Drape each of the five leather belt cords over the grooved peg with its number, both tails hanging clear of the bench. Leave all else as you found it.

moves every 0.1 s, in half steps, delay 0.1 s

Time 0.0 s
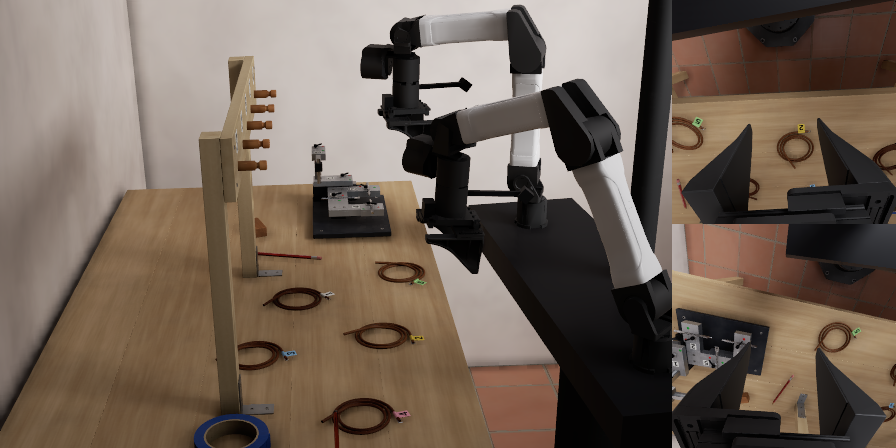C522 R542654746500600500513500401075 L555676642500600500513500401075

hold
E510497
E535489
E568478
E597468
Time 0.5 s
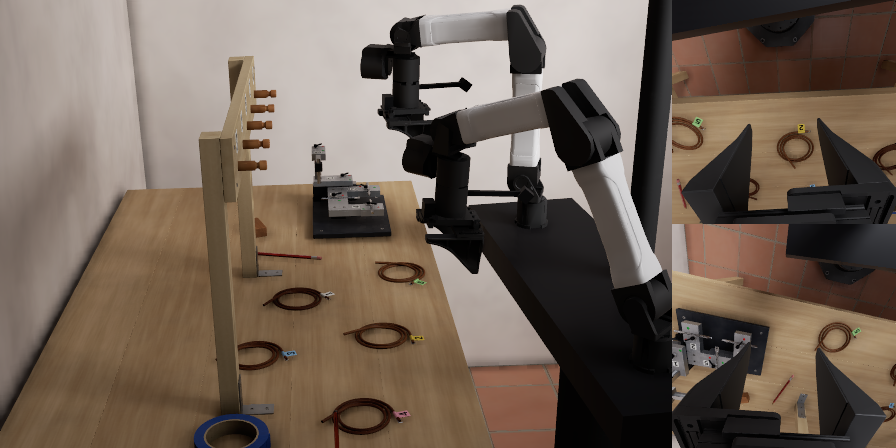C522 R542654746500600500513500401075 L555676642500600500513500401075

E613463
E610464
E591470
E557481
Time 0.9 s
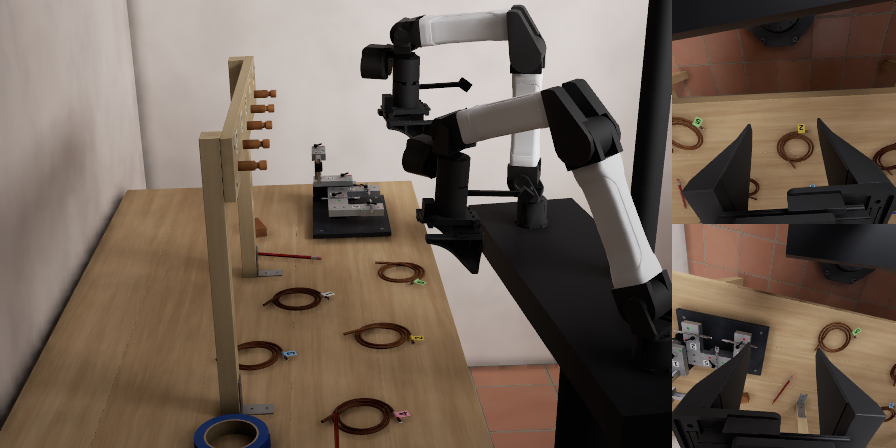C522 R542654746500600500513500401075 L555676642500600500513500401075

hold
hold
hold
hold
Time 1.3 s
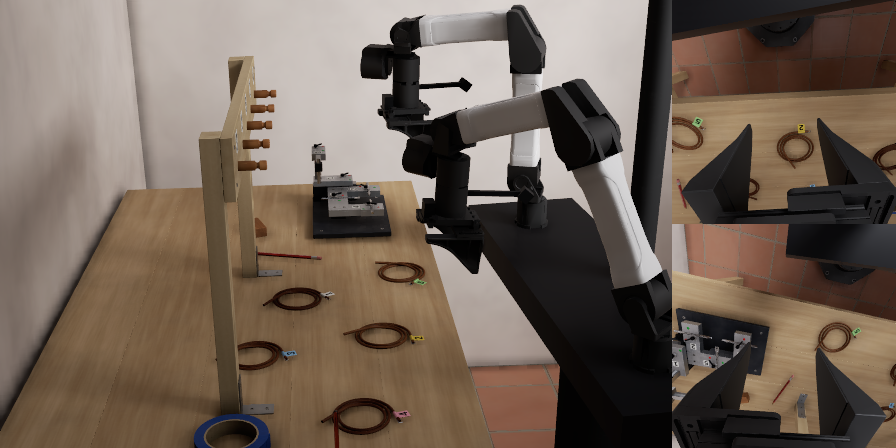C522 R542654746500600500513500401075 L555676642500600500513500401075

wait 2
L503500476
L504498448500500502500
L508494414499500506500
L509490392499500510500
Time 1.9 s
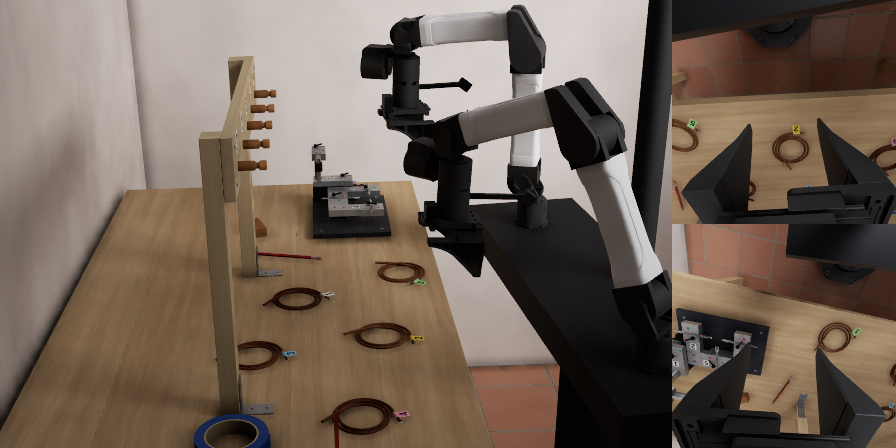C522 R542654746500600500513500401075 L555676637499600500513500401075

L509488378499500512500
L510488372498500514500
L512488370498500514500
L514490373499500512500
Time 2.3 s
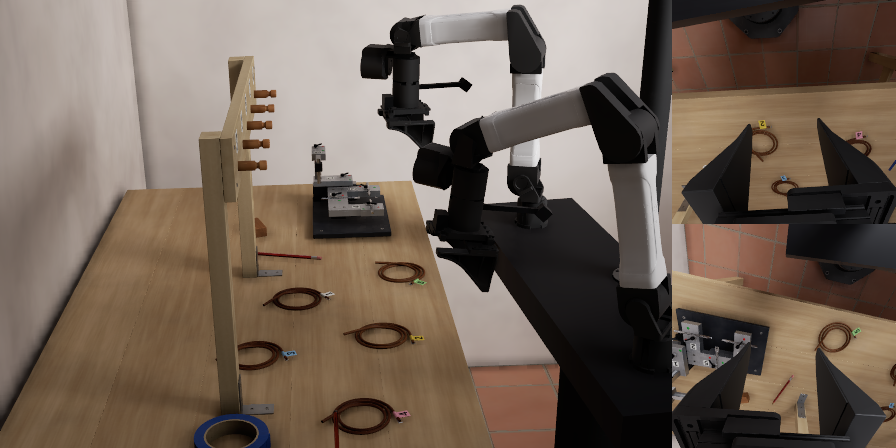C522 R542654746500600500513500401075 L556674616492600499513500401075

L514492373499500512500
L512494370499500512500
L516494369499500512500
L518492371499500512500
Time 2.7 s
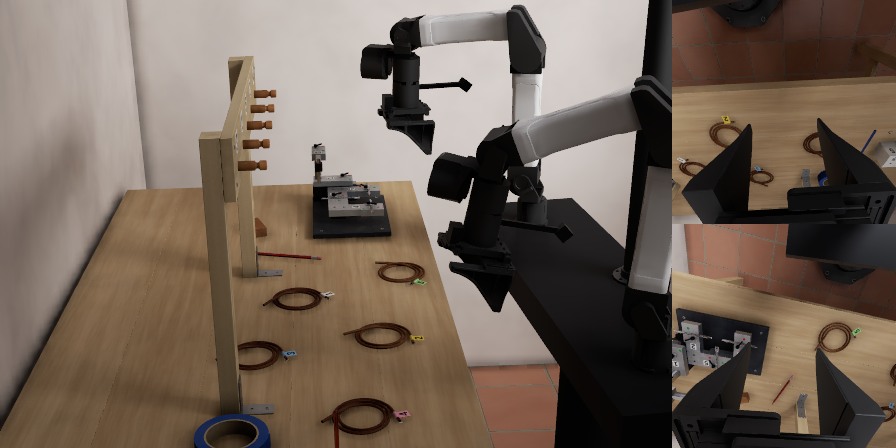C522 R542654746500600500513500401075 L558673594484599498514500401075

L517490373499502512500
L513492379499502512500
L511492395499500510500
L510494421499500508500
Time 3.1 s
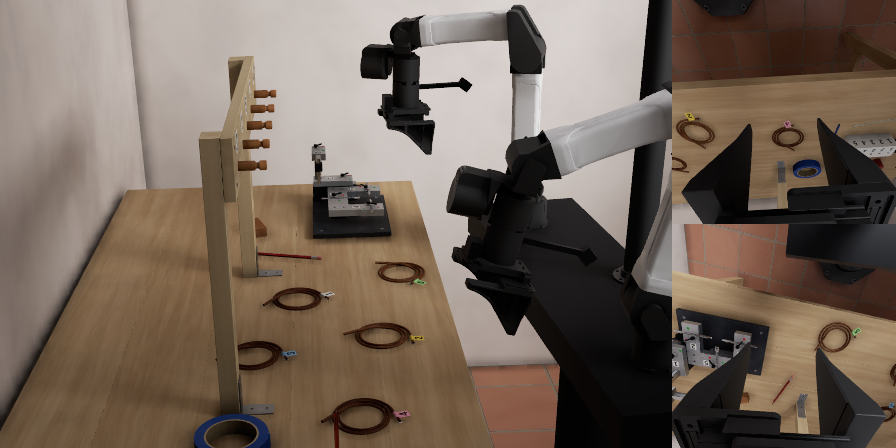C522 R542654746500600500513500401075 L559672575478597497513500401075

L506496452
hold
L503500492
hold
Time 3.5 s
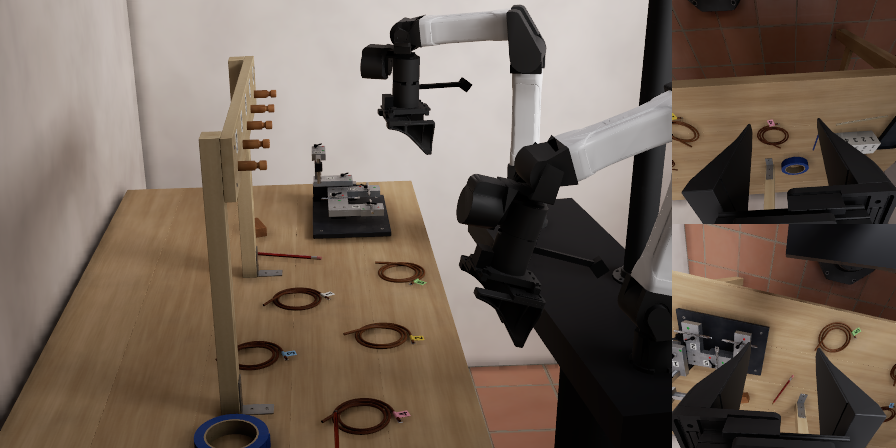C522 R542654746500600500513500401075 L560671565475597496514500401075

L496502500500500500460
L476510501500504500460
L450522500500506502460
L415532502500510502469
L388540507500512504500
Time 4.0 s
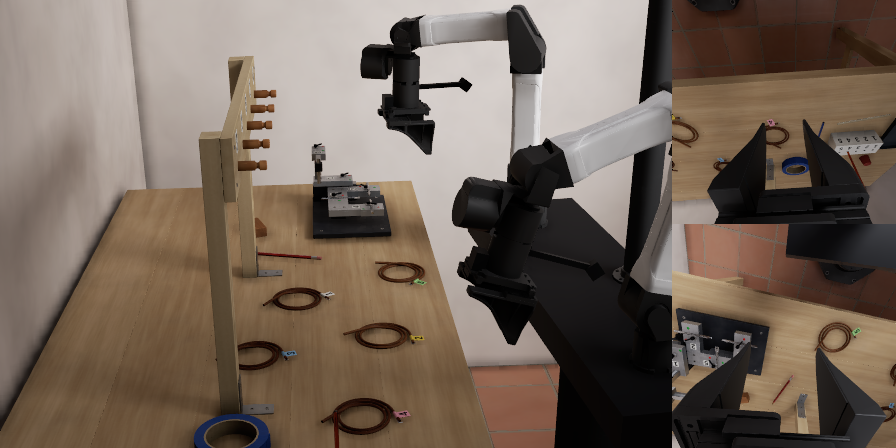C522 R542654746500600500513500401075 L557672565475597497512500401035

L376544509502514504500
L376546513502516504500
L376546513500516504500
L374548513500516504500
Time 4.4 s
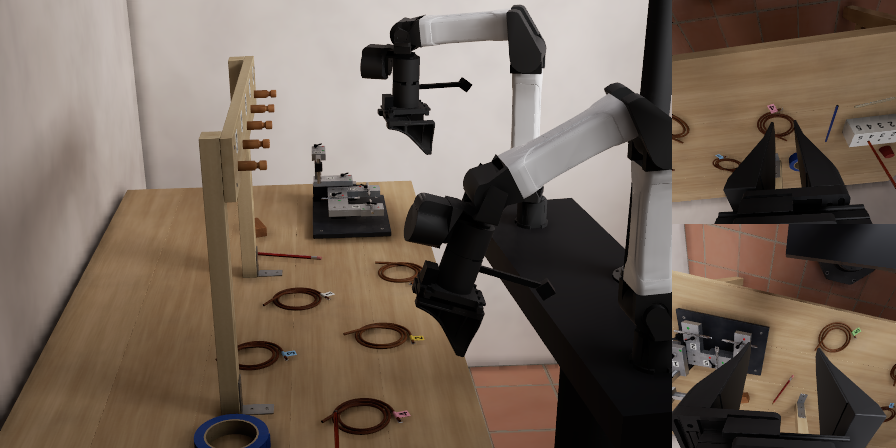C522 R542654746500600500513500401075 L538679566473596499505500400022

L372552513500514504500
L376558509500514502500
L388570510502516502500
L402580510502516502500
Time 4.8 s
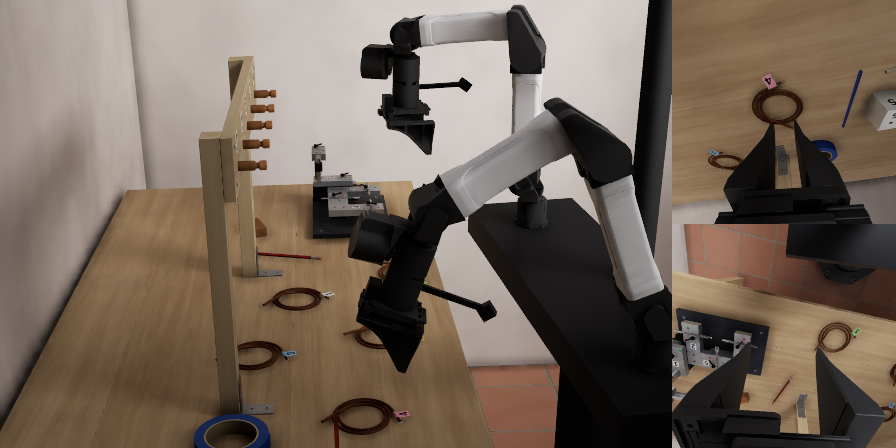C522 R542654746500600500513500401075 L517687568471596501496500400022

L431576508
L455562505500506502500
L475538503
hold
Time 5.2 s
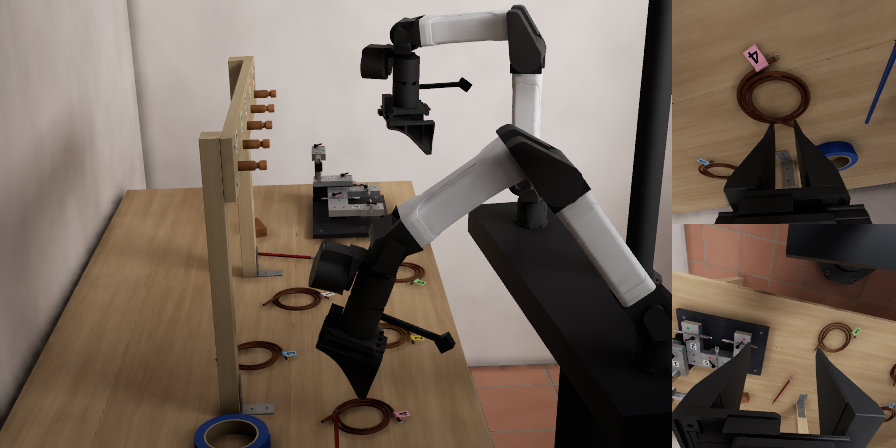C522 R542654746500600500513500401075 L504698569470595503490500400022

hold
hold
L500516516
L507530529
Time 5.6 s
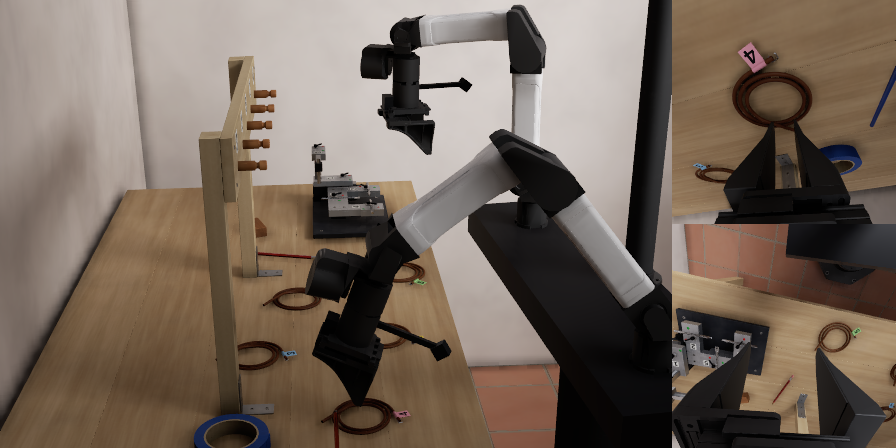C522 R542654746500600500513500401075 L503701569470595503490500401022

L509540527
L510540515
L505534505
L504530502
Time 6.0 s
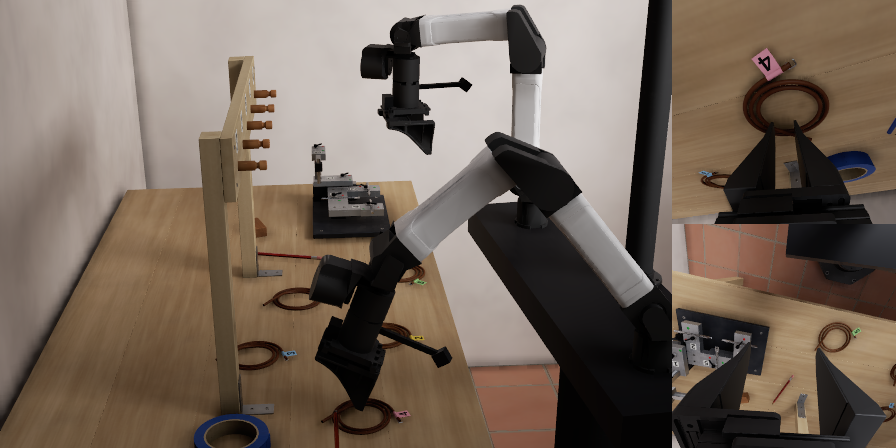C522 R542654746500600500513500401075 L503706572469595504489500401022

L506528503
L509526509
L517522524
L527518542
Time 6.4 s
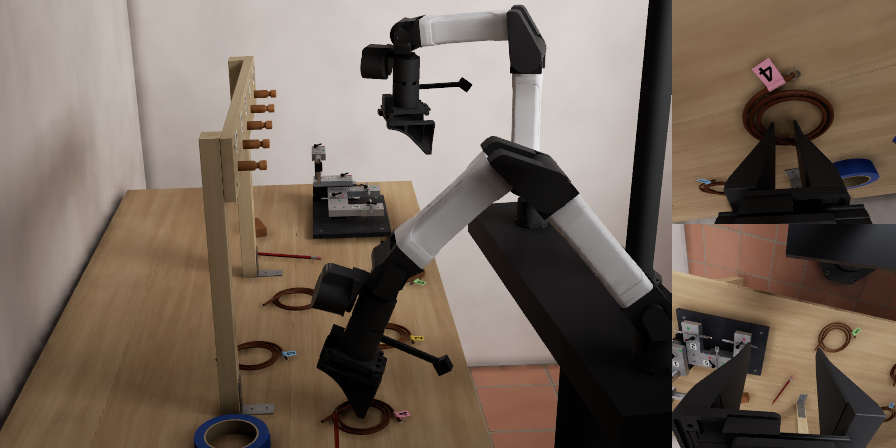C522 R542654746500600500513500401075 L504710573469595504489500401022

L539518563
L550518583
L561518592
L569518593
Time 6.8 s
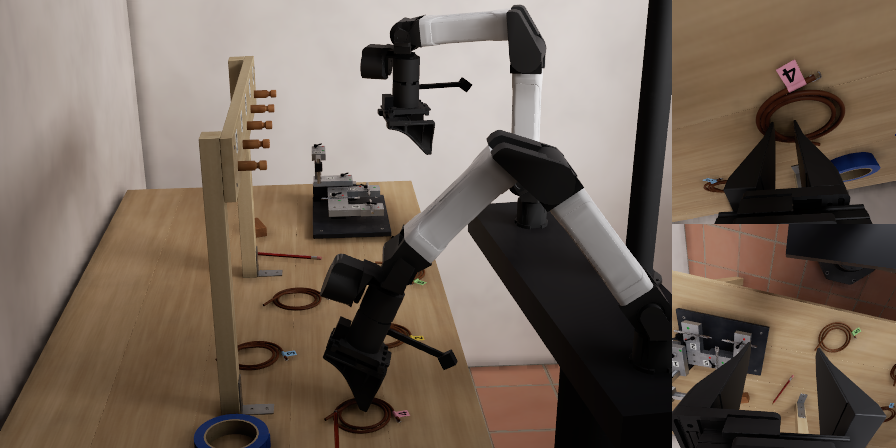C522 R542654746500600500513500401075 L505709579464593499491496401022

L574520588
L576520586
L578520584
L582520585
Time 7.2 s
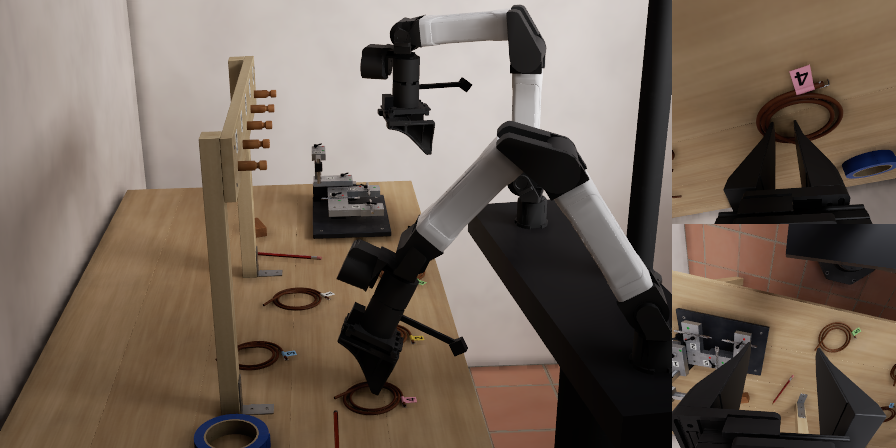C522 R542654746500600500513500401075 L511709591462592500491496400022

L585520583
L587518581
L587518579
L587518577
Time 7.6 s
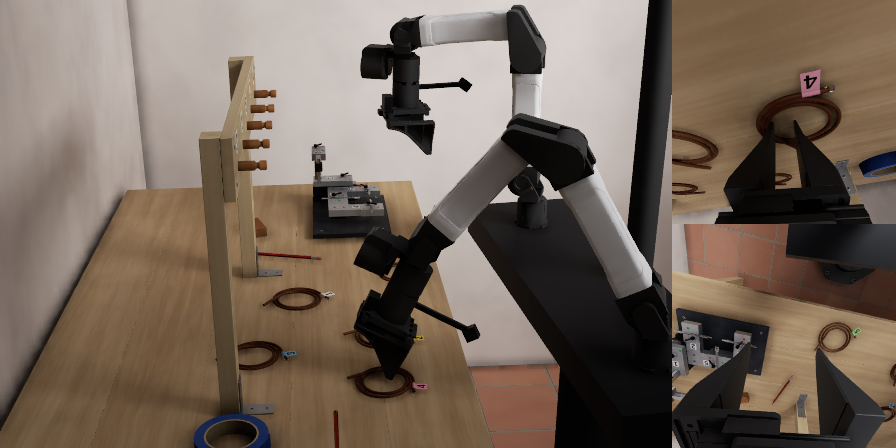C522 R542654746500600500513500401075 L517709602461592501491497400022

L587518577
L584516571
L569506549
L552492522
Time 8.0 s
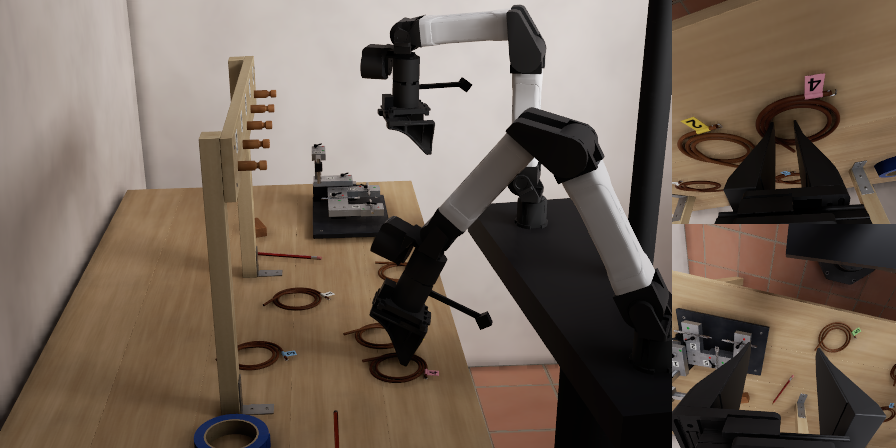C522 R542654746500600500513500401075 L524709613462592502491498400022

L536466500
L520444498
L504446502
hold
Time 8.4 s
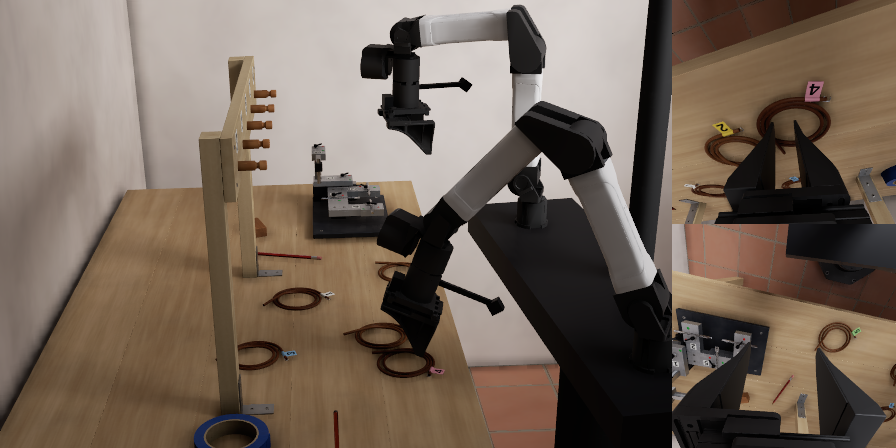C522 R542654746500600500513500401075 L530704614470595502489499401022

L496484502
hold
L498488502
L496468502502502504500
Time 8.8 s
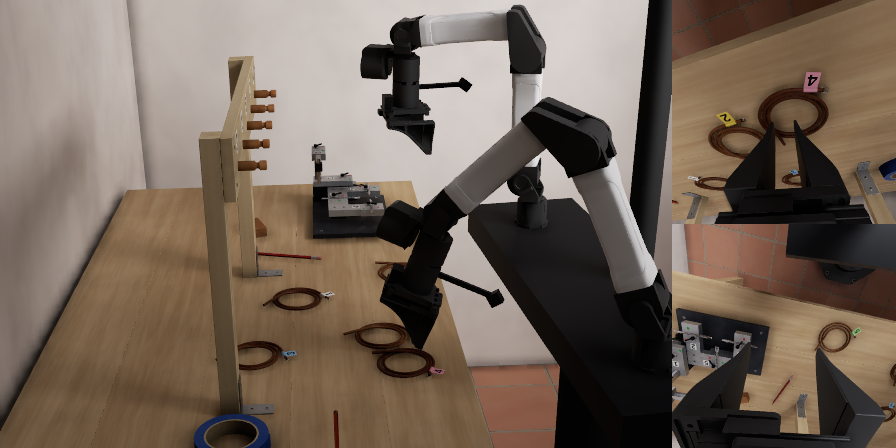C522 R542654746500600500513500401075 L530702614470595503489499401022

L490444503503502508500
L461432503504504515500
L431434506504504519500
L402454510504506521500
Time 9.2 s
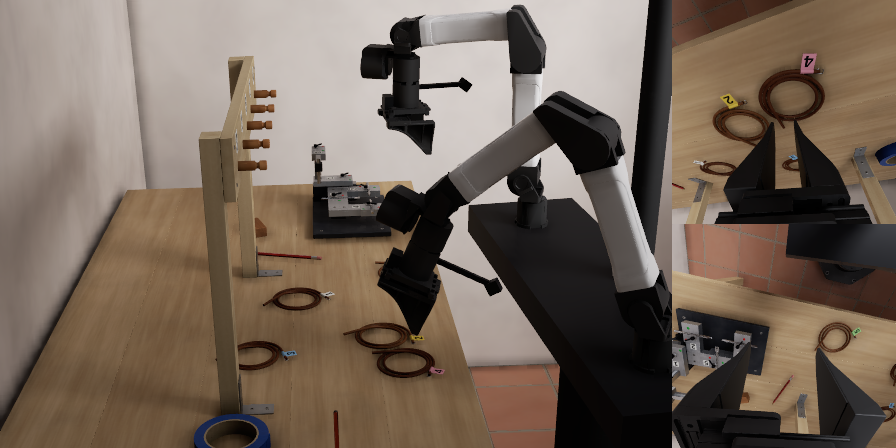C522 R542654746500600500513500401075 L526694614465594505488500401022

L386474510504506521500
L378496507504506519500
L378508505504506519500
L376512507504506521500
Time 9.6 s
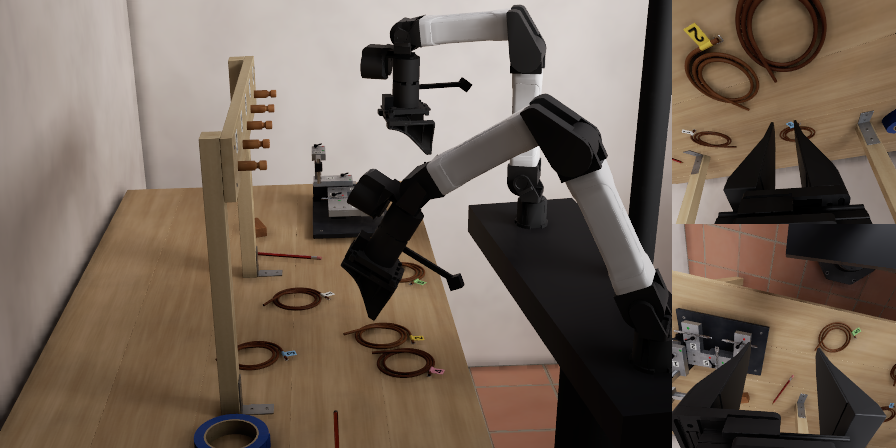C522 R542654746500600500513500401075 L510689616455589508485501401022

L374510509504508521500
L372510511504508521500
L372510507504506521500
L373514505504506521500
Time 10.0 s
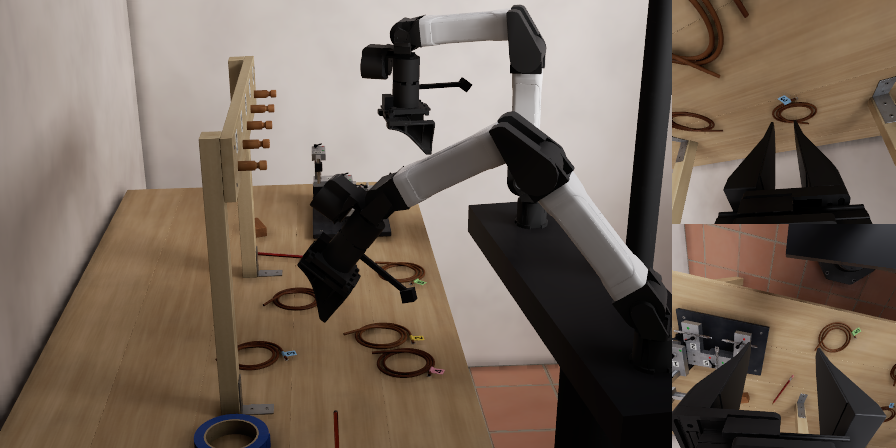C522 R542654746500600500513500401075 L486691618444582513480501402022

L376522505504506521500
L397536506502506516500
L423550507501504512500
L445554505501504510500
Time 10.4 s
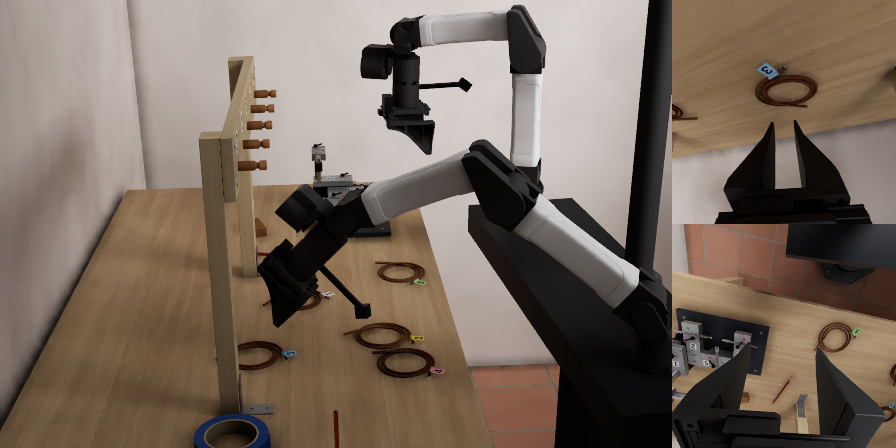C522 R542654746500600500513500401075 L468694619437576516477501403022

L457550505503502508500
L467538504501502506500
L473526503501502506500
L480514502
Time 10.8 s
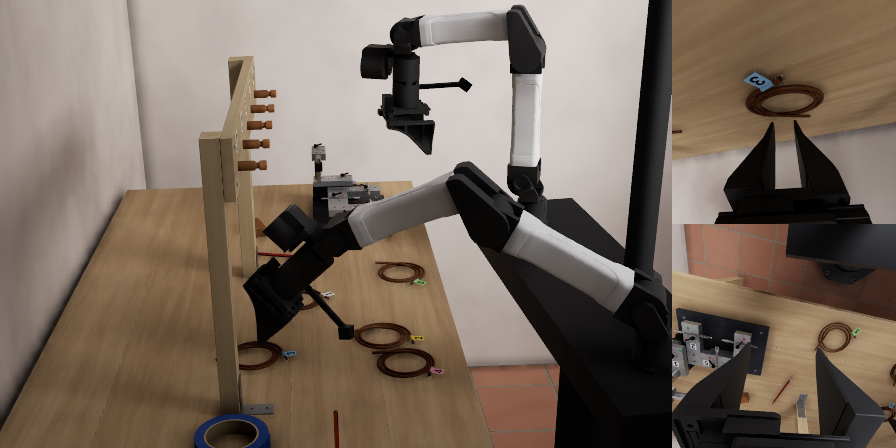C522 R542654746500600500513500401075 L461702620434573517476500403022

hold
hold
hold
L491520495
L487536492
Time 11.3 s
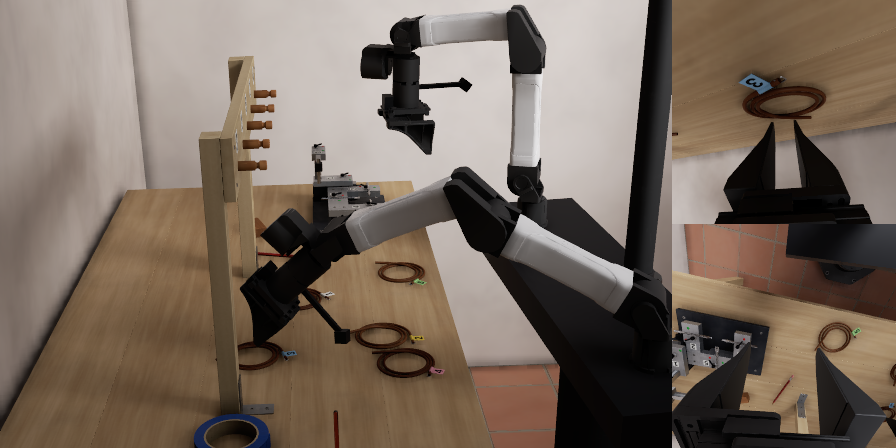C522 R542654746500600500513500401075 L459703621433572517475500403022

L491542493
L495536495
L500528496
L507522495500500500500
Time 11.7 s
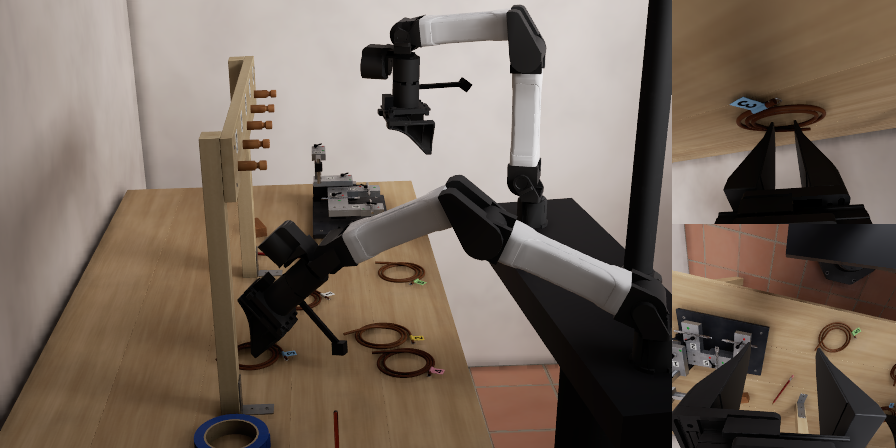C522 R542654746500600500513500401075 L457709620432572517475500403022

L525524491499500494500
L544526487497500490500
L565528480496500483500
L576528471494500479500
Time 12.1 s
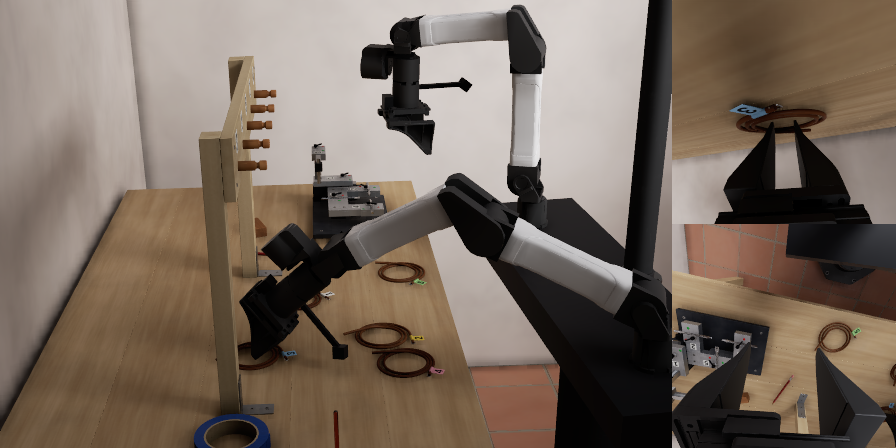C522 R542654746500600500513500401075 L458709620431570518475500403022

L586530474493500477500
L589528477493500475500
L590526473493500475500
L590526471493500475500
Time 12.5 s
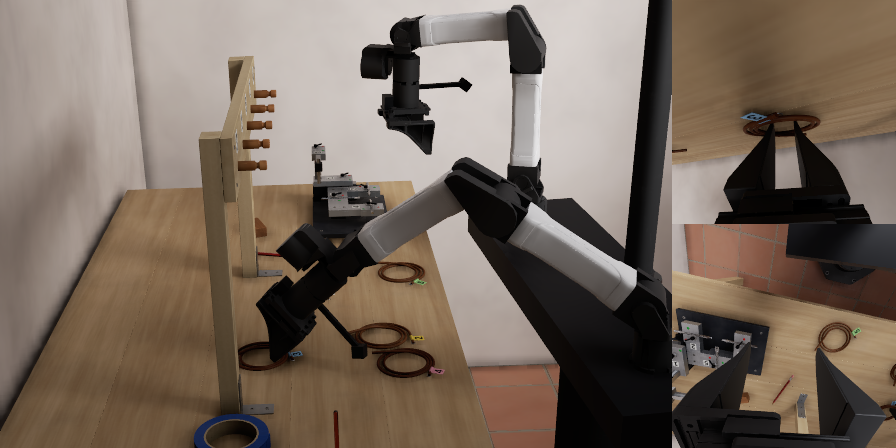C522 R542654746500600500513500401075 L467709617434573517475500403022

L594524475493500475500
L596524475
L596522473494500479500
L591520477
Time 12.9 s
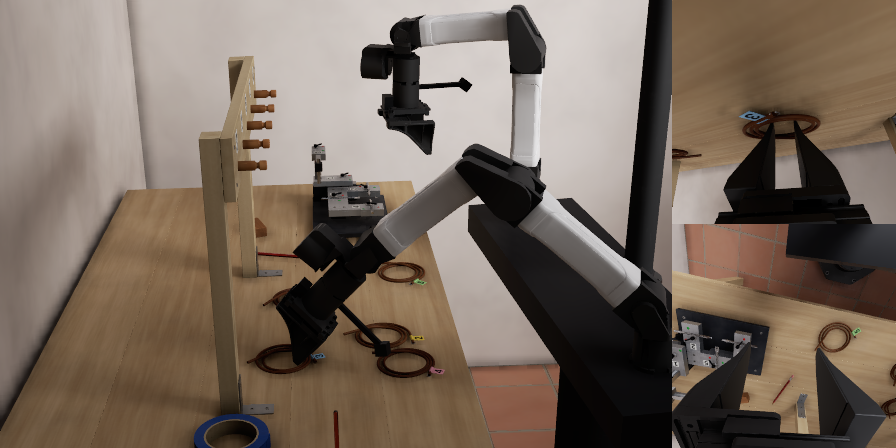C522 R542654746500600500513500401075 L478709614439578516475500403022

L565512482
L535496490
L516472498
L506450501
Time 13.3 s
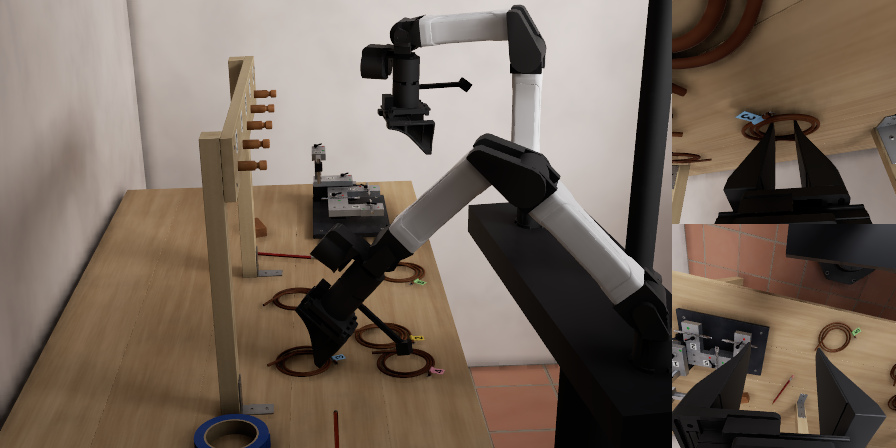C522 R542654746500600500513500401075 L486709612442580515475500403022

L498448504
L492460503
hold
hold
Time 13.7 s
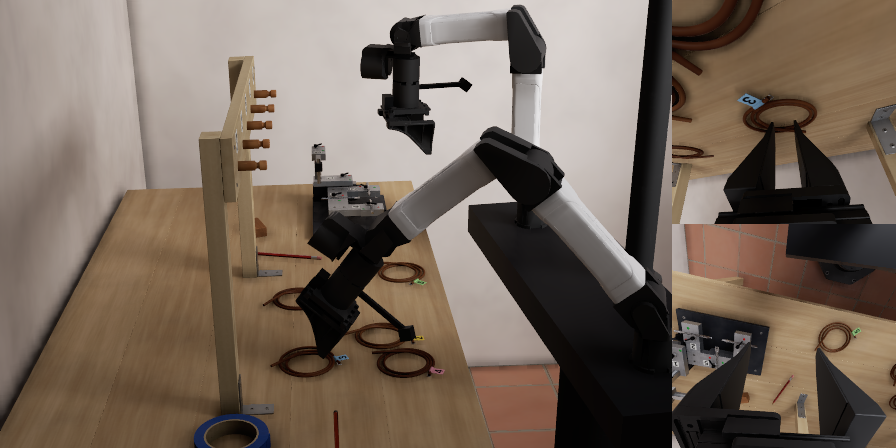C522 R542654746500600500513500401075 L488704611446583514476500403022

L498488502502492502526
L500488500502482500500
L502492496504470498500
L507494495504462497500
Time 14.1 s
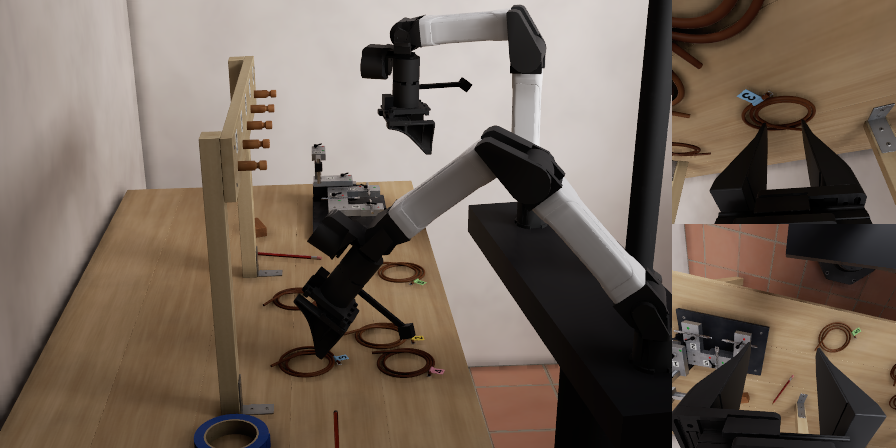C522 R542654746500600500513500401075 L488703611445583512479500402048

L505494495504458497500
L505496495504456497500
L505498495504456497500
L507502493502456496500
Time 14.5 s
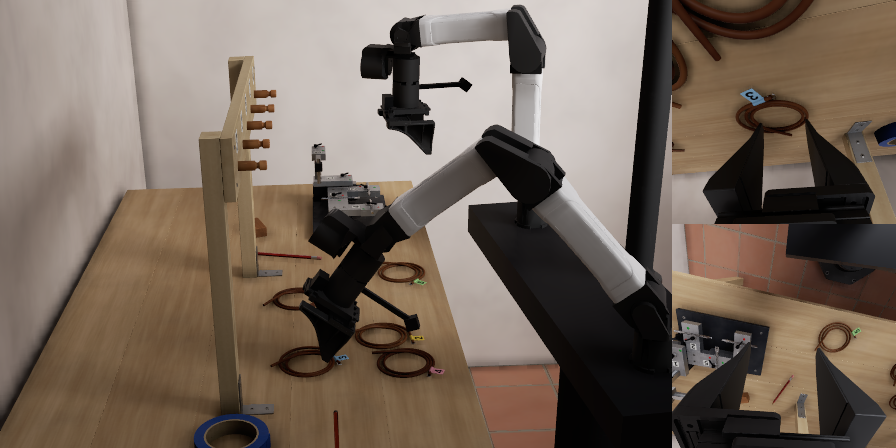C522 R542654746500600500513500401075 L489703610446584501503503400048

L509506493503454494500
L511510493503454492500
L511510493503456492500
L509510493503456492500
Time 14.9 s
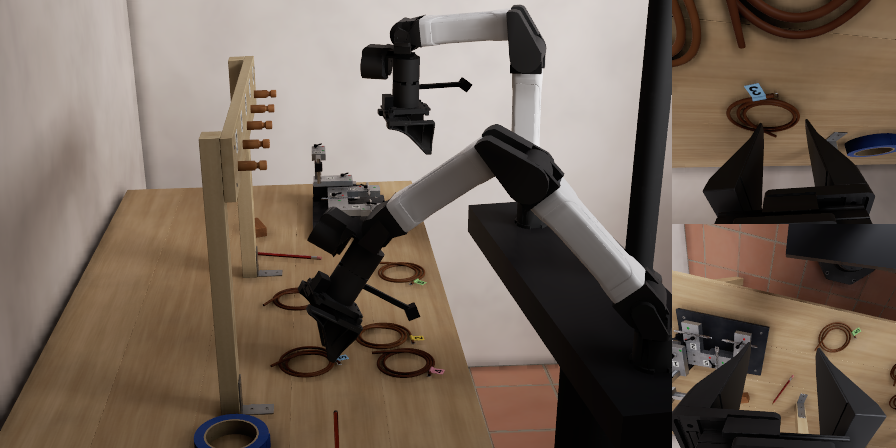C522 R542654746500600500513500401075 L490703609449586489529505405048

L509508493503456494500
L509508493505454495500
L509508491505454495500
L509508493505454493500
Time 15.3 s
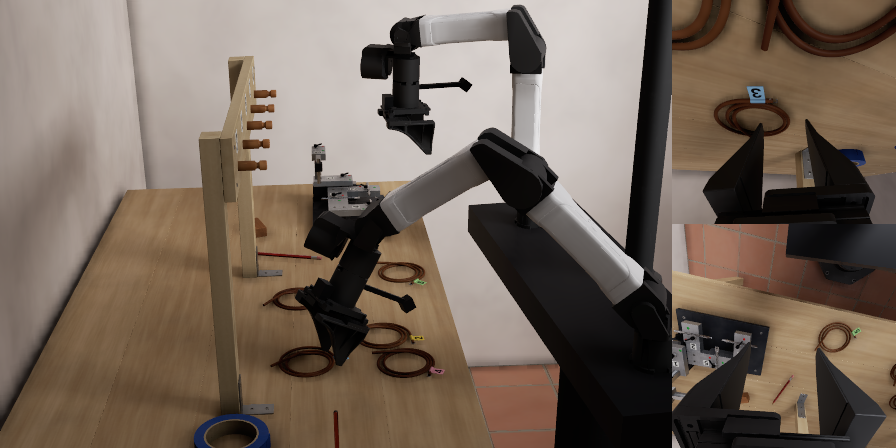C522 R542654746500600500513500401075 L491705607456587480550505414048

L511508495503456492500
L511508493503456492500
L509508491503456494500
L511508493503456494500
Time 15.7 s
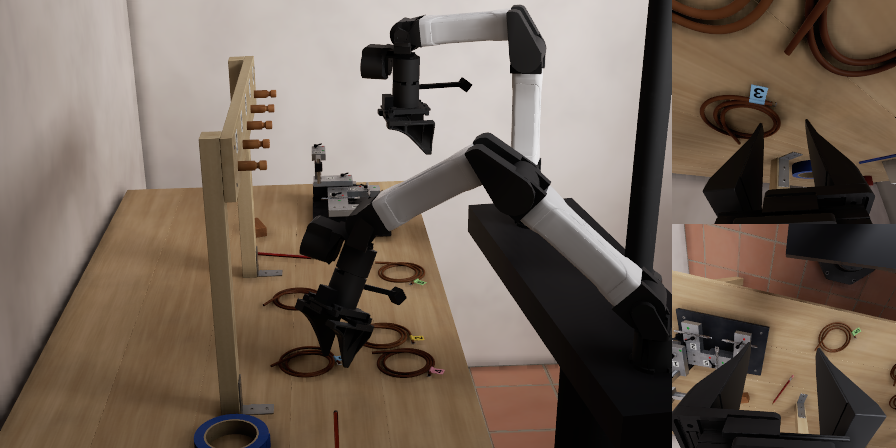C522 R542654746500600500513500401075 L493706606468590471574505433048

L509508493502464496500
L507508493502476496500
L505506493500486498500
hold
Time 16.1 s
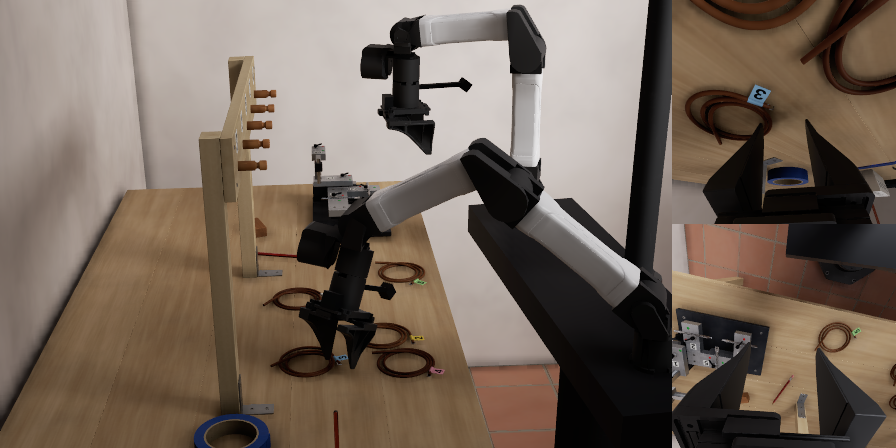C522 R542654746500600500513500401075 L495706605476591467586504449048

hold
hold
L497508496500500500487
L497512494
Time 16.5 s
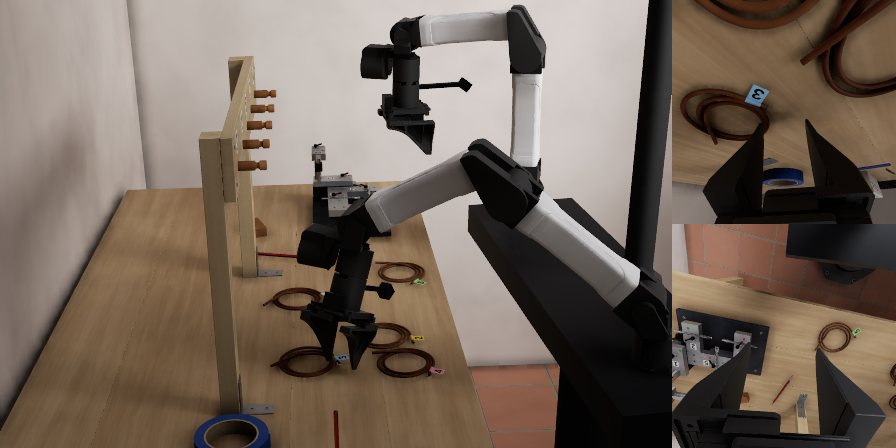C522 R542654746500600500513500401075 L495707605478591466588503452048

L497520494
L499526494
L500532496
L502532498498500498474
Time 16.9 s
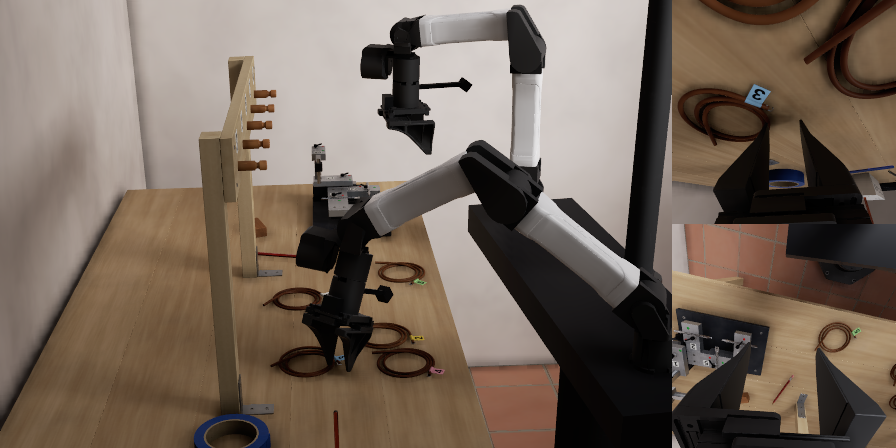C522 R542654746500600500513500401075 L494708604477591466588504452035

L504532497
L518534488497498492500
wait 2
L524504489
L524480489
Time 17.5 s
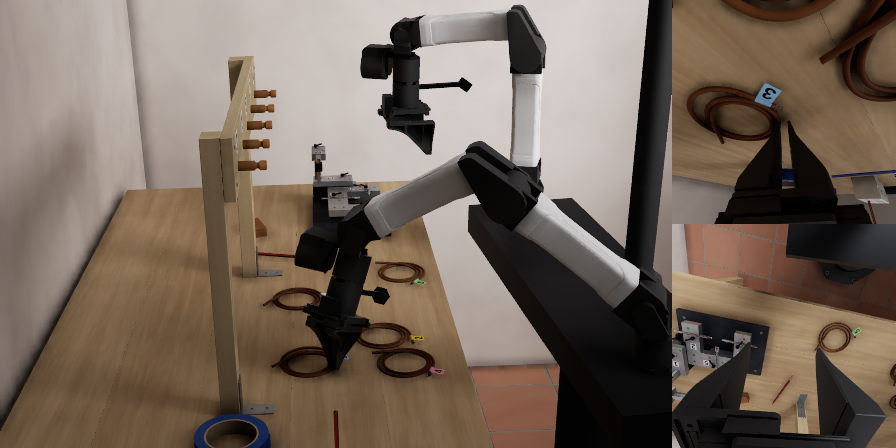C522 R542654746500600500513500401075 L492708605474591467588508452009

L522476489
hold
hold
hold
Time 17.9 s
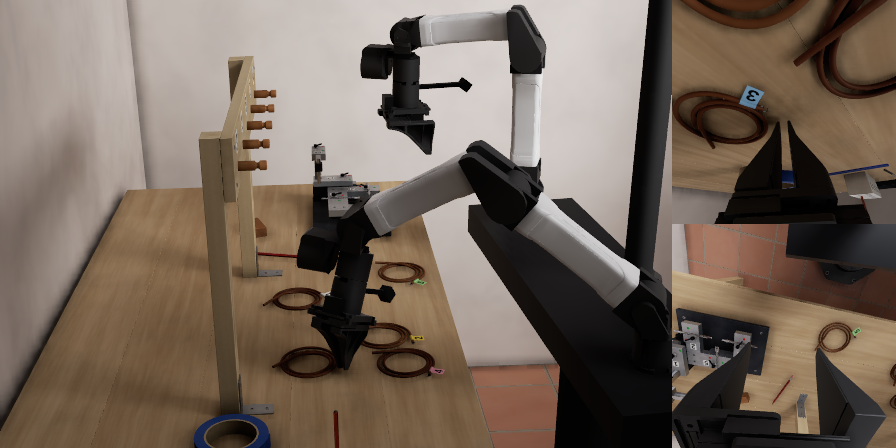C522 R542654746500600500513500401075 L496707603480592465588501452009

L490480499502500504534
hold
hold
hold
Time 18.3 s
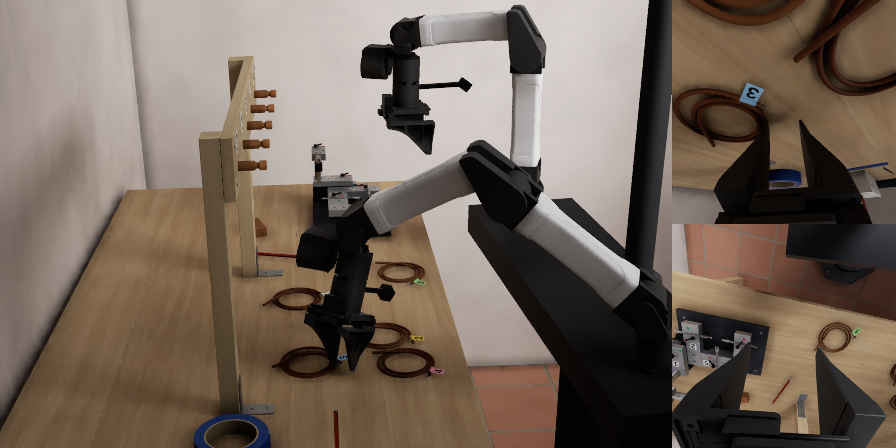C522 R542654746500600500513500401075 L496707603480592465588501452035

L492488501
L492498499
L492510497
L496520500
L500526500
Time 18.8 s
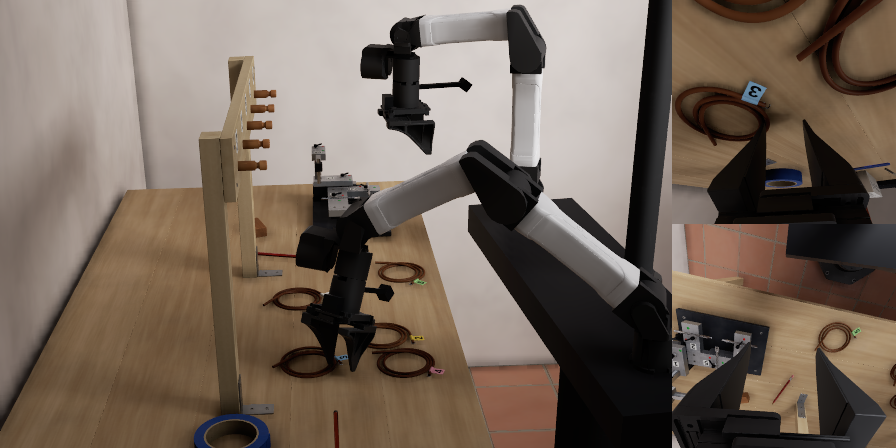C522 R542654746500600500513500401075 L495707603479591466588503452043

L502532498
L502532496
L505532495500500498460
L507532495498500498460
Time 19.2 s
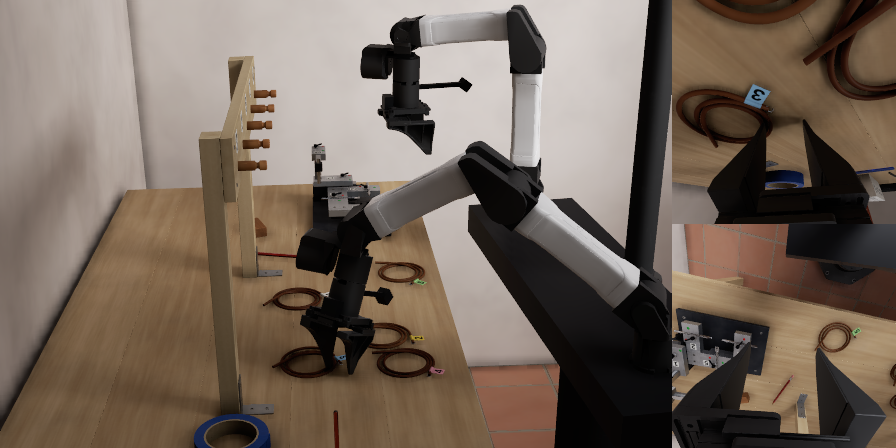C522 R542654746500600500513500401075 L494709604477591466588504452043

L508532497498500496470
hold
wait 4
L491508507505498507500
L491484507507496511500
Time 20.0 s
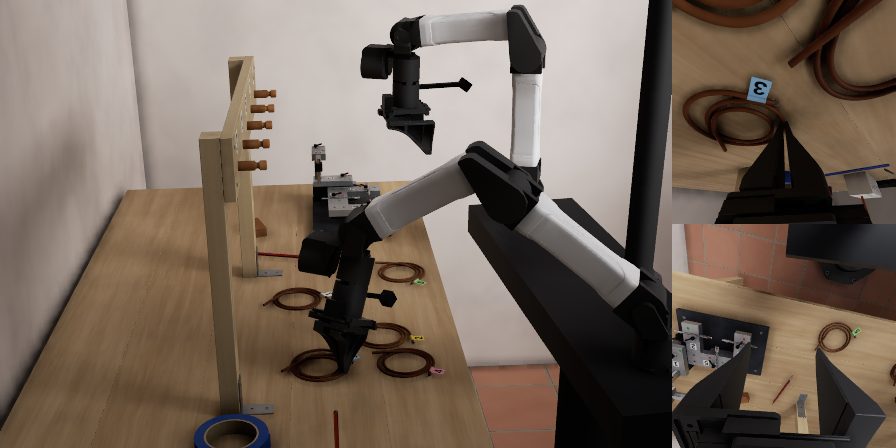C522 R542654746500600500513500401075 L496709603479591464588501452003

L492448503509492523500
L493410505510490533500
L492380503513488544500
L490368503512488550500
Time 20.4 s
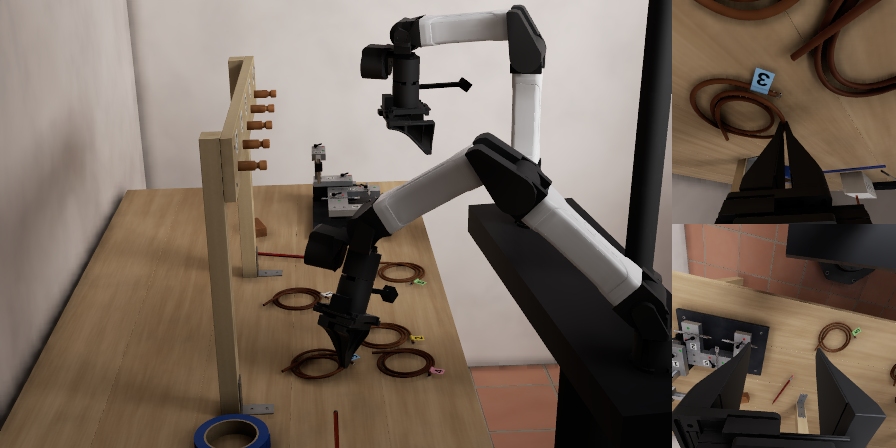C522 R542654746500600500513500401075 L497706603474590466588508454003

L496372503510488548500
L502378502511488546500
L504384498509486543500
L505386495509486543500
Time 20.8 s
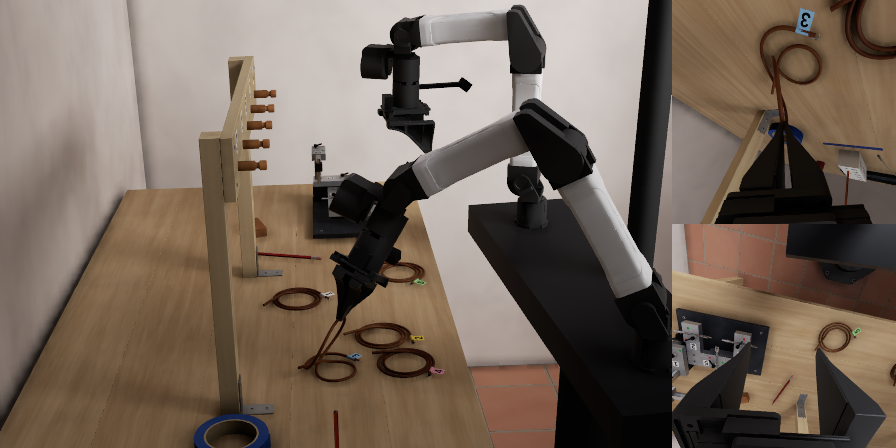C522 R542654746500600500513500401075 L495682604450581470584539463003

L501386492509488543500
L497382490511488546500
L494382485511488546500
L490380481511486546500
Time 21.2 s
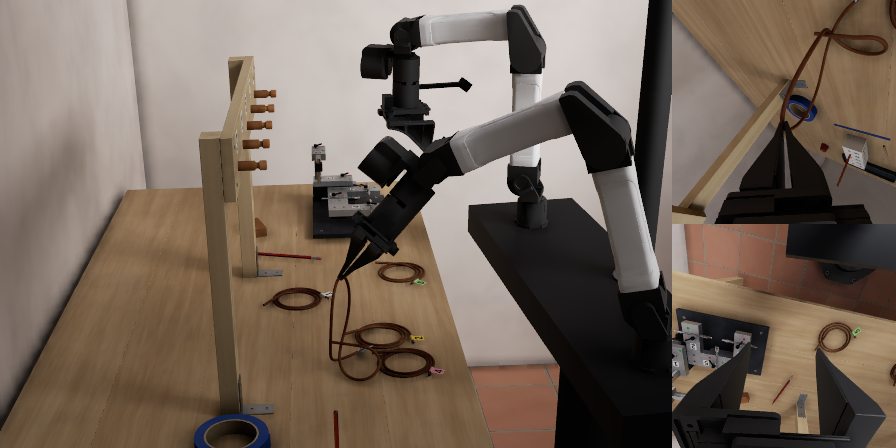C522 R542654746500600500513500401075 L495663603433568470574561472003

L491382477511488546500
L489382474509488545500
L488384470511488546500
L482382466511486546500
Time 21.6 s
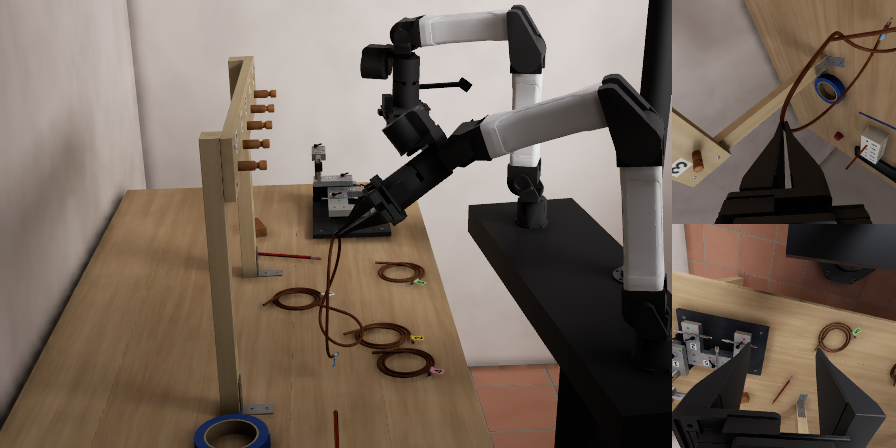C522 R542654746500600500513500401075 L493643599419550468557580481003

L481384459511486546500
L481384457511486546500
L477388457511486546500
L473392456509488545500
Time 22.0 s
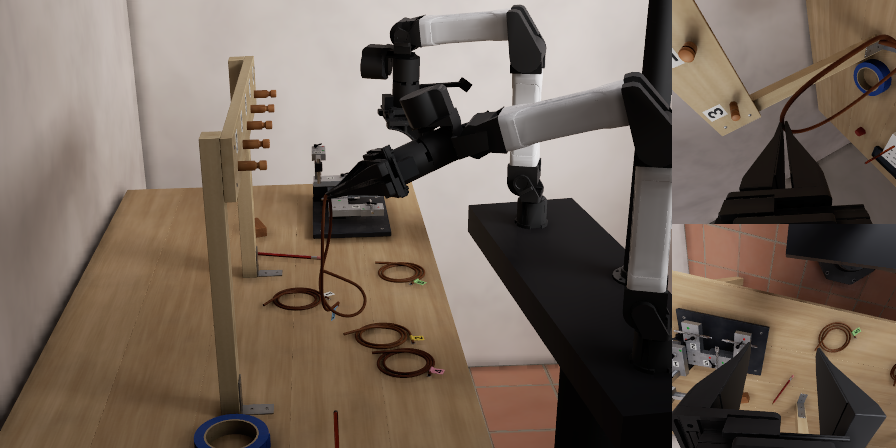C522 R542654746500600500513500401075 L490624593412530464535593490003

L465394455509488543500
L455394456509488543500
L448418465506492531500
L449452476
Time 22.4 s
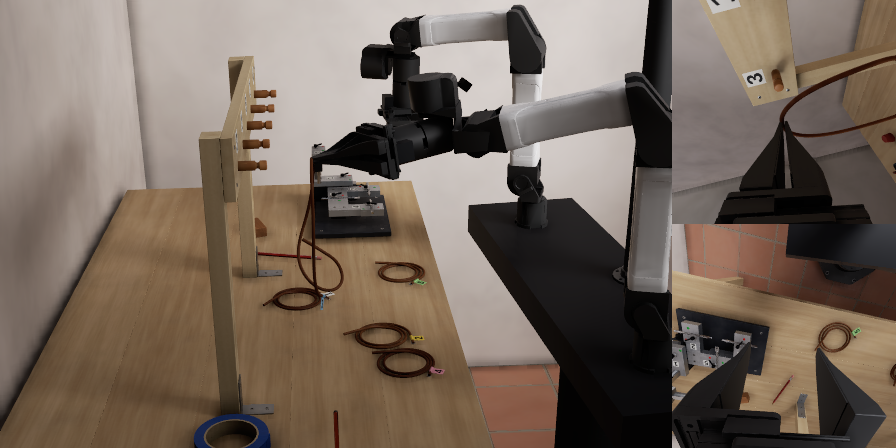C522 R542654746500600500513500401075 L484608586409510459512599497003

L463480485
hold
hold
hold
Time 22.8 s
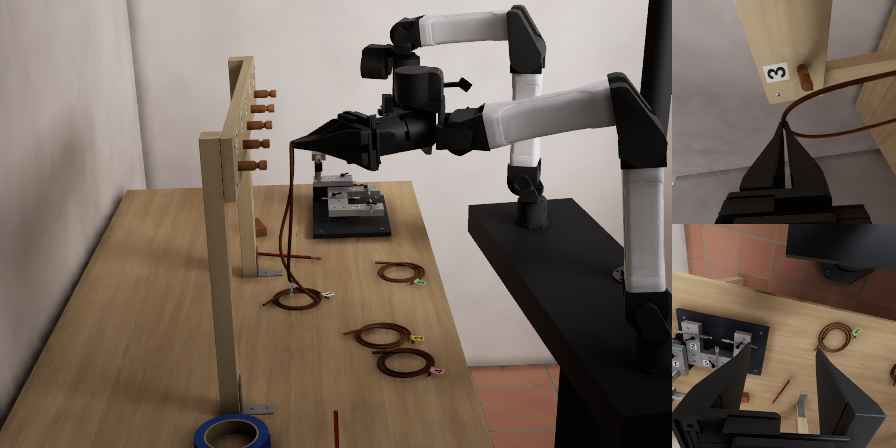C522 R542654746500600500513500401075 L477602583410505457506600499003

hold
L460496499
L428502497
L420506494507498505500
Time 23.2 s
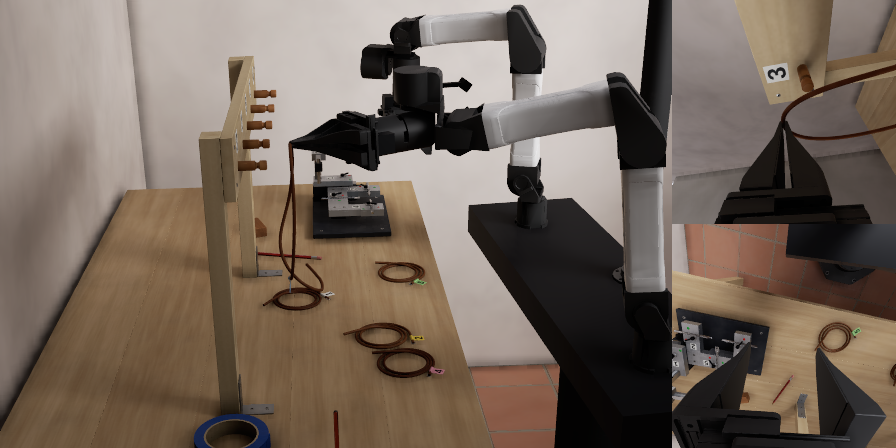C522 R542654746500600500513500401075 L477602583410505457506600499003

L441516491515498508500
L466520480523500511500
L484524468530500516500
L494530463534498518500
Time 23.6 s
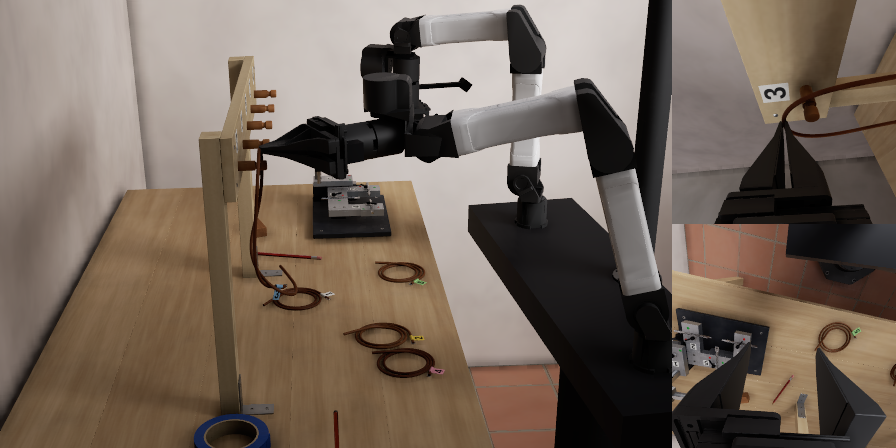C522 R542654746500600500513500401075 L465604581410504457502600506003

L498544468534498518500
L498552480531500514500
L499552490527500511500
L500538496517500508500
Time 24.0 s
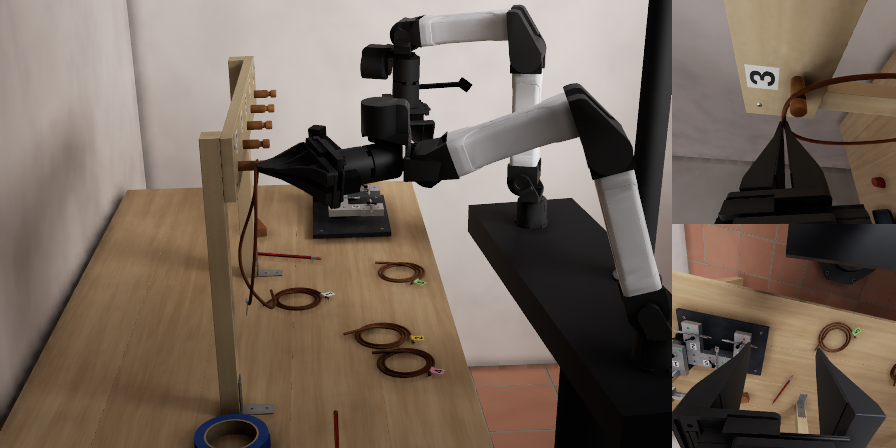C522 R542654746500600500513500401075 L465610576410503457492597525003

hold
L499514494
hold
hold
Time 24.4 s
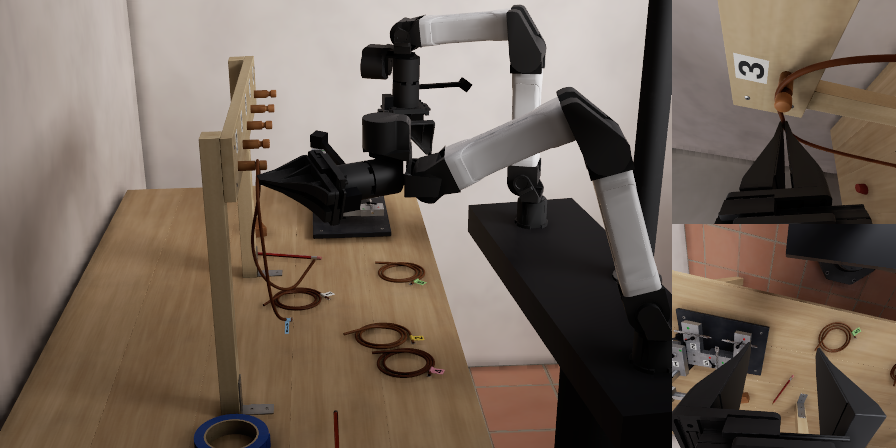C522 R542654746500600500513500401075 L465613576410502457488594532003

L498518504502500498540
L497522506502500498540
L497524506500498498530
L499520508
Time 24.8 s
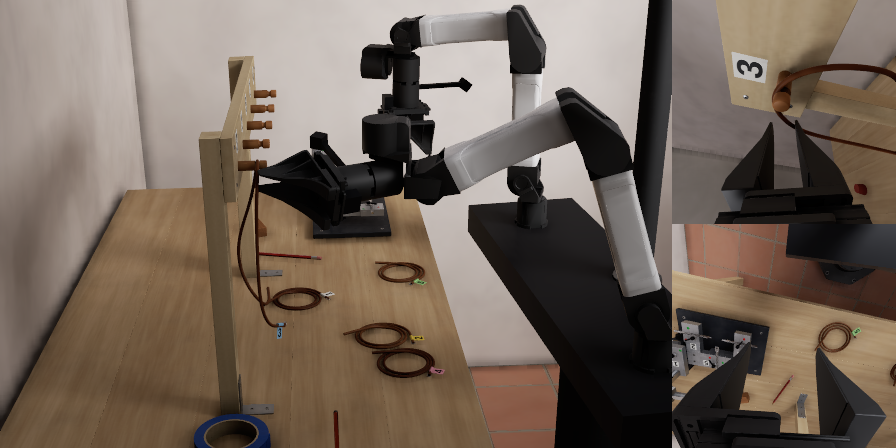C522 R542654746500600500513500401075 L465614576410503457488594533036

L499514508
hold
hold
hold
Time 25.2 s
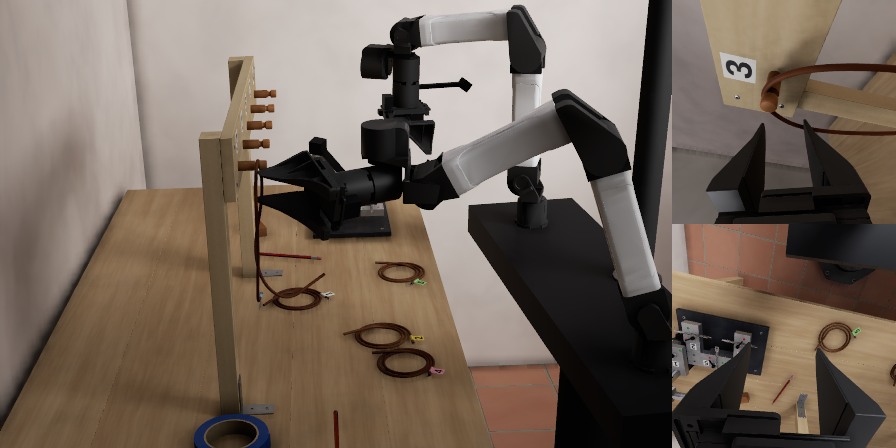C522 R542654746500600500513500401075 L465616577410503457488594532044

hold
hold
hold
hold
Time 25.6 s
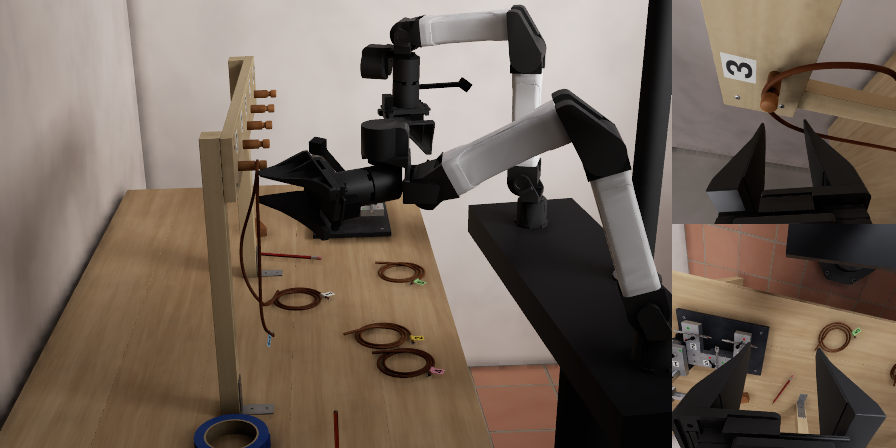C522 R542654746500600500513500401075 L465616577410503457488594532044

hold
hold
hold
hold
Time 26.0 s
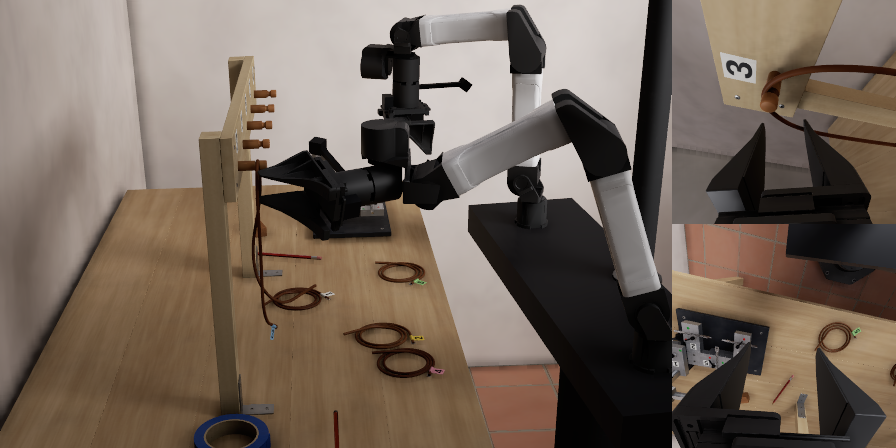C522 R542654746500600500513500401075 L465616577410503457488594532044

hold
hold
hold
hold
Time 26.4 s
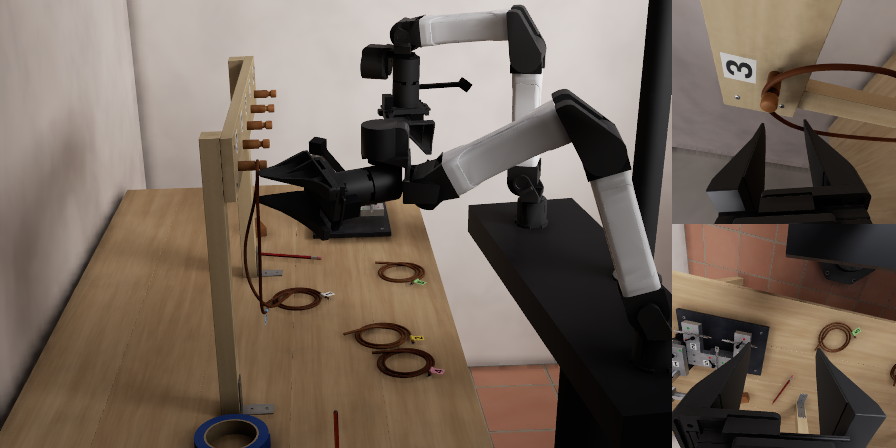C522 R542654746500600500513500401075 L465616577410503457488594532044

hold
hold
hold
hold
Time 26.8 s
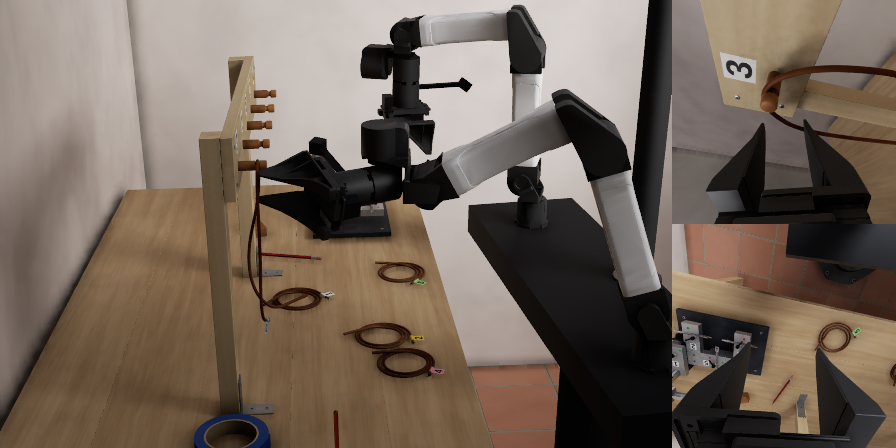C522 R542654746500600500513500401075 L465616577410503457488594532044

hold
hold
hold
hold
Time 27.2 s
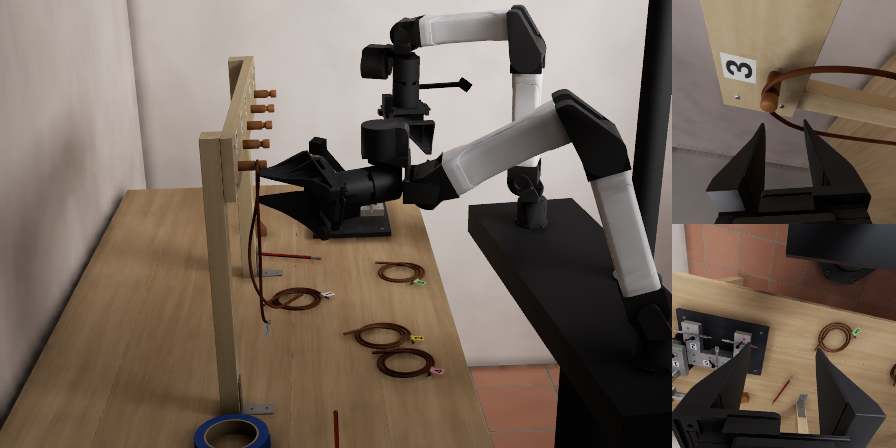C522 R542654746500600500513500401075 L465616577410503457488594532044

hold
hold
hold
hold
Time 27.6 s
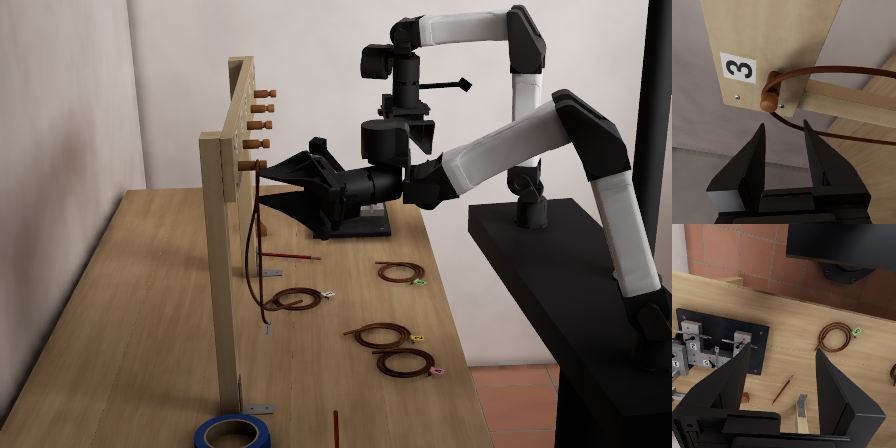C522 R542654746500600500513500401075 L465616577410503457488594532044

hold
hold
hold
hold
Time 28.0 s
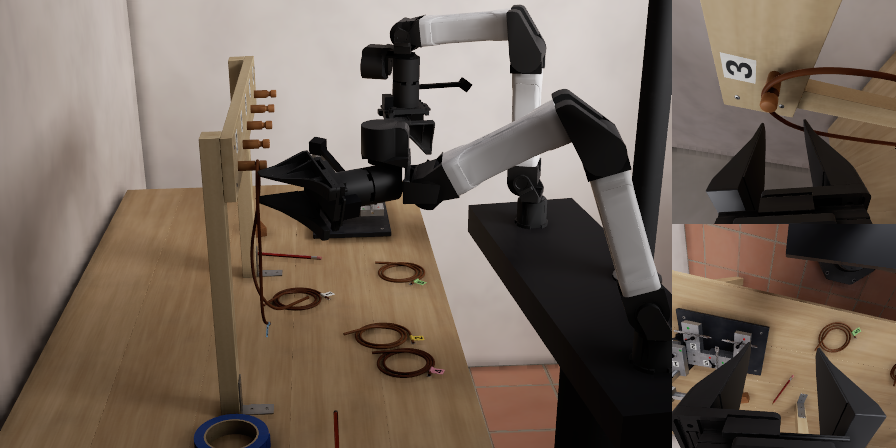C522 R542654746500600500513500401075 L465616577410503457488594532044

hold
hold
hold
hold
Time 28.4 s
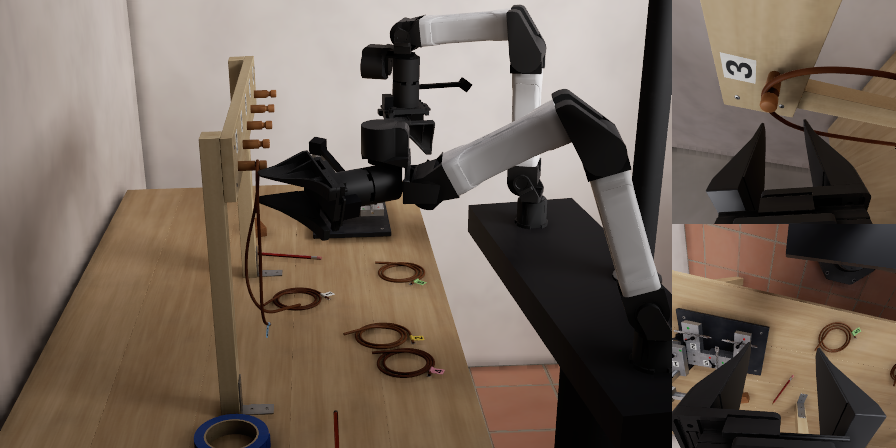C522 R542654746500600500513500401075 L465616577410503457488594532044

hold
hold
L520508504
R498502498500500500473 L542510505500502498500
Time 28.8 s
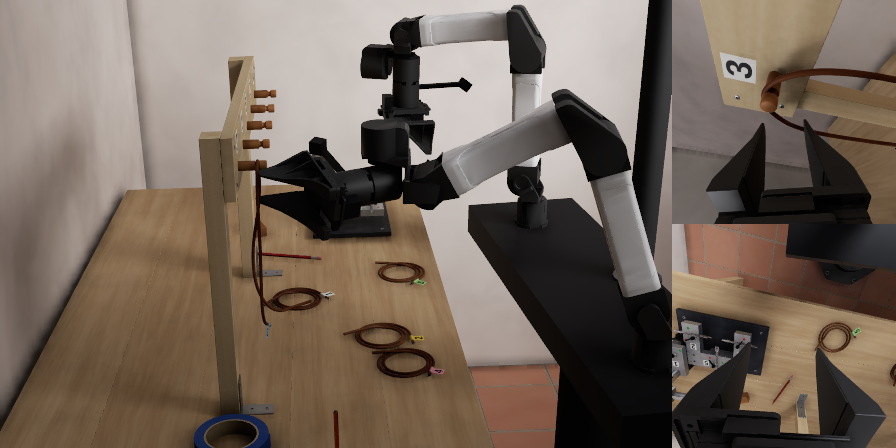C522 R542654746500600500513500401075 L465616577410503457488594532044

R486510480498494502500 L566514504495504493500
R471520460495486505500 L582510502489506491500
R453532436493476507500 L595508501481512488500
R442542416493470509500 L598510502474518481500
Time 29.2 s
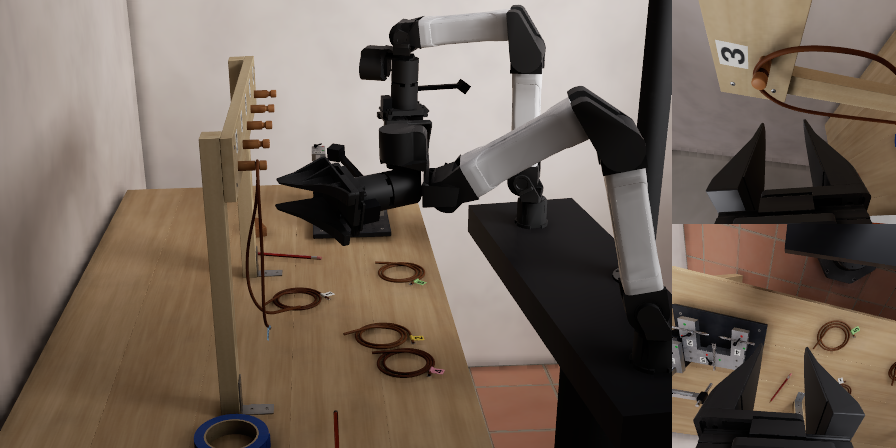C522 R540655743498600499516499401048 L474619577409506458492595530044

R435548405491468511500 L599516500469522476500
R431550401491466511500 L596522490467522472500
R431552401491466511500 L593532481467522470500
R432556399491466511500 L589538479467522470500
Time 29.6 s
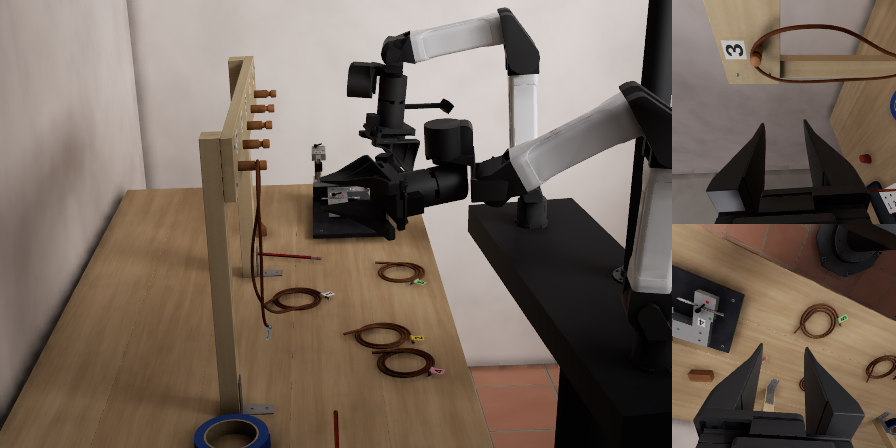C522 R529662729492599493535496406048 L490621577406510467506599514044

R434556397489466509500 L588542476467522470500
R434554393489466509500 L588542472465522470500
R434550393491466511500 L588542470465522470500
R430548393490466513500 L588540468465524470500
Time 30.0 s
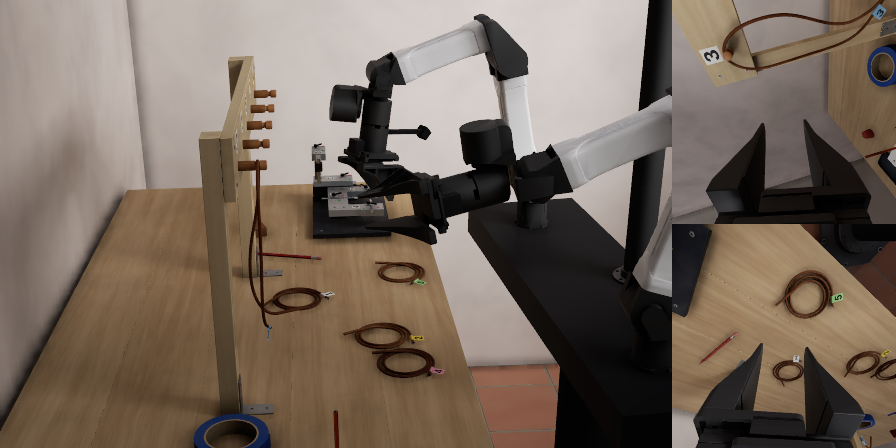C522 R517672712489598485553494416048 L505627573405521476523597492044

R430548397490464513500 L586542470467524470500
R430550401490464513500 L586542470467522470500
R430552401490464513500 L586544470467522472500
R430552401491464511500 L586542470467522472500
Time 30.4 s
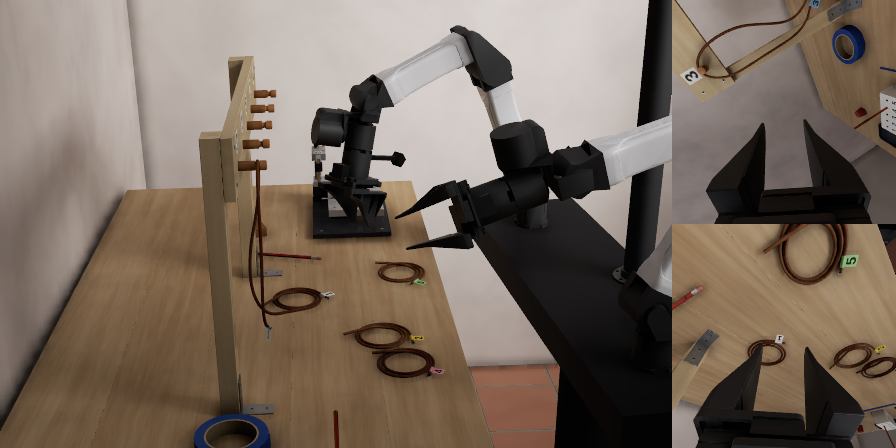C522 R505680695485596477570494429048 L519633567407533484537588469044

R432554399491464511500 L586540470467524472500
R434558399491464511500 L586540470467524470500
R443570404491466511500 L586540470469524470500
R450578413491470511500 L584536472469522472500
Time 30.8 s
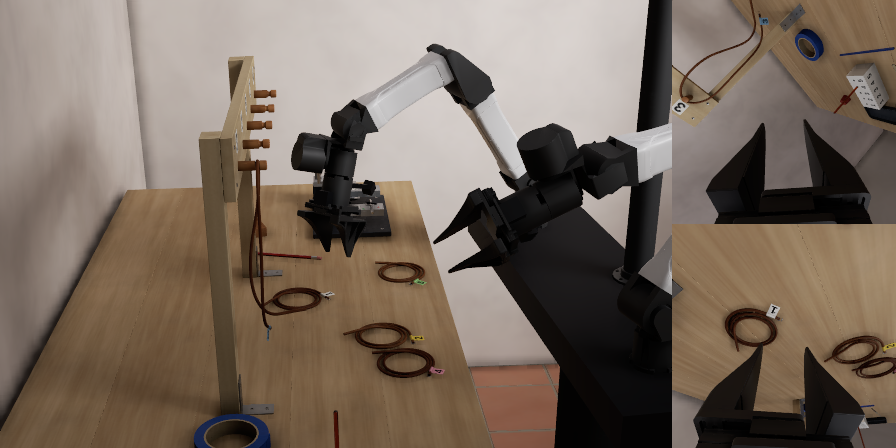C522 R493688678484594469583496445048 L534640562412545488545572447044

R465572437493480507500 L572528474472518478500
R477556461 L557520481478516485500
R487534478 L536510488487510490500
hold
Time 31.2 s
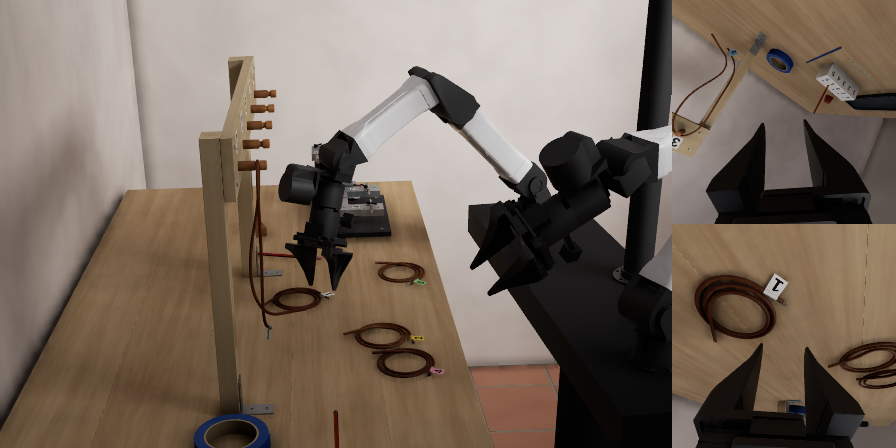C522 R487699667484592463590498456048 L545646558418556489548557433044

hold
hold
R507514509500498500474
R511526522
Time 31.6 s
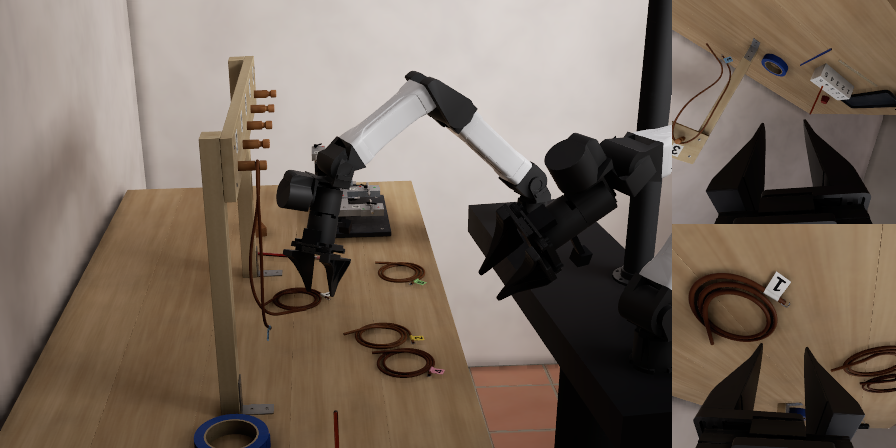C522 R486702666484591463590498457048 L548647557419558489548553430044

R516532520
R510526513
R501520506
R498520504
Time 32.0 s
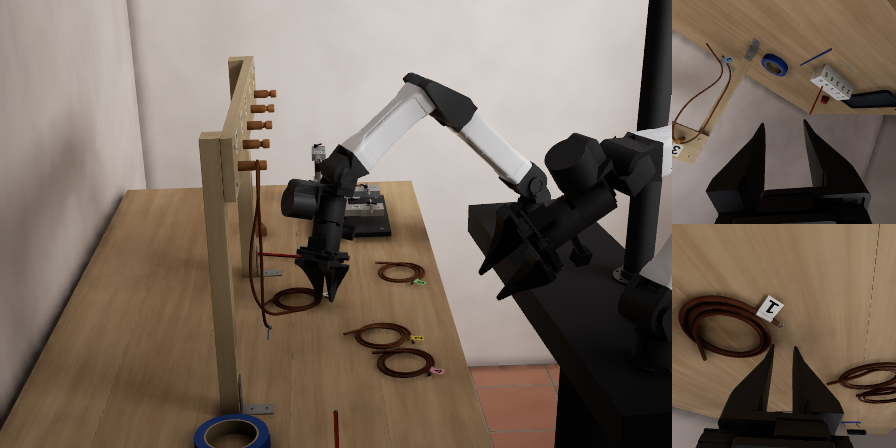C522 R488707669485592463590498457022 L548647557419558489548553430044

R498522502
R500526502498500500484
R502524502
R506522501
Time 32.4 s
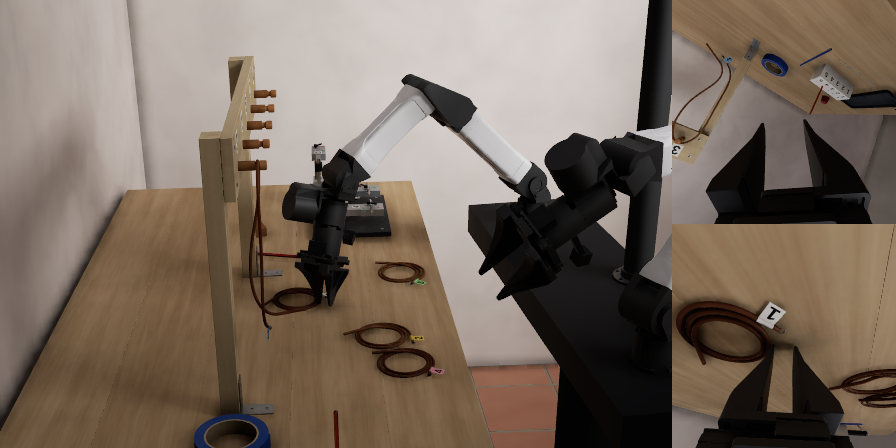C522 R487709669483591462590499457022 L548647557419558489548553430044

hold
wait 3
R495500505
R495480505
R495476507
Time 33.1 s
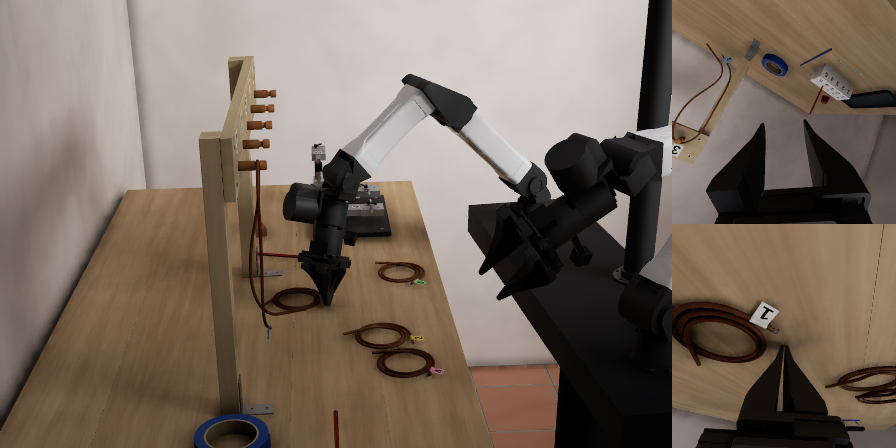C522 R489709668485591461590497457002 L548647557419558489548553430044

hold
hold
hold
R488482501501500506540
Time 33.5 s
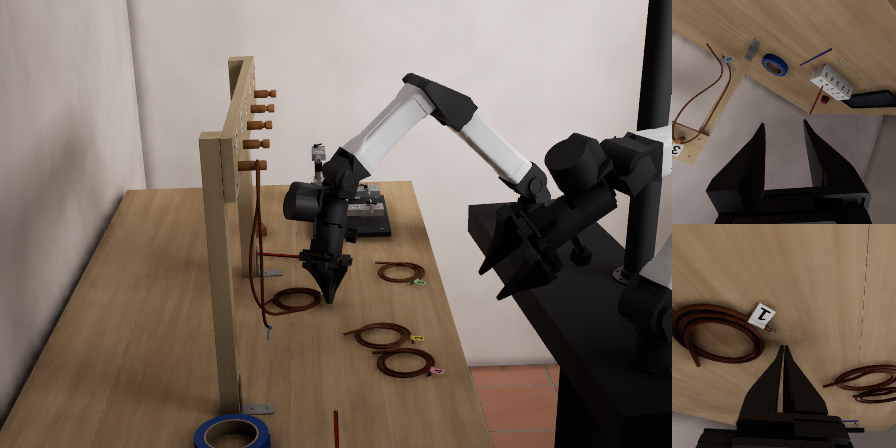C522 R490708669486592462590496457002 L548647557419558489548553430044

R488482501501500506540
R488484503499500506533
hold
hold
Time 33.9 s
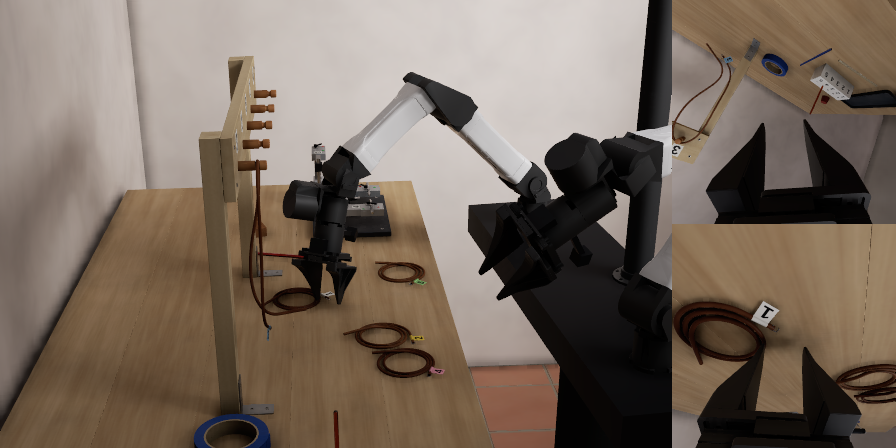C522 R489707669486592463590497457044 L548647557419558489548553430044

hold
R494492501
R494502501
R494514501
R496524502
R498530502
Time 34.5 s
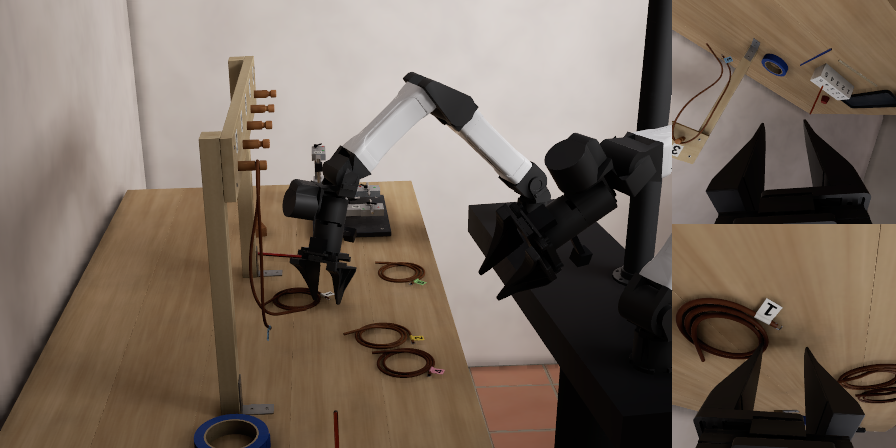C522 R488708669484591462590498457048 L548647557419558489548553430044

R502534504
R503540506502500498460
R507542507502500496460
R509540509503500494460
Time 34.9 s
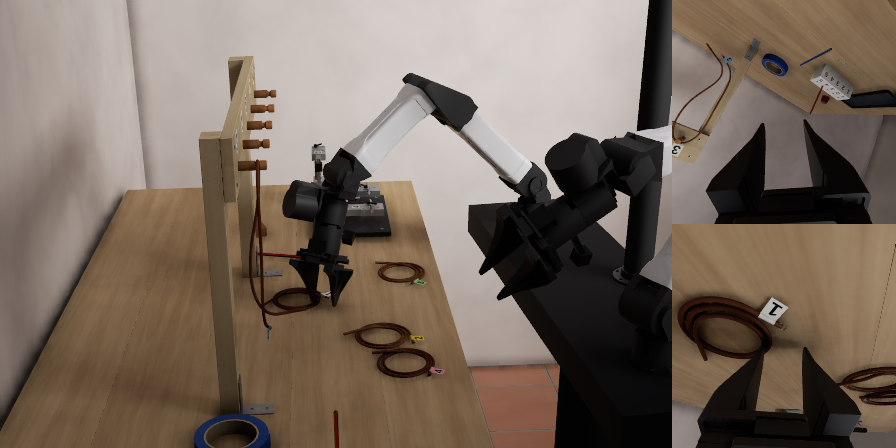C522 R486708668481590461590501457033 L548647557419558489548553430044

R525540507503498488478
hold
R533544508506500485500
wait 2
R533528508
R535514508
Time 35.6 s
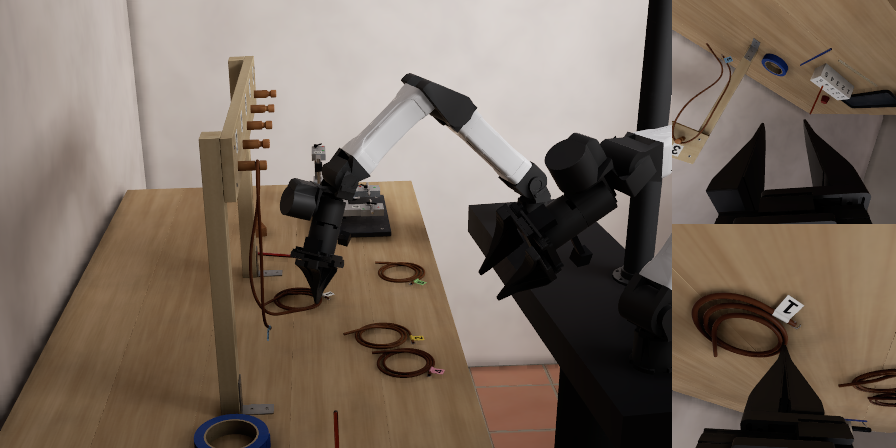C522 R484708668478589461590503457000 L548647557419558489548553430044

R535502508
R531490508
R526484505
R516480500501500494540
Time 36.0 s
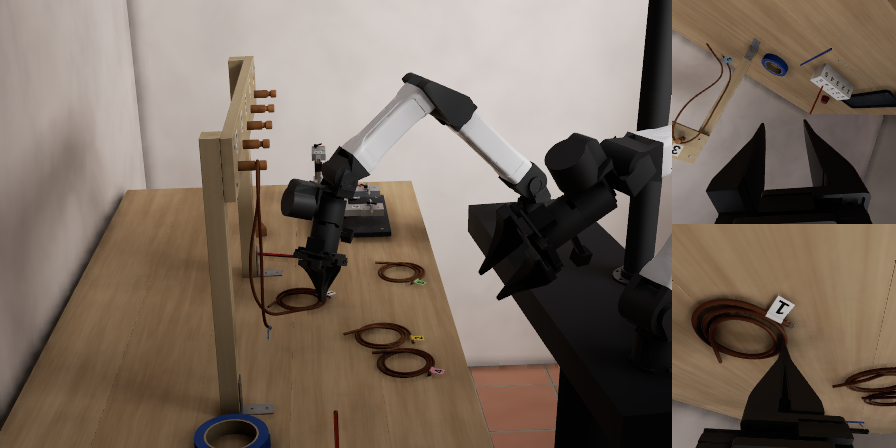C522 R486708669481591462590501457000 L548647557419558489548553430044

R505480495500500498540
R499480494498498502535
R497482494
hold
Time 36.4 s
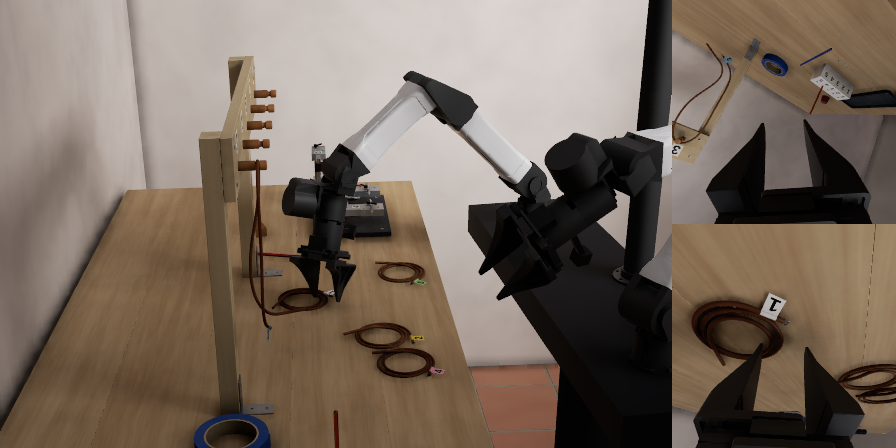C522 R489706670485592463590498457048 L548647557419558489548553430044

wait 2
R511496489
R524500485
R524502487500500500500
R513500492
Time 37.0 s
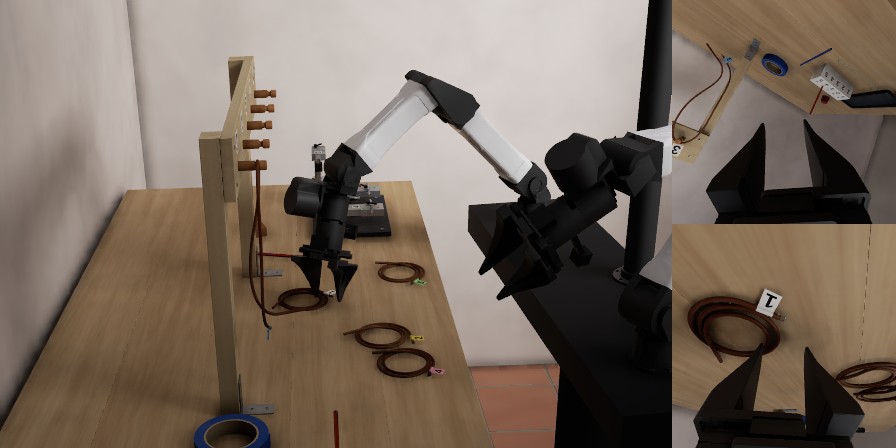C522 R489706669484591463591498458048 L548647557419558489548553430044

hold
hold
R500510500500500502497
R500524500
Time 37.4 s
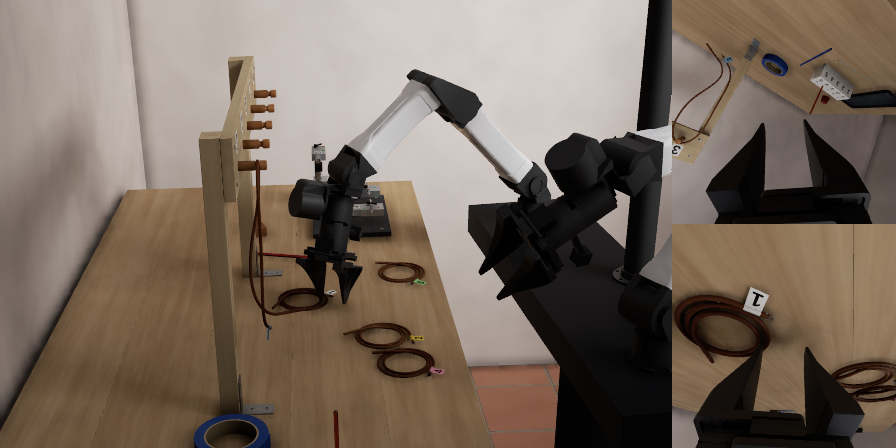C522 R492706667485592463591498458048 L548647557419558489548553430044

R502530498
R500532498
R502534500
R502540502500500500460
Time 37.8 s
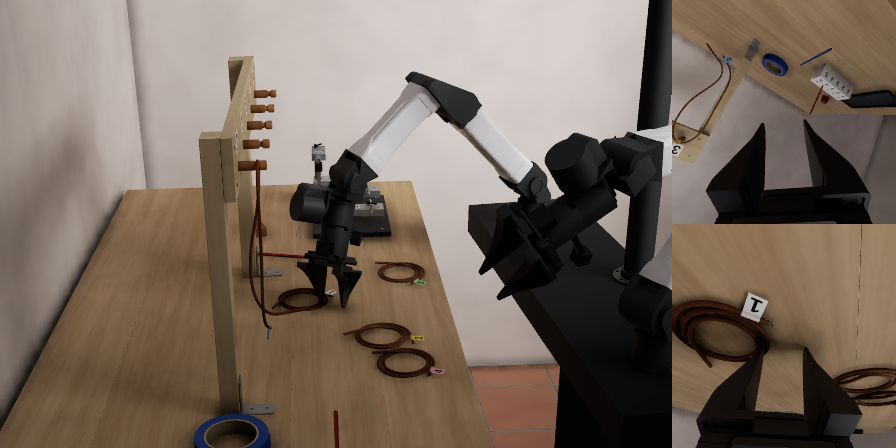C522 R492709667484591462591498458045 L548647557419558489548553430044

R502542502500500500460
R498540504504500502476
R499540506
hold
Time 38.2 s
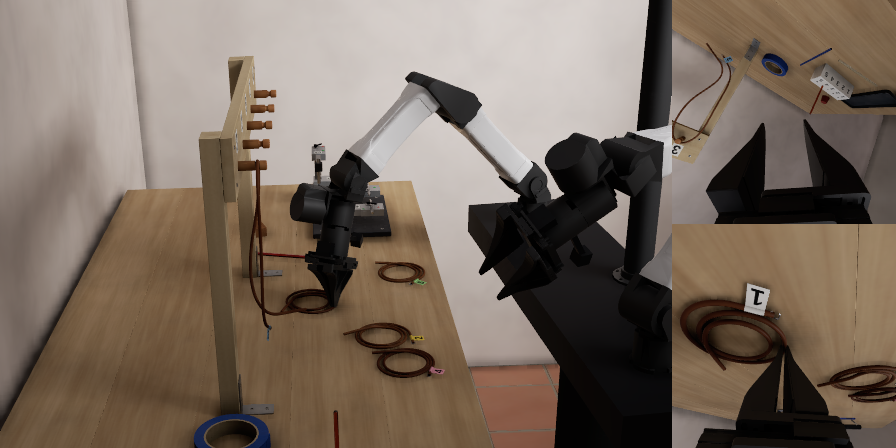C522 R492709666485591460591497458003 L548647557419558489548553430044

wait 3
R499520508506500503500
R499496508507500507500
R499458510508498521500
R497416510510496533500
R494378503509492545500
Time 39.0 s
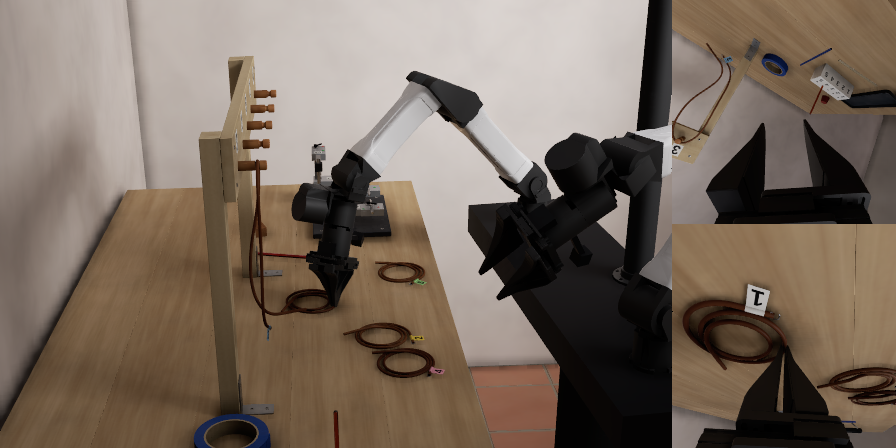C522 R493708667482591462591500458003 L548647557419558489548553430044

R487360494506492551500
R491358491506490553500
R499366494508492549500
R503374494509492545500
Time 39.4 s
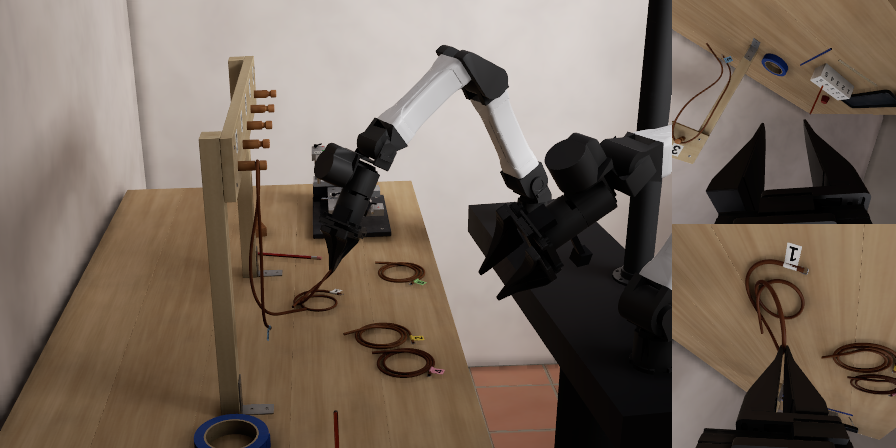C522 R491687667460585465589527463003 L548647557419558489548553430044

R501380492509492545500
R500380486511492546500
R499378476510492548500
R500376466508492547500
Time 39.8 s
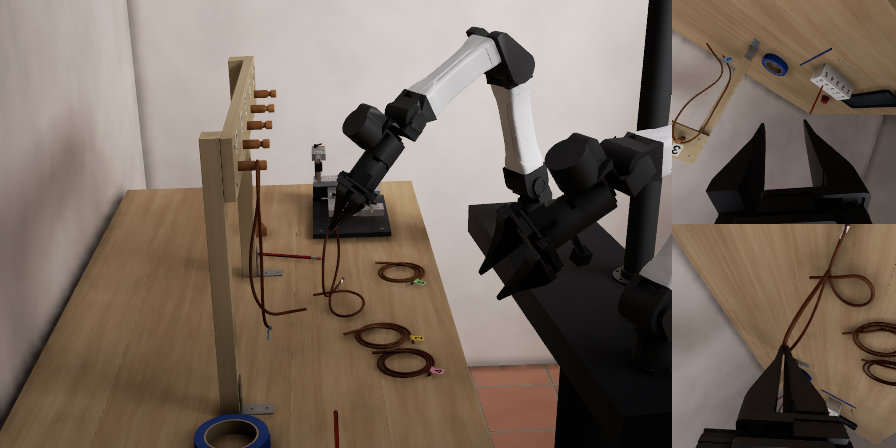C522 R491666665440573467580552469003 L548647557419558489548553430044

R499378456506492547500
R497384443508492547500
R491388428508492549500
R490390418506490549500
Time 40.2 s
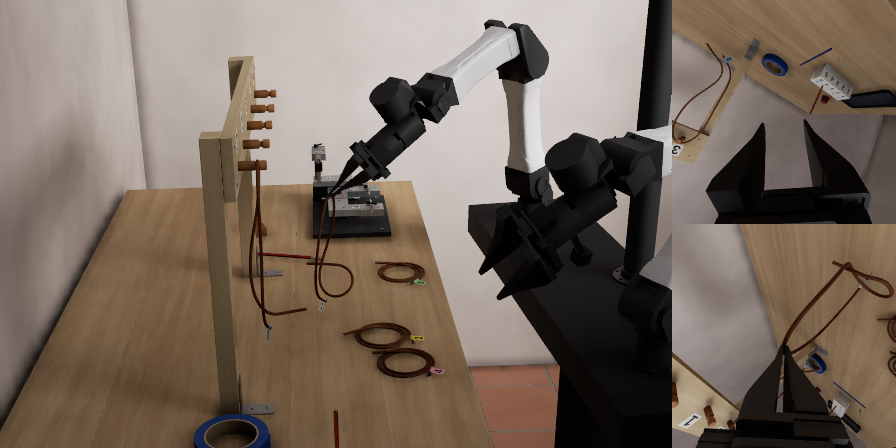C522 R491647658424556467564573476003 L548647557419558489548553430044

R487394412506490551500
R485402409506492549500
R485410409508492547500
R485410409508492547500
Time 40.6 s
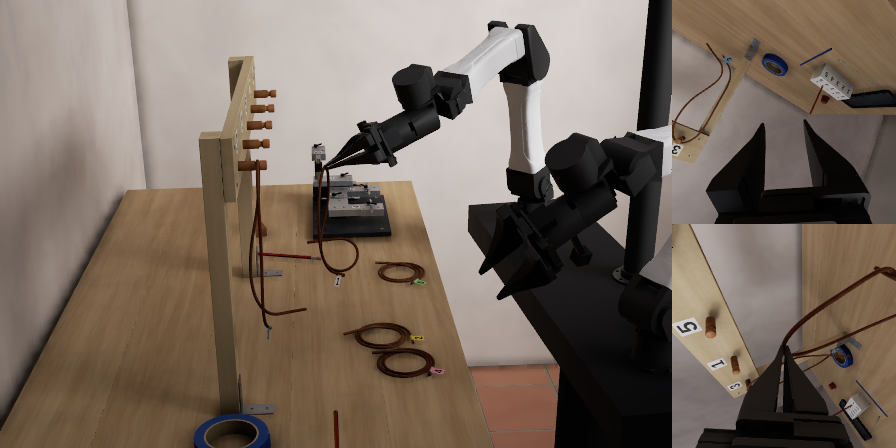C522 R489630644413534464542589482003 L548647557419558489548553430044

R487410410508492547500
R485408409506492547500
R481410409506492547500
R473414408507492545500
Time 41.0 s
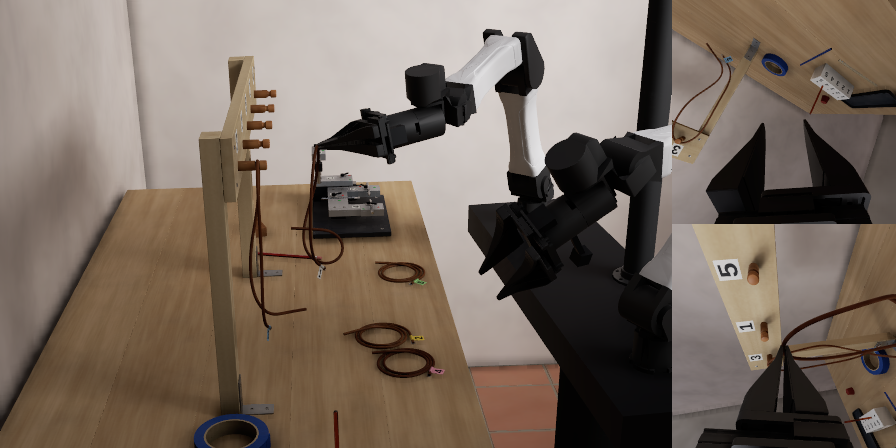C522 R486615629409511461517598489003 L548647557419558489548553430044

R464424413505494539500
R458446430505496527500
R460470451
R476486469
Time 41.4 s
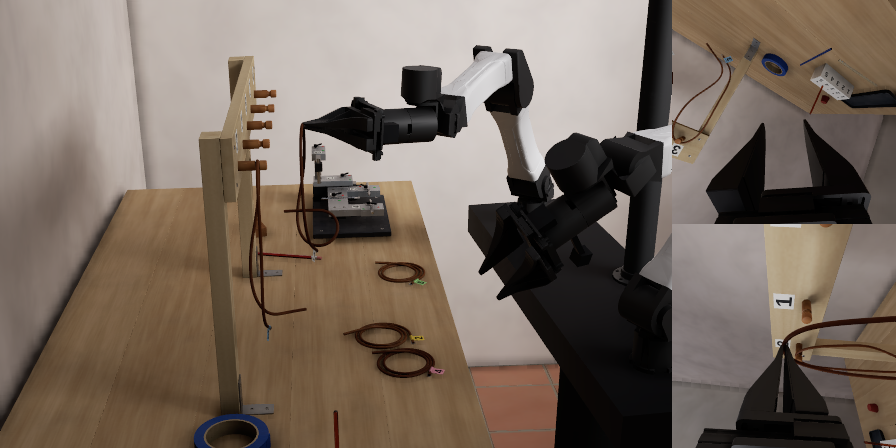C522 R480602615410492458495600492003 L548647557419558489548553430044

hold
R492498497
hold
hold
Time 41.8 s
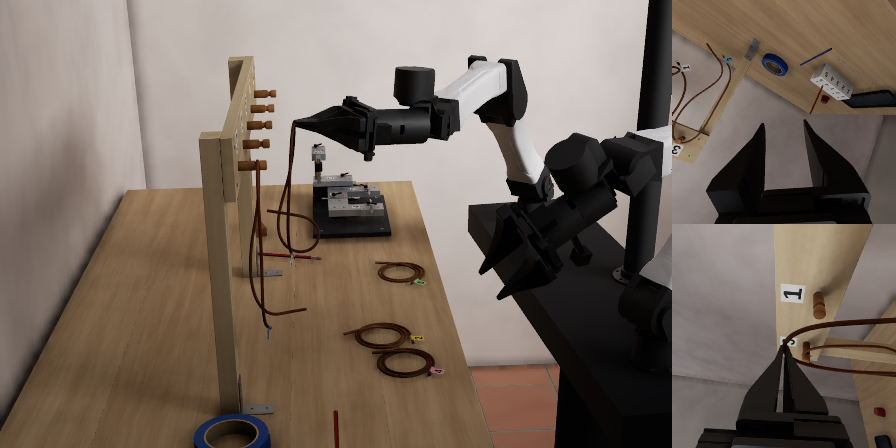C522 R478600611410490457493599492003 L548647557419558489548553430044

R457506505
R424510509
R417512506507502505500
R438514498515504508500
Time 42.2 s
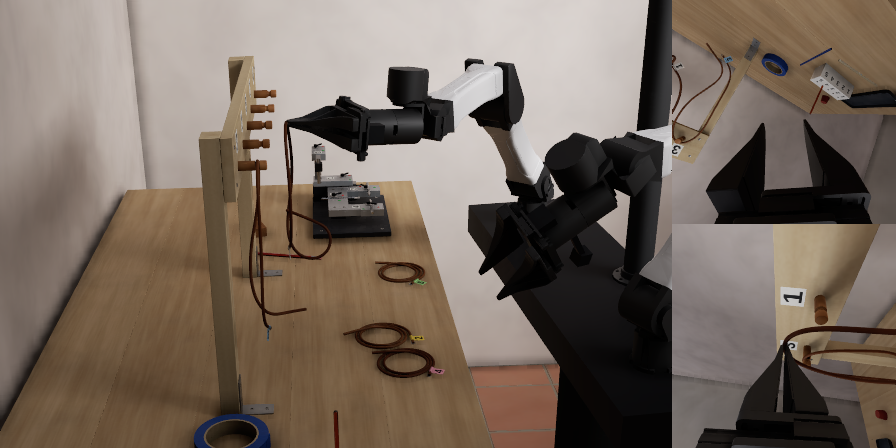C522 R473600611411489457492599492003 L548647557419558489548553430044

R468518480523504511500
R486524466529504514500
R494536465532502516500 L502496500
R498546469532502516500
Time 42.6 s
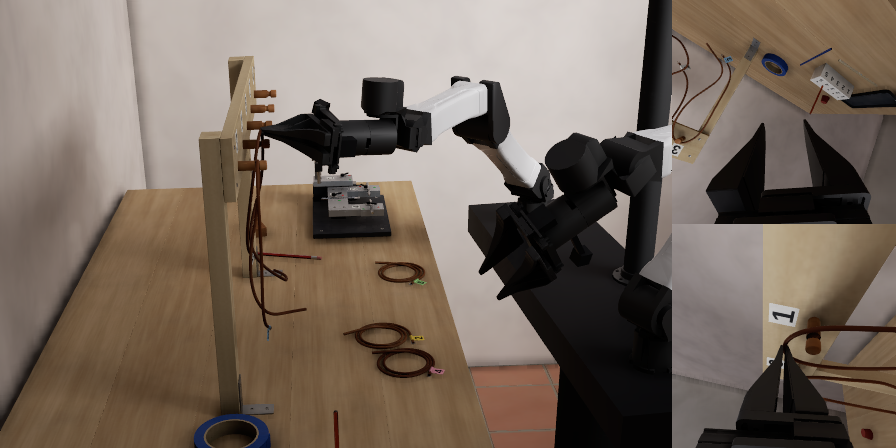C522 R465603610410490458488599502003 L548647557419558489548553430044

R500548482529504514500
R501546490523504511500
R503538492515502508500
hold
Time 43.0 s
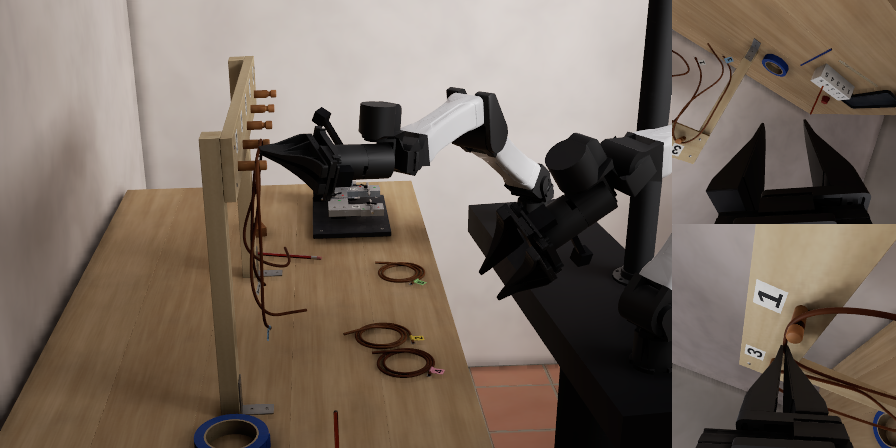C522 R465610606410489458479595521003 L549647557419558489547553430044

hold
R501516492504498498500
hold
hold
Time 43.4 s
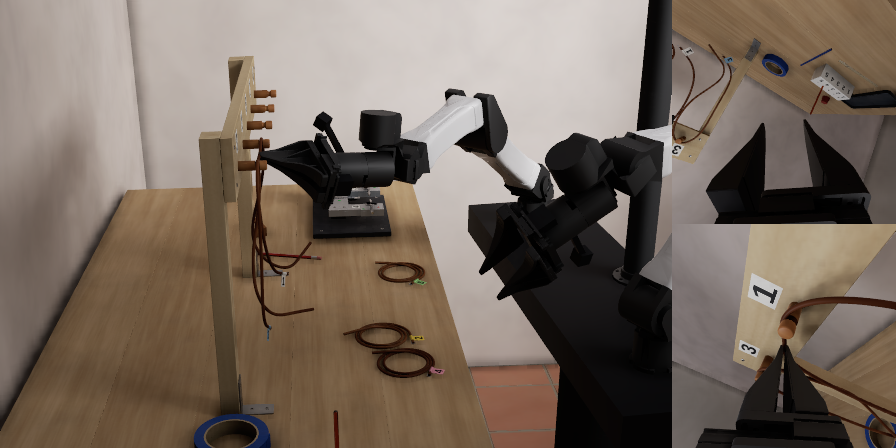C522 R464612606410488458477594524003 L549647557419558489547553430044

R503516492
R501516494502498498540
R500518498502498498540
R504516498502498498536
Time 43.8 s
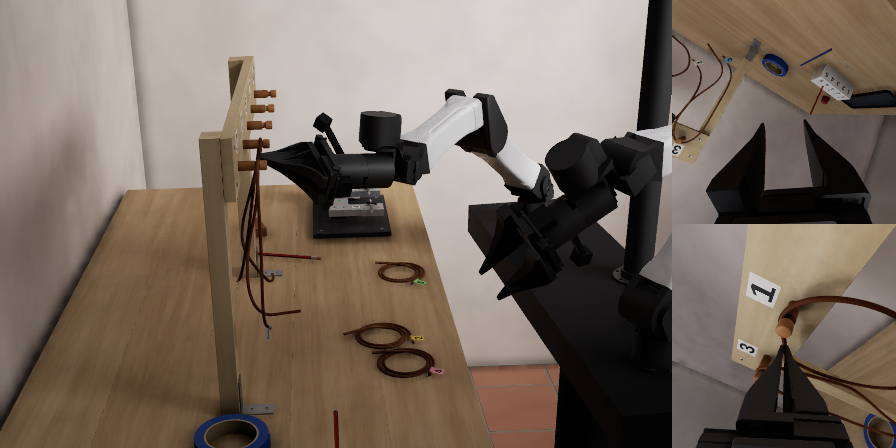C522 R464613606410489458477594524008 L549647557419558489547553430044

R506518501
R506510503
R506498503
hold
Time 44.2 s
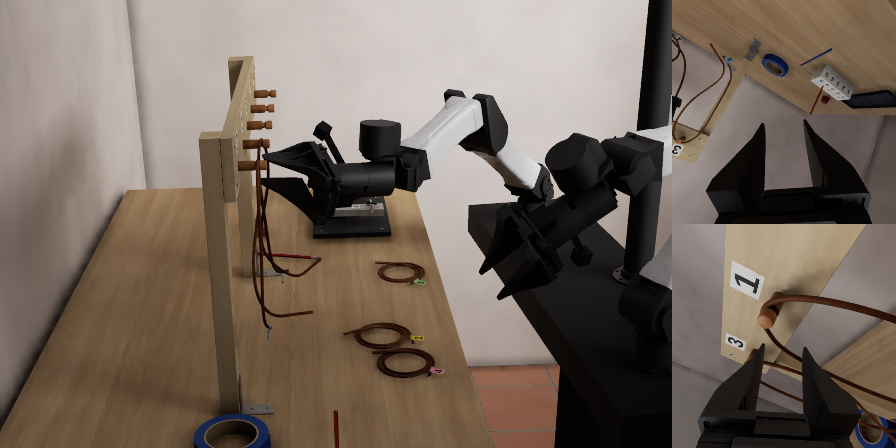C522 R464617606410491458478594526044 L549647557419558489547553430044

hold
hold
hold
hold
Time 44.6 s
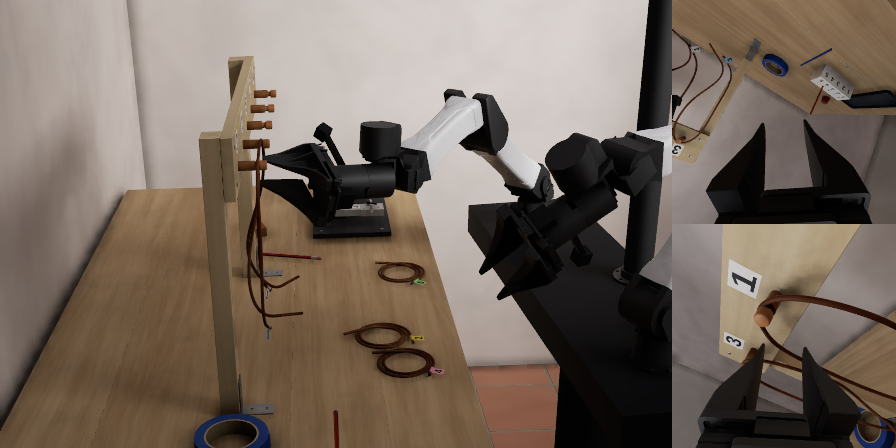C522 R464618606410491458478594526044 L549647557419558489547553430044

R522486503
R542486503496500502504
R560494505492502497500
R572502503487506492500
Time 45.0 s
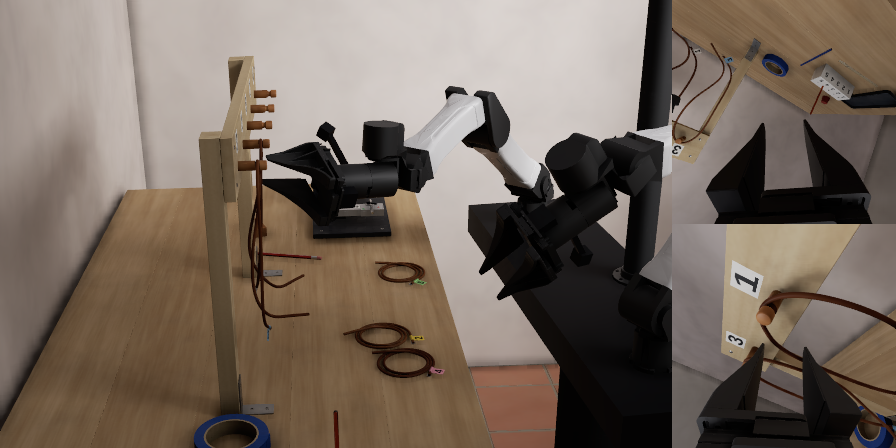C522 R467617606410491458478594526048 L549647557419558489547553430044

R580508502480510483500
R582512502473514477500
R580516504469518474500
R578524505467520472500
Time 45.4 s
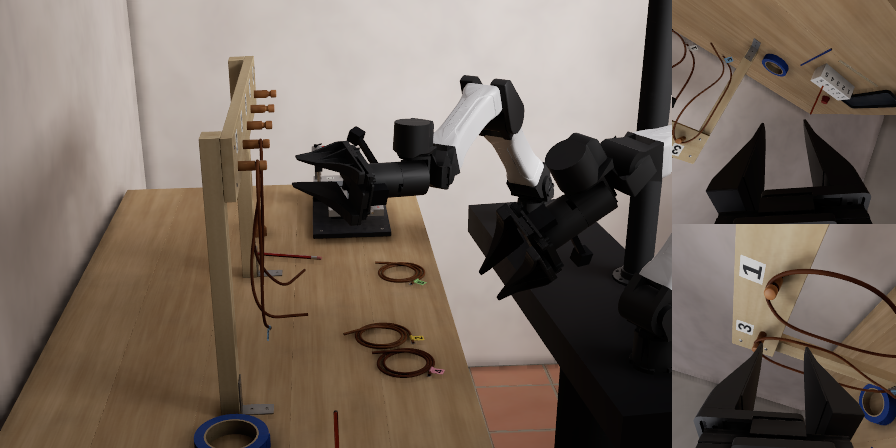C522 R480619606407494463487598517048 L549647557419558489547553430044

R572534503467520472500
R564544500467520472500
R557552497467518472500
R553552494465518474500
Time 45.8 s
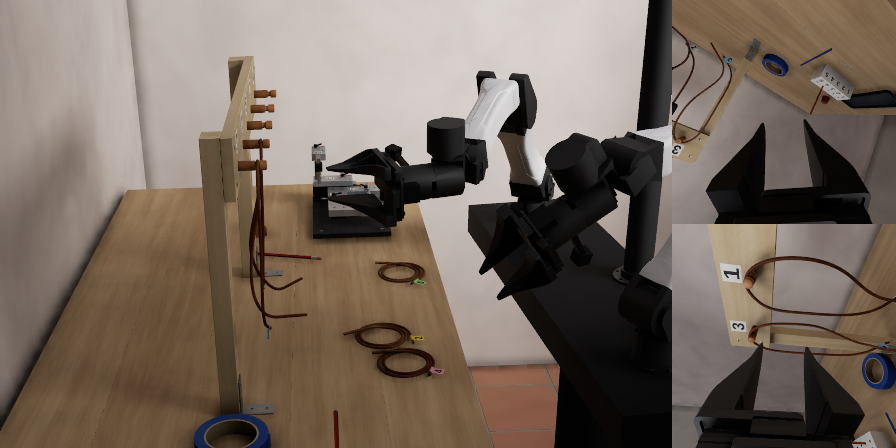C522 R492626607404505474505600499048 L549647557419558489547553430044

R548558490465518474500
R544568487467520472500
R542576487469520470500
R540580489469520470500
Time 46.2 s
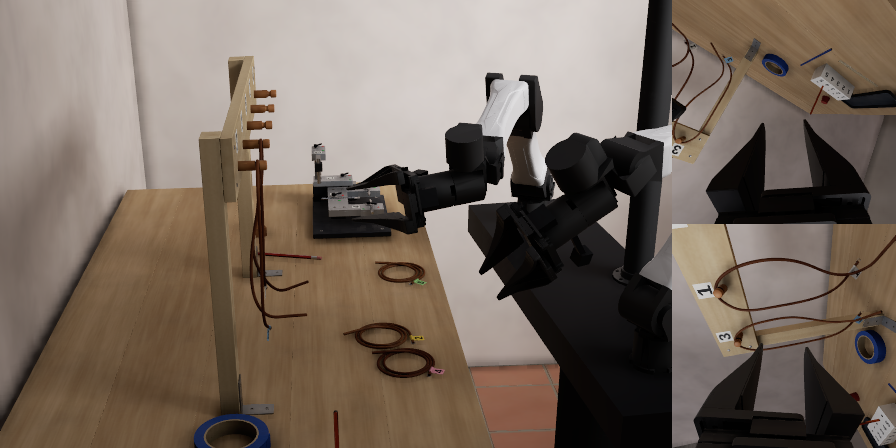C522 R500635605403516482520595477048 L549647557419558489547553430044

R542578489469518472500
R541574491467518472500
R541572491467520472500
R539572491467520472500
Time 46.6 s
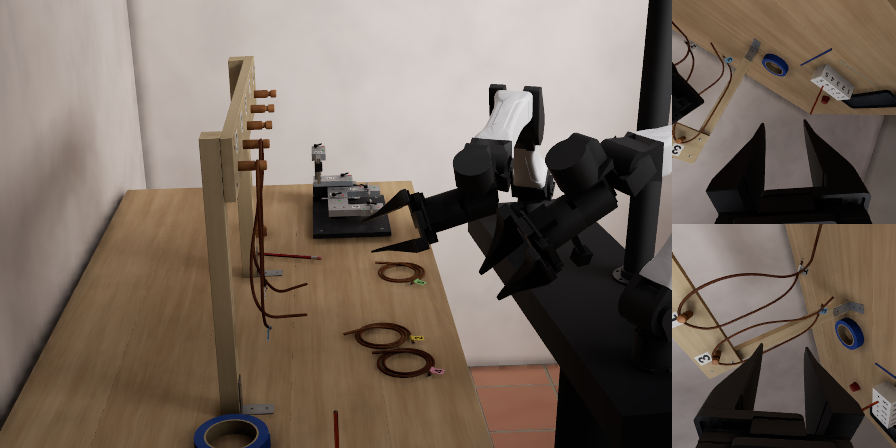C522 R507648603405530488532584457048 L549647557419558489547553430044

R539574491467518472500
R539576493469518470500
R539576493469518470500
R537576490467518470500
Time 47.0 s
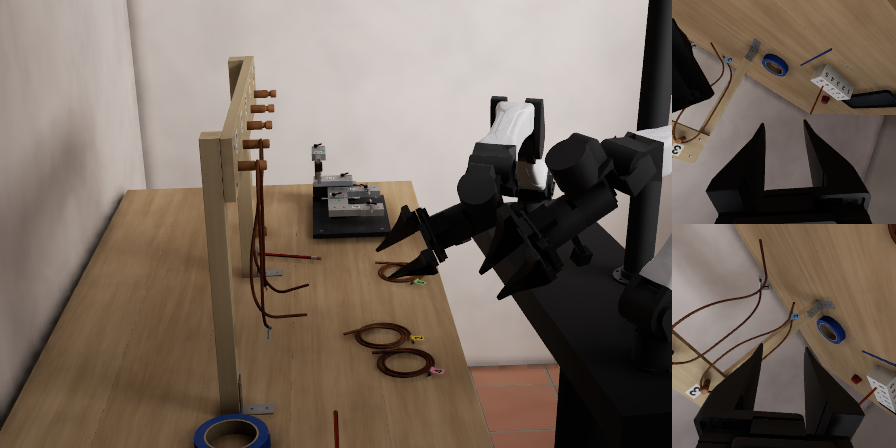C522 R514660602410543491539568438048 L549647557419558489547553430044

R539576493467518470500
R540572489467518470500
R541578491469518470500
R546580489469518470500
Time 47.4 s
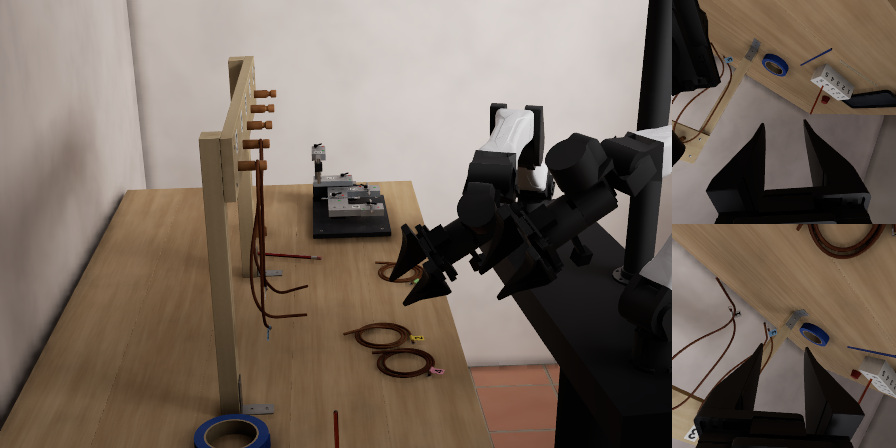C522 R519671601418557491541546421048 L549647557419558489547553430044

R543584495471518470500
R539578495469518470500
R535570490467518472500
R530564488465518472500
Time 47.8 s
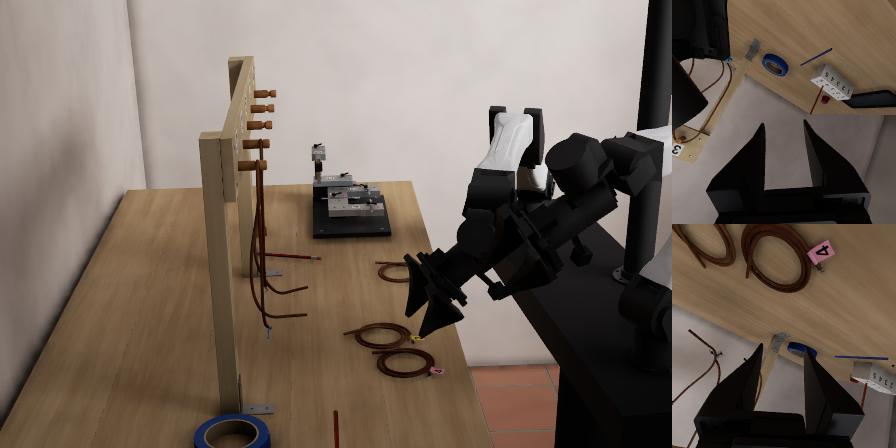C522 R526686600428569489538525411048 L549647557419558489547553430044

R514566488465518474500
R499568490469516476500
R489560493480512483500
R485544492489506493500
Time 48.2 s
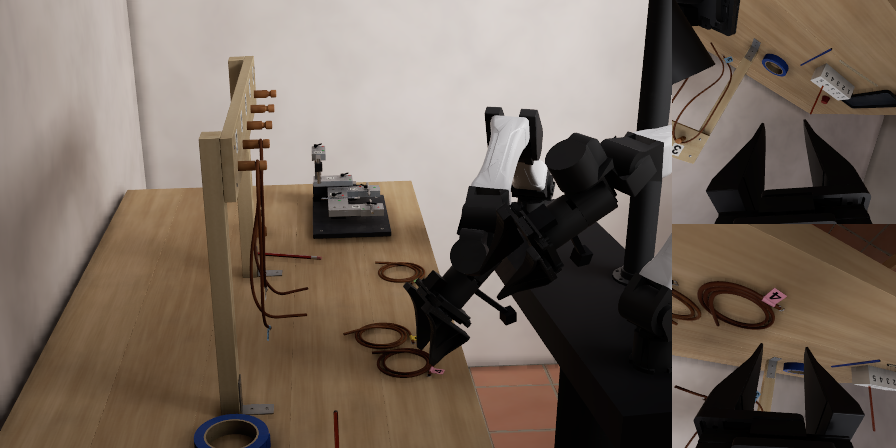C522 R530698598437576482532504405048 L549647557419558489547553430044

R491532495
hold
hold
hold
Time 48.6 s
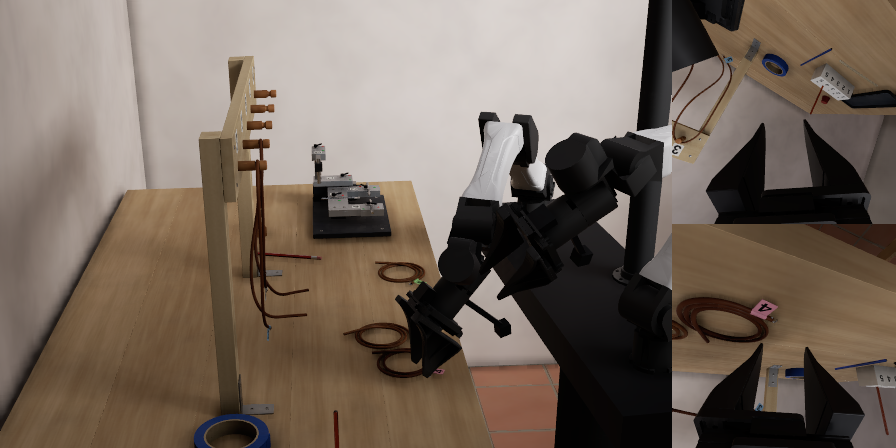C522 R528703596440577478528495404048 L549647557419558489547553430044

R503522506502500496497
R503528504502500496497
R503534504
R502536504
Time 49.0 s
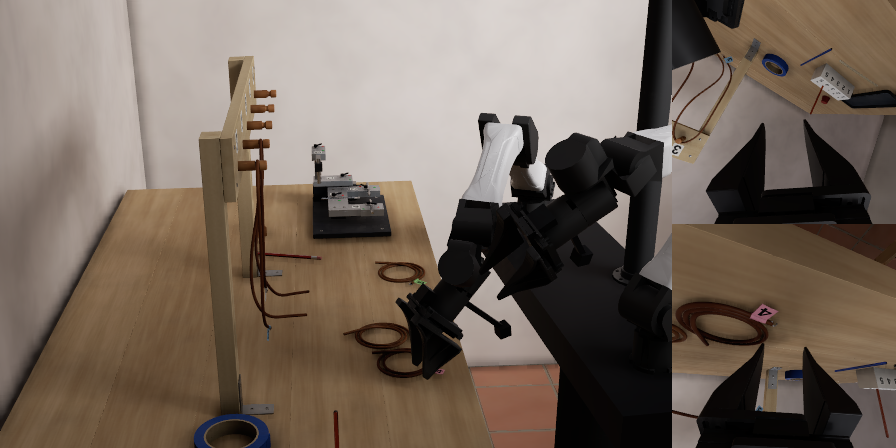C522 R528704596440577479528495404045 L549647557419558489547553430044

R500534502
R498532500500500500474
R502534500500500498500
hold
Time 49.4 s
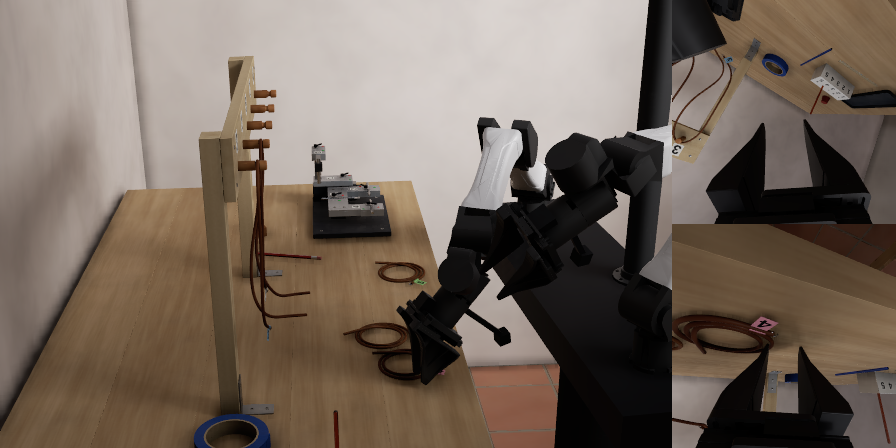C522 R528707596440577478528495404023 L549647557419558489547553430044

R509534505
R509534507
hold
hold
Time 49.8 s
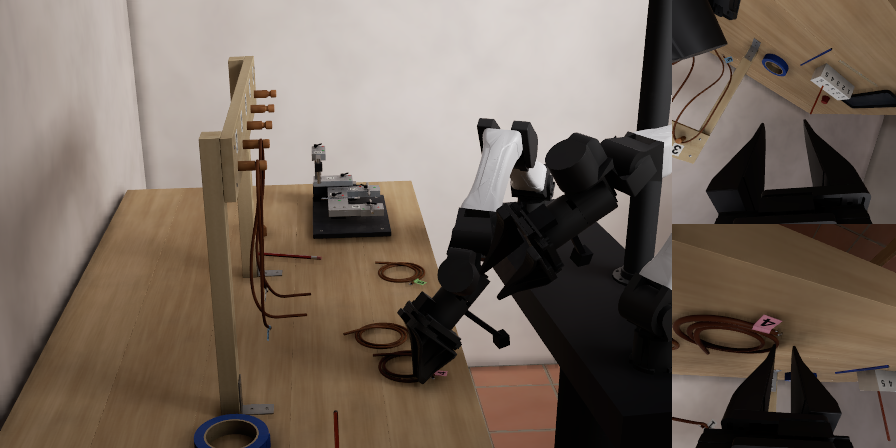C522 R527707595439576478528494404019 L549647557419558489547553430044

R509506509
R509484509
R509482509
hold
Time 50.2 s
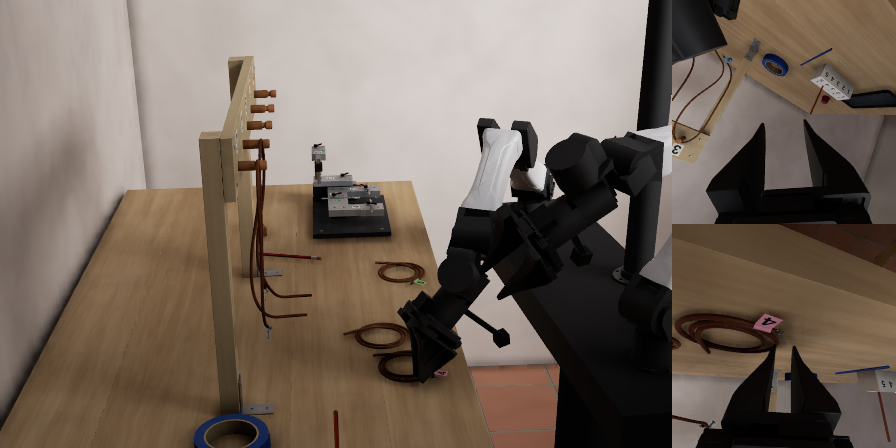C522 R528707596439577478528495404018 L549647557419558489547553430044

hold
hold
R499478488494500501515
hold
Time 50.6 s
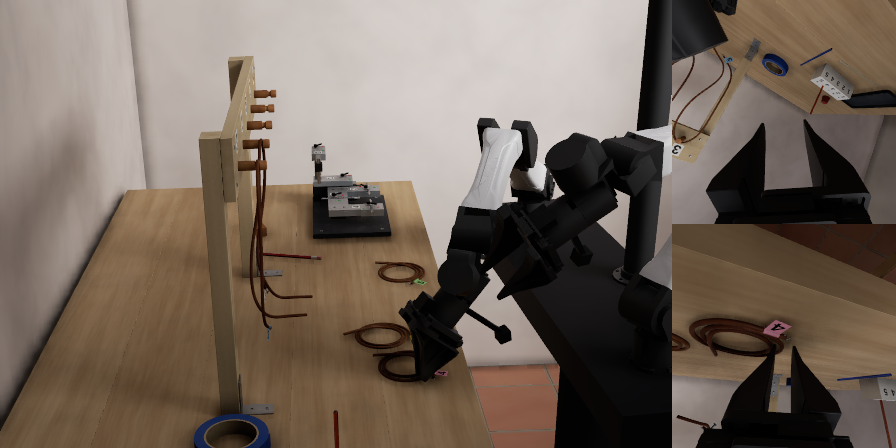C522 R529708598441578481528498404018 L549647557419558489547553430044

R495478491
hold
R499484490
R499500492
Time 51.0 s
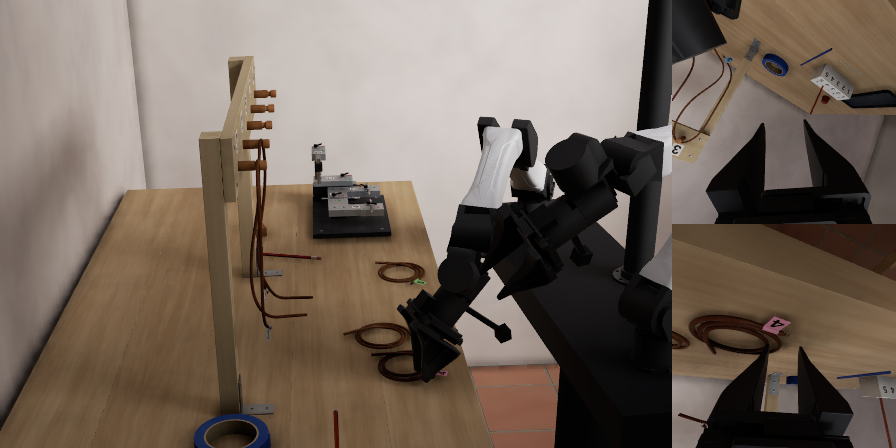C522 R528707597441578481528497404033 L549647557419558489547553430044

R499510490
R501520492
R498530498
R500538504
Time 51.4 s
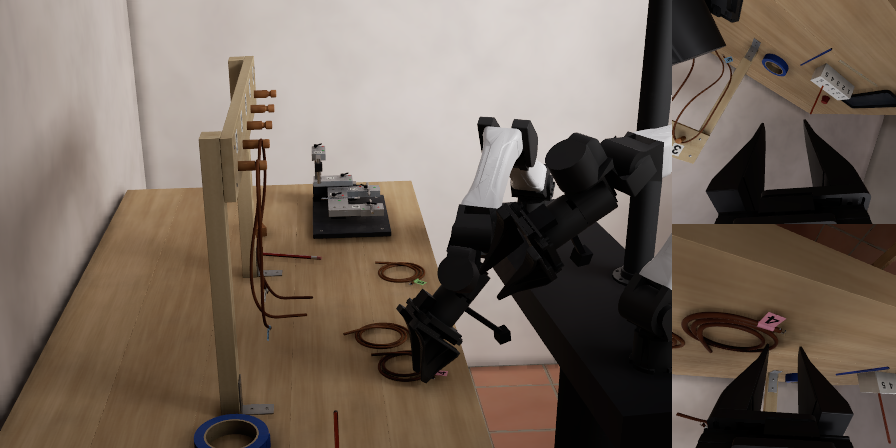C522 R528707596440577479528496404033 L549647557419558489547553430044

R503540504
R503534506
R503534506502500496466
hold
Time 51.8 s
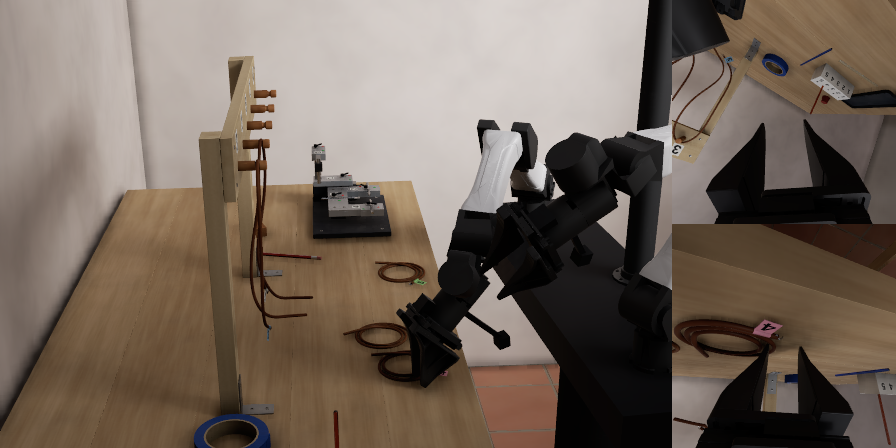C522 R528708595439576478528495404034 L549647557419558489547553430044

hold
R509532493497498496500
hold
hold
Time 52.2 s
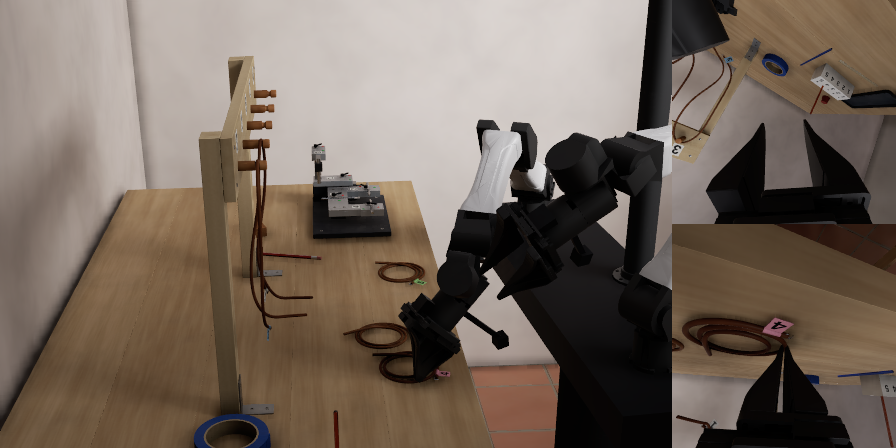C522 R527708596439576479528496404002 L549647557419558489547553430044

R506512503
R508484501502498496500
R510442501509492505500
R506398501514486514500
R503358492517480524500
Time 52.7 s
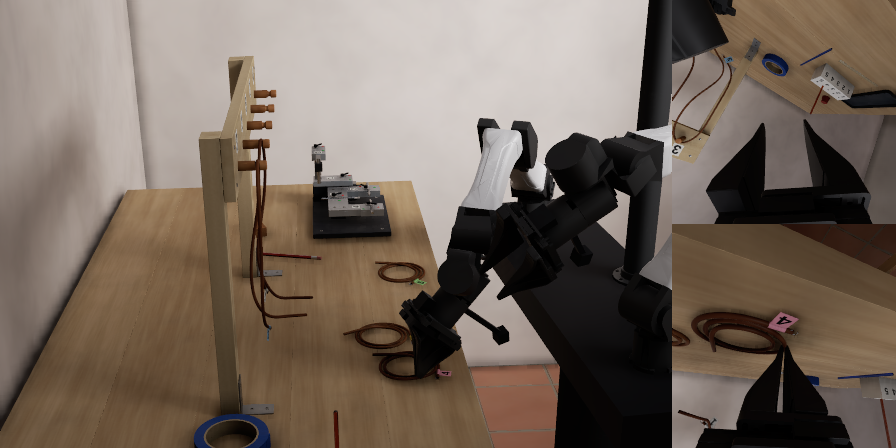C522 R528707597439577481529500404002 L549647557419558489547553430044

R500338486516478530500
R499336490518478530500
R498346502520478531500
R496354518522478531500
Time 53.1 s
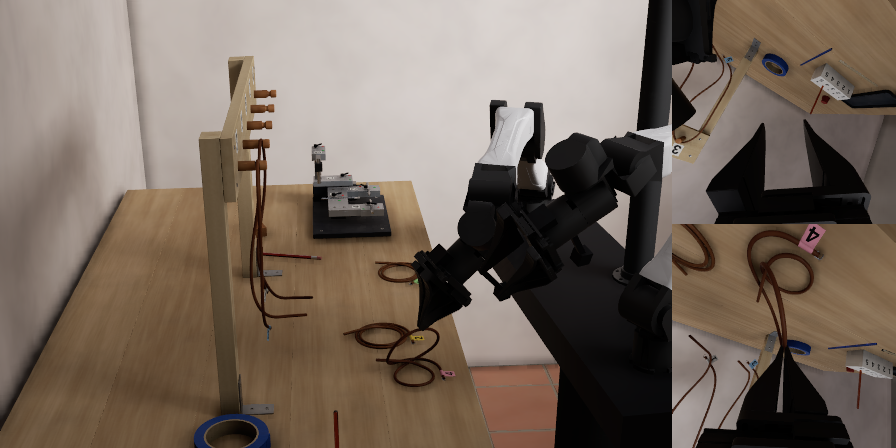C522 R528680596429568482540518410002 L549647557419558489547553430044

R492360533525478529500
R488364547525480529500
R483368560522480531500
R480380580522480531500
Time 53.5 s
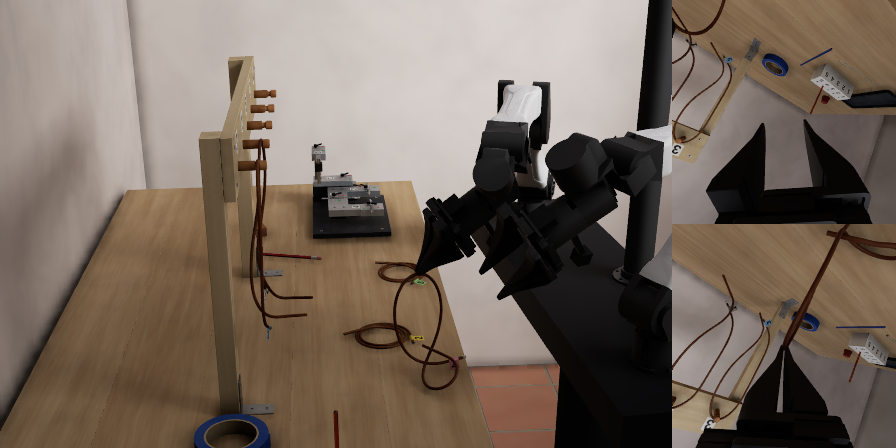C522 R527661601422559481546535419002 L549647557419558489547553430044

R480394594524478531500
R475408606525478529500
R470420617524480531500
R467428625524480531500
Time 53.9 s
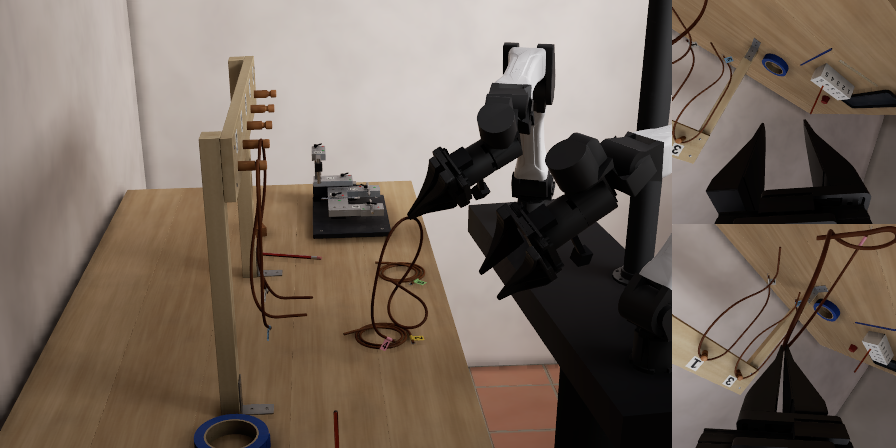C522 R523640617414546477548556433002 L549647557419558489547553430044

R469432625524480531500
R469434625525480529500
R471436621525480529500
R471438621525480529500
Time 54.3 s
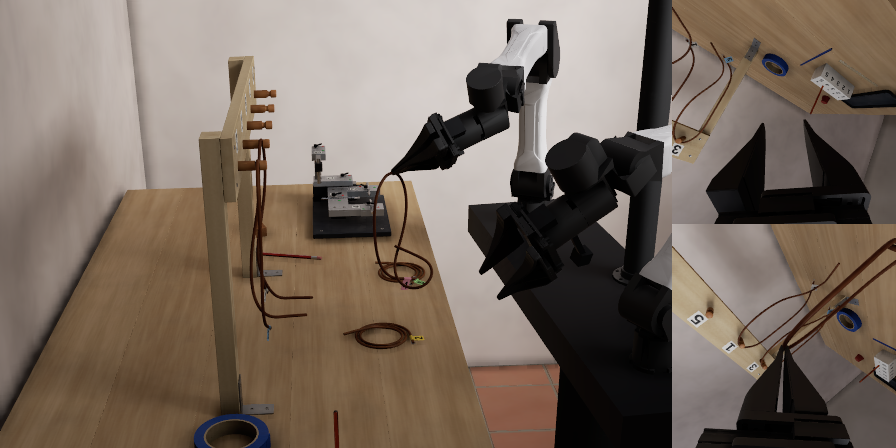C522 R517629638410534472544573448002 L549647557419558489547553430044

R471438619525478529500
R471436621525478529500
R469434619522478531500
R465434619522478531500
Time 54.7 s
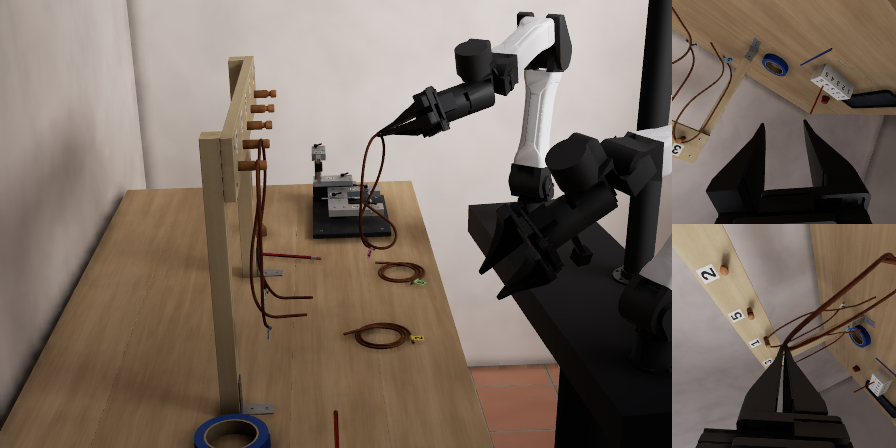C522 R512620656409525466537585462002 L549647557419558489547553430044

R460436616522478531500
R448440613525478529500
R435446607525480529500
R416456593525480529500
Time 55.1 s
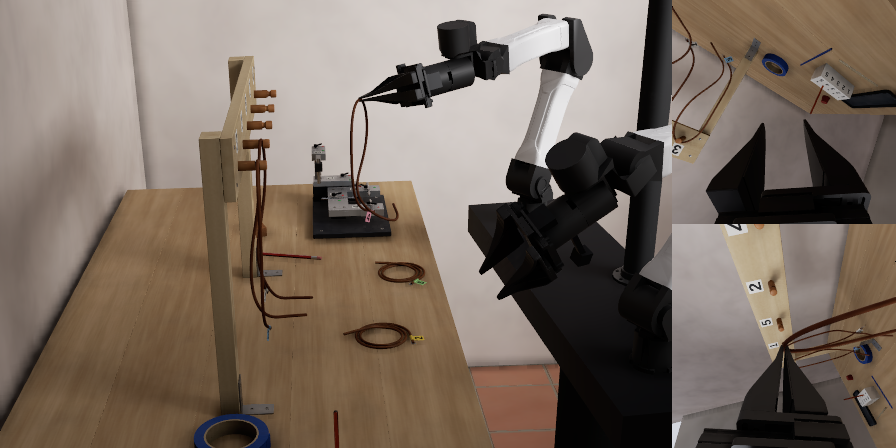C522 R503607678411513456523595481002 L549647557419558489547553430044

R404468579523480529500
R388476563521480527500
R381480550515484524500
R399482538
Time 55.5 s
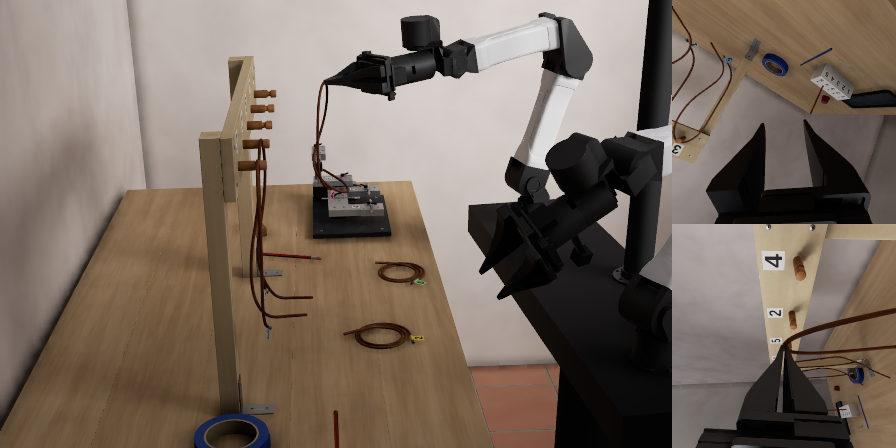C522 R486604691415507447510599496002 L549647557419558489547553430044

R424486527505496509500
R456490515
hold
R492492501
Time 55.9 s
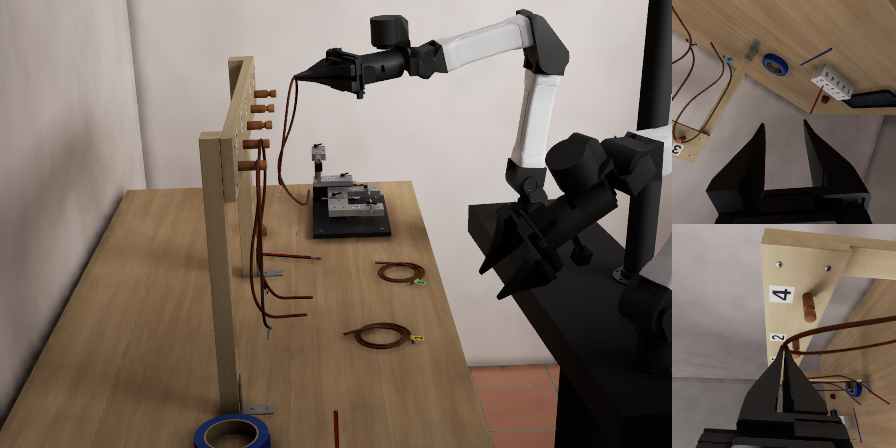C522 R474602695416505445506600499002 L549647557419558489547553430044

hold
hold
R460498497
R428500493502500504500
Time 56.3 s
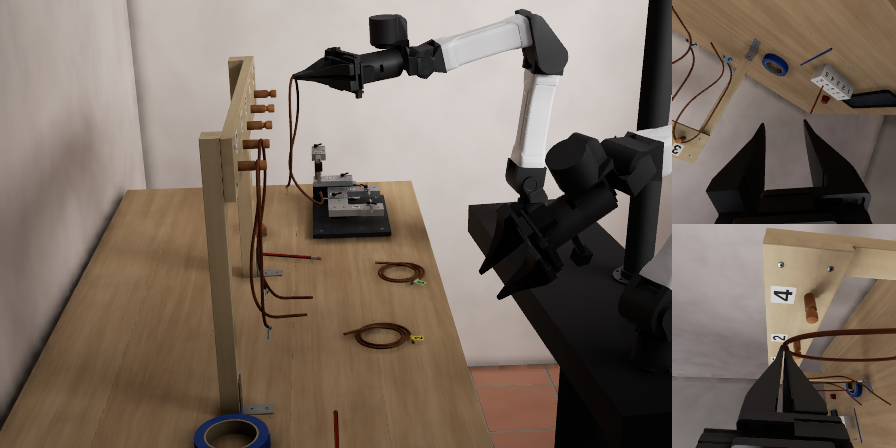C522 R474602695416505445506600499002 L549647557419558489547553430044

R421504488507498507500
R441510485515498510500
R468514478522498515500
R486518470528500522500
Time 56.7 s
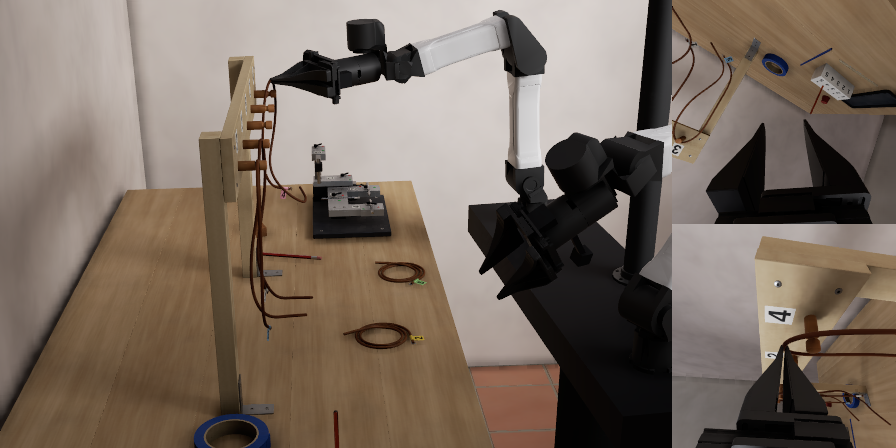C522 R463604693417505445503600504002 L549647557419558489547553430044

R494524465531498526500
R498538466531498524500
R499548478530498520500
R499550490524498515500
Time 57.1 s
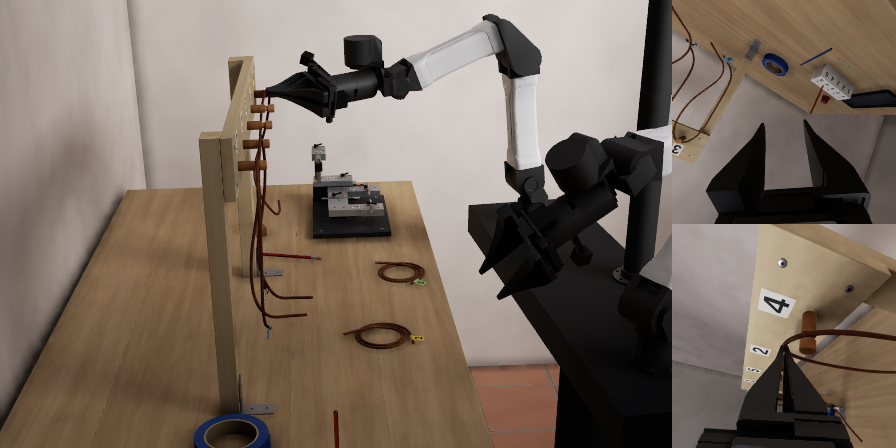C522 R462608688416503445490597522002 L549647557419558489547553430044

R500536496517498510500
R501522492
hold
hold
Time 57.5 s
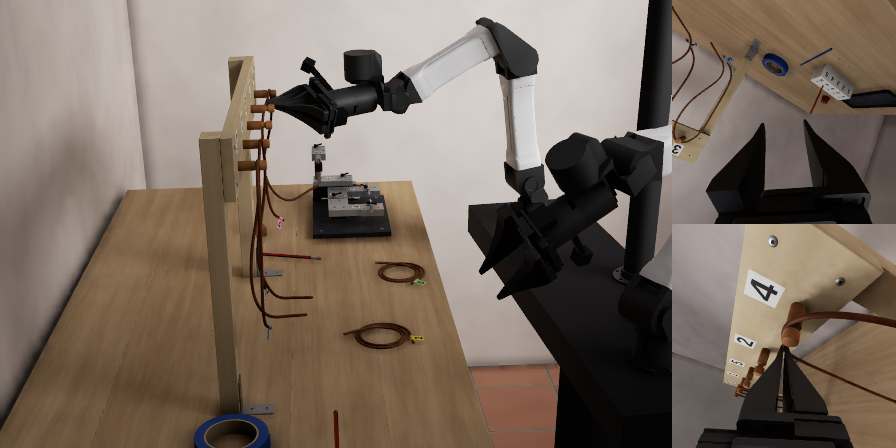C522 R462613687417503445483594530002 L549647557419558489547553430044

R498512498500500498500
R498514500500500498540
R500518502500500498540
R500520504500500498535
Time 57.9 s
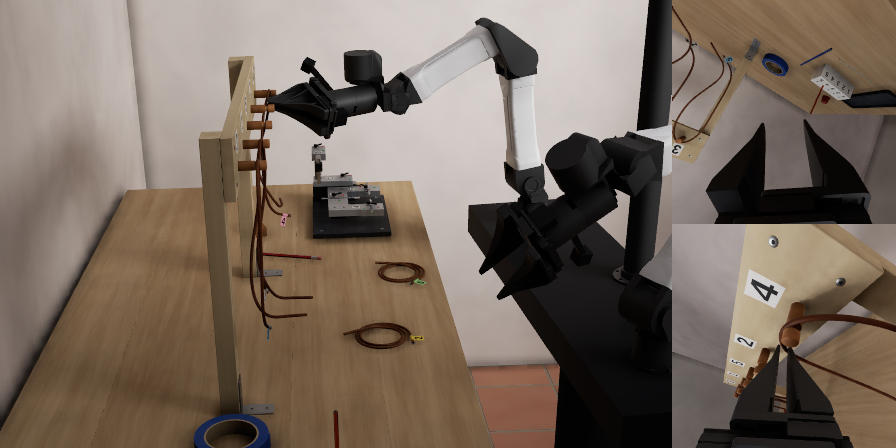C522 R462613688416503445483594530020 L549647557419558489547553430044

R500522504
R499518506
hold
hold
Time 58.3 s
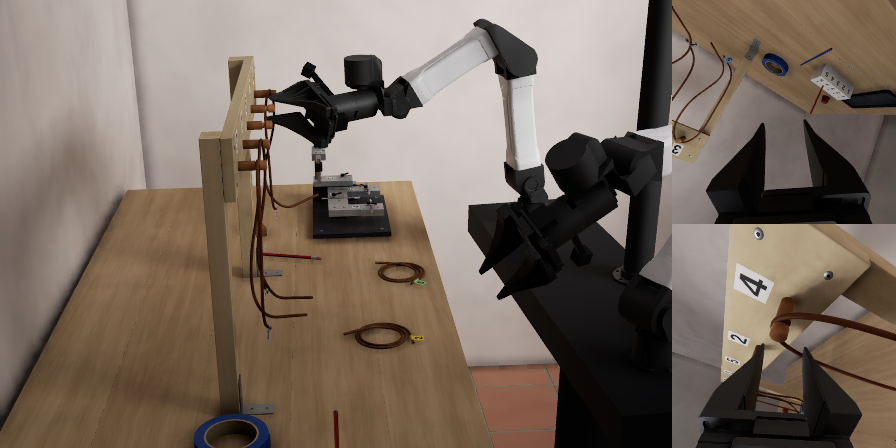C522 R462616688416503445484594530044 L549647557419558489547553430044

hold
hold
hold
hold
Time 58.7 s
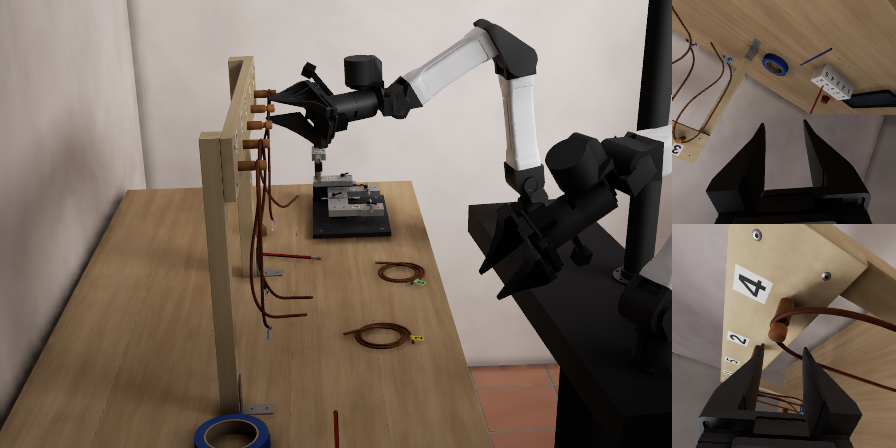C522 R462616689416503445484594530044 L549647557419558489547553430044

hold
hold
hold
hold
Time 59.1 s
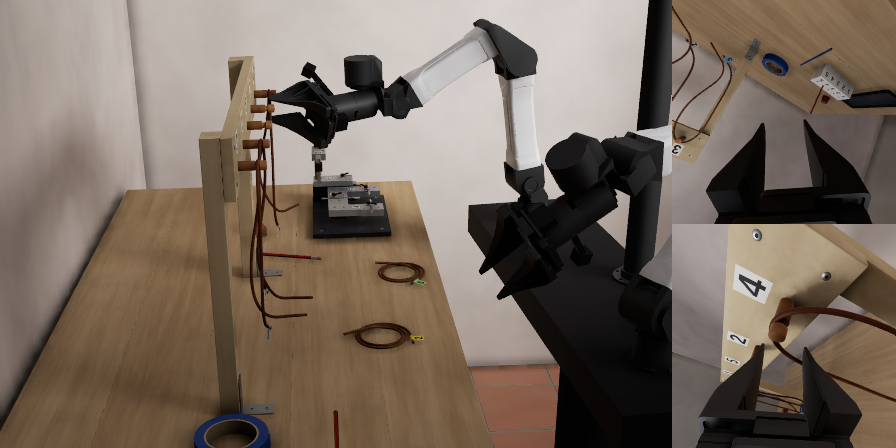C522 R462616689416503445484594530044 L549647557419558489547553430044

hold
hold
hold
hold
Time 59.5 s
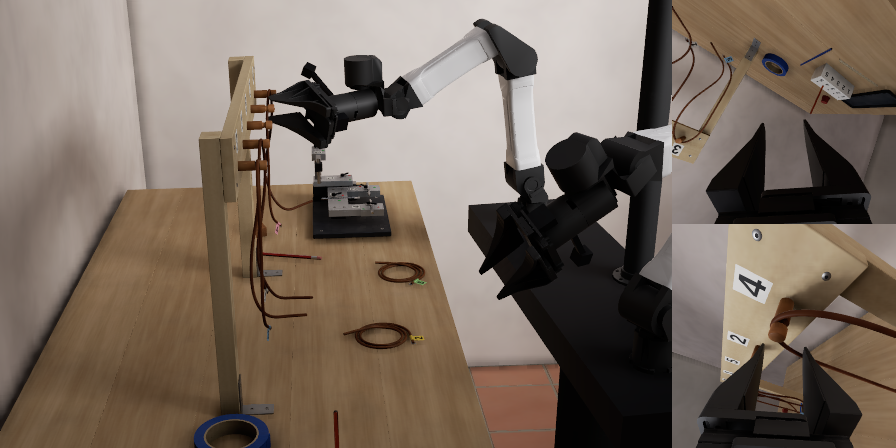C522 R462616689416503445484594530044 L549647557419558489547553430044

hold
hold
hold
hold
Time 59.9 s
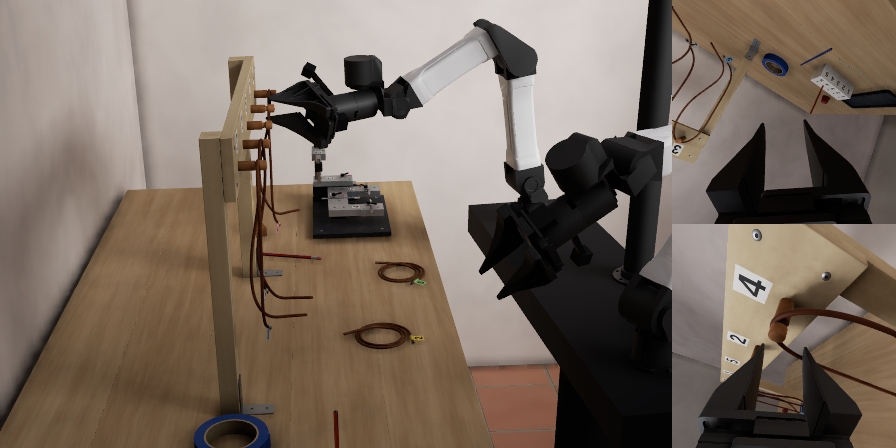C522 R462616689416503445484594530044 L549647557419558489547553430044

hold
hold
hold
hold
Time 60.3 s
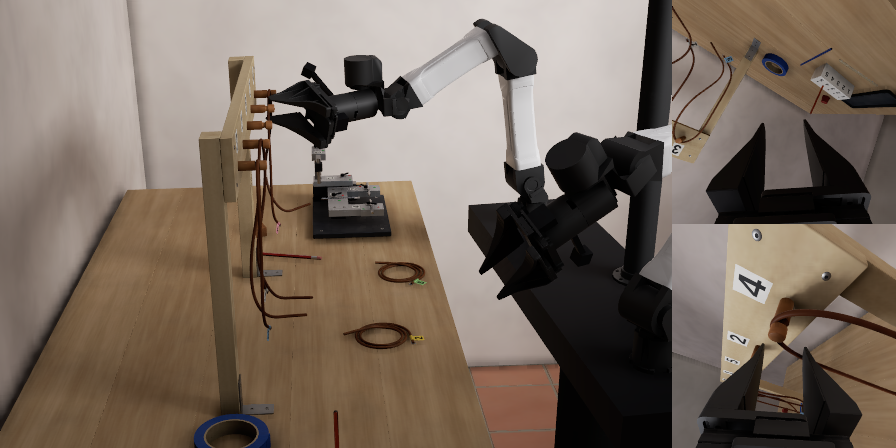C522 R462616689416503445484594530044 L549647557419558489547553430044

hold
hold
hold
hold
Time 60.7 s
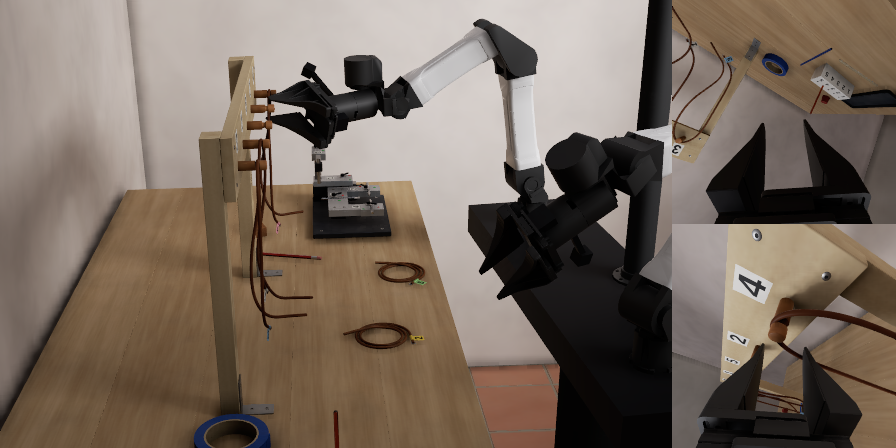C522 R462616689416503445484594530044 L549647557419558489547553430044

hold
hold
hold
hold
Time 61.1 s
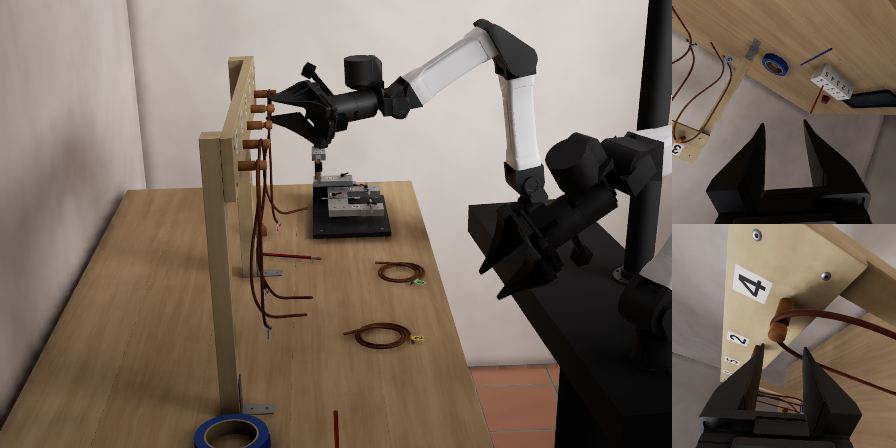C522 R462616689416503445484594530044 L549647557419558489547553430044

hold
hold
hold
hold
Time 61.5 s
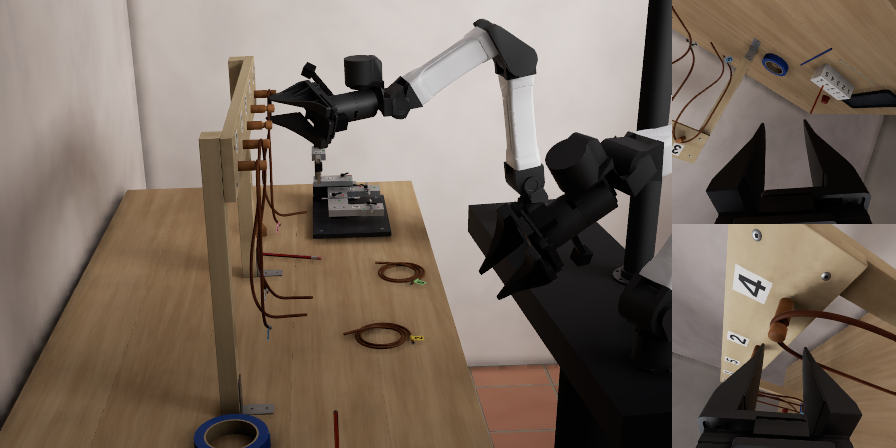C522 R462616689416503445484594530044 L549647557419558489547553430044

hold
hold
hold
R518508502
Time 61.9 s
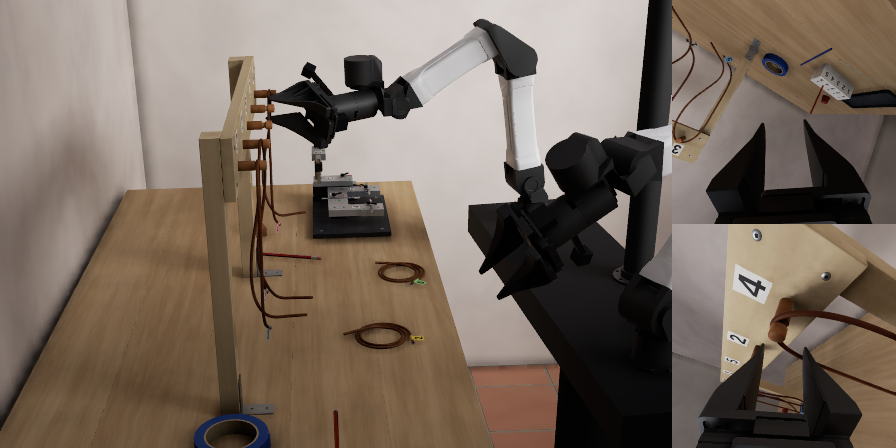C522 R462616689416503445484594530044 L549647557419558489547553430044

R538508503500500500504
R560510507495504495500
R572506507489510493500
R578504502481518488500
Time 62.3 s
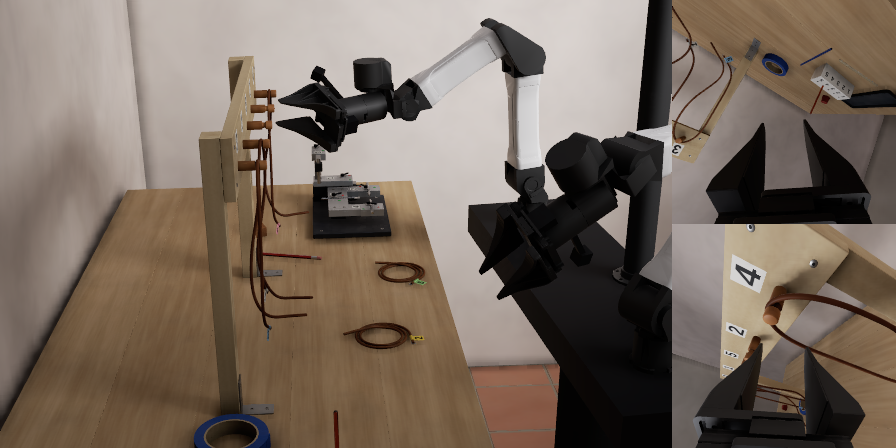C522 R468618689416505446486595529048 L549647557419558489547553430044

R577504499476524483500
R572512501470528478500
R568524504471530476500
R564536504471532474500
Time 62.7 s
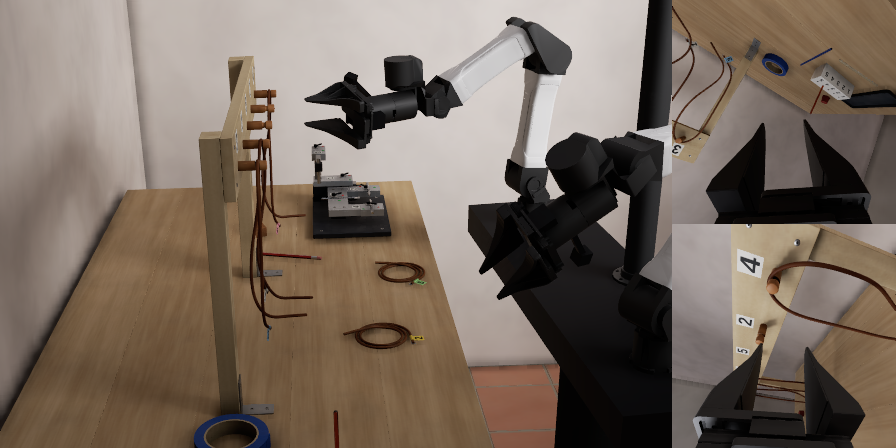C522 R481618689410506457499599516048 L549647557419558489547553430044

R562544502471532474500
R556550501469532474500
R552554502469530476500
R546556502469530476500
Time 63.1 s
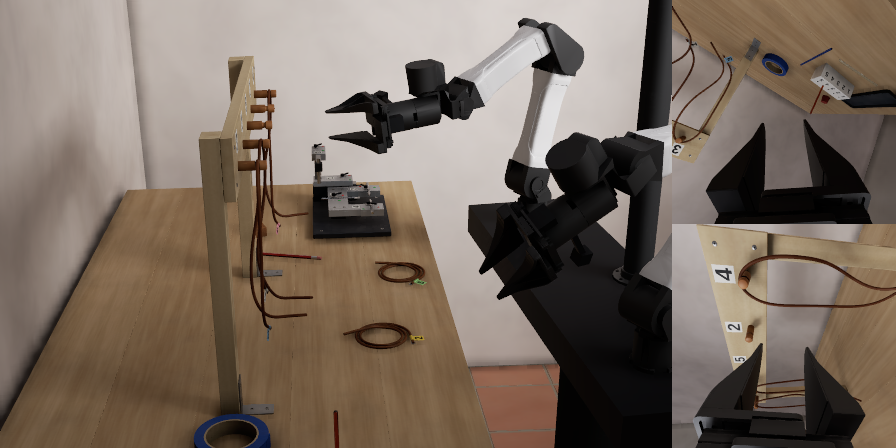C522 R491626689405514473515599497048 L549647557419558489547553429044

R544558501471530476500
R542560501471530476500
R542562503471532476500
R538564503471532476500
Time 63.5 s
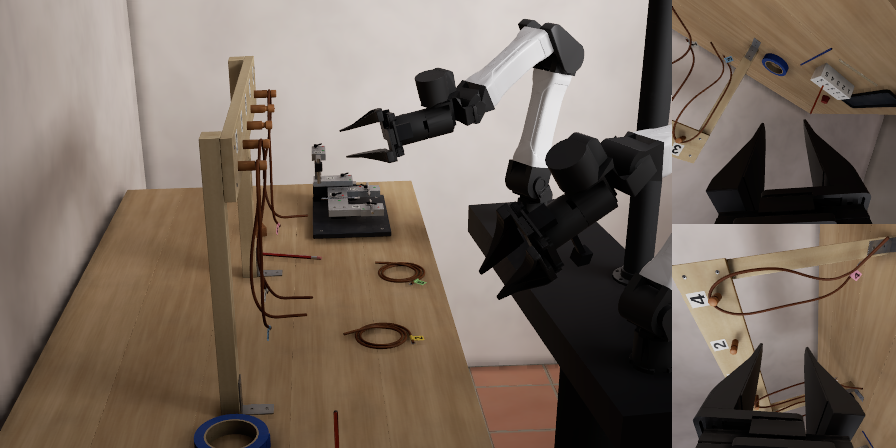C522 R498635689404523487526593476048 L549647557419558489547553429044

R536566500471530474500
R534566498471530474500
R534562500469530476500
R534562500468532478500
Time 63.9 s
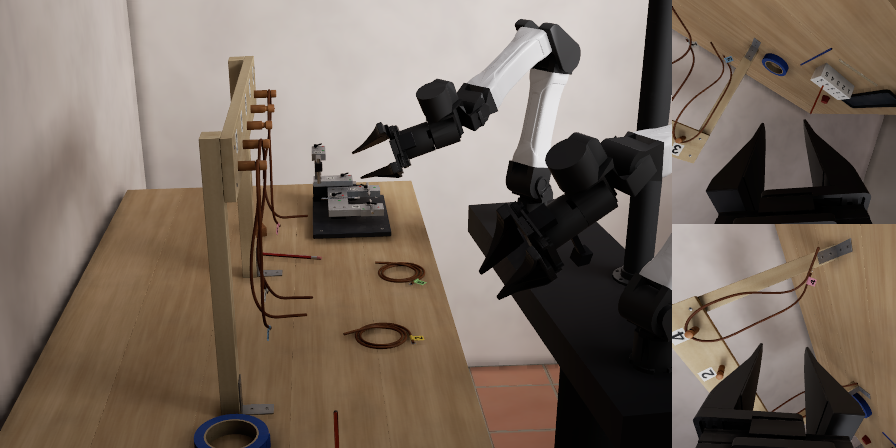C522 R504647690407536499533583455048 L549647557419558489547553430044

R534564500468532478500
R534564498471532476500
R534564498471530476500
R534562500469530476500
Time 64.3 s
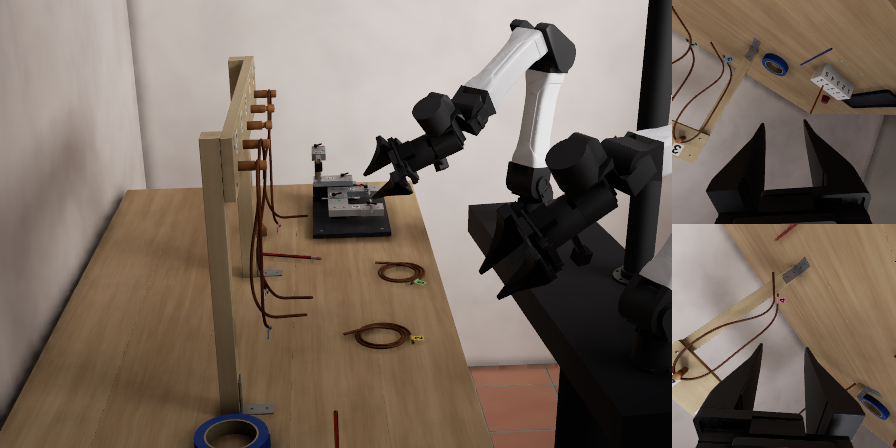C522 R509656690412548507533570437048 L549647557419558489547553429044

R534562500469530476500
R536562498469530476500
R536564500469530476500
R534564502471530476500
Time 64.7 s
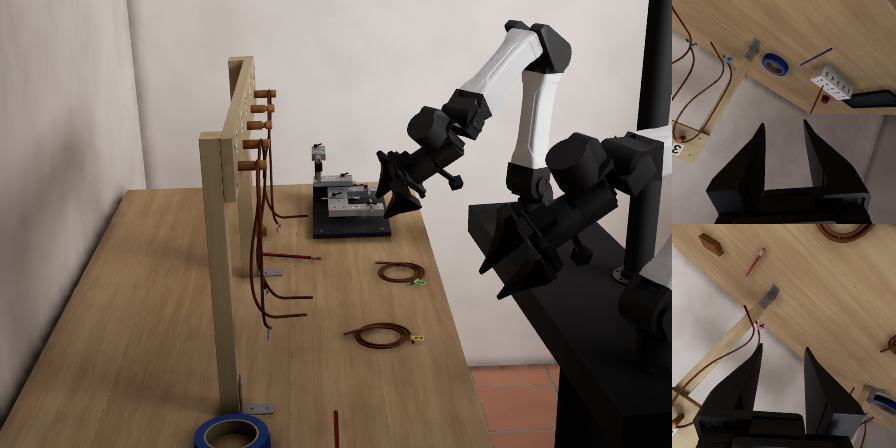C522 R516669690423563512528550418048 L549647557419558489547553429044

R532564500471530476500
R534566500471530474500
R536568500469532474500
R534568500469532474500
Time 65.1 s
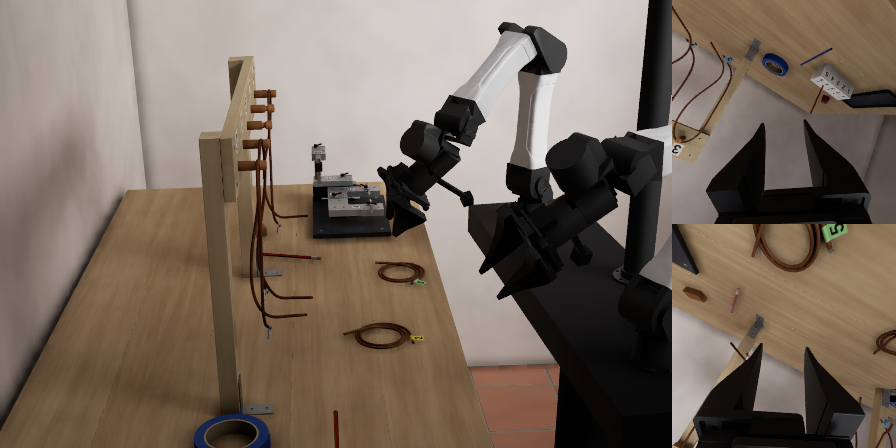C522 R521679690435575512518531407048 L549647557419558489547553429044

R532570500471530474500
R528574501471530474500
R522576503471530474500
R508578503471530476500
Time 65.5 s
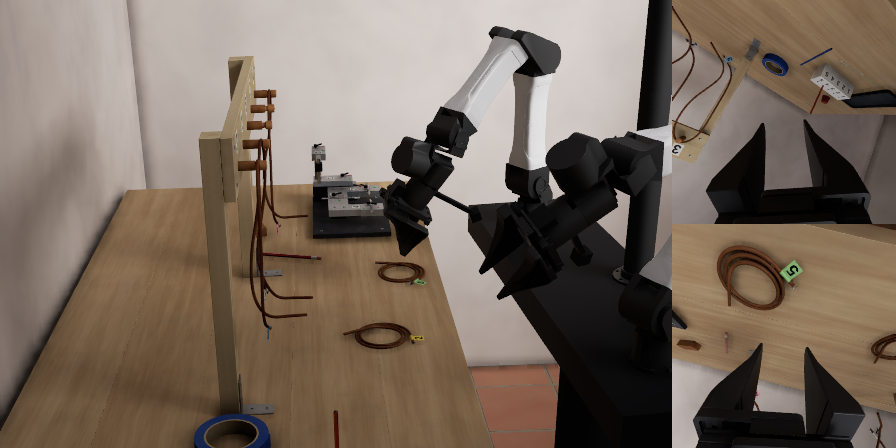C522 R526691690448585508504512401048 L549647557419558489547553429044

R496576502472526478500
R488568503482518486500
R485554504
R490536503496504498500
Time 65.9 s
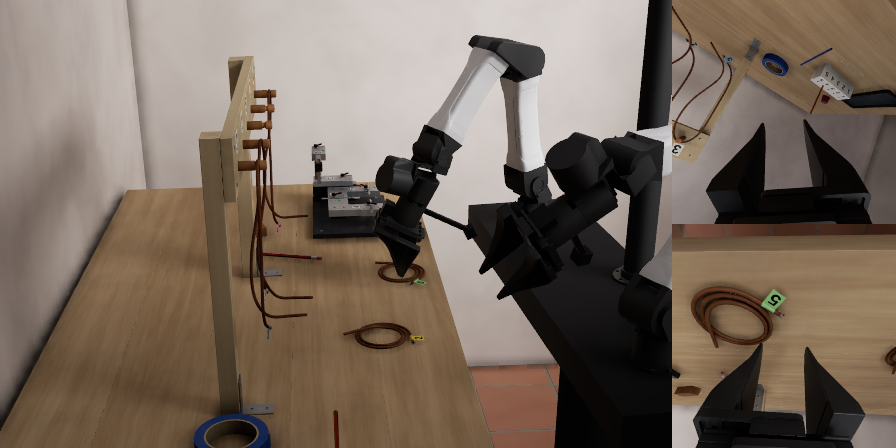C522 R526701690458591503491499400048 L549647557419558489547553429044

hold
hold
hold
R504510502500500498491
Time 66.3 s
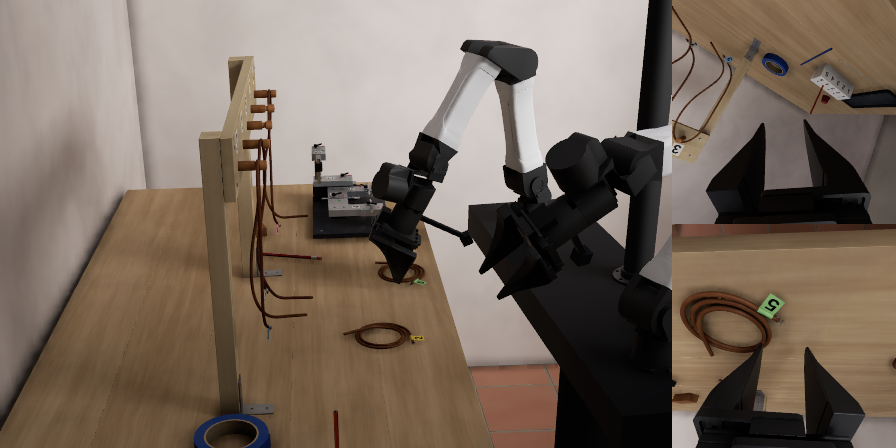C522 R524705690459591502490497401048 L549647557419558489547553429044

R506518501
R506524501
R504528502
R502528502
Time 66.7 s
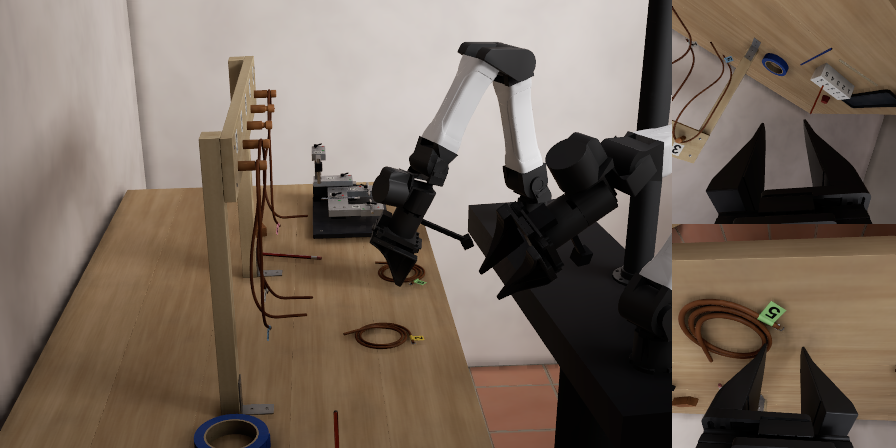C522 R525708690459591502490498401039 L549647557419558489547553429044

R502528500500500500473
R506526501
R507522495
R507522495
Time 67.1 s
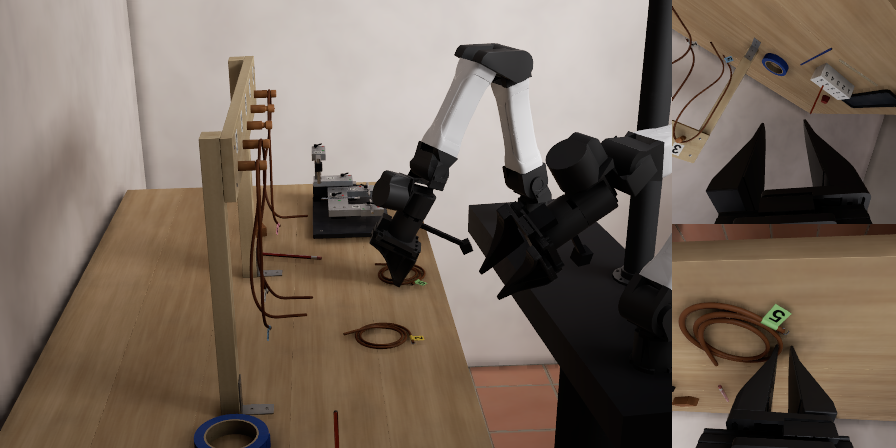C522 R524709690458591503490499401013 L549647557419558489547553429044

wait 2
R507500495
R507480495
R507478495
R503478494
R495486489494500501500
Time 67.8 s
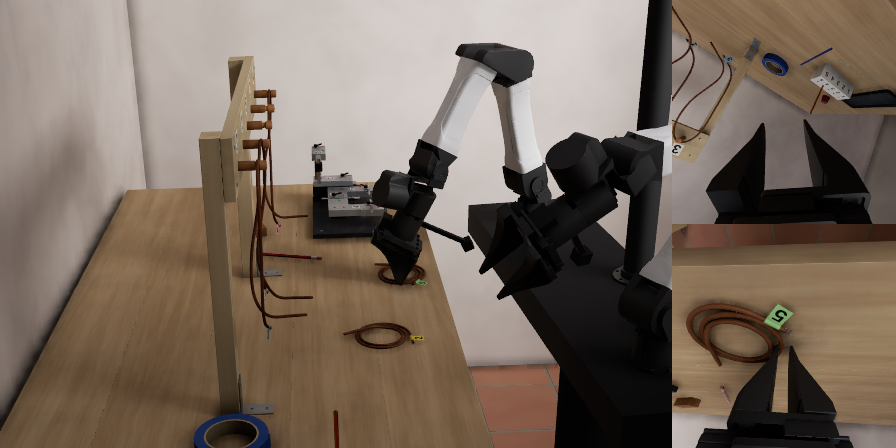C522 R525708691460592504489500401012 L549647557419558489547553429044

R493490489
R495492491
R497494494498500502516
hold
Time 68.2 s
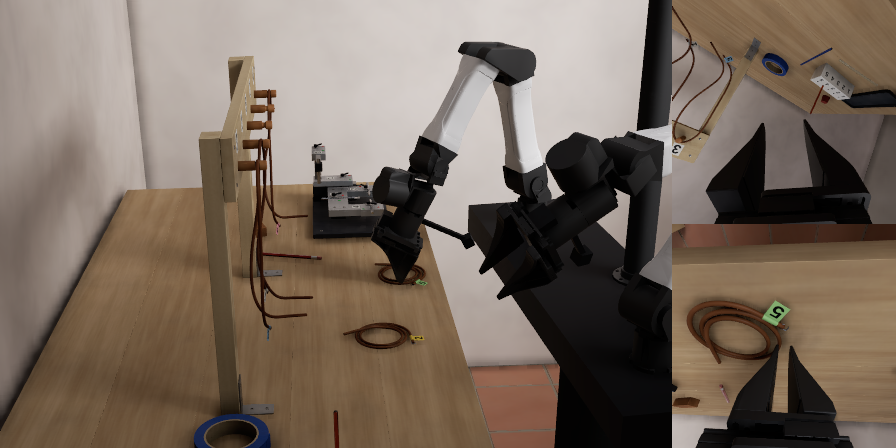C522 R525707690460592503489498401012 L549647557419558489547553429044

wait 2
R497498496
R497508496
R496520498
R498528498
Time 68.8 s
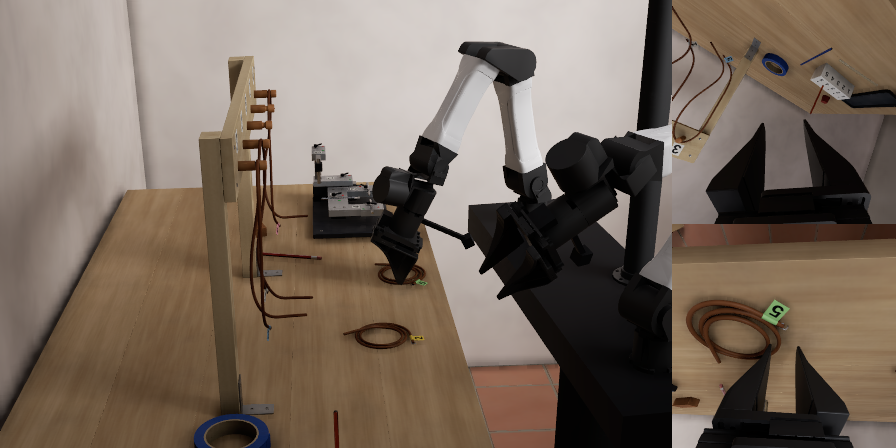C522 R525707690460592503489498401028 L549647557419558489547553429044

R502532498
R502530498
R504536498500500498471
R504538500
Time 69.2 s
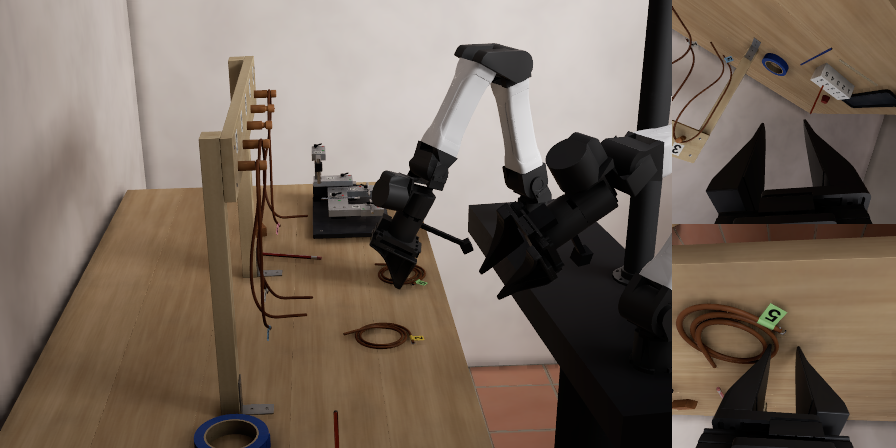C522 R524709690459591502489497401028 L549647557419558489547553429044

hold
hold
hold
hold
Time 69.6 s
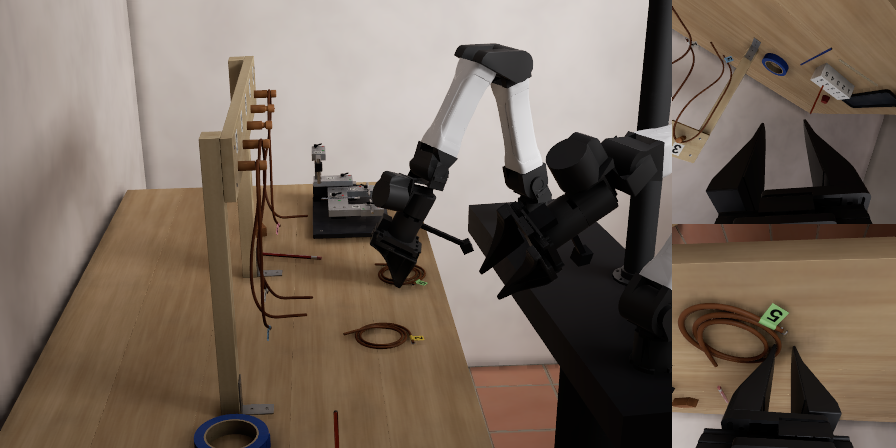C522 R524710690458591503489499401008 L549647557419558489547553429044

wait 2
R506514497498500498500
R506490497500496500500
R504454497509490507500
R502418496518480516500
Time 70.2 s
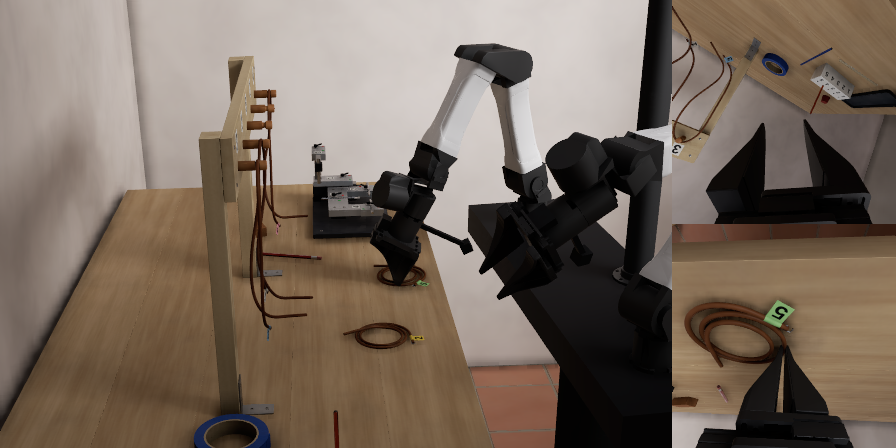C522 R525709690458591504491500400003 L549647557419558489547553429044

R495388493523472527500
R491378493522470531500
R492380497525470529500
R498384500527472527500
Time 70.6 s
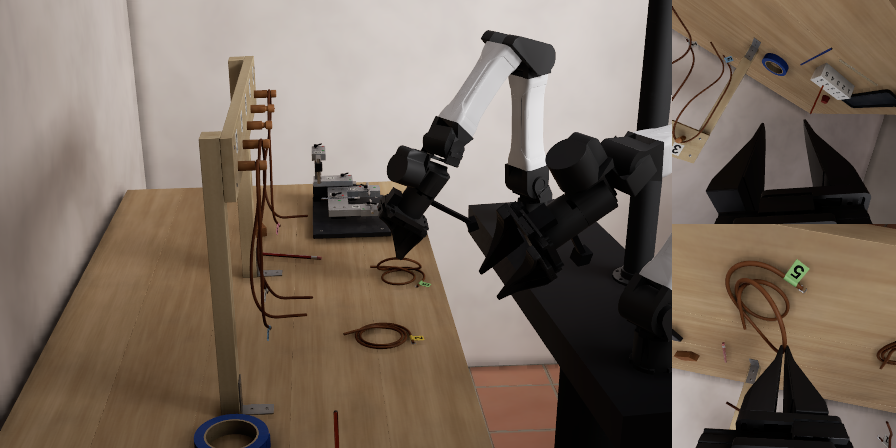C522 R525692689445583508505512401003 L549647557419558489547553430044

R500384498529472526500
R501384494529470526500
R495384487529470528500
R492384483529470528500
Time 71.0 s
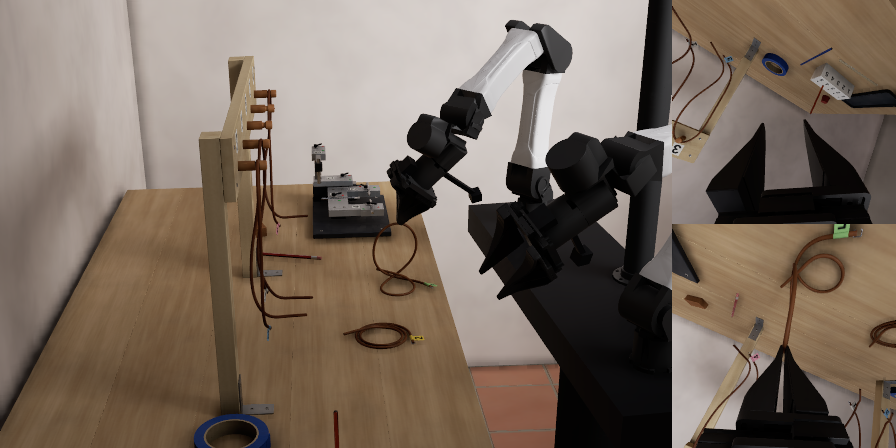C522 R525673689432573510519530407003 L549647557419558489547553429044

R489386476529472528500
R488388470529472528500
R484392464529472528500
R481396457529470528500
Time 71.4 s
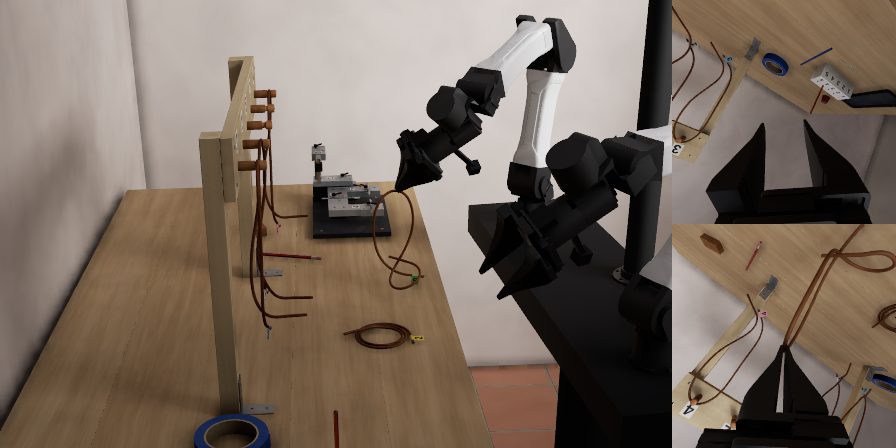C522 R523654684420559508528549418003 L549647557419558489547553429044

R478398451529470528500
R475402443527470527500
R470410434527472527500
R468416430529472528500
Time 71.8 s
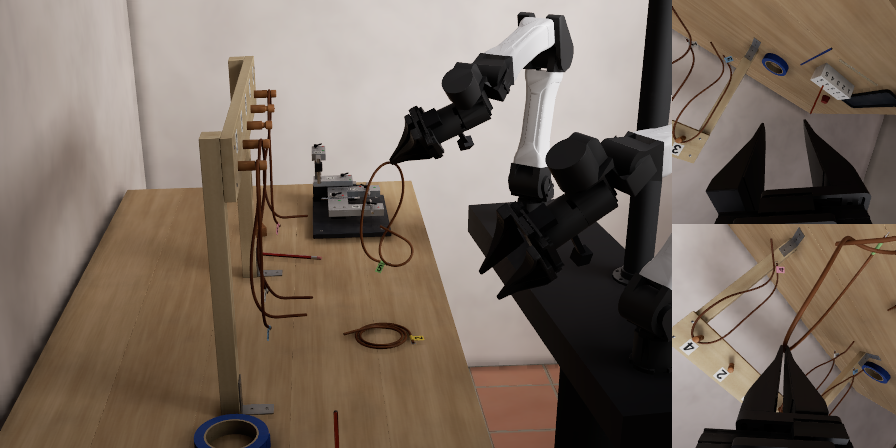C522 R519638676411545502532566433003 L549647557419558489547553429044

R466418429529472528500
R466418429527470527500
R462416429527470529500
R459416426527470529500
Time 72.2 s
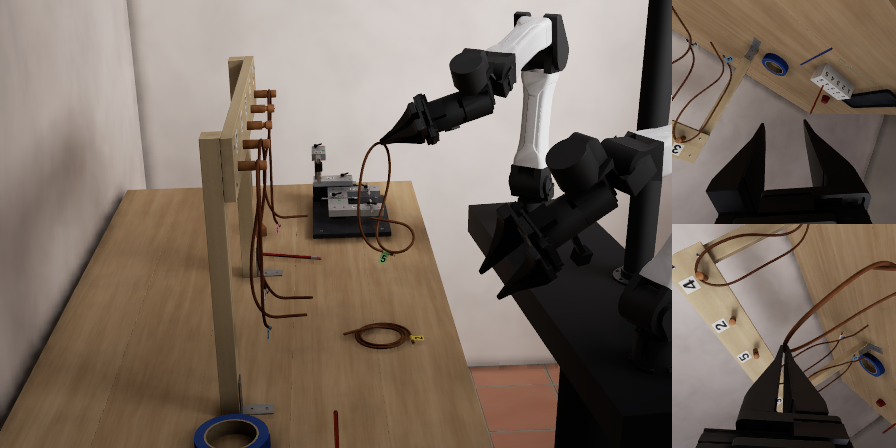C522 R513625664405532492531581451003 L549647557419558489547553429044

R455420426527470529500
R448424427527470527500
R442430428527470527500
R431436437527470527500
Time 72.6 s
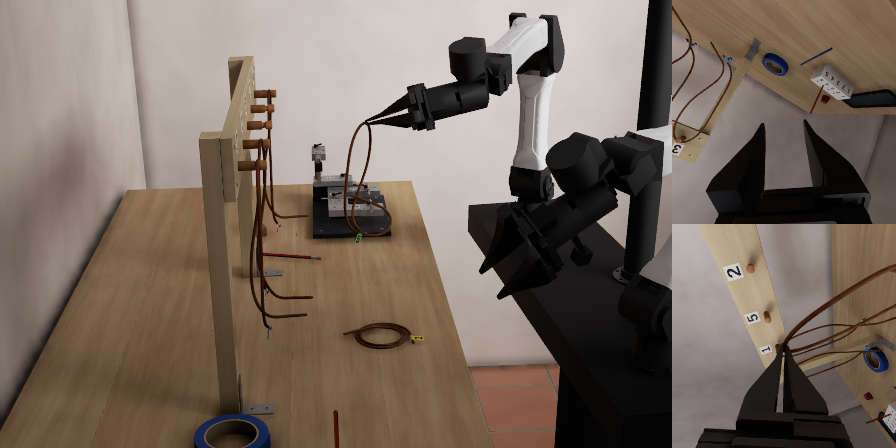C522 R505612652404518479524592470003 L549647557419558489547553429044

R416448449529472528500
R404460460527472527500
R395474467525474525500
R393482473521476523500
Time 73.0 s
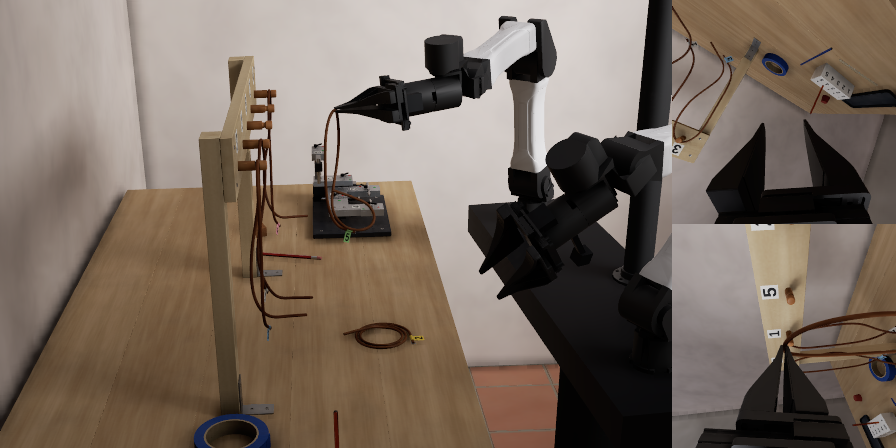C522 R491604643407508465513599490003 L549647557419558489547553429044

R406488480514484516500
R427492487
R454492494
hold
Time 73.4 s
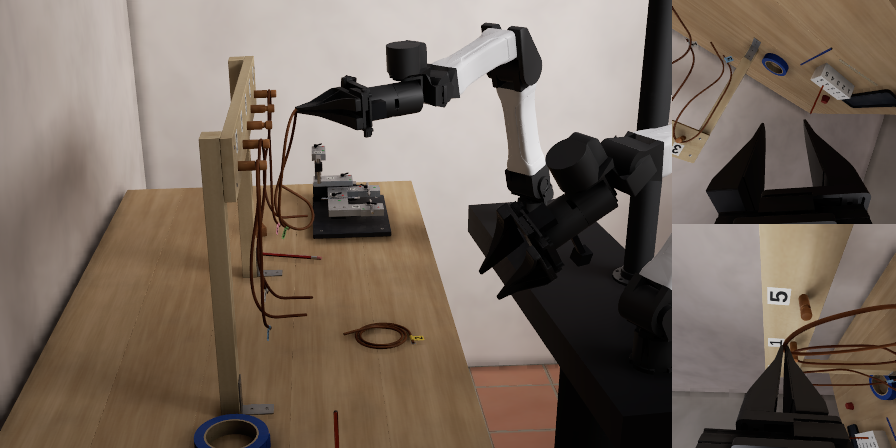C522 R476603640410505457506600499003 L549647557419558489547553429044

hold
hold
R496498498
R484498496
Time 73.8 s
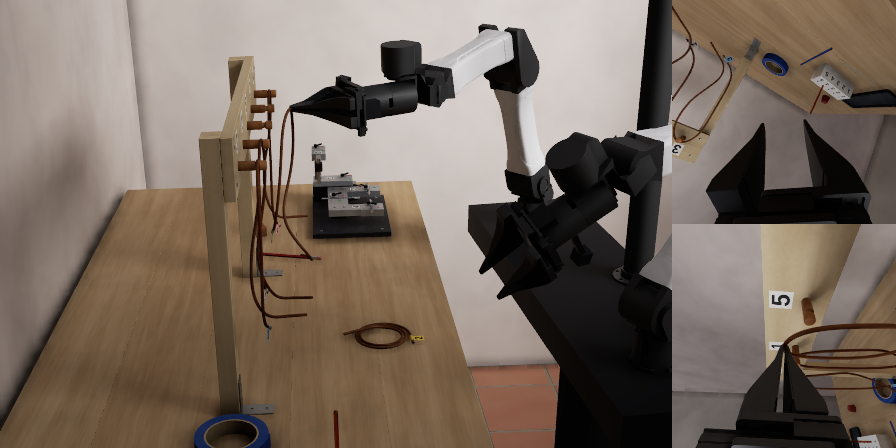C522 R475602640410504457505600498003 L549647557419558489547553429044

R456498499
R436498494504500502500
R436500492509500505500
R453506486519500508500
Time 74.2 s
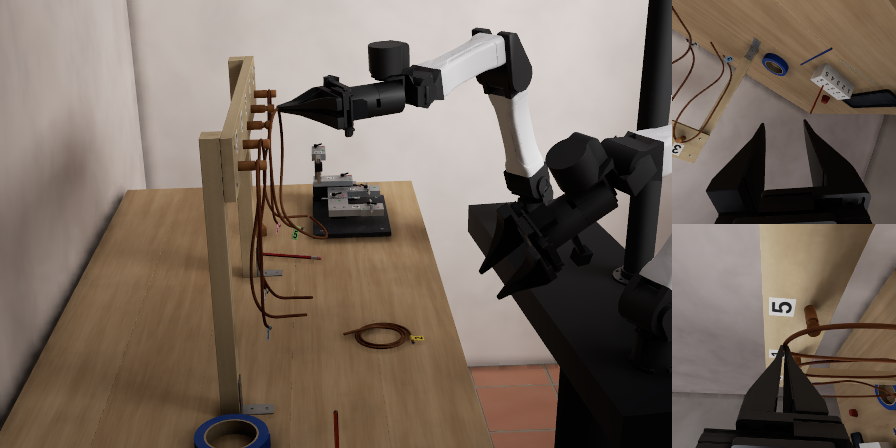C522 R468602639410504457504600499003 L549647557419558489547553429044

R475516475527498513500
R488528470532498516500
R493538471534498518500
R501544474532498518500
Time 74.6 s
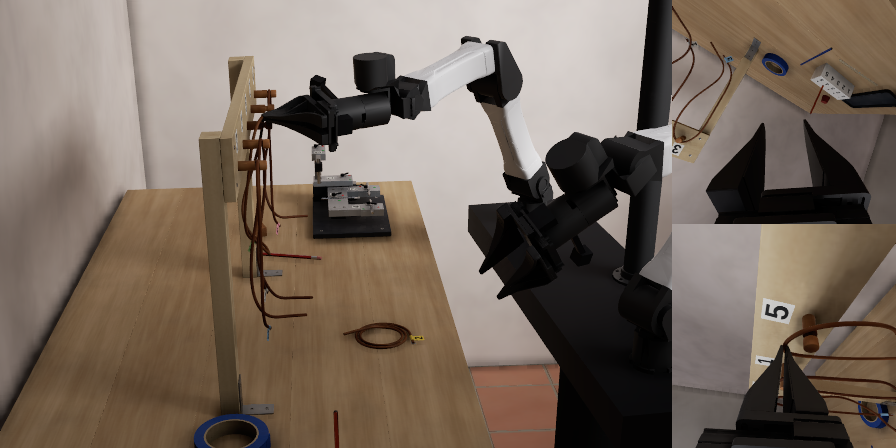C522 R464605636410504457499599513003 L549647557419558489547553429044

R502552480528498516500
R501550488523498511500
R501536492515498506500
hold
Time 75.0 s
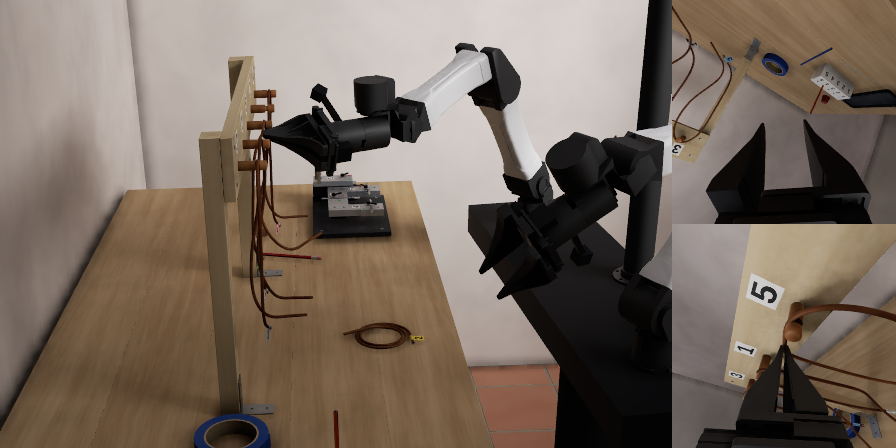C522 R464612633410502457488595530003 L549647557419558489547553429044

hold
hold
R500516496502500498540
R500520498502500498540
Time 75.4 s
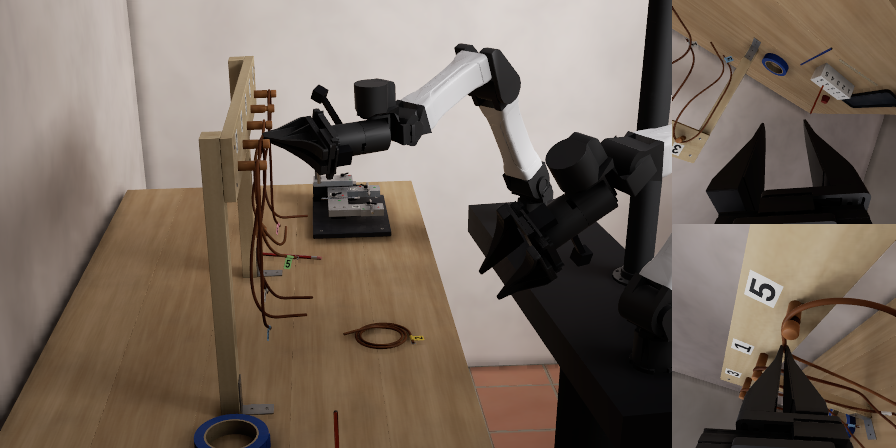C522 R464613633410502457487594531003 L549647557419558489547553429044

R500524502502500498536
R502524502
R502522502
R502514502
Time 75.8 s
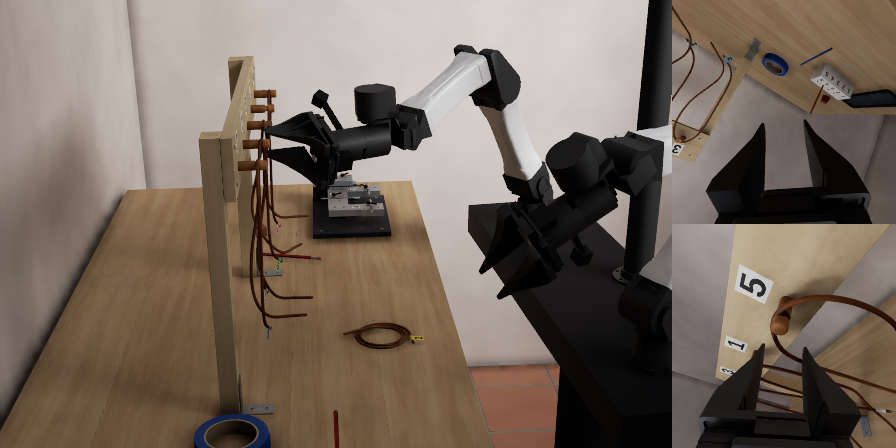C522 R464615634410503458488594532044 L549647557419558489547553429044

hold
hold
hold
hold
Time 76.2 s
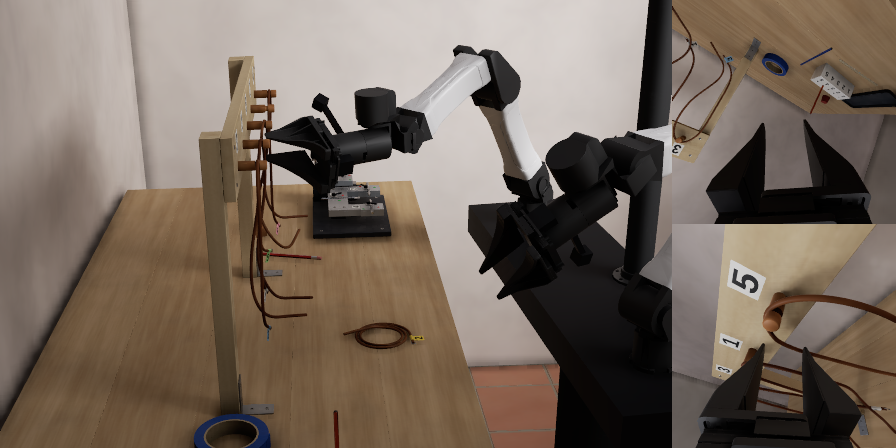C522 R464617634410504457489594532044 L549647557419558489547553429044

hold
R520498502
R540498503500500500504
R558502505497504494500
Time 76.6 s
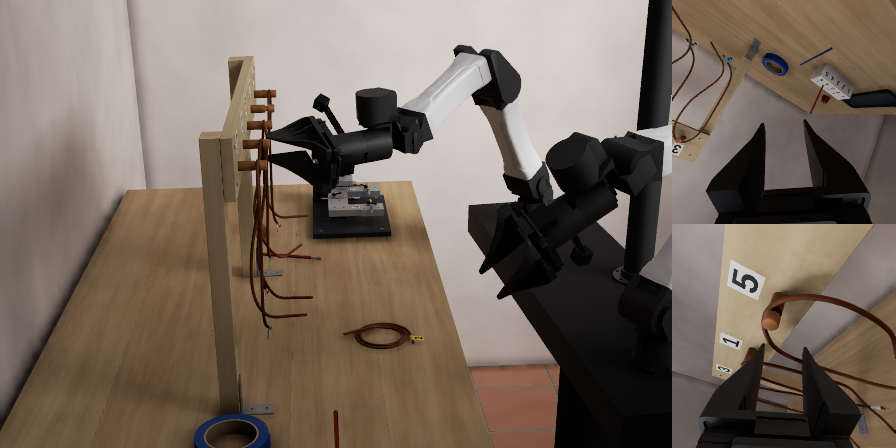C522 R465617634410504457489594532044 L549647557419558489547553429044

R574502501491508489500
R585506500484512480500
R585512500479518473500
R580524502478522469500
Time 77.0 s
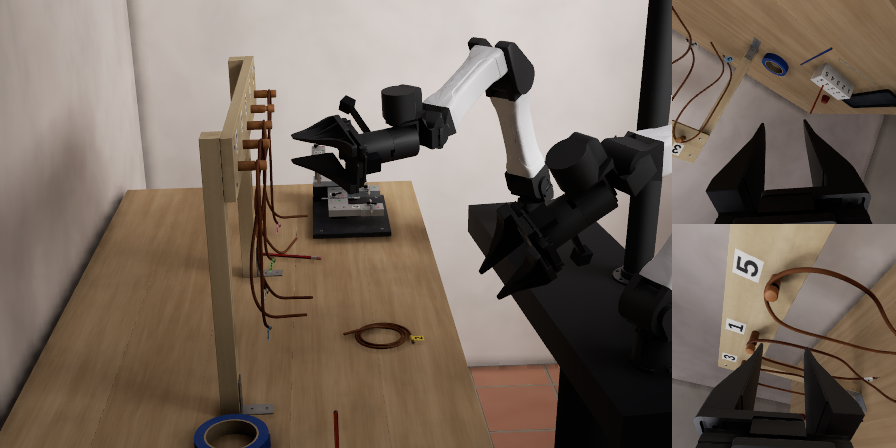C522 R476618634408508460496596529048 L549647557419558489547553429044

R574538503476524465500
R568550502476524465500
R563554500476524465500
R555556499476524467500
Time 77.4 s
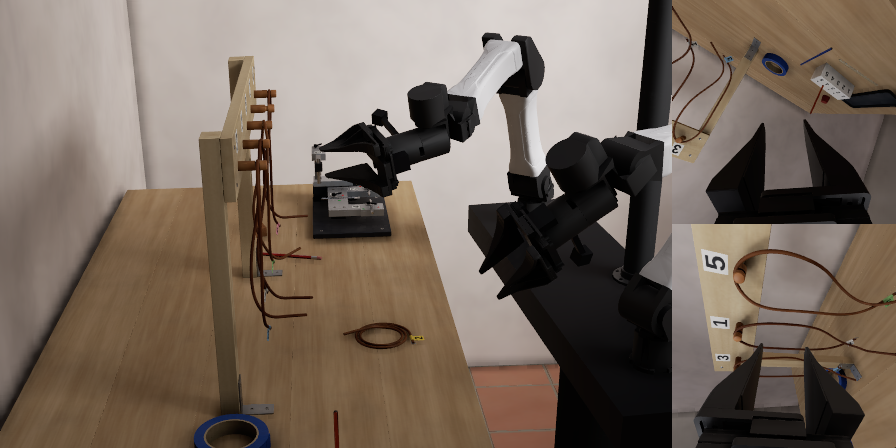C522 R490626634407524472521597513048 L549647557419558489547553429044

R549558496474524469500
R543568493474524467500
R541578491476524465500
R541580491478524465500
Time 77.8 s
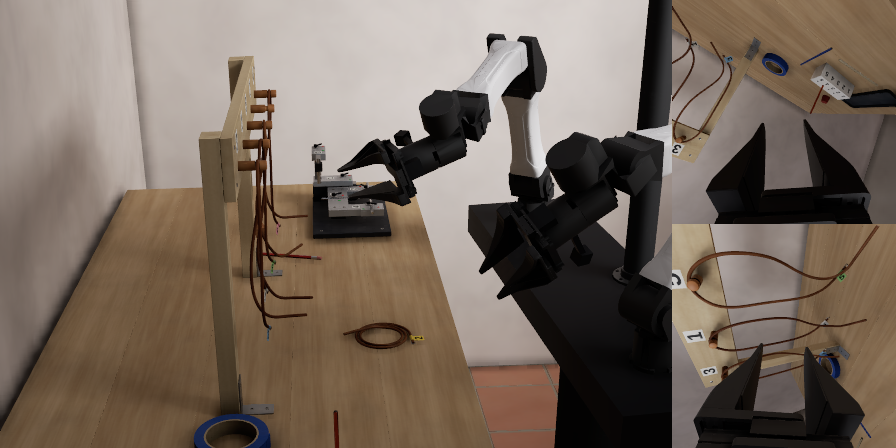C522 R497635633409536479538593496048 L549647557419558489547553429044

R541578493478522465500
R541576493476522465500
R539576493476522465500
R539576491476524467500
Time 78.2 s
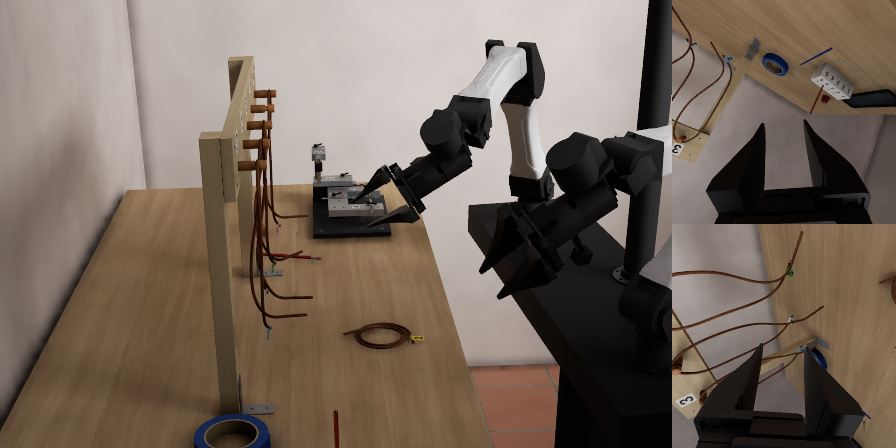C522 R505650632417554485556579476048 L549647557419558489547553429044

R541578493476524465500
R541578491476524465500
R542578489476522465500
R542578487476522465500
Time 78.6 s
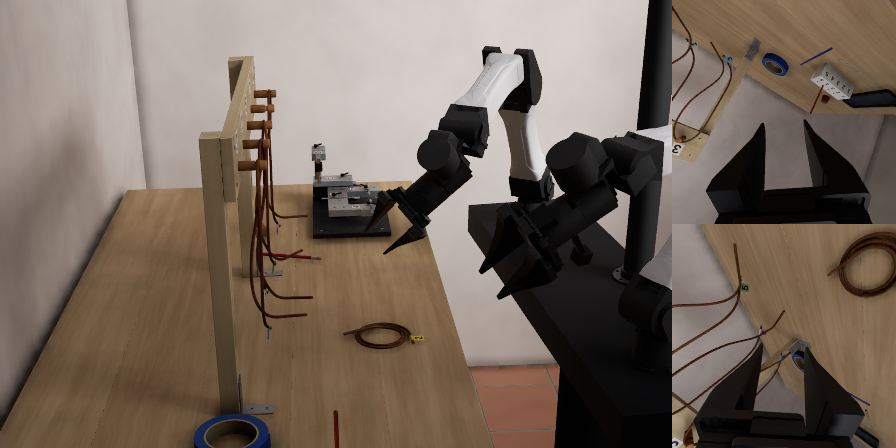C522 R511663631428568488565562456048 L549647557419558489547553429044

R540580487476522465500
R540580489476522465500
R537580492476522465500
R535582494476524465500
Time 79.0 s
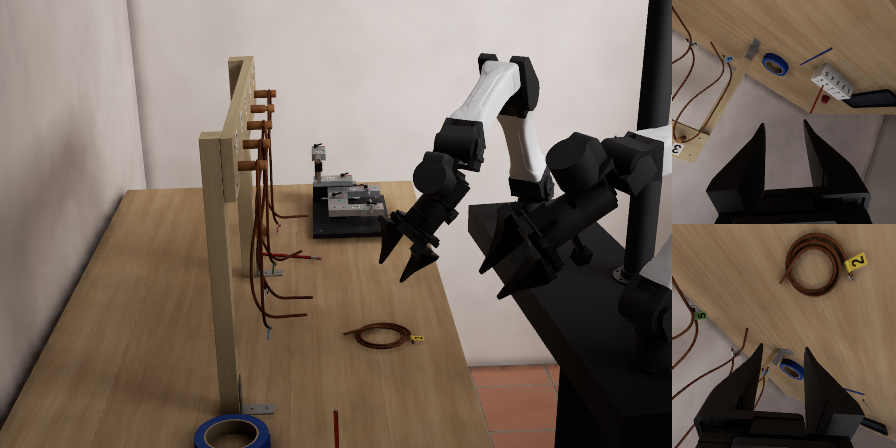C522 R518676629441579485569540440048 L549647557419558489547553429044

R533584494476524465500
R529586491476524465500
R525586491478522465500
R512588487478522465500
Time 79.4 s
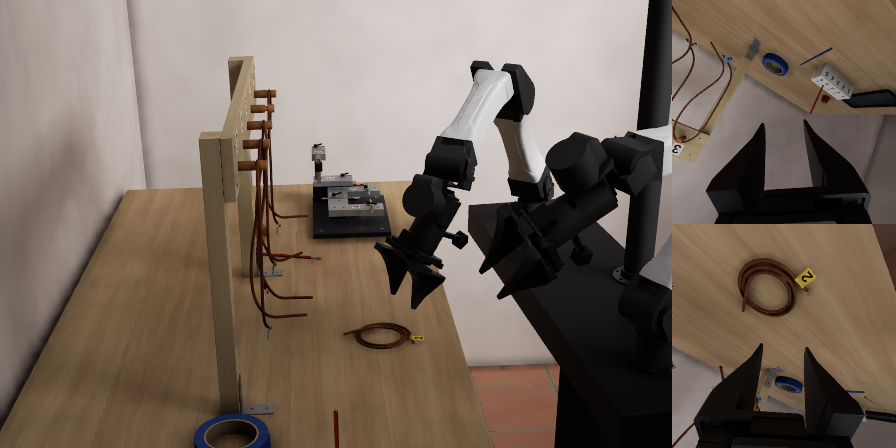C522 R524689628456587480566517427048 L549647557419558489547553429044

R500588484480520469500
R490578485487514478500
R487564488
R489540493
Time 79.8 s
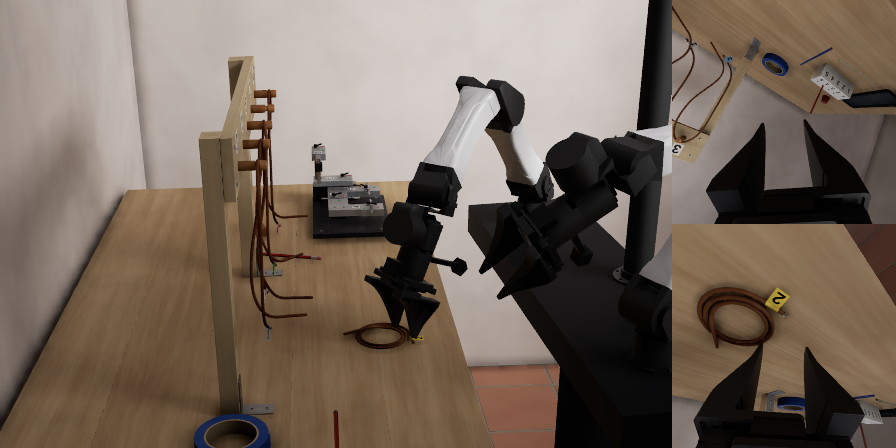C522 R523703625468591474559498420048 L549647557419558489547553429044

hold
R495506495
hold
hold
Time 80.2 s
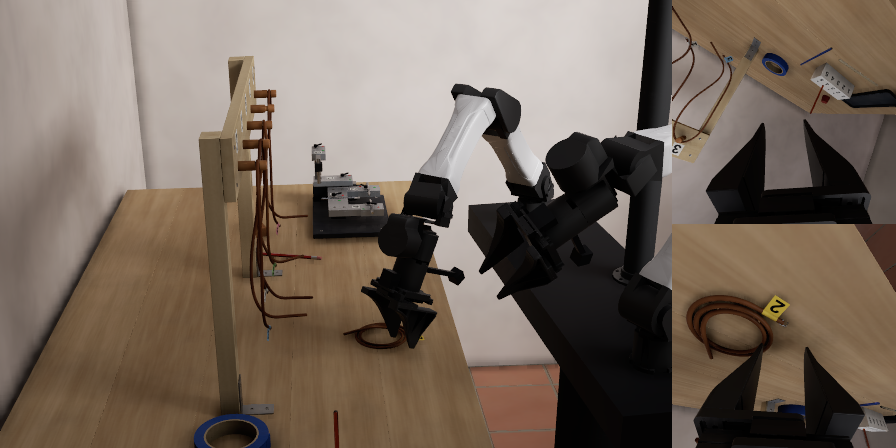C522 R523706624468591475559498419048 L549647557419558489547553429044

hold
R496504498498500500486
R496510498
R496518498
R498524500
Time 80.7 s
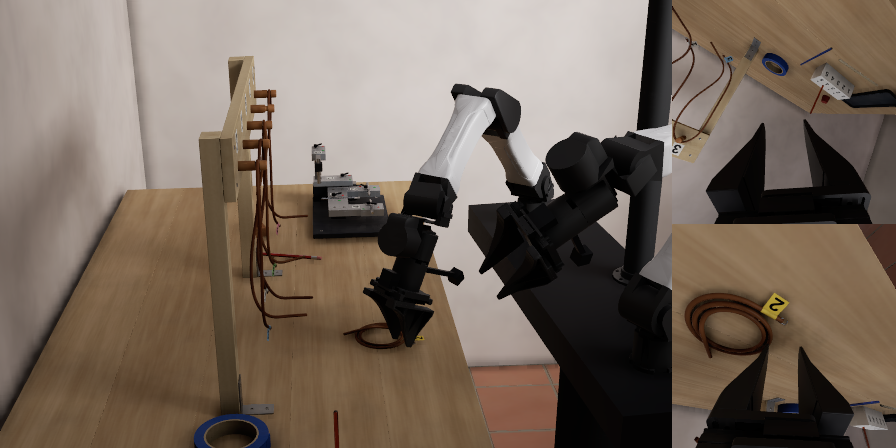C522 R522706624468591474559498420034 L549647557419558489547553429044

R500530502
R500532504
R500534504500502498475
R502536504
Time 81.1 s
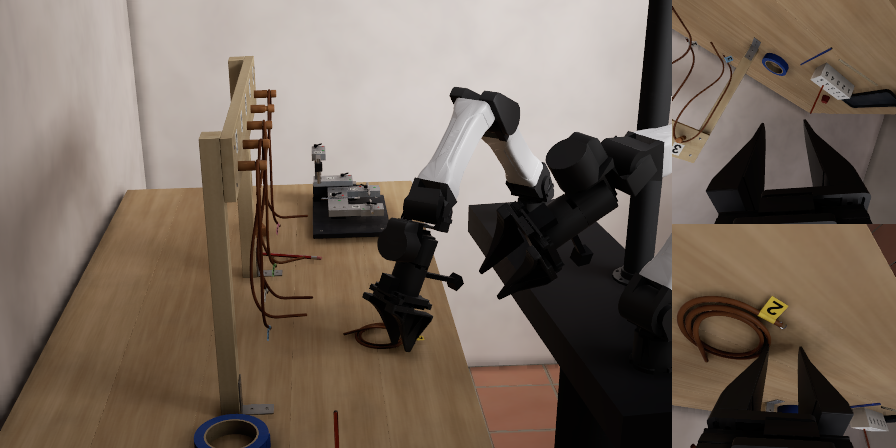C522 R522708623468591473559498420034 L549647557419558489547553429044

R505536505
R511536507
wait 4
R513508508
R513486508
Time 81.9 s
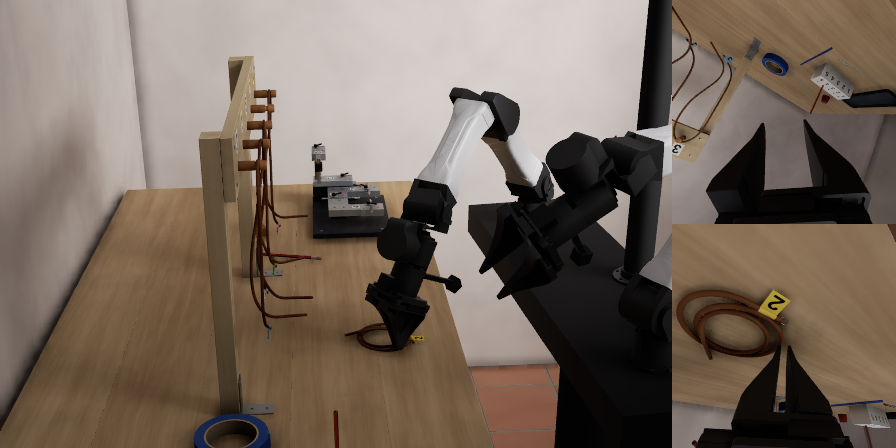C522 R521708622466590472559498419007 L549647557419558489547553429044

R511482509
hold
hold
hold
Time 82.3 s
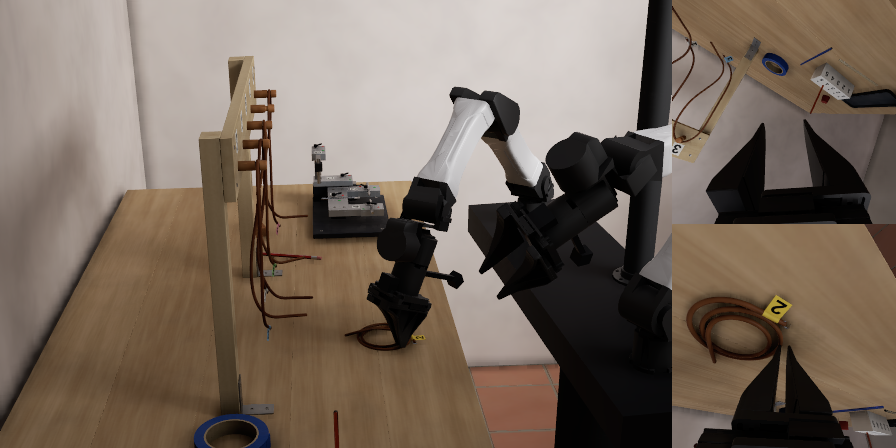C522 R522707624468592476559499419007 L549647557419558489547553429044

R499484492496500500515
hold
hold
hold
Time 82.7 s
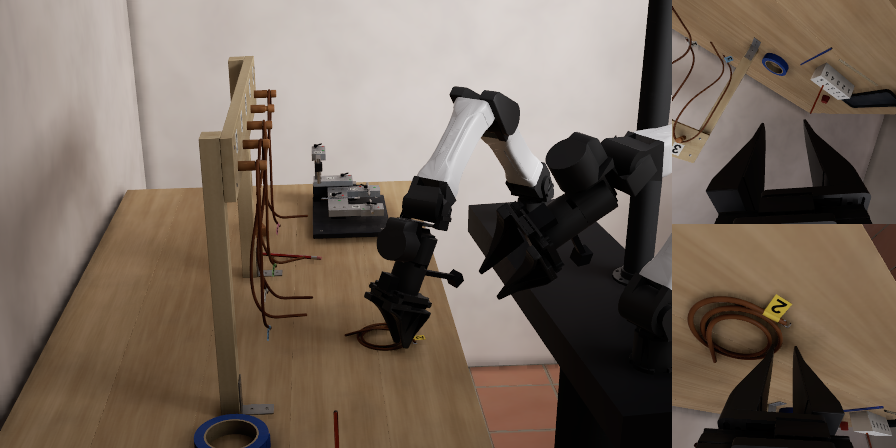C522 R522707624468592476559499419022 L549647557419558489547553429044

R501488494
R501500494
R499512494
R499520494
R503528494
R506534501
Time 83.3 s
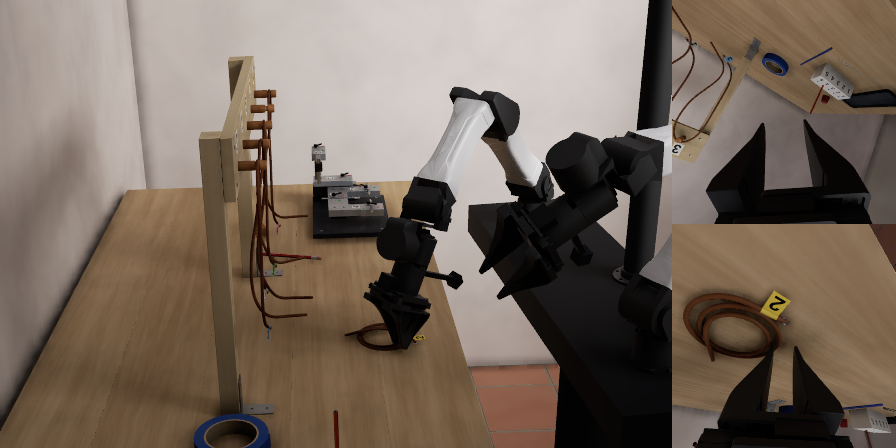C522 R522708623467591474559498419022 L549647557419558489547553429044

R507536505
R507532505500500496477
hold
hold
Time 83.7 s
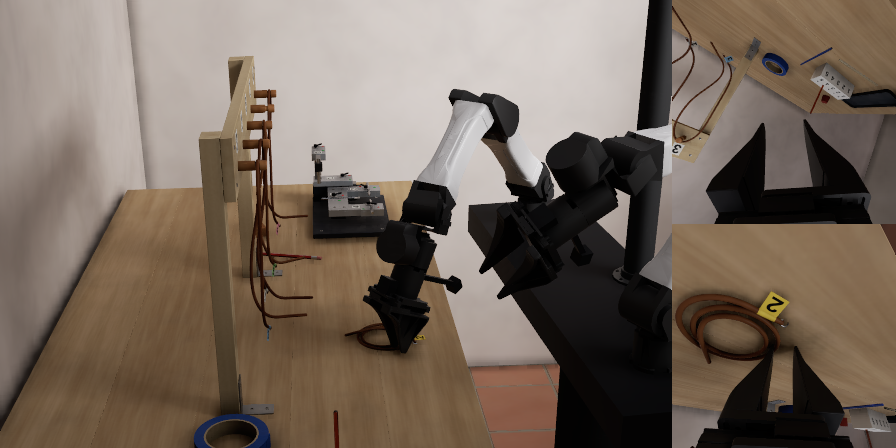C522 R521709623467591473559498419021 L549647557419558489547553429044

hold
hold
hold
R513510510505500495500
R513486510506498499500
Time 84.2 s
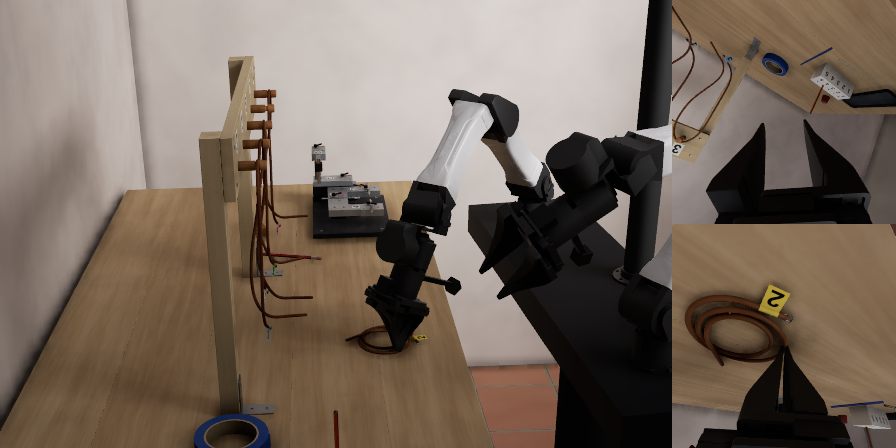C522 R521709622466590472559497419002 L549647557419558489547553429044

R511450511513492508500
R507410509515486522500
R500374500514482534500
R493354493513480540500
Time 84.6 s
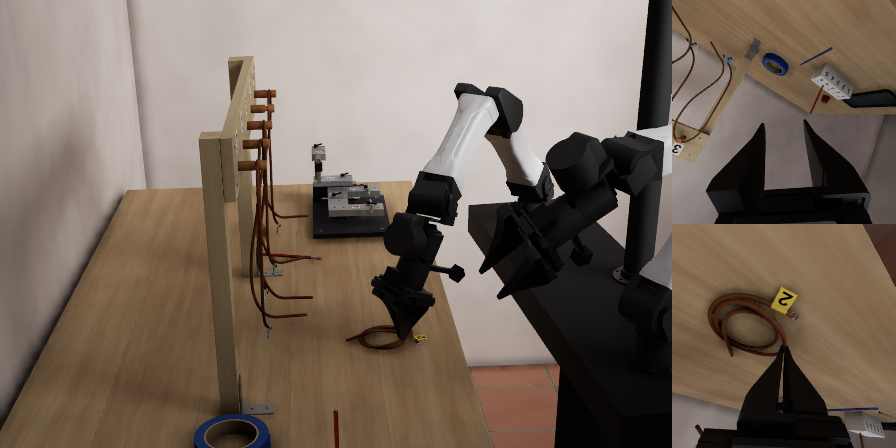C522 R523702625462590479563508423001 L549647557419558489547553429044

R493352493513480540500
R496358498515480540500
R499368506517480538500
R499374512519480539500
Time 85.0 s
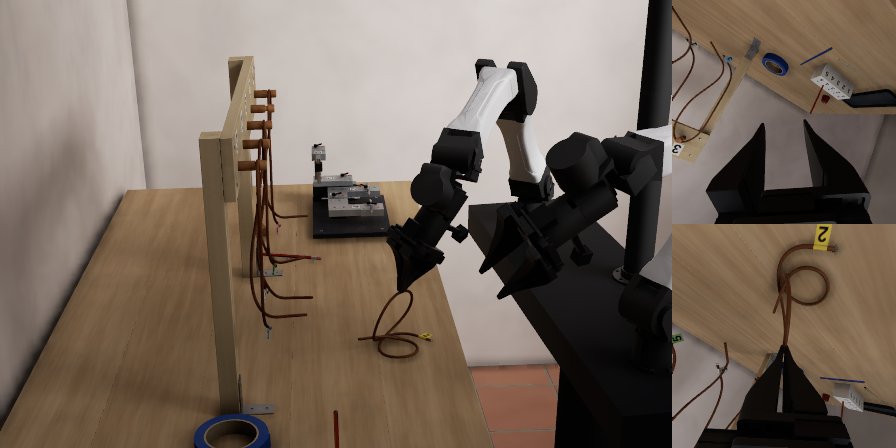C522 R522680624447582480567526431001 L549647557419558489547553429044

R494374519519482539500
R489372525517482538500
R484372534515480538500
R479372542517480540500
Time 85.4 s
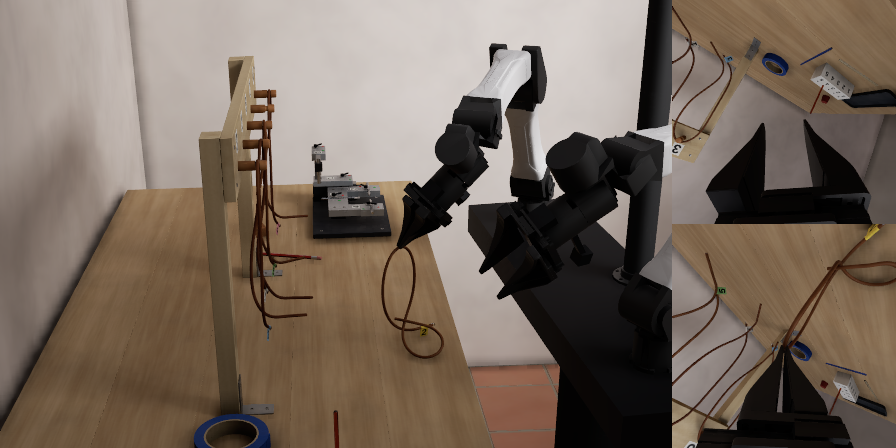C522 R521658627430569482566551444002 L549647557419558489547553429044

R475378553517480540500
R474386561517480538500
R472396567519480539500
R465402574519482539500
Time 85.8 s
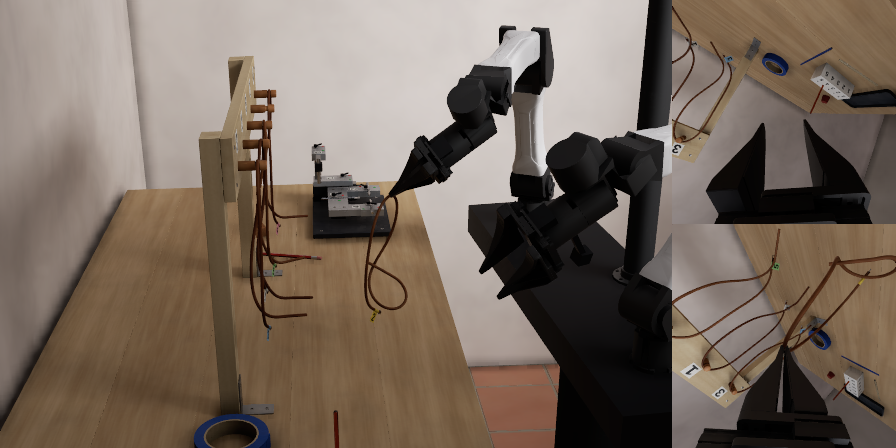C522 R516638636419554478558570458002 L549647557419558489547553429044

R460406578519482539500
R460408580517482538500
R458408578517482538500
R453408575517482540500
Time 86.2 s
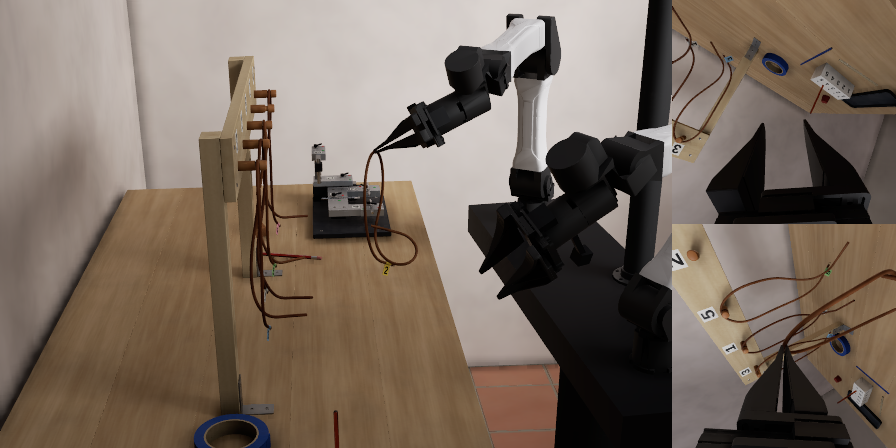C522 R510623648411538474545585472002 L549647557419558489547553429044

R443412574517480540500
R433418570517480540500
R420430563517480538500
R407444551517482538500
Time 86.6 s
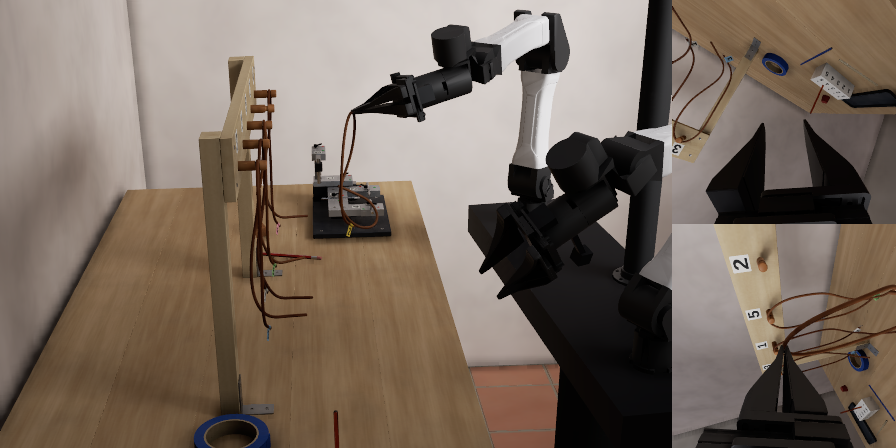C522 R499609660408520466526596486002 L549647557419558489547553429044

R394460539516482536500
R387472531514484532500
R401488520509490521500
R422494513
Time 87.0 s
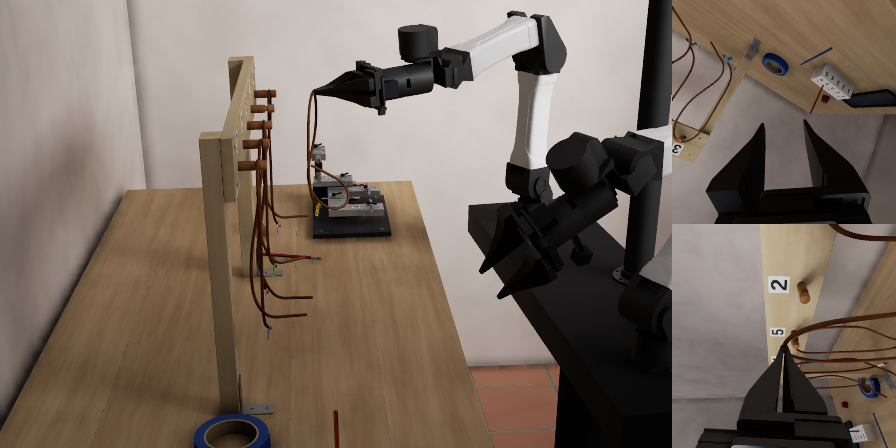C522 R482602667409506458508600497002 L549647557419558489547553429044

R453492508
hold
hold
hold
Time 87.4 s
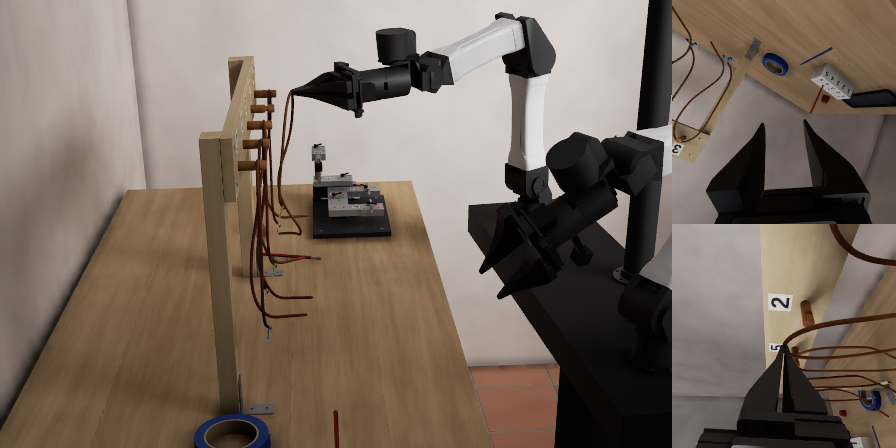C522 R474603668410505457506600498002 L549647557419558489547553429044

hold
R464494496
R436496492502498504500
R429500489507498505500
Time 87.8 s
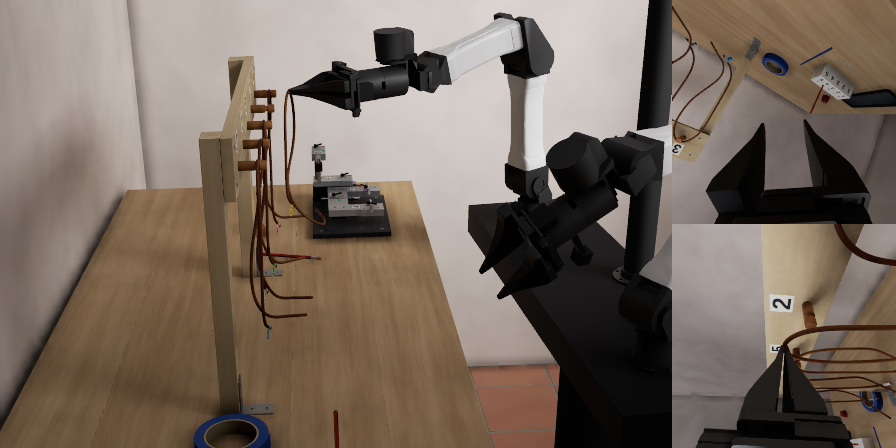C522 R471602668410504457505600498002 L549647557419558489547553429044

R445508487517500508500
R469514476525500513500
R484520470530498516500
R494528467532498518500
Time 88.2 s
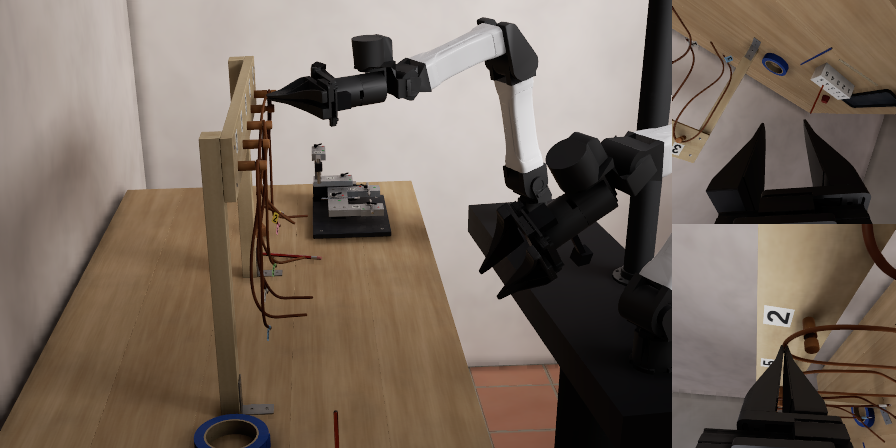C522 R463605665410505457501600509002 L549647557419558489547553429044

R500540468532498518500
R503552476530498516500
R502554486527498513500
R501542494517500508500
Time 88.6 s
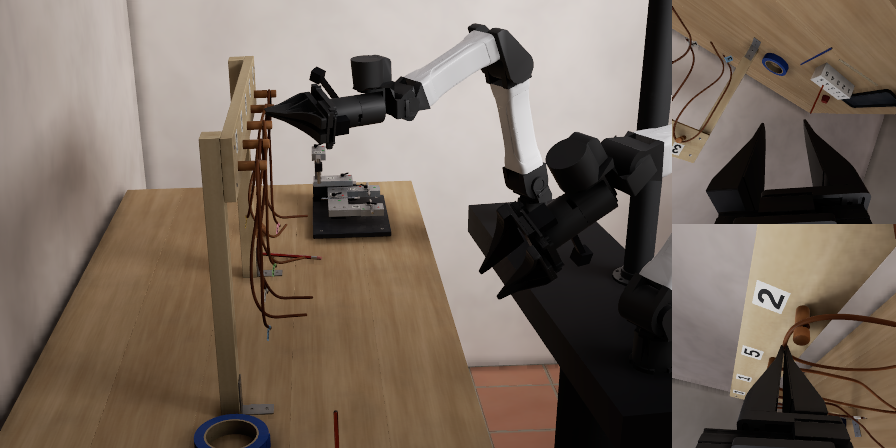C522 R463611660410503457491596527002 L549647557419558489547553429044

R503526494510500503500
R500514498
hold
hold
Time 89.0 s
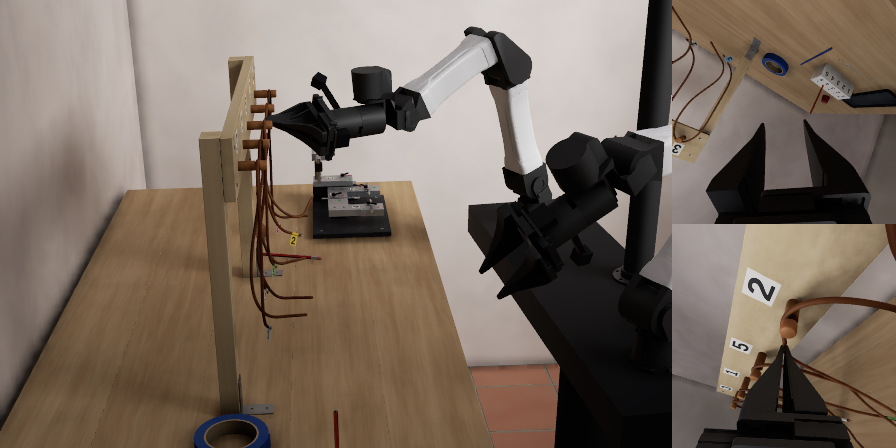C522 R463613660410503457488594532002 L549647557419558489547553429044

R500514500502500498540
R500518504502500498540
R502522504502498498540
R502520504500498500520
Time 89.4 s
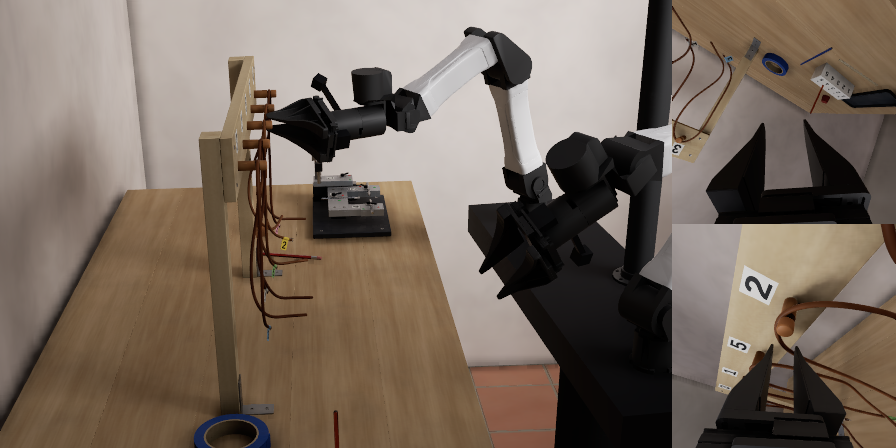C522 R463615661410503457488594532035 L549647557419558489547553429044

R499514506500500500500
hold
hold
hold
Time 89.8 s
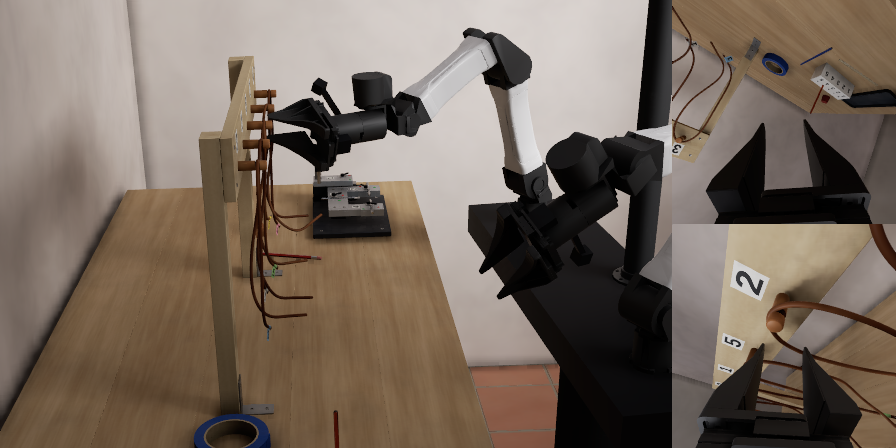C522 R463617661410504457488594532044 L549647557419558489547553429044

hold
R502502504
R518502504
R537502507
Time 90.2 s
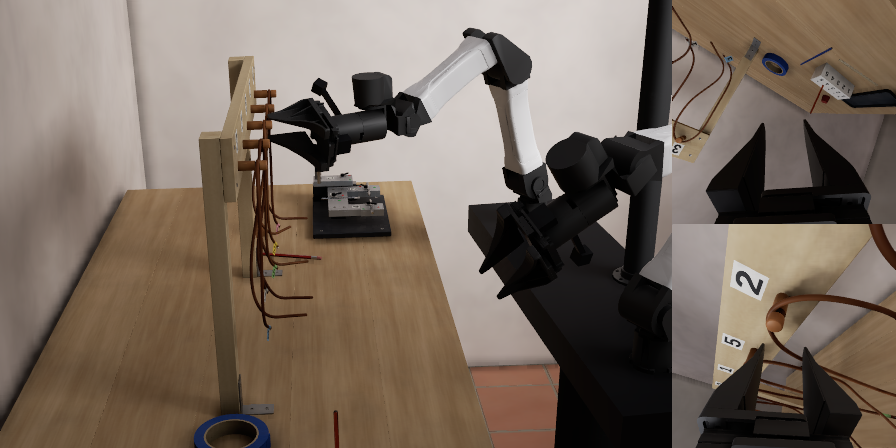C522 R463617661410504457488594532044 L549647557419558489547553429044

R566504508496504498500
R592506505491506495500
R611514514485510492500
R617524532481514488500
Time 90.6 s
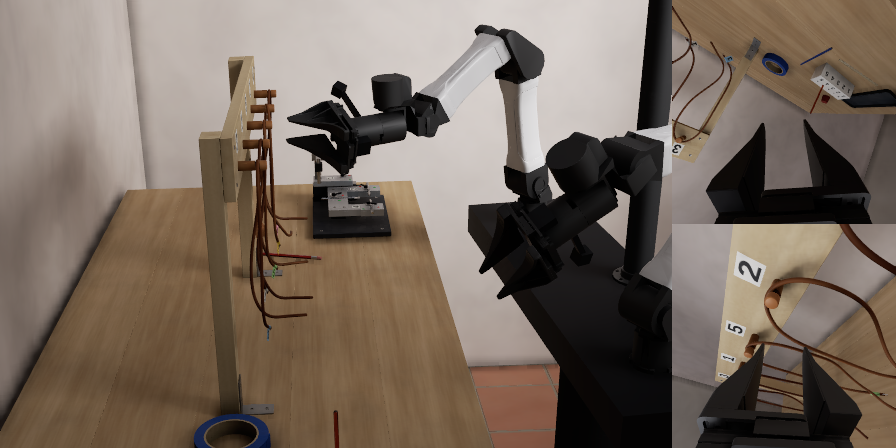C522 R475619662409505459492595530044 L549647557419558489547553429044

R605536561478518485500
R590544586476520483500
R568552601476520483500
R556556606478518483500
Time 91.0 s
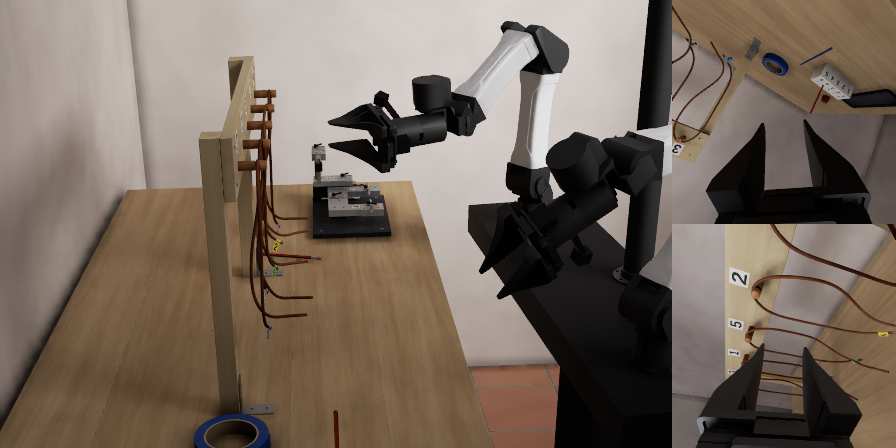C522 R492624673406508468502598518044 L549647557419558489547553429044

R544558614478518483500
R540556618478518483500
R536550603482516486500
R529540580485512488500
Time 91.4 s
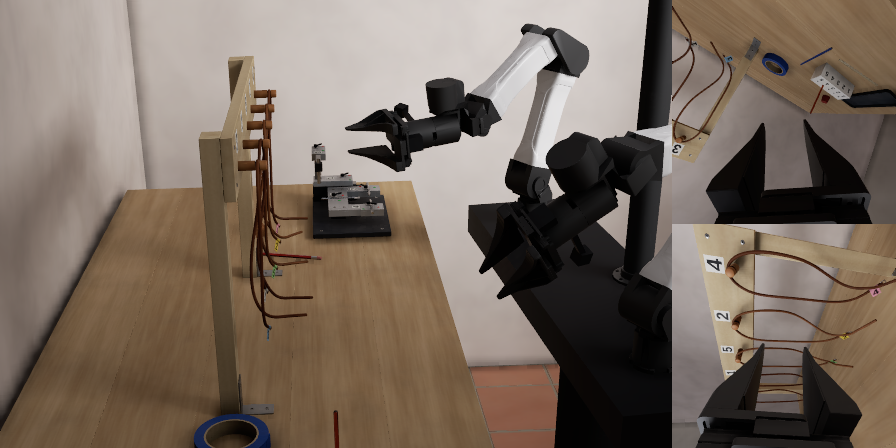C522 R499633692404513476512599504044 L549647557419558489547553429044

R518526547491506491500
R509516523
hold
hold
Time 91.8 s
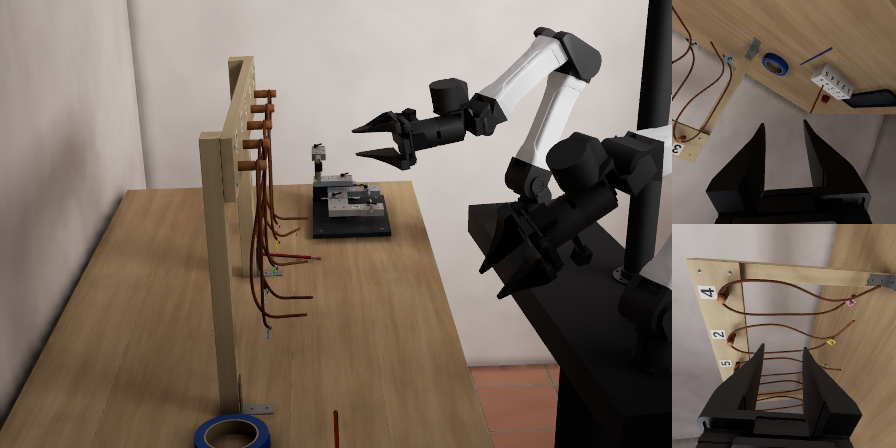C522 R502637699404516479517599498044 L549647557419558489547553429044

hold
hold
hold
hold
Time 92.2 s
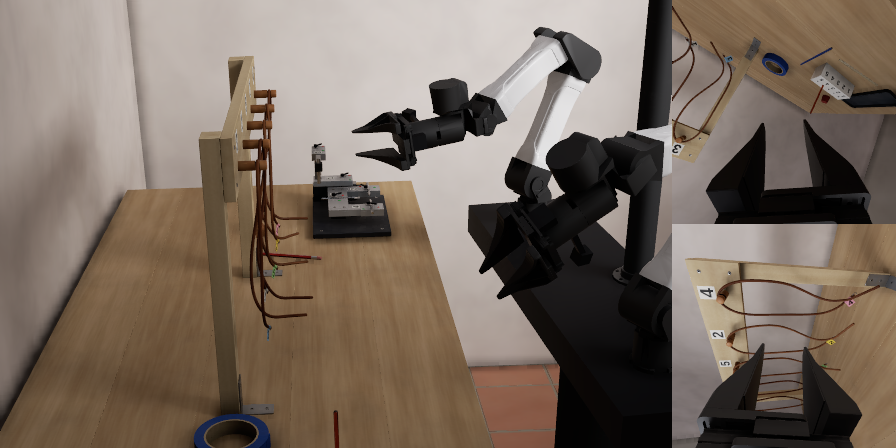C522 R502637699403516479517599498044 L549647557419558489547553429044

hold
hold
hold
hold
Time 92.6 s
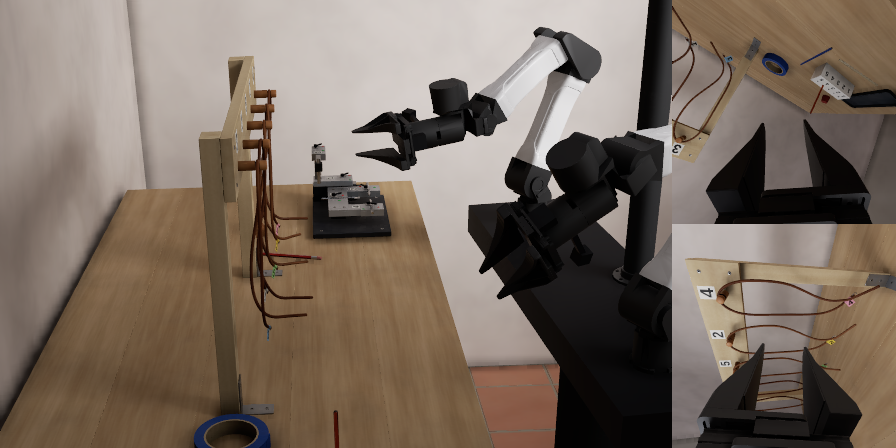C522 R502637699403516479517599498044 L549647557419558489547553429044

hold
hold
hold
hold
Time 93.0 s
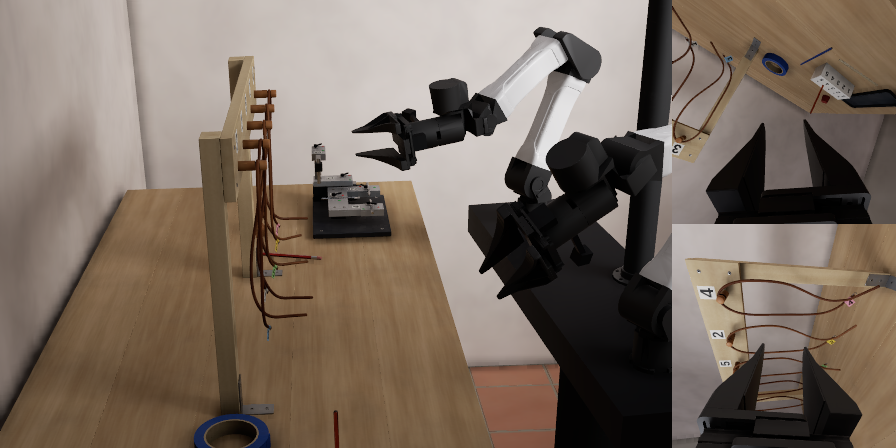C522 R502637699403516479517599498044 L549647557419558489547553429044

hold
hold
hold
hold
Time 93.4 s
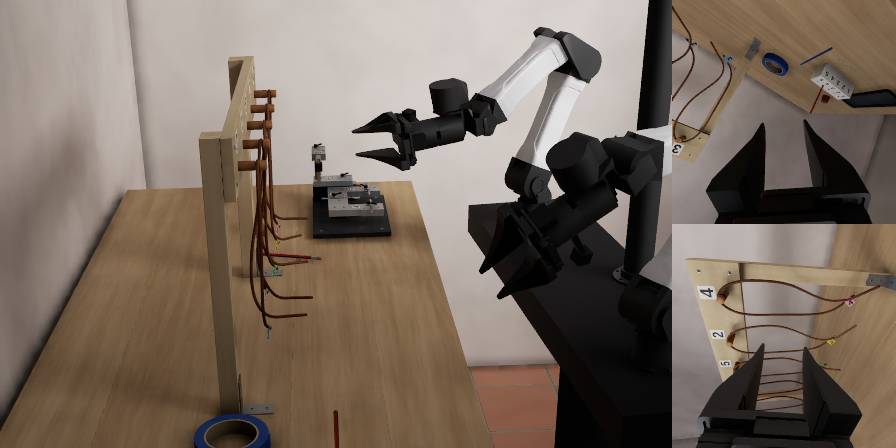C522 R502637699403516479517599498044 L549647557419558489547553429044

done
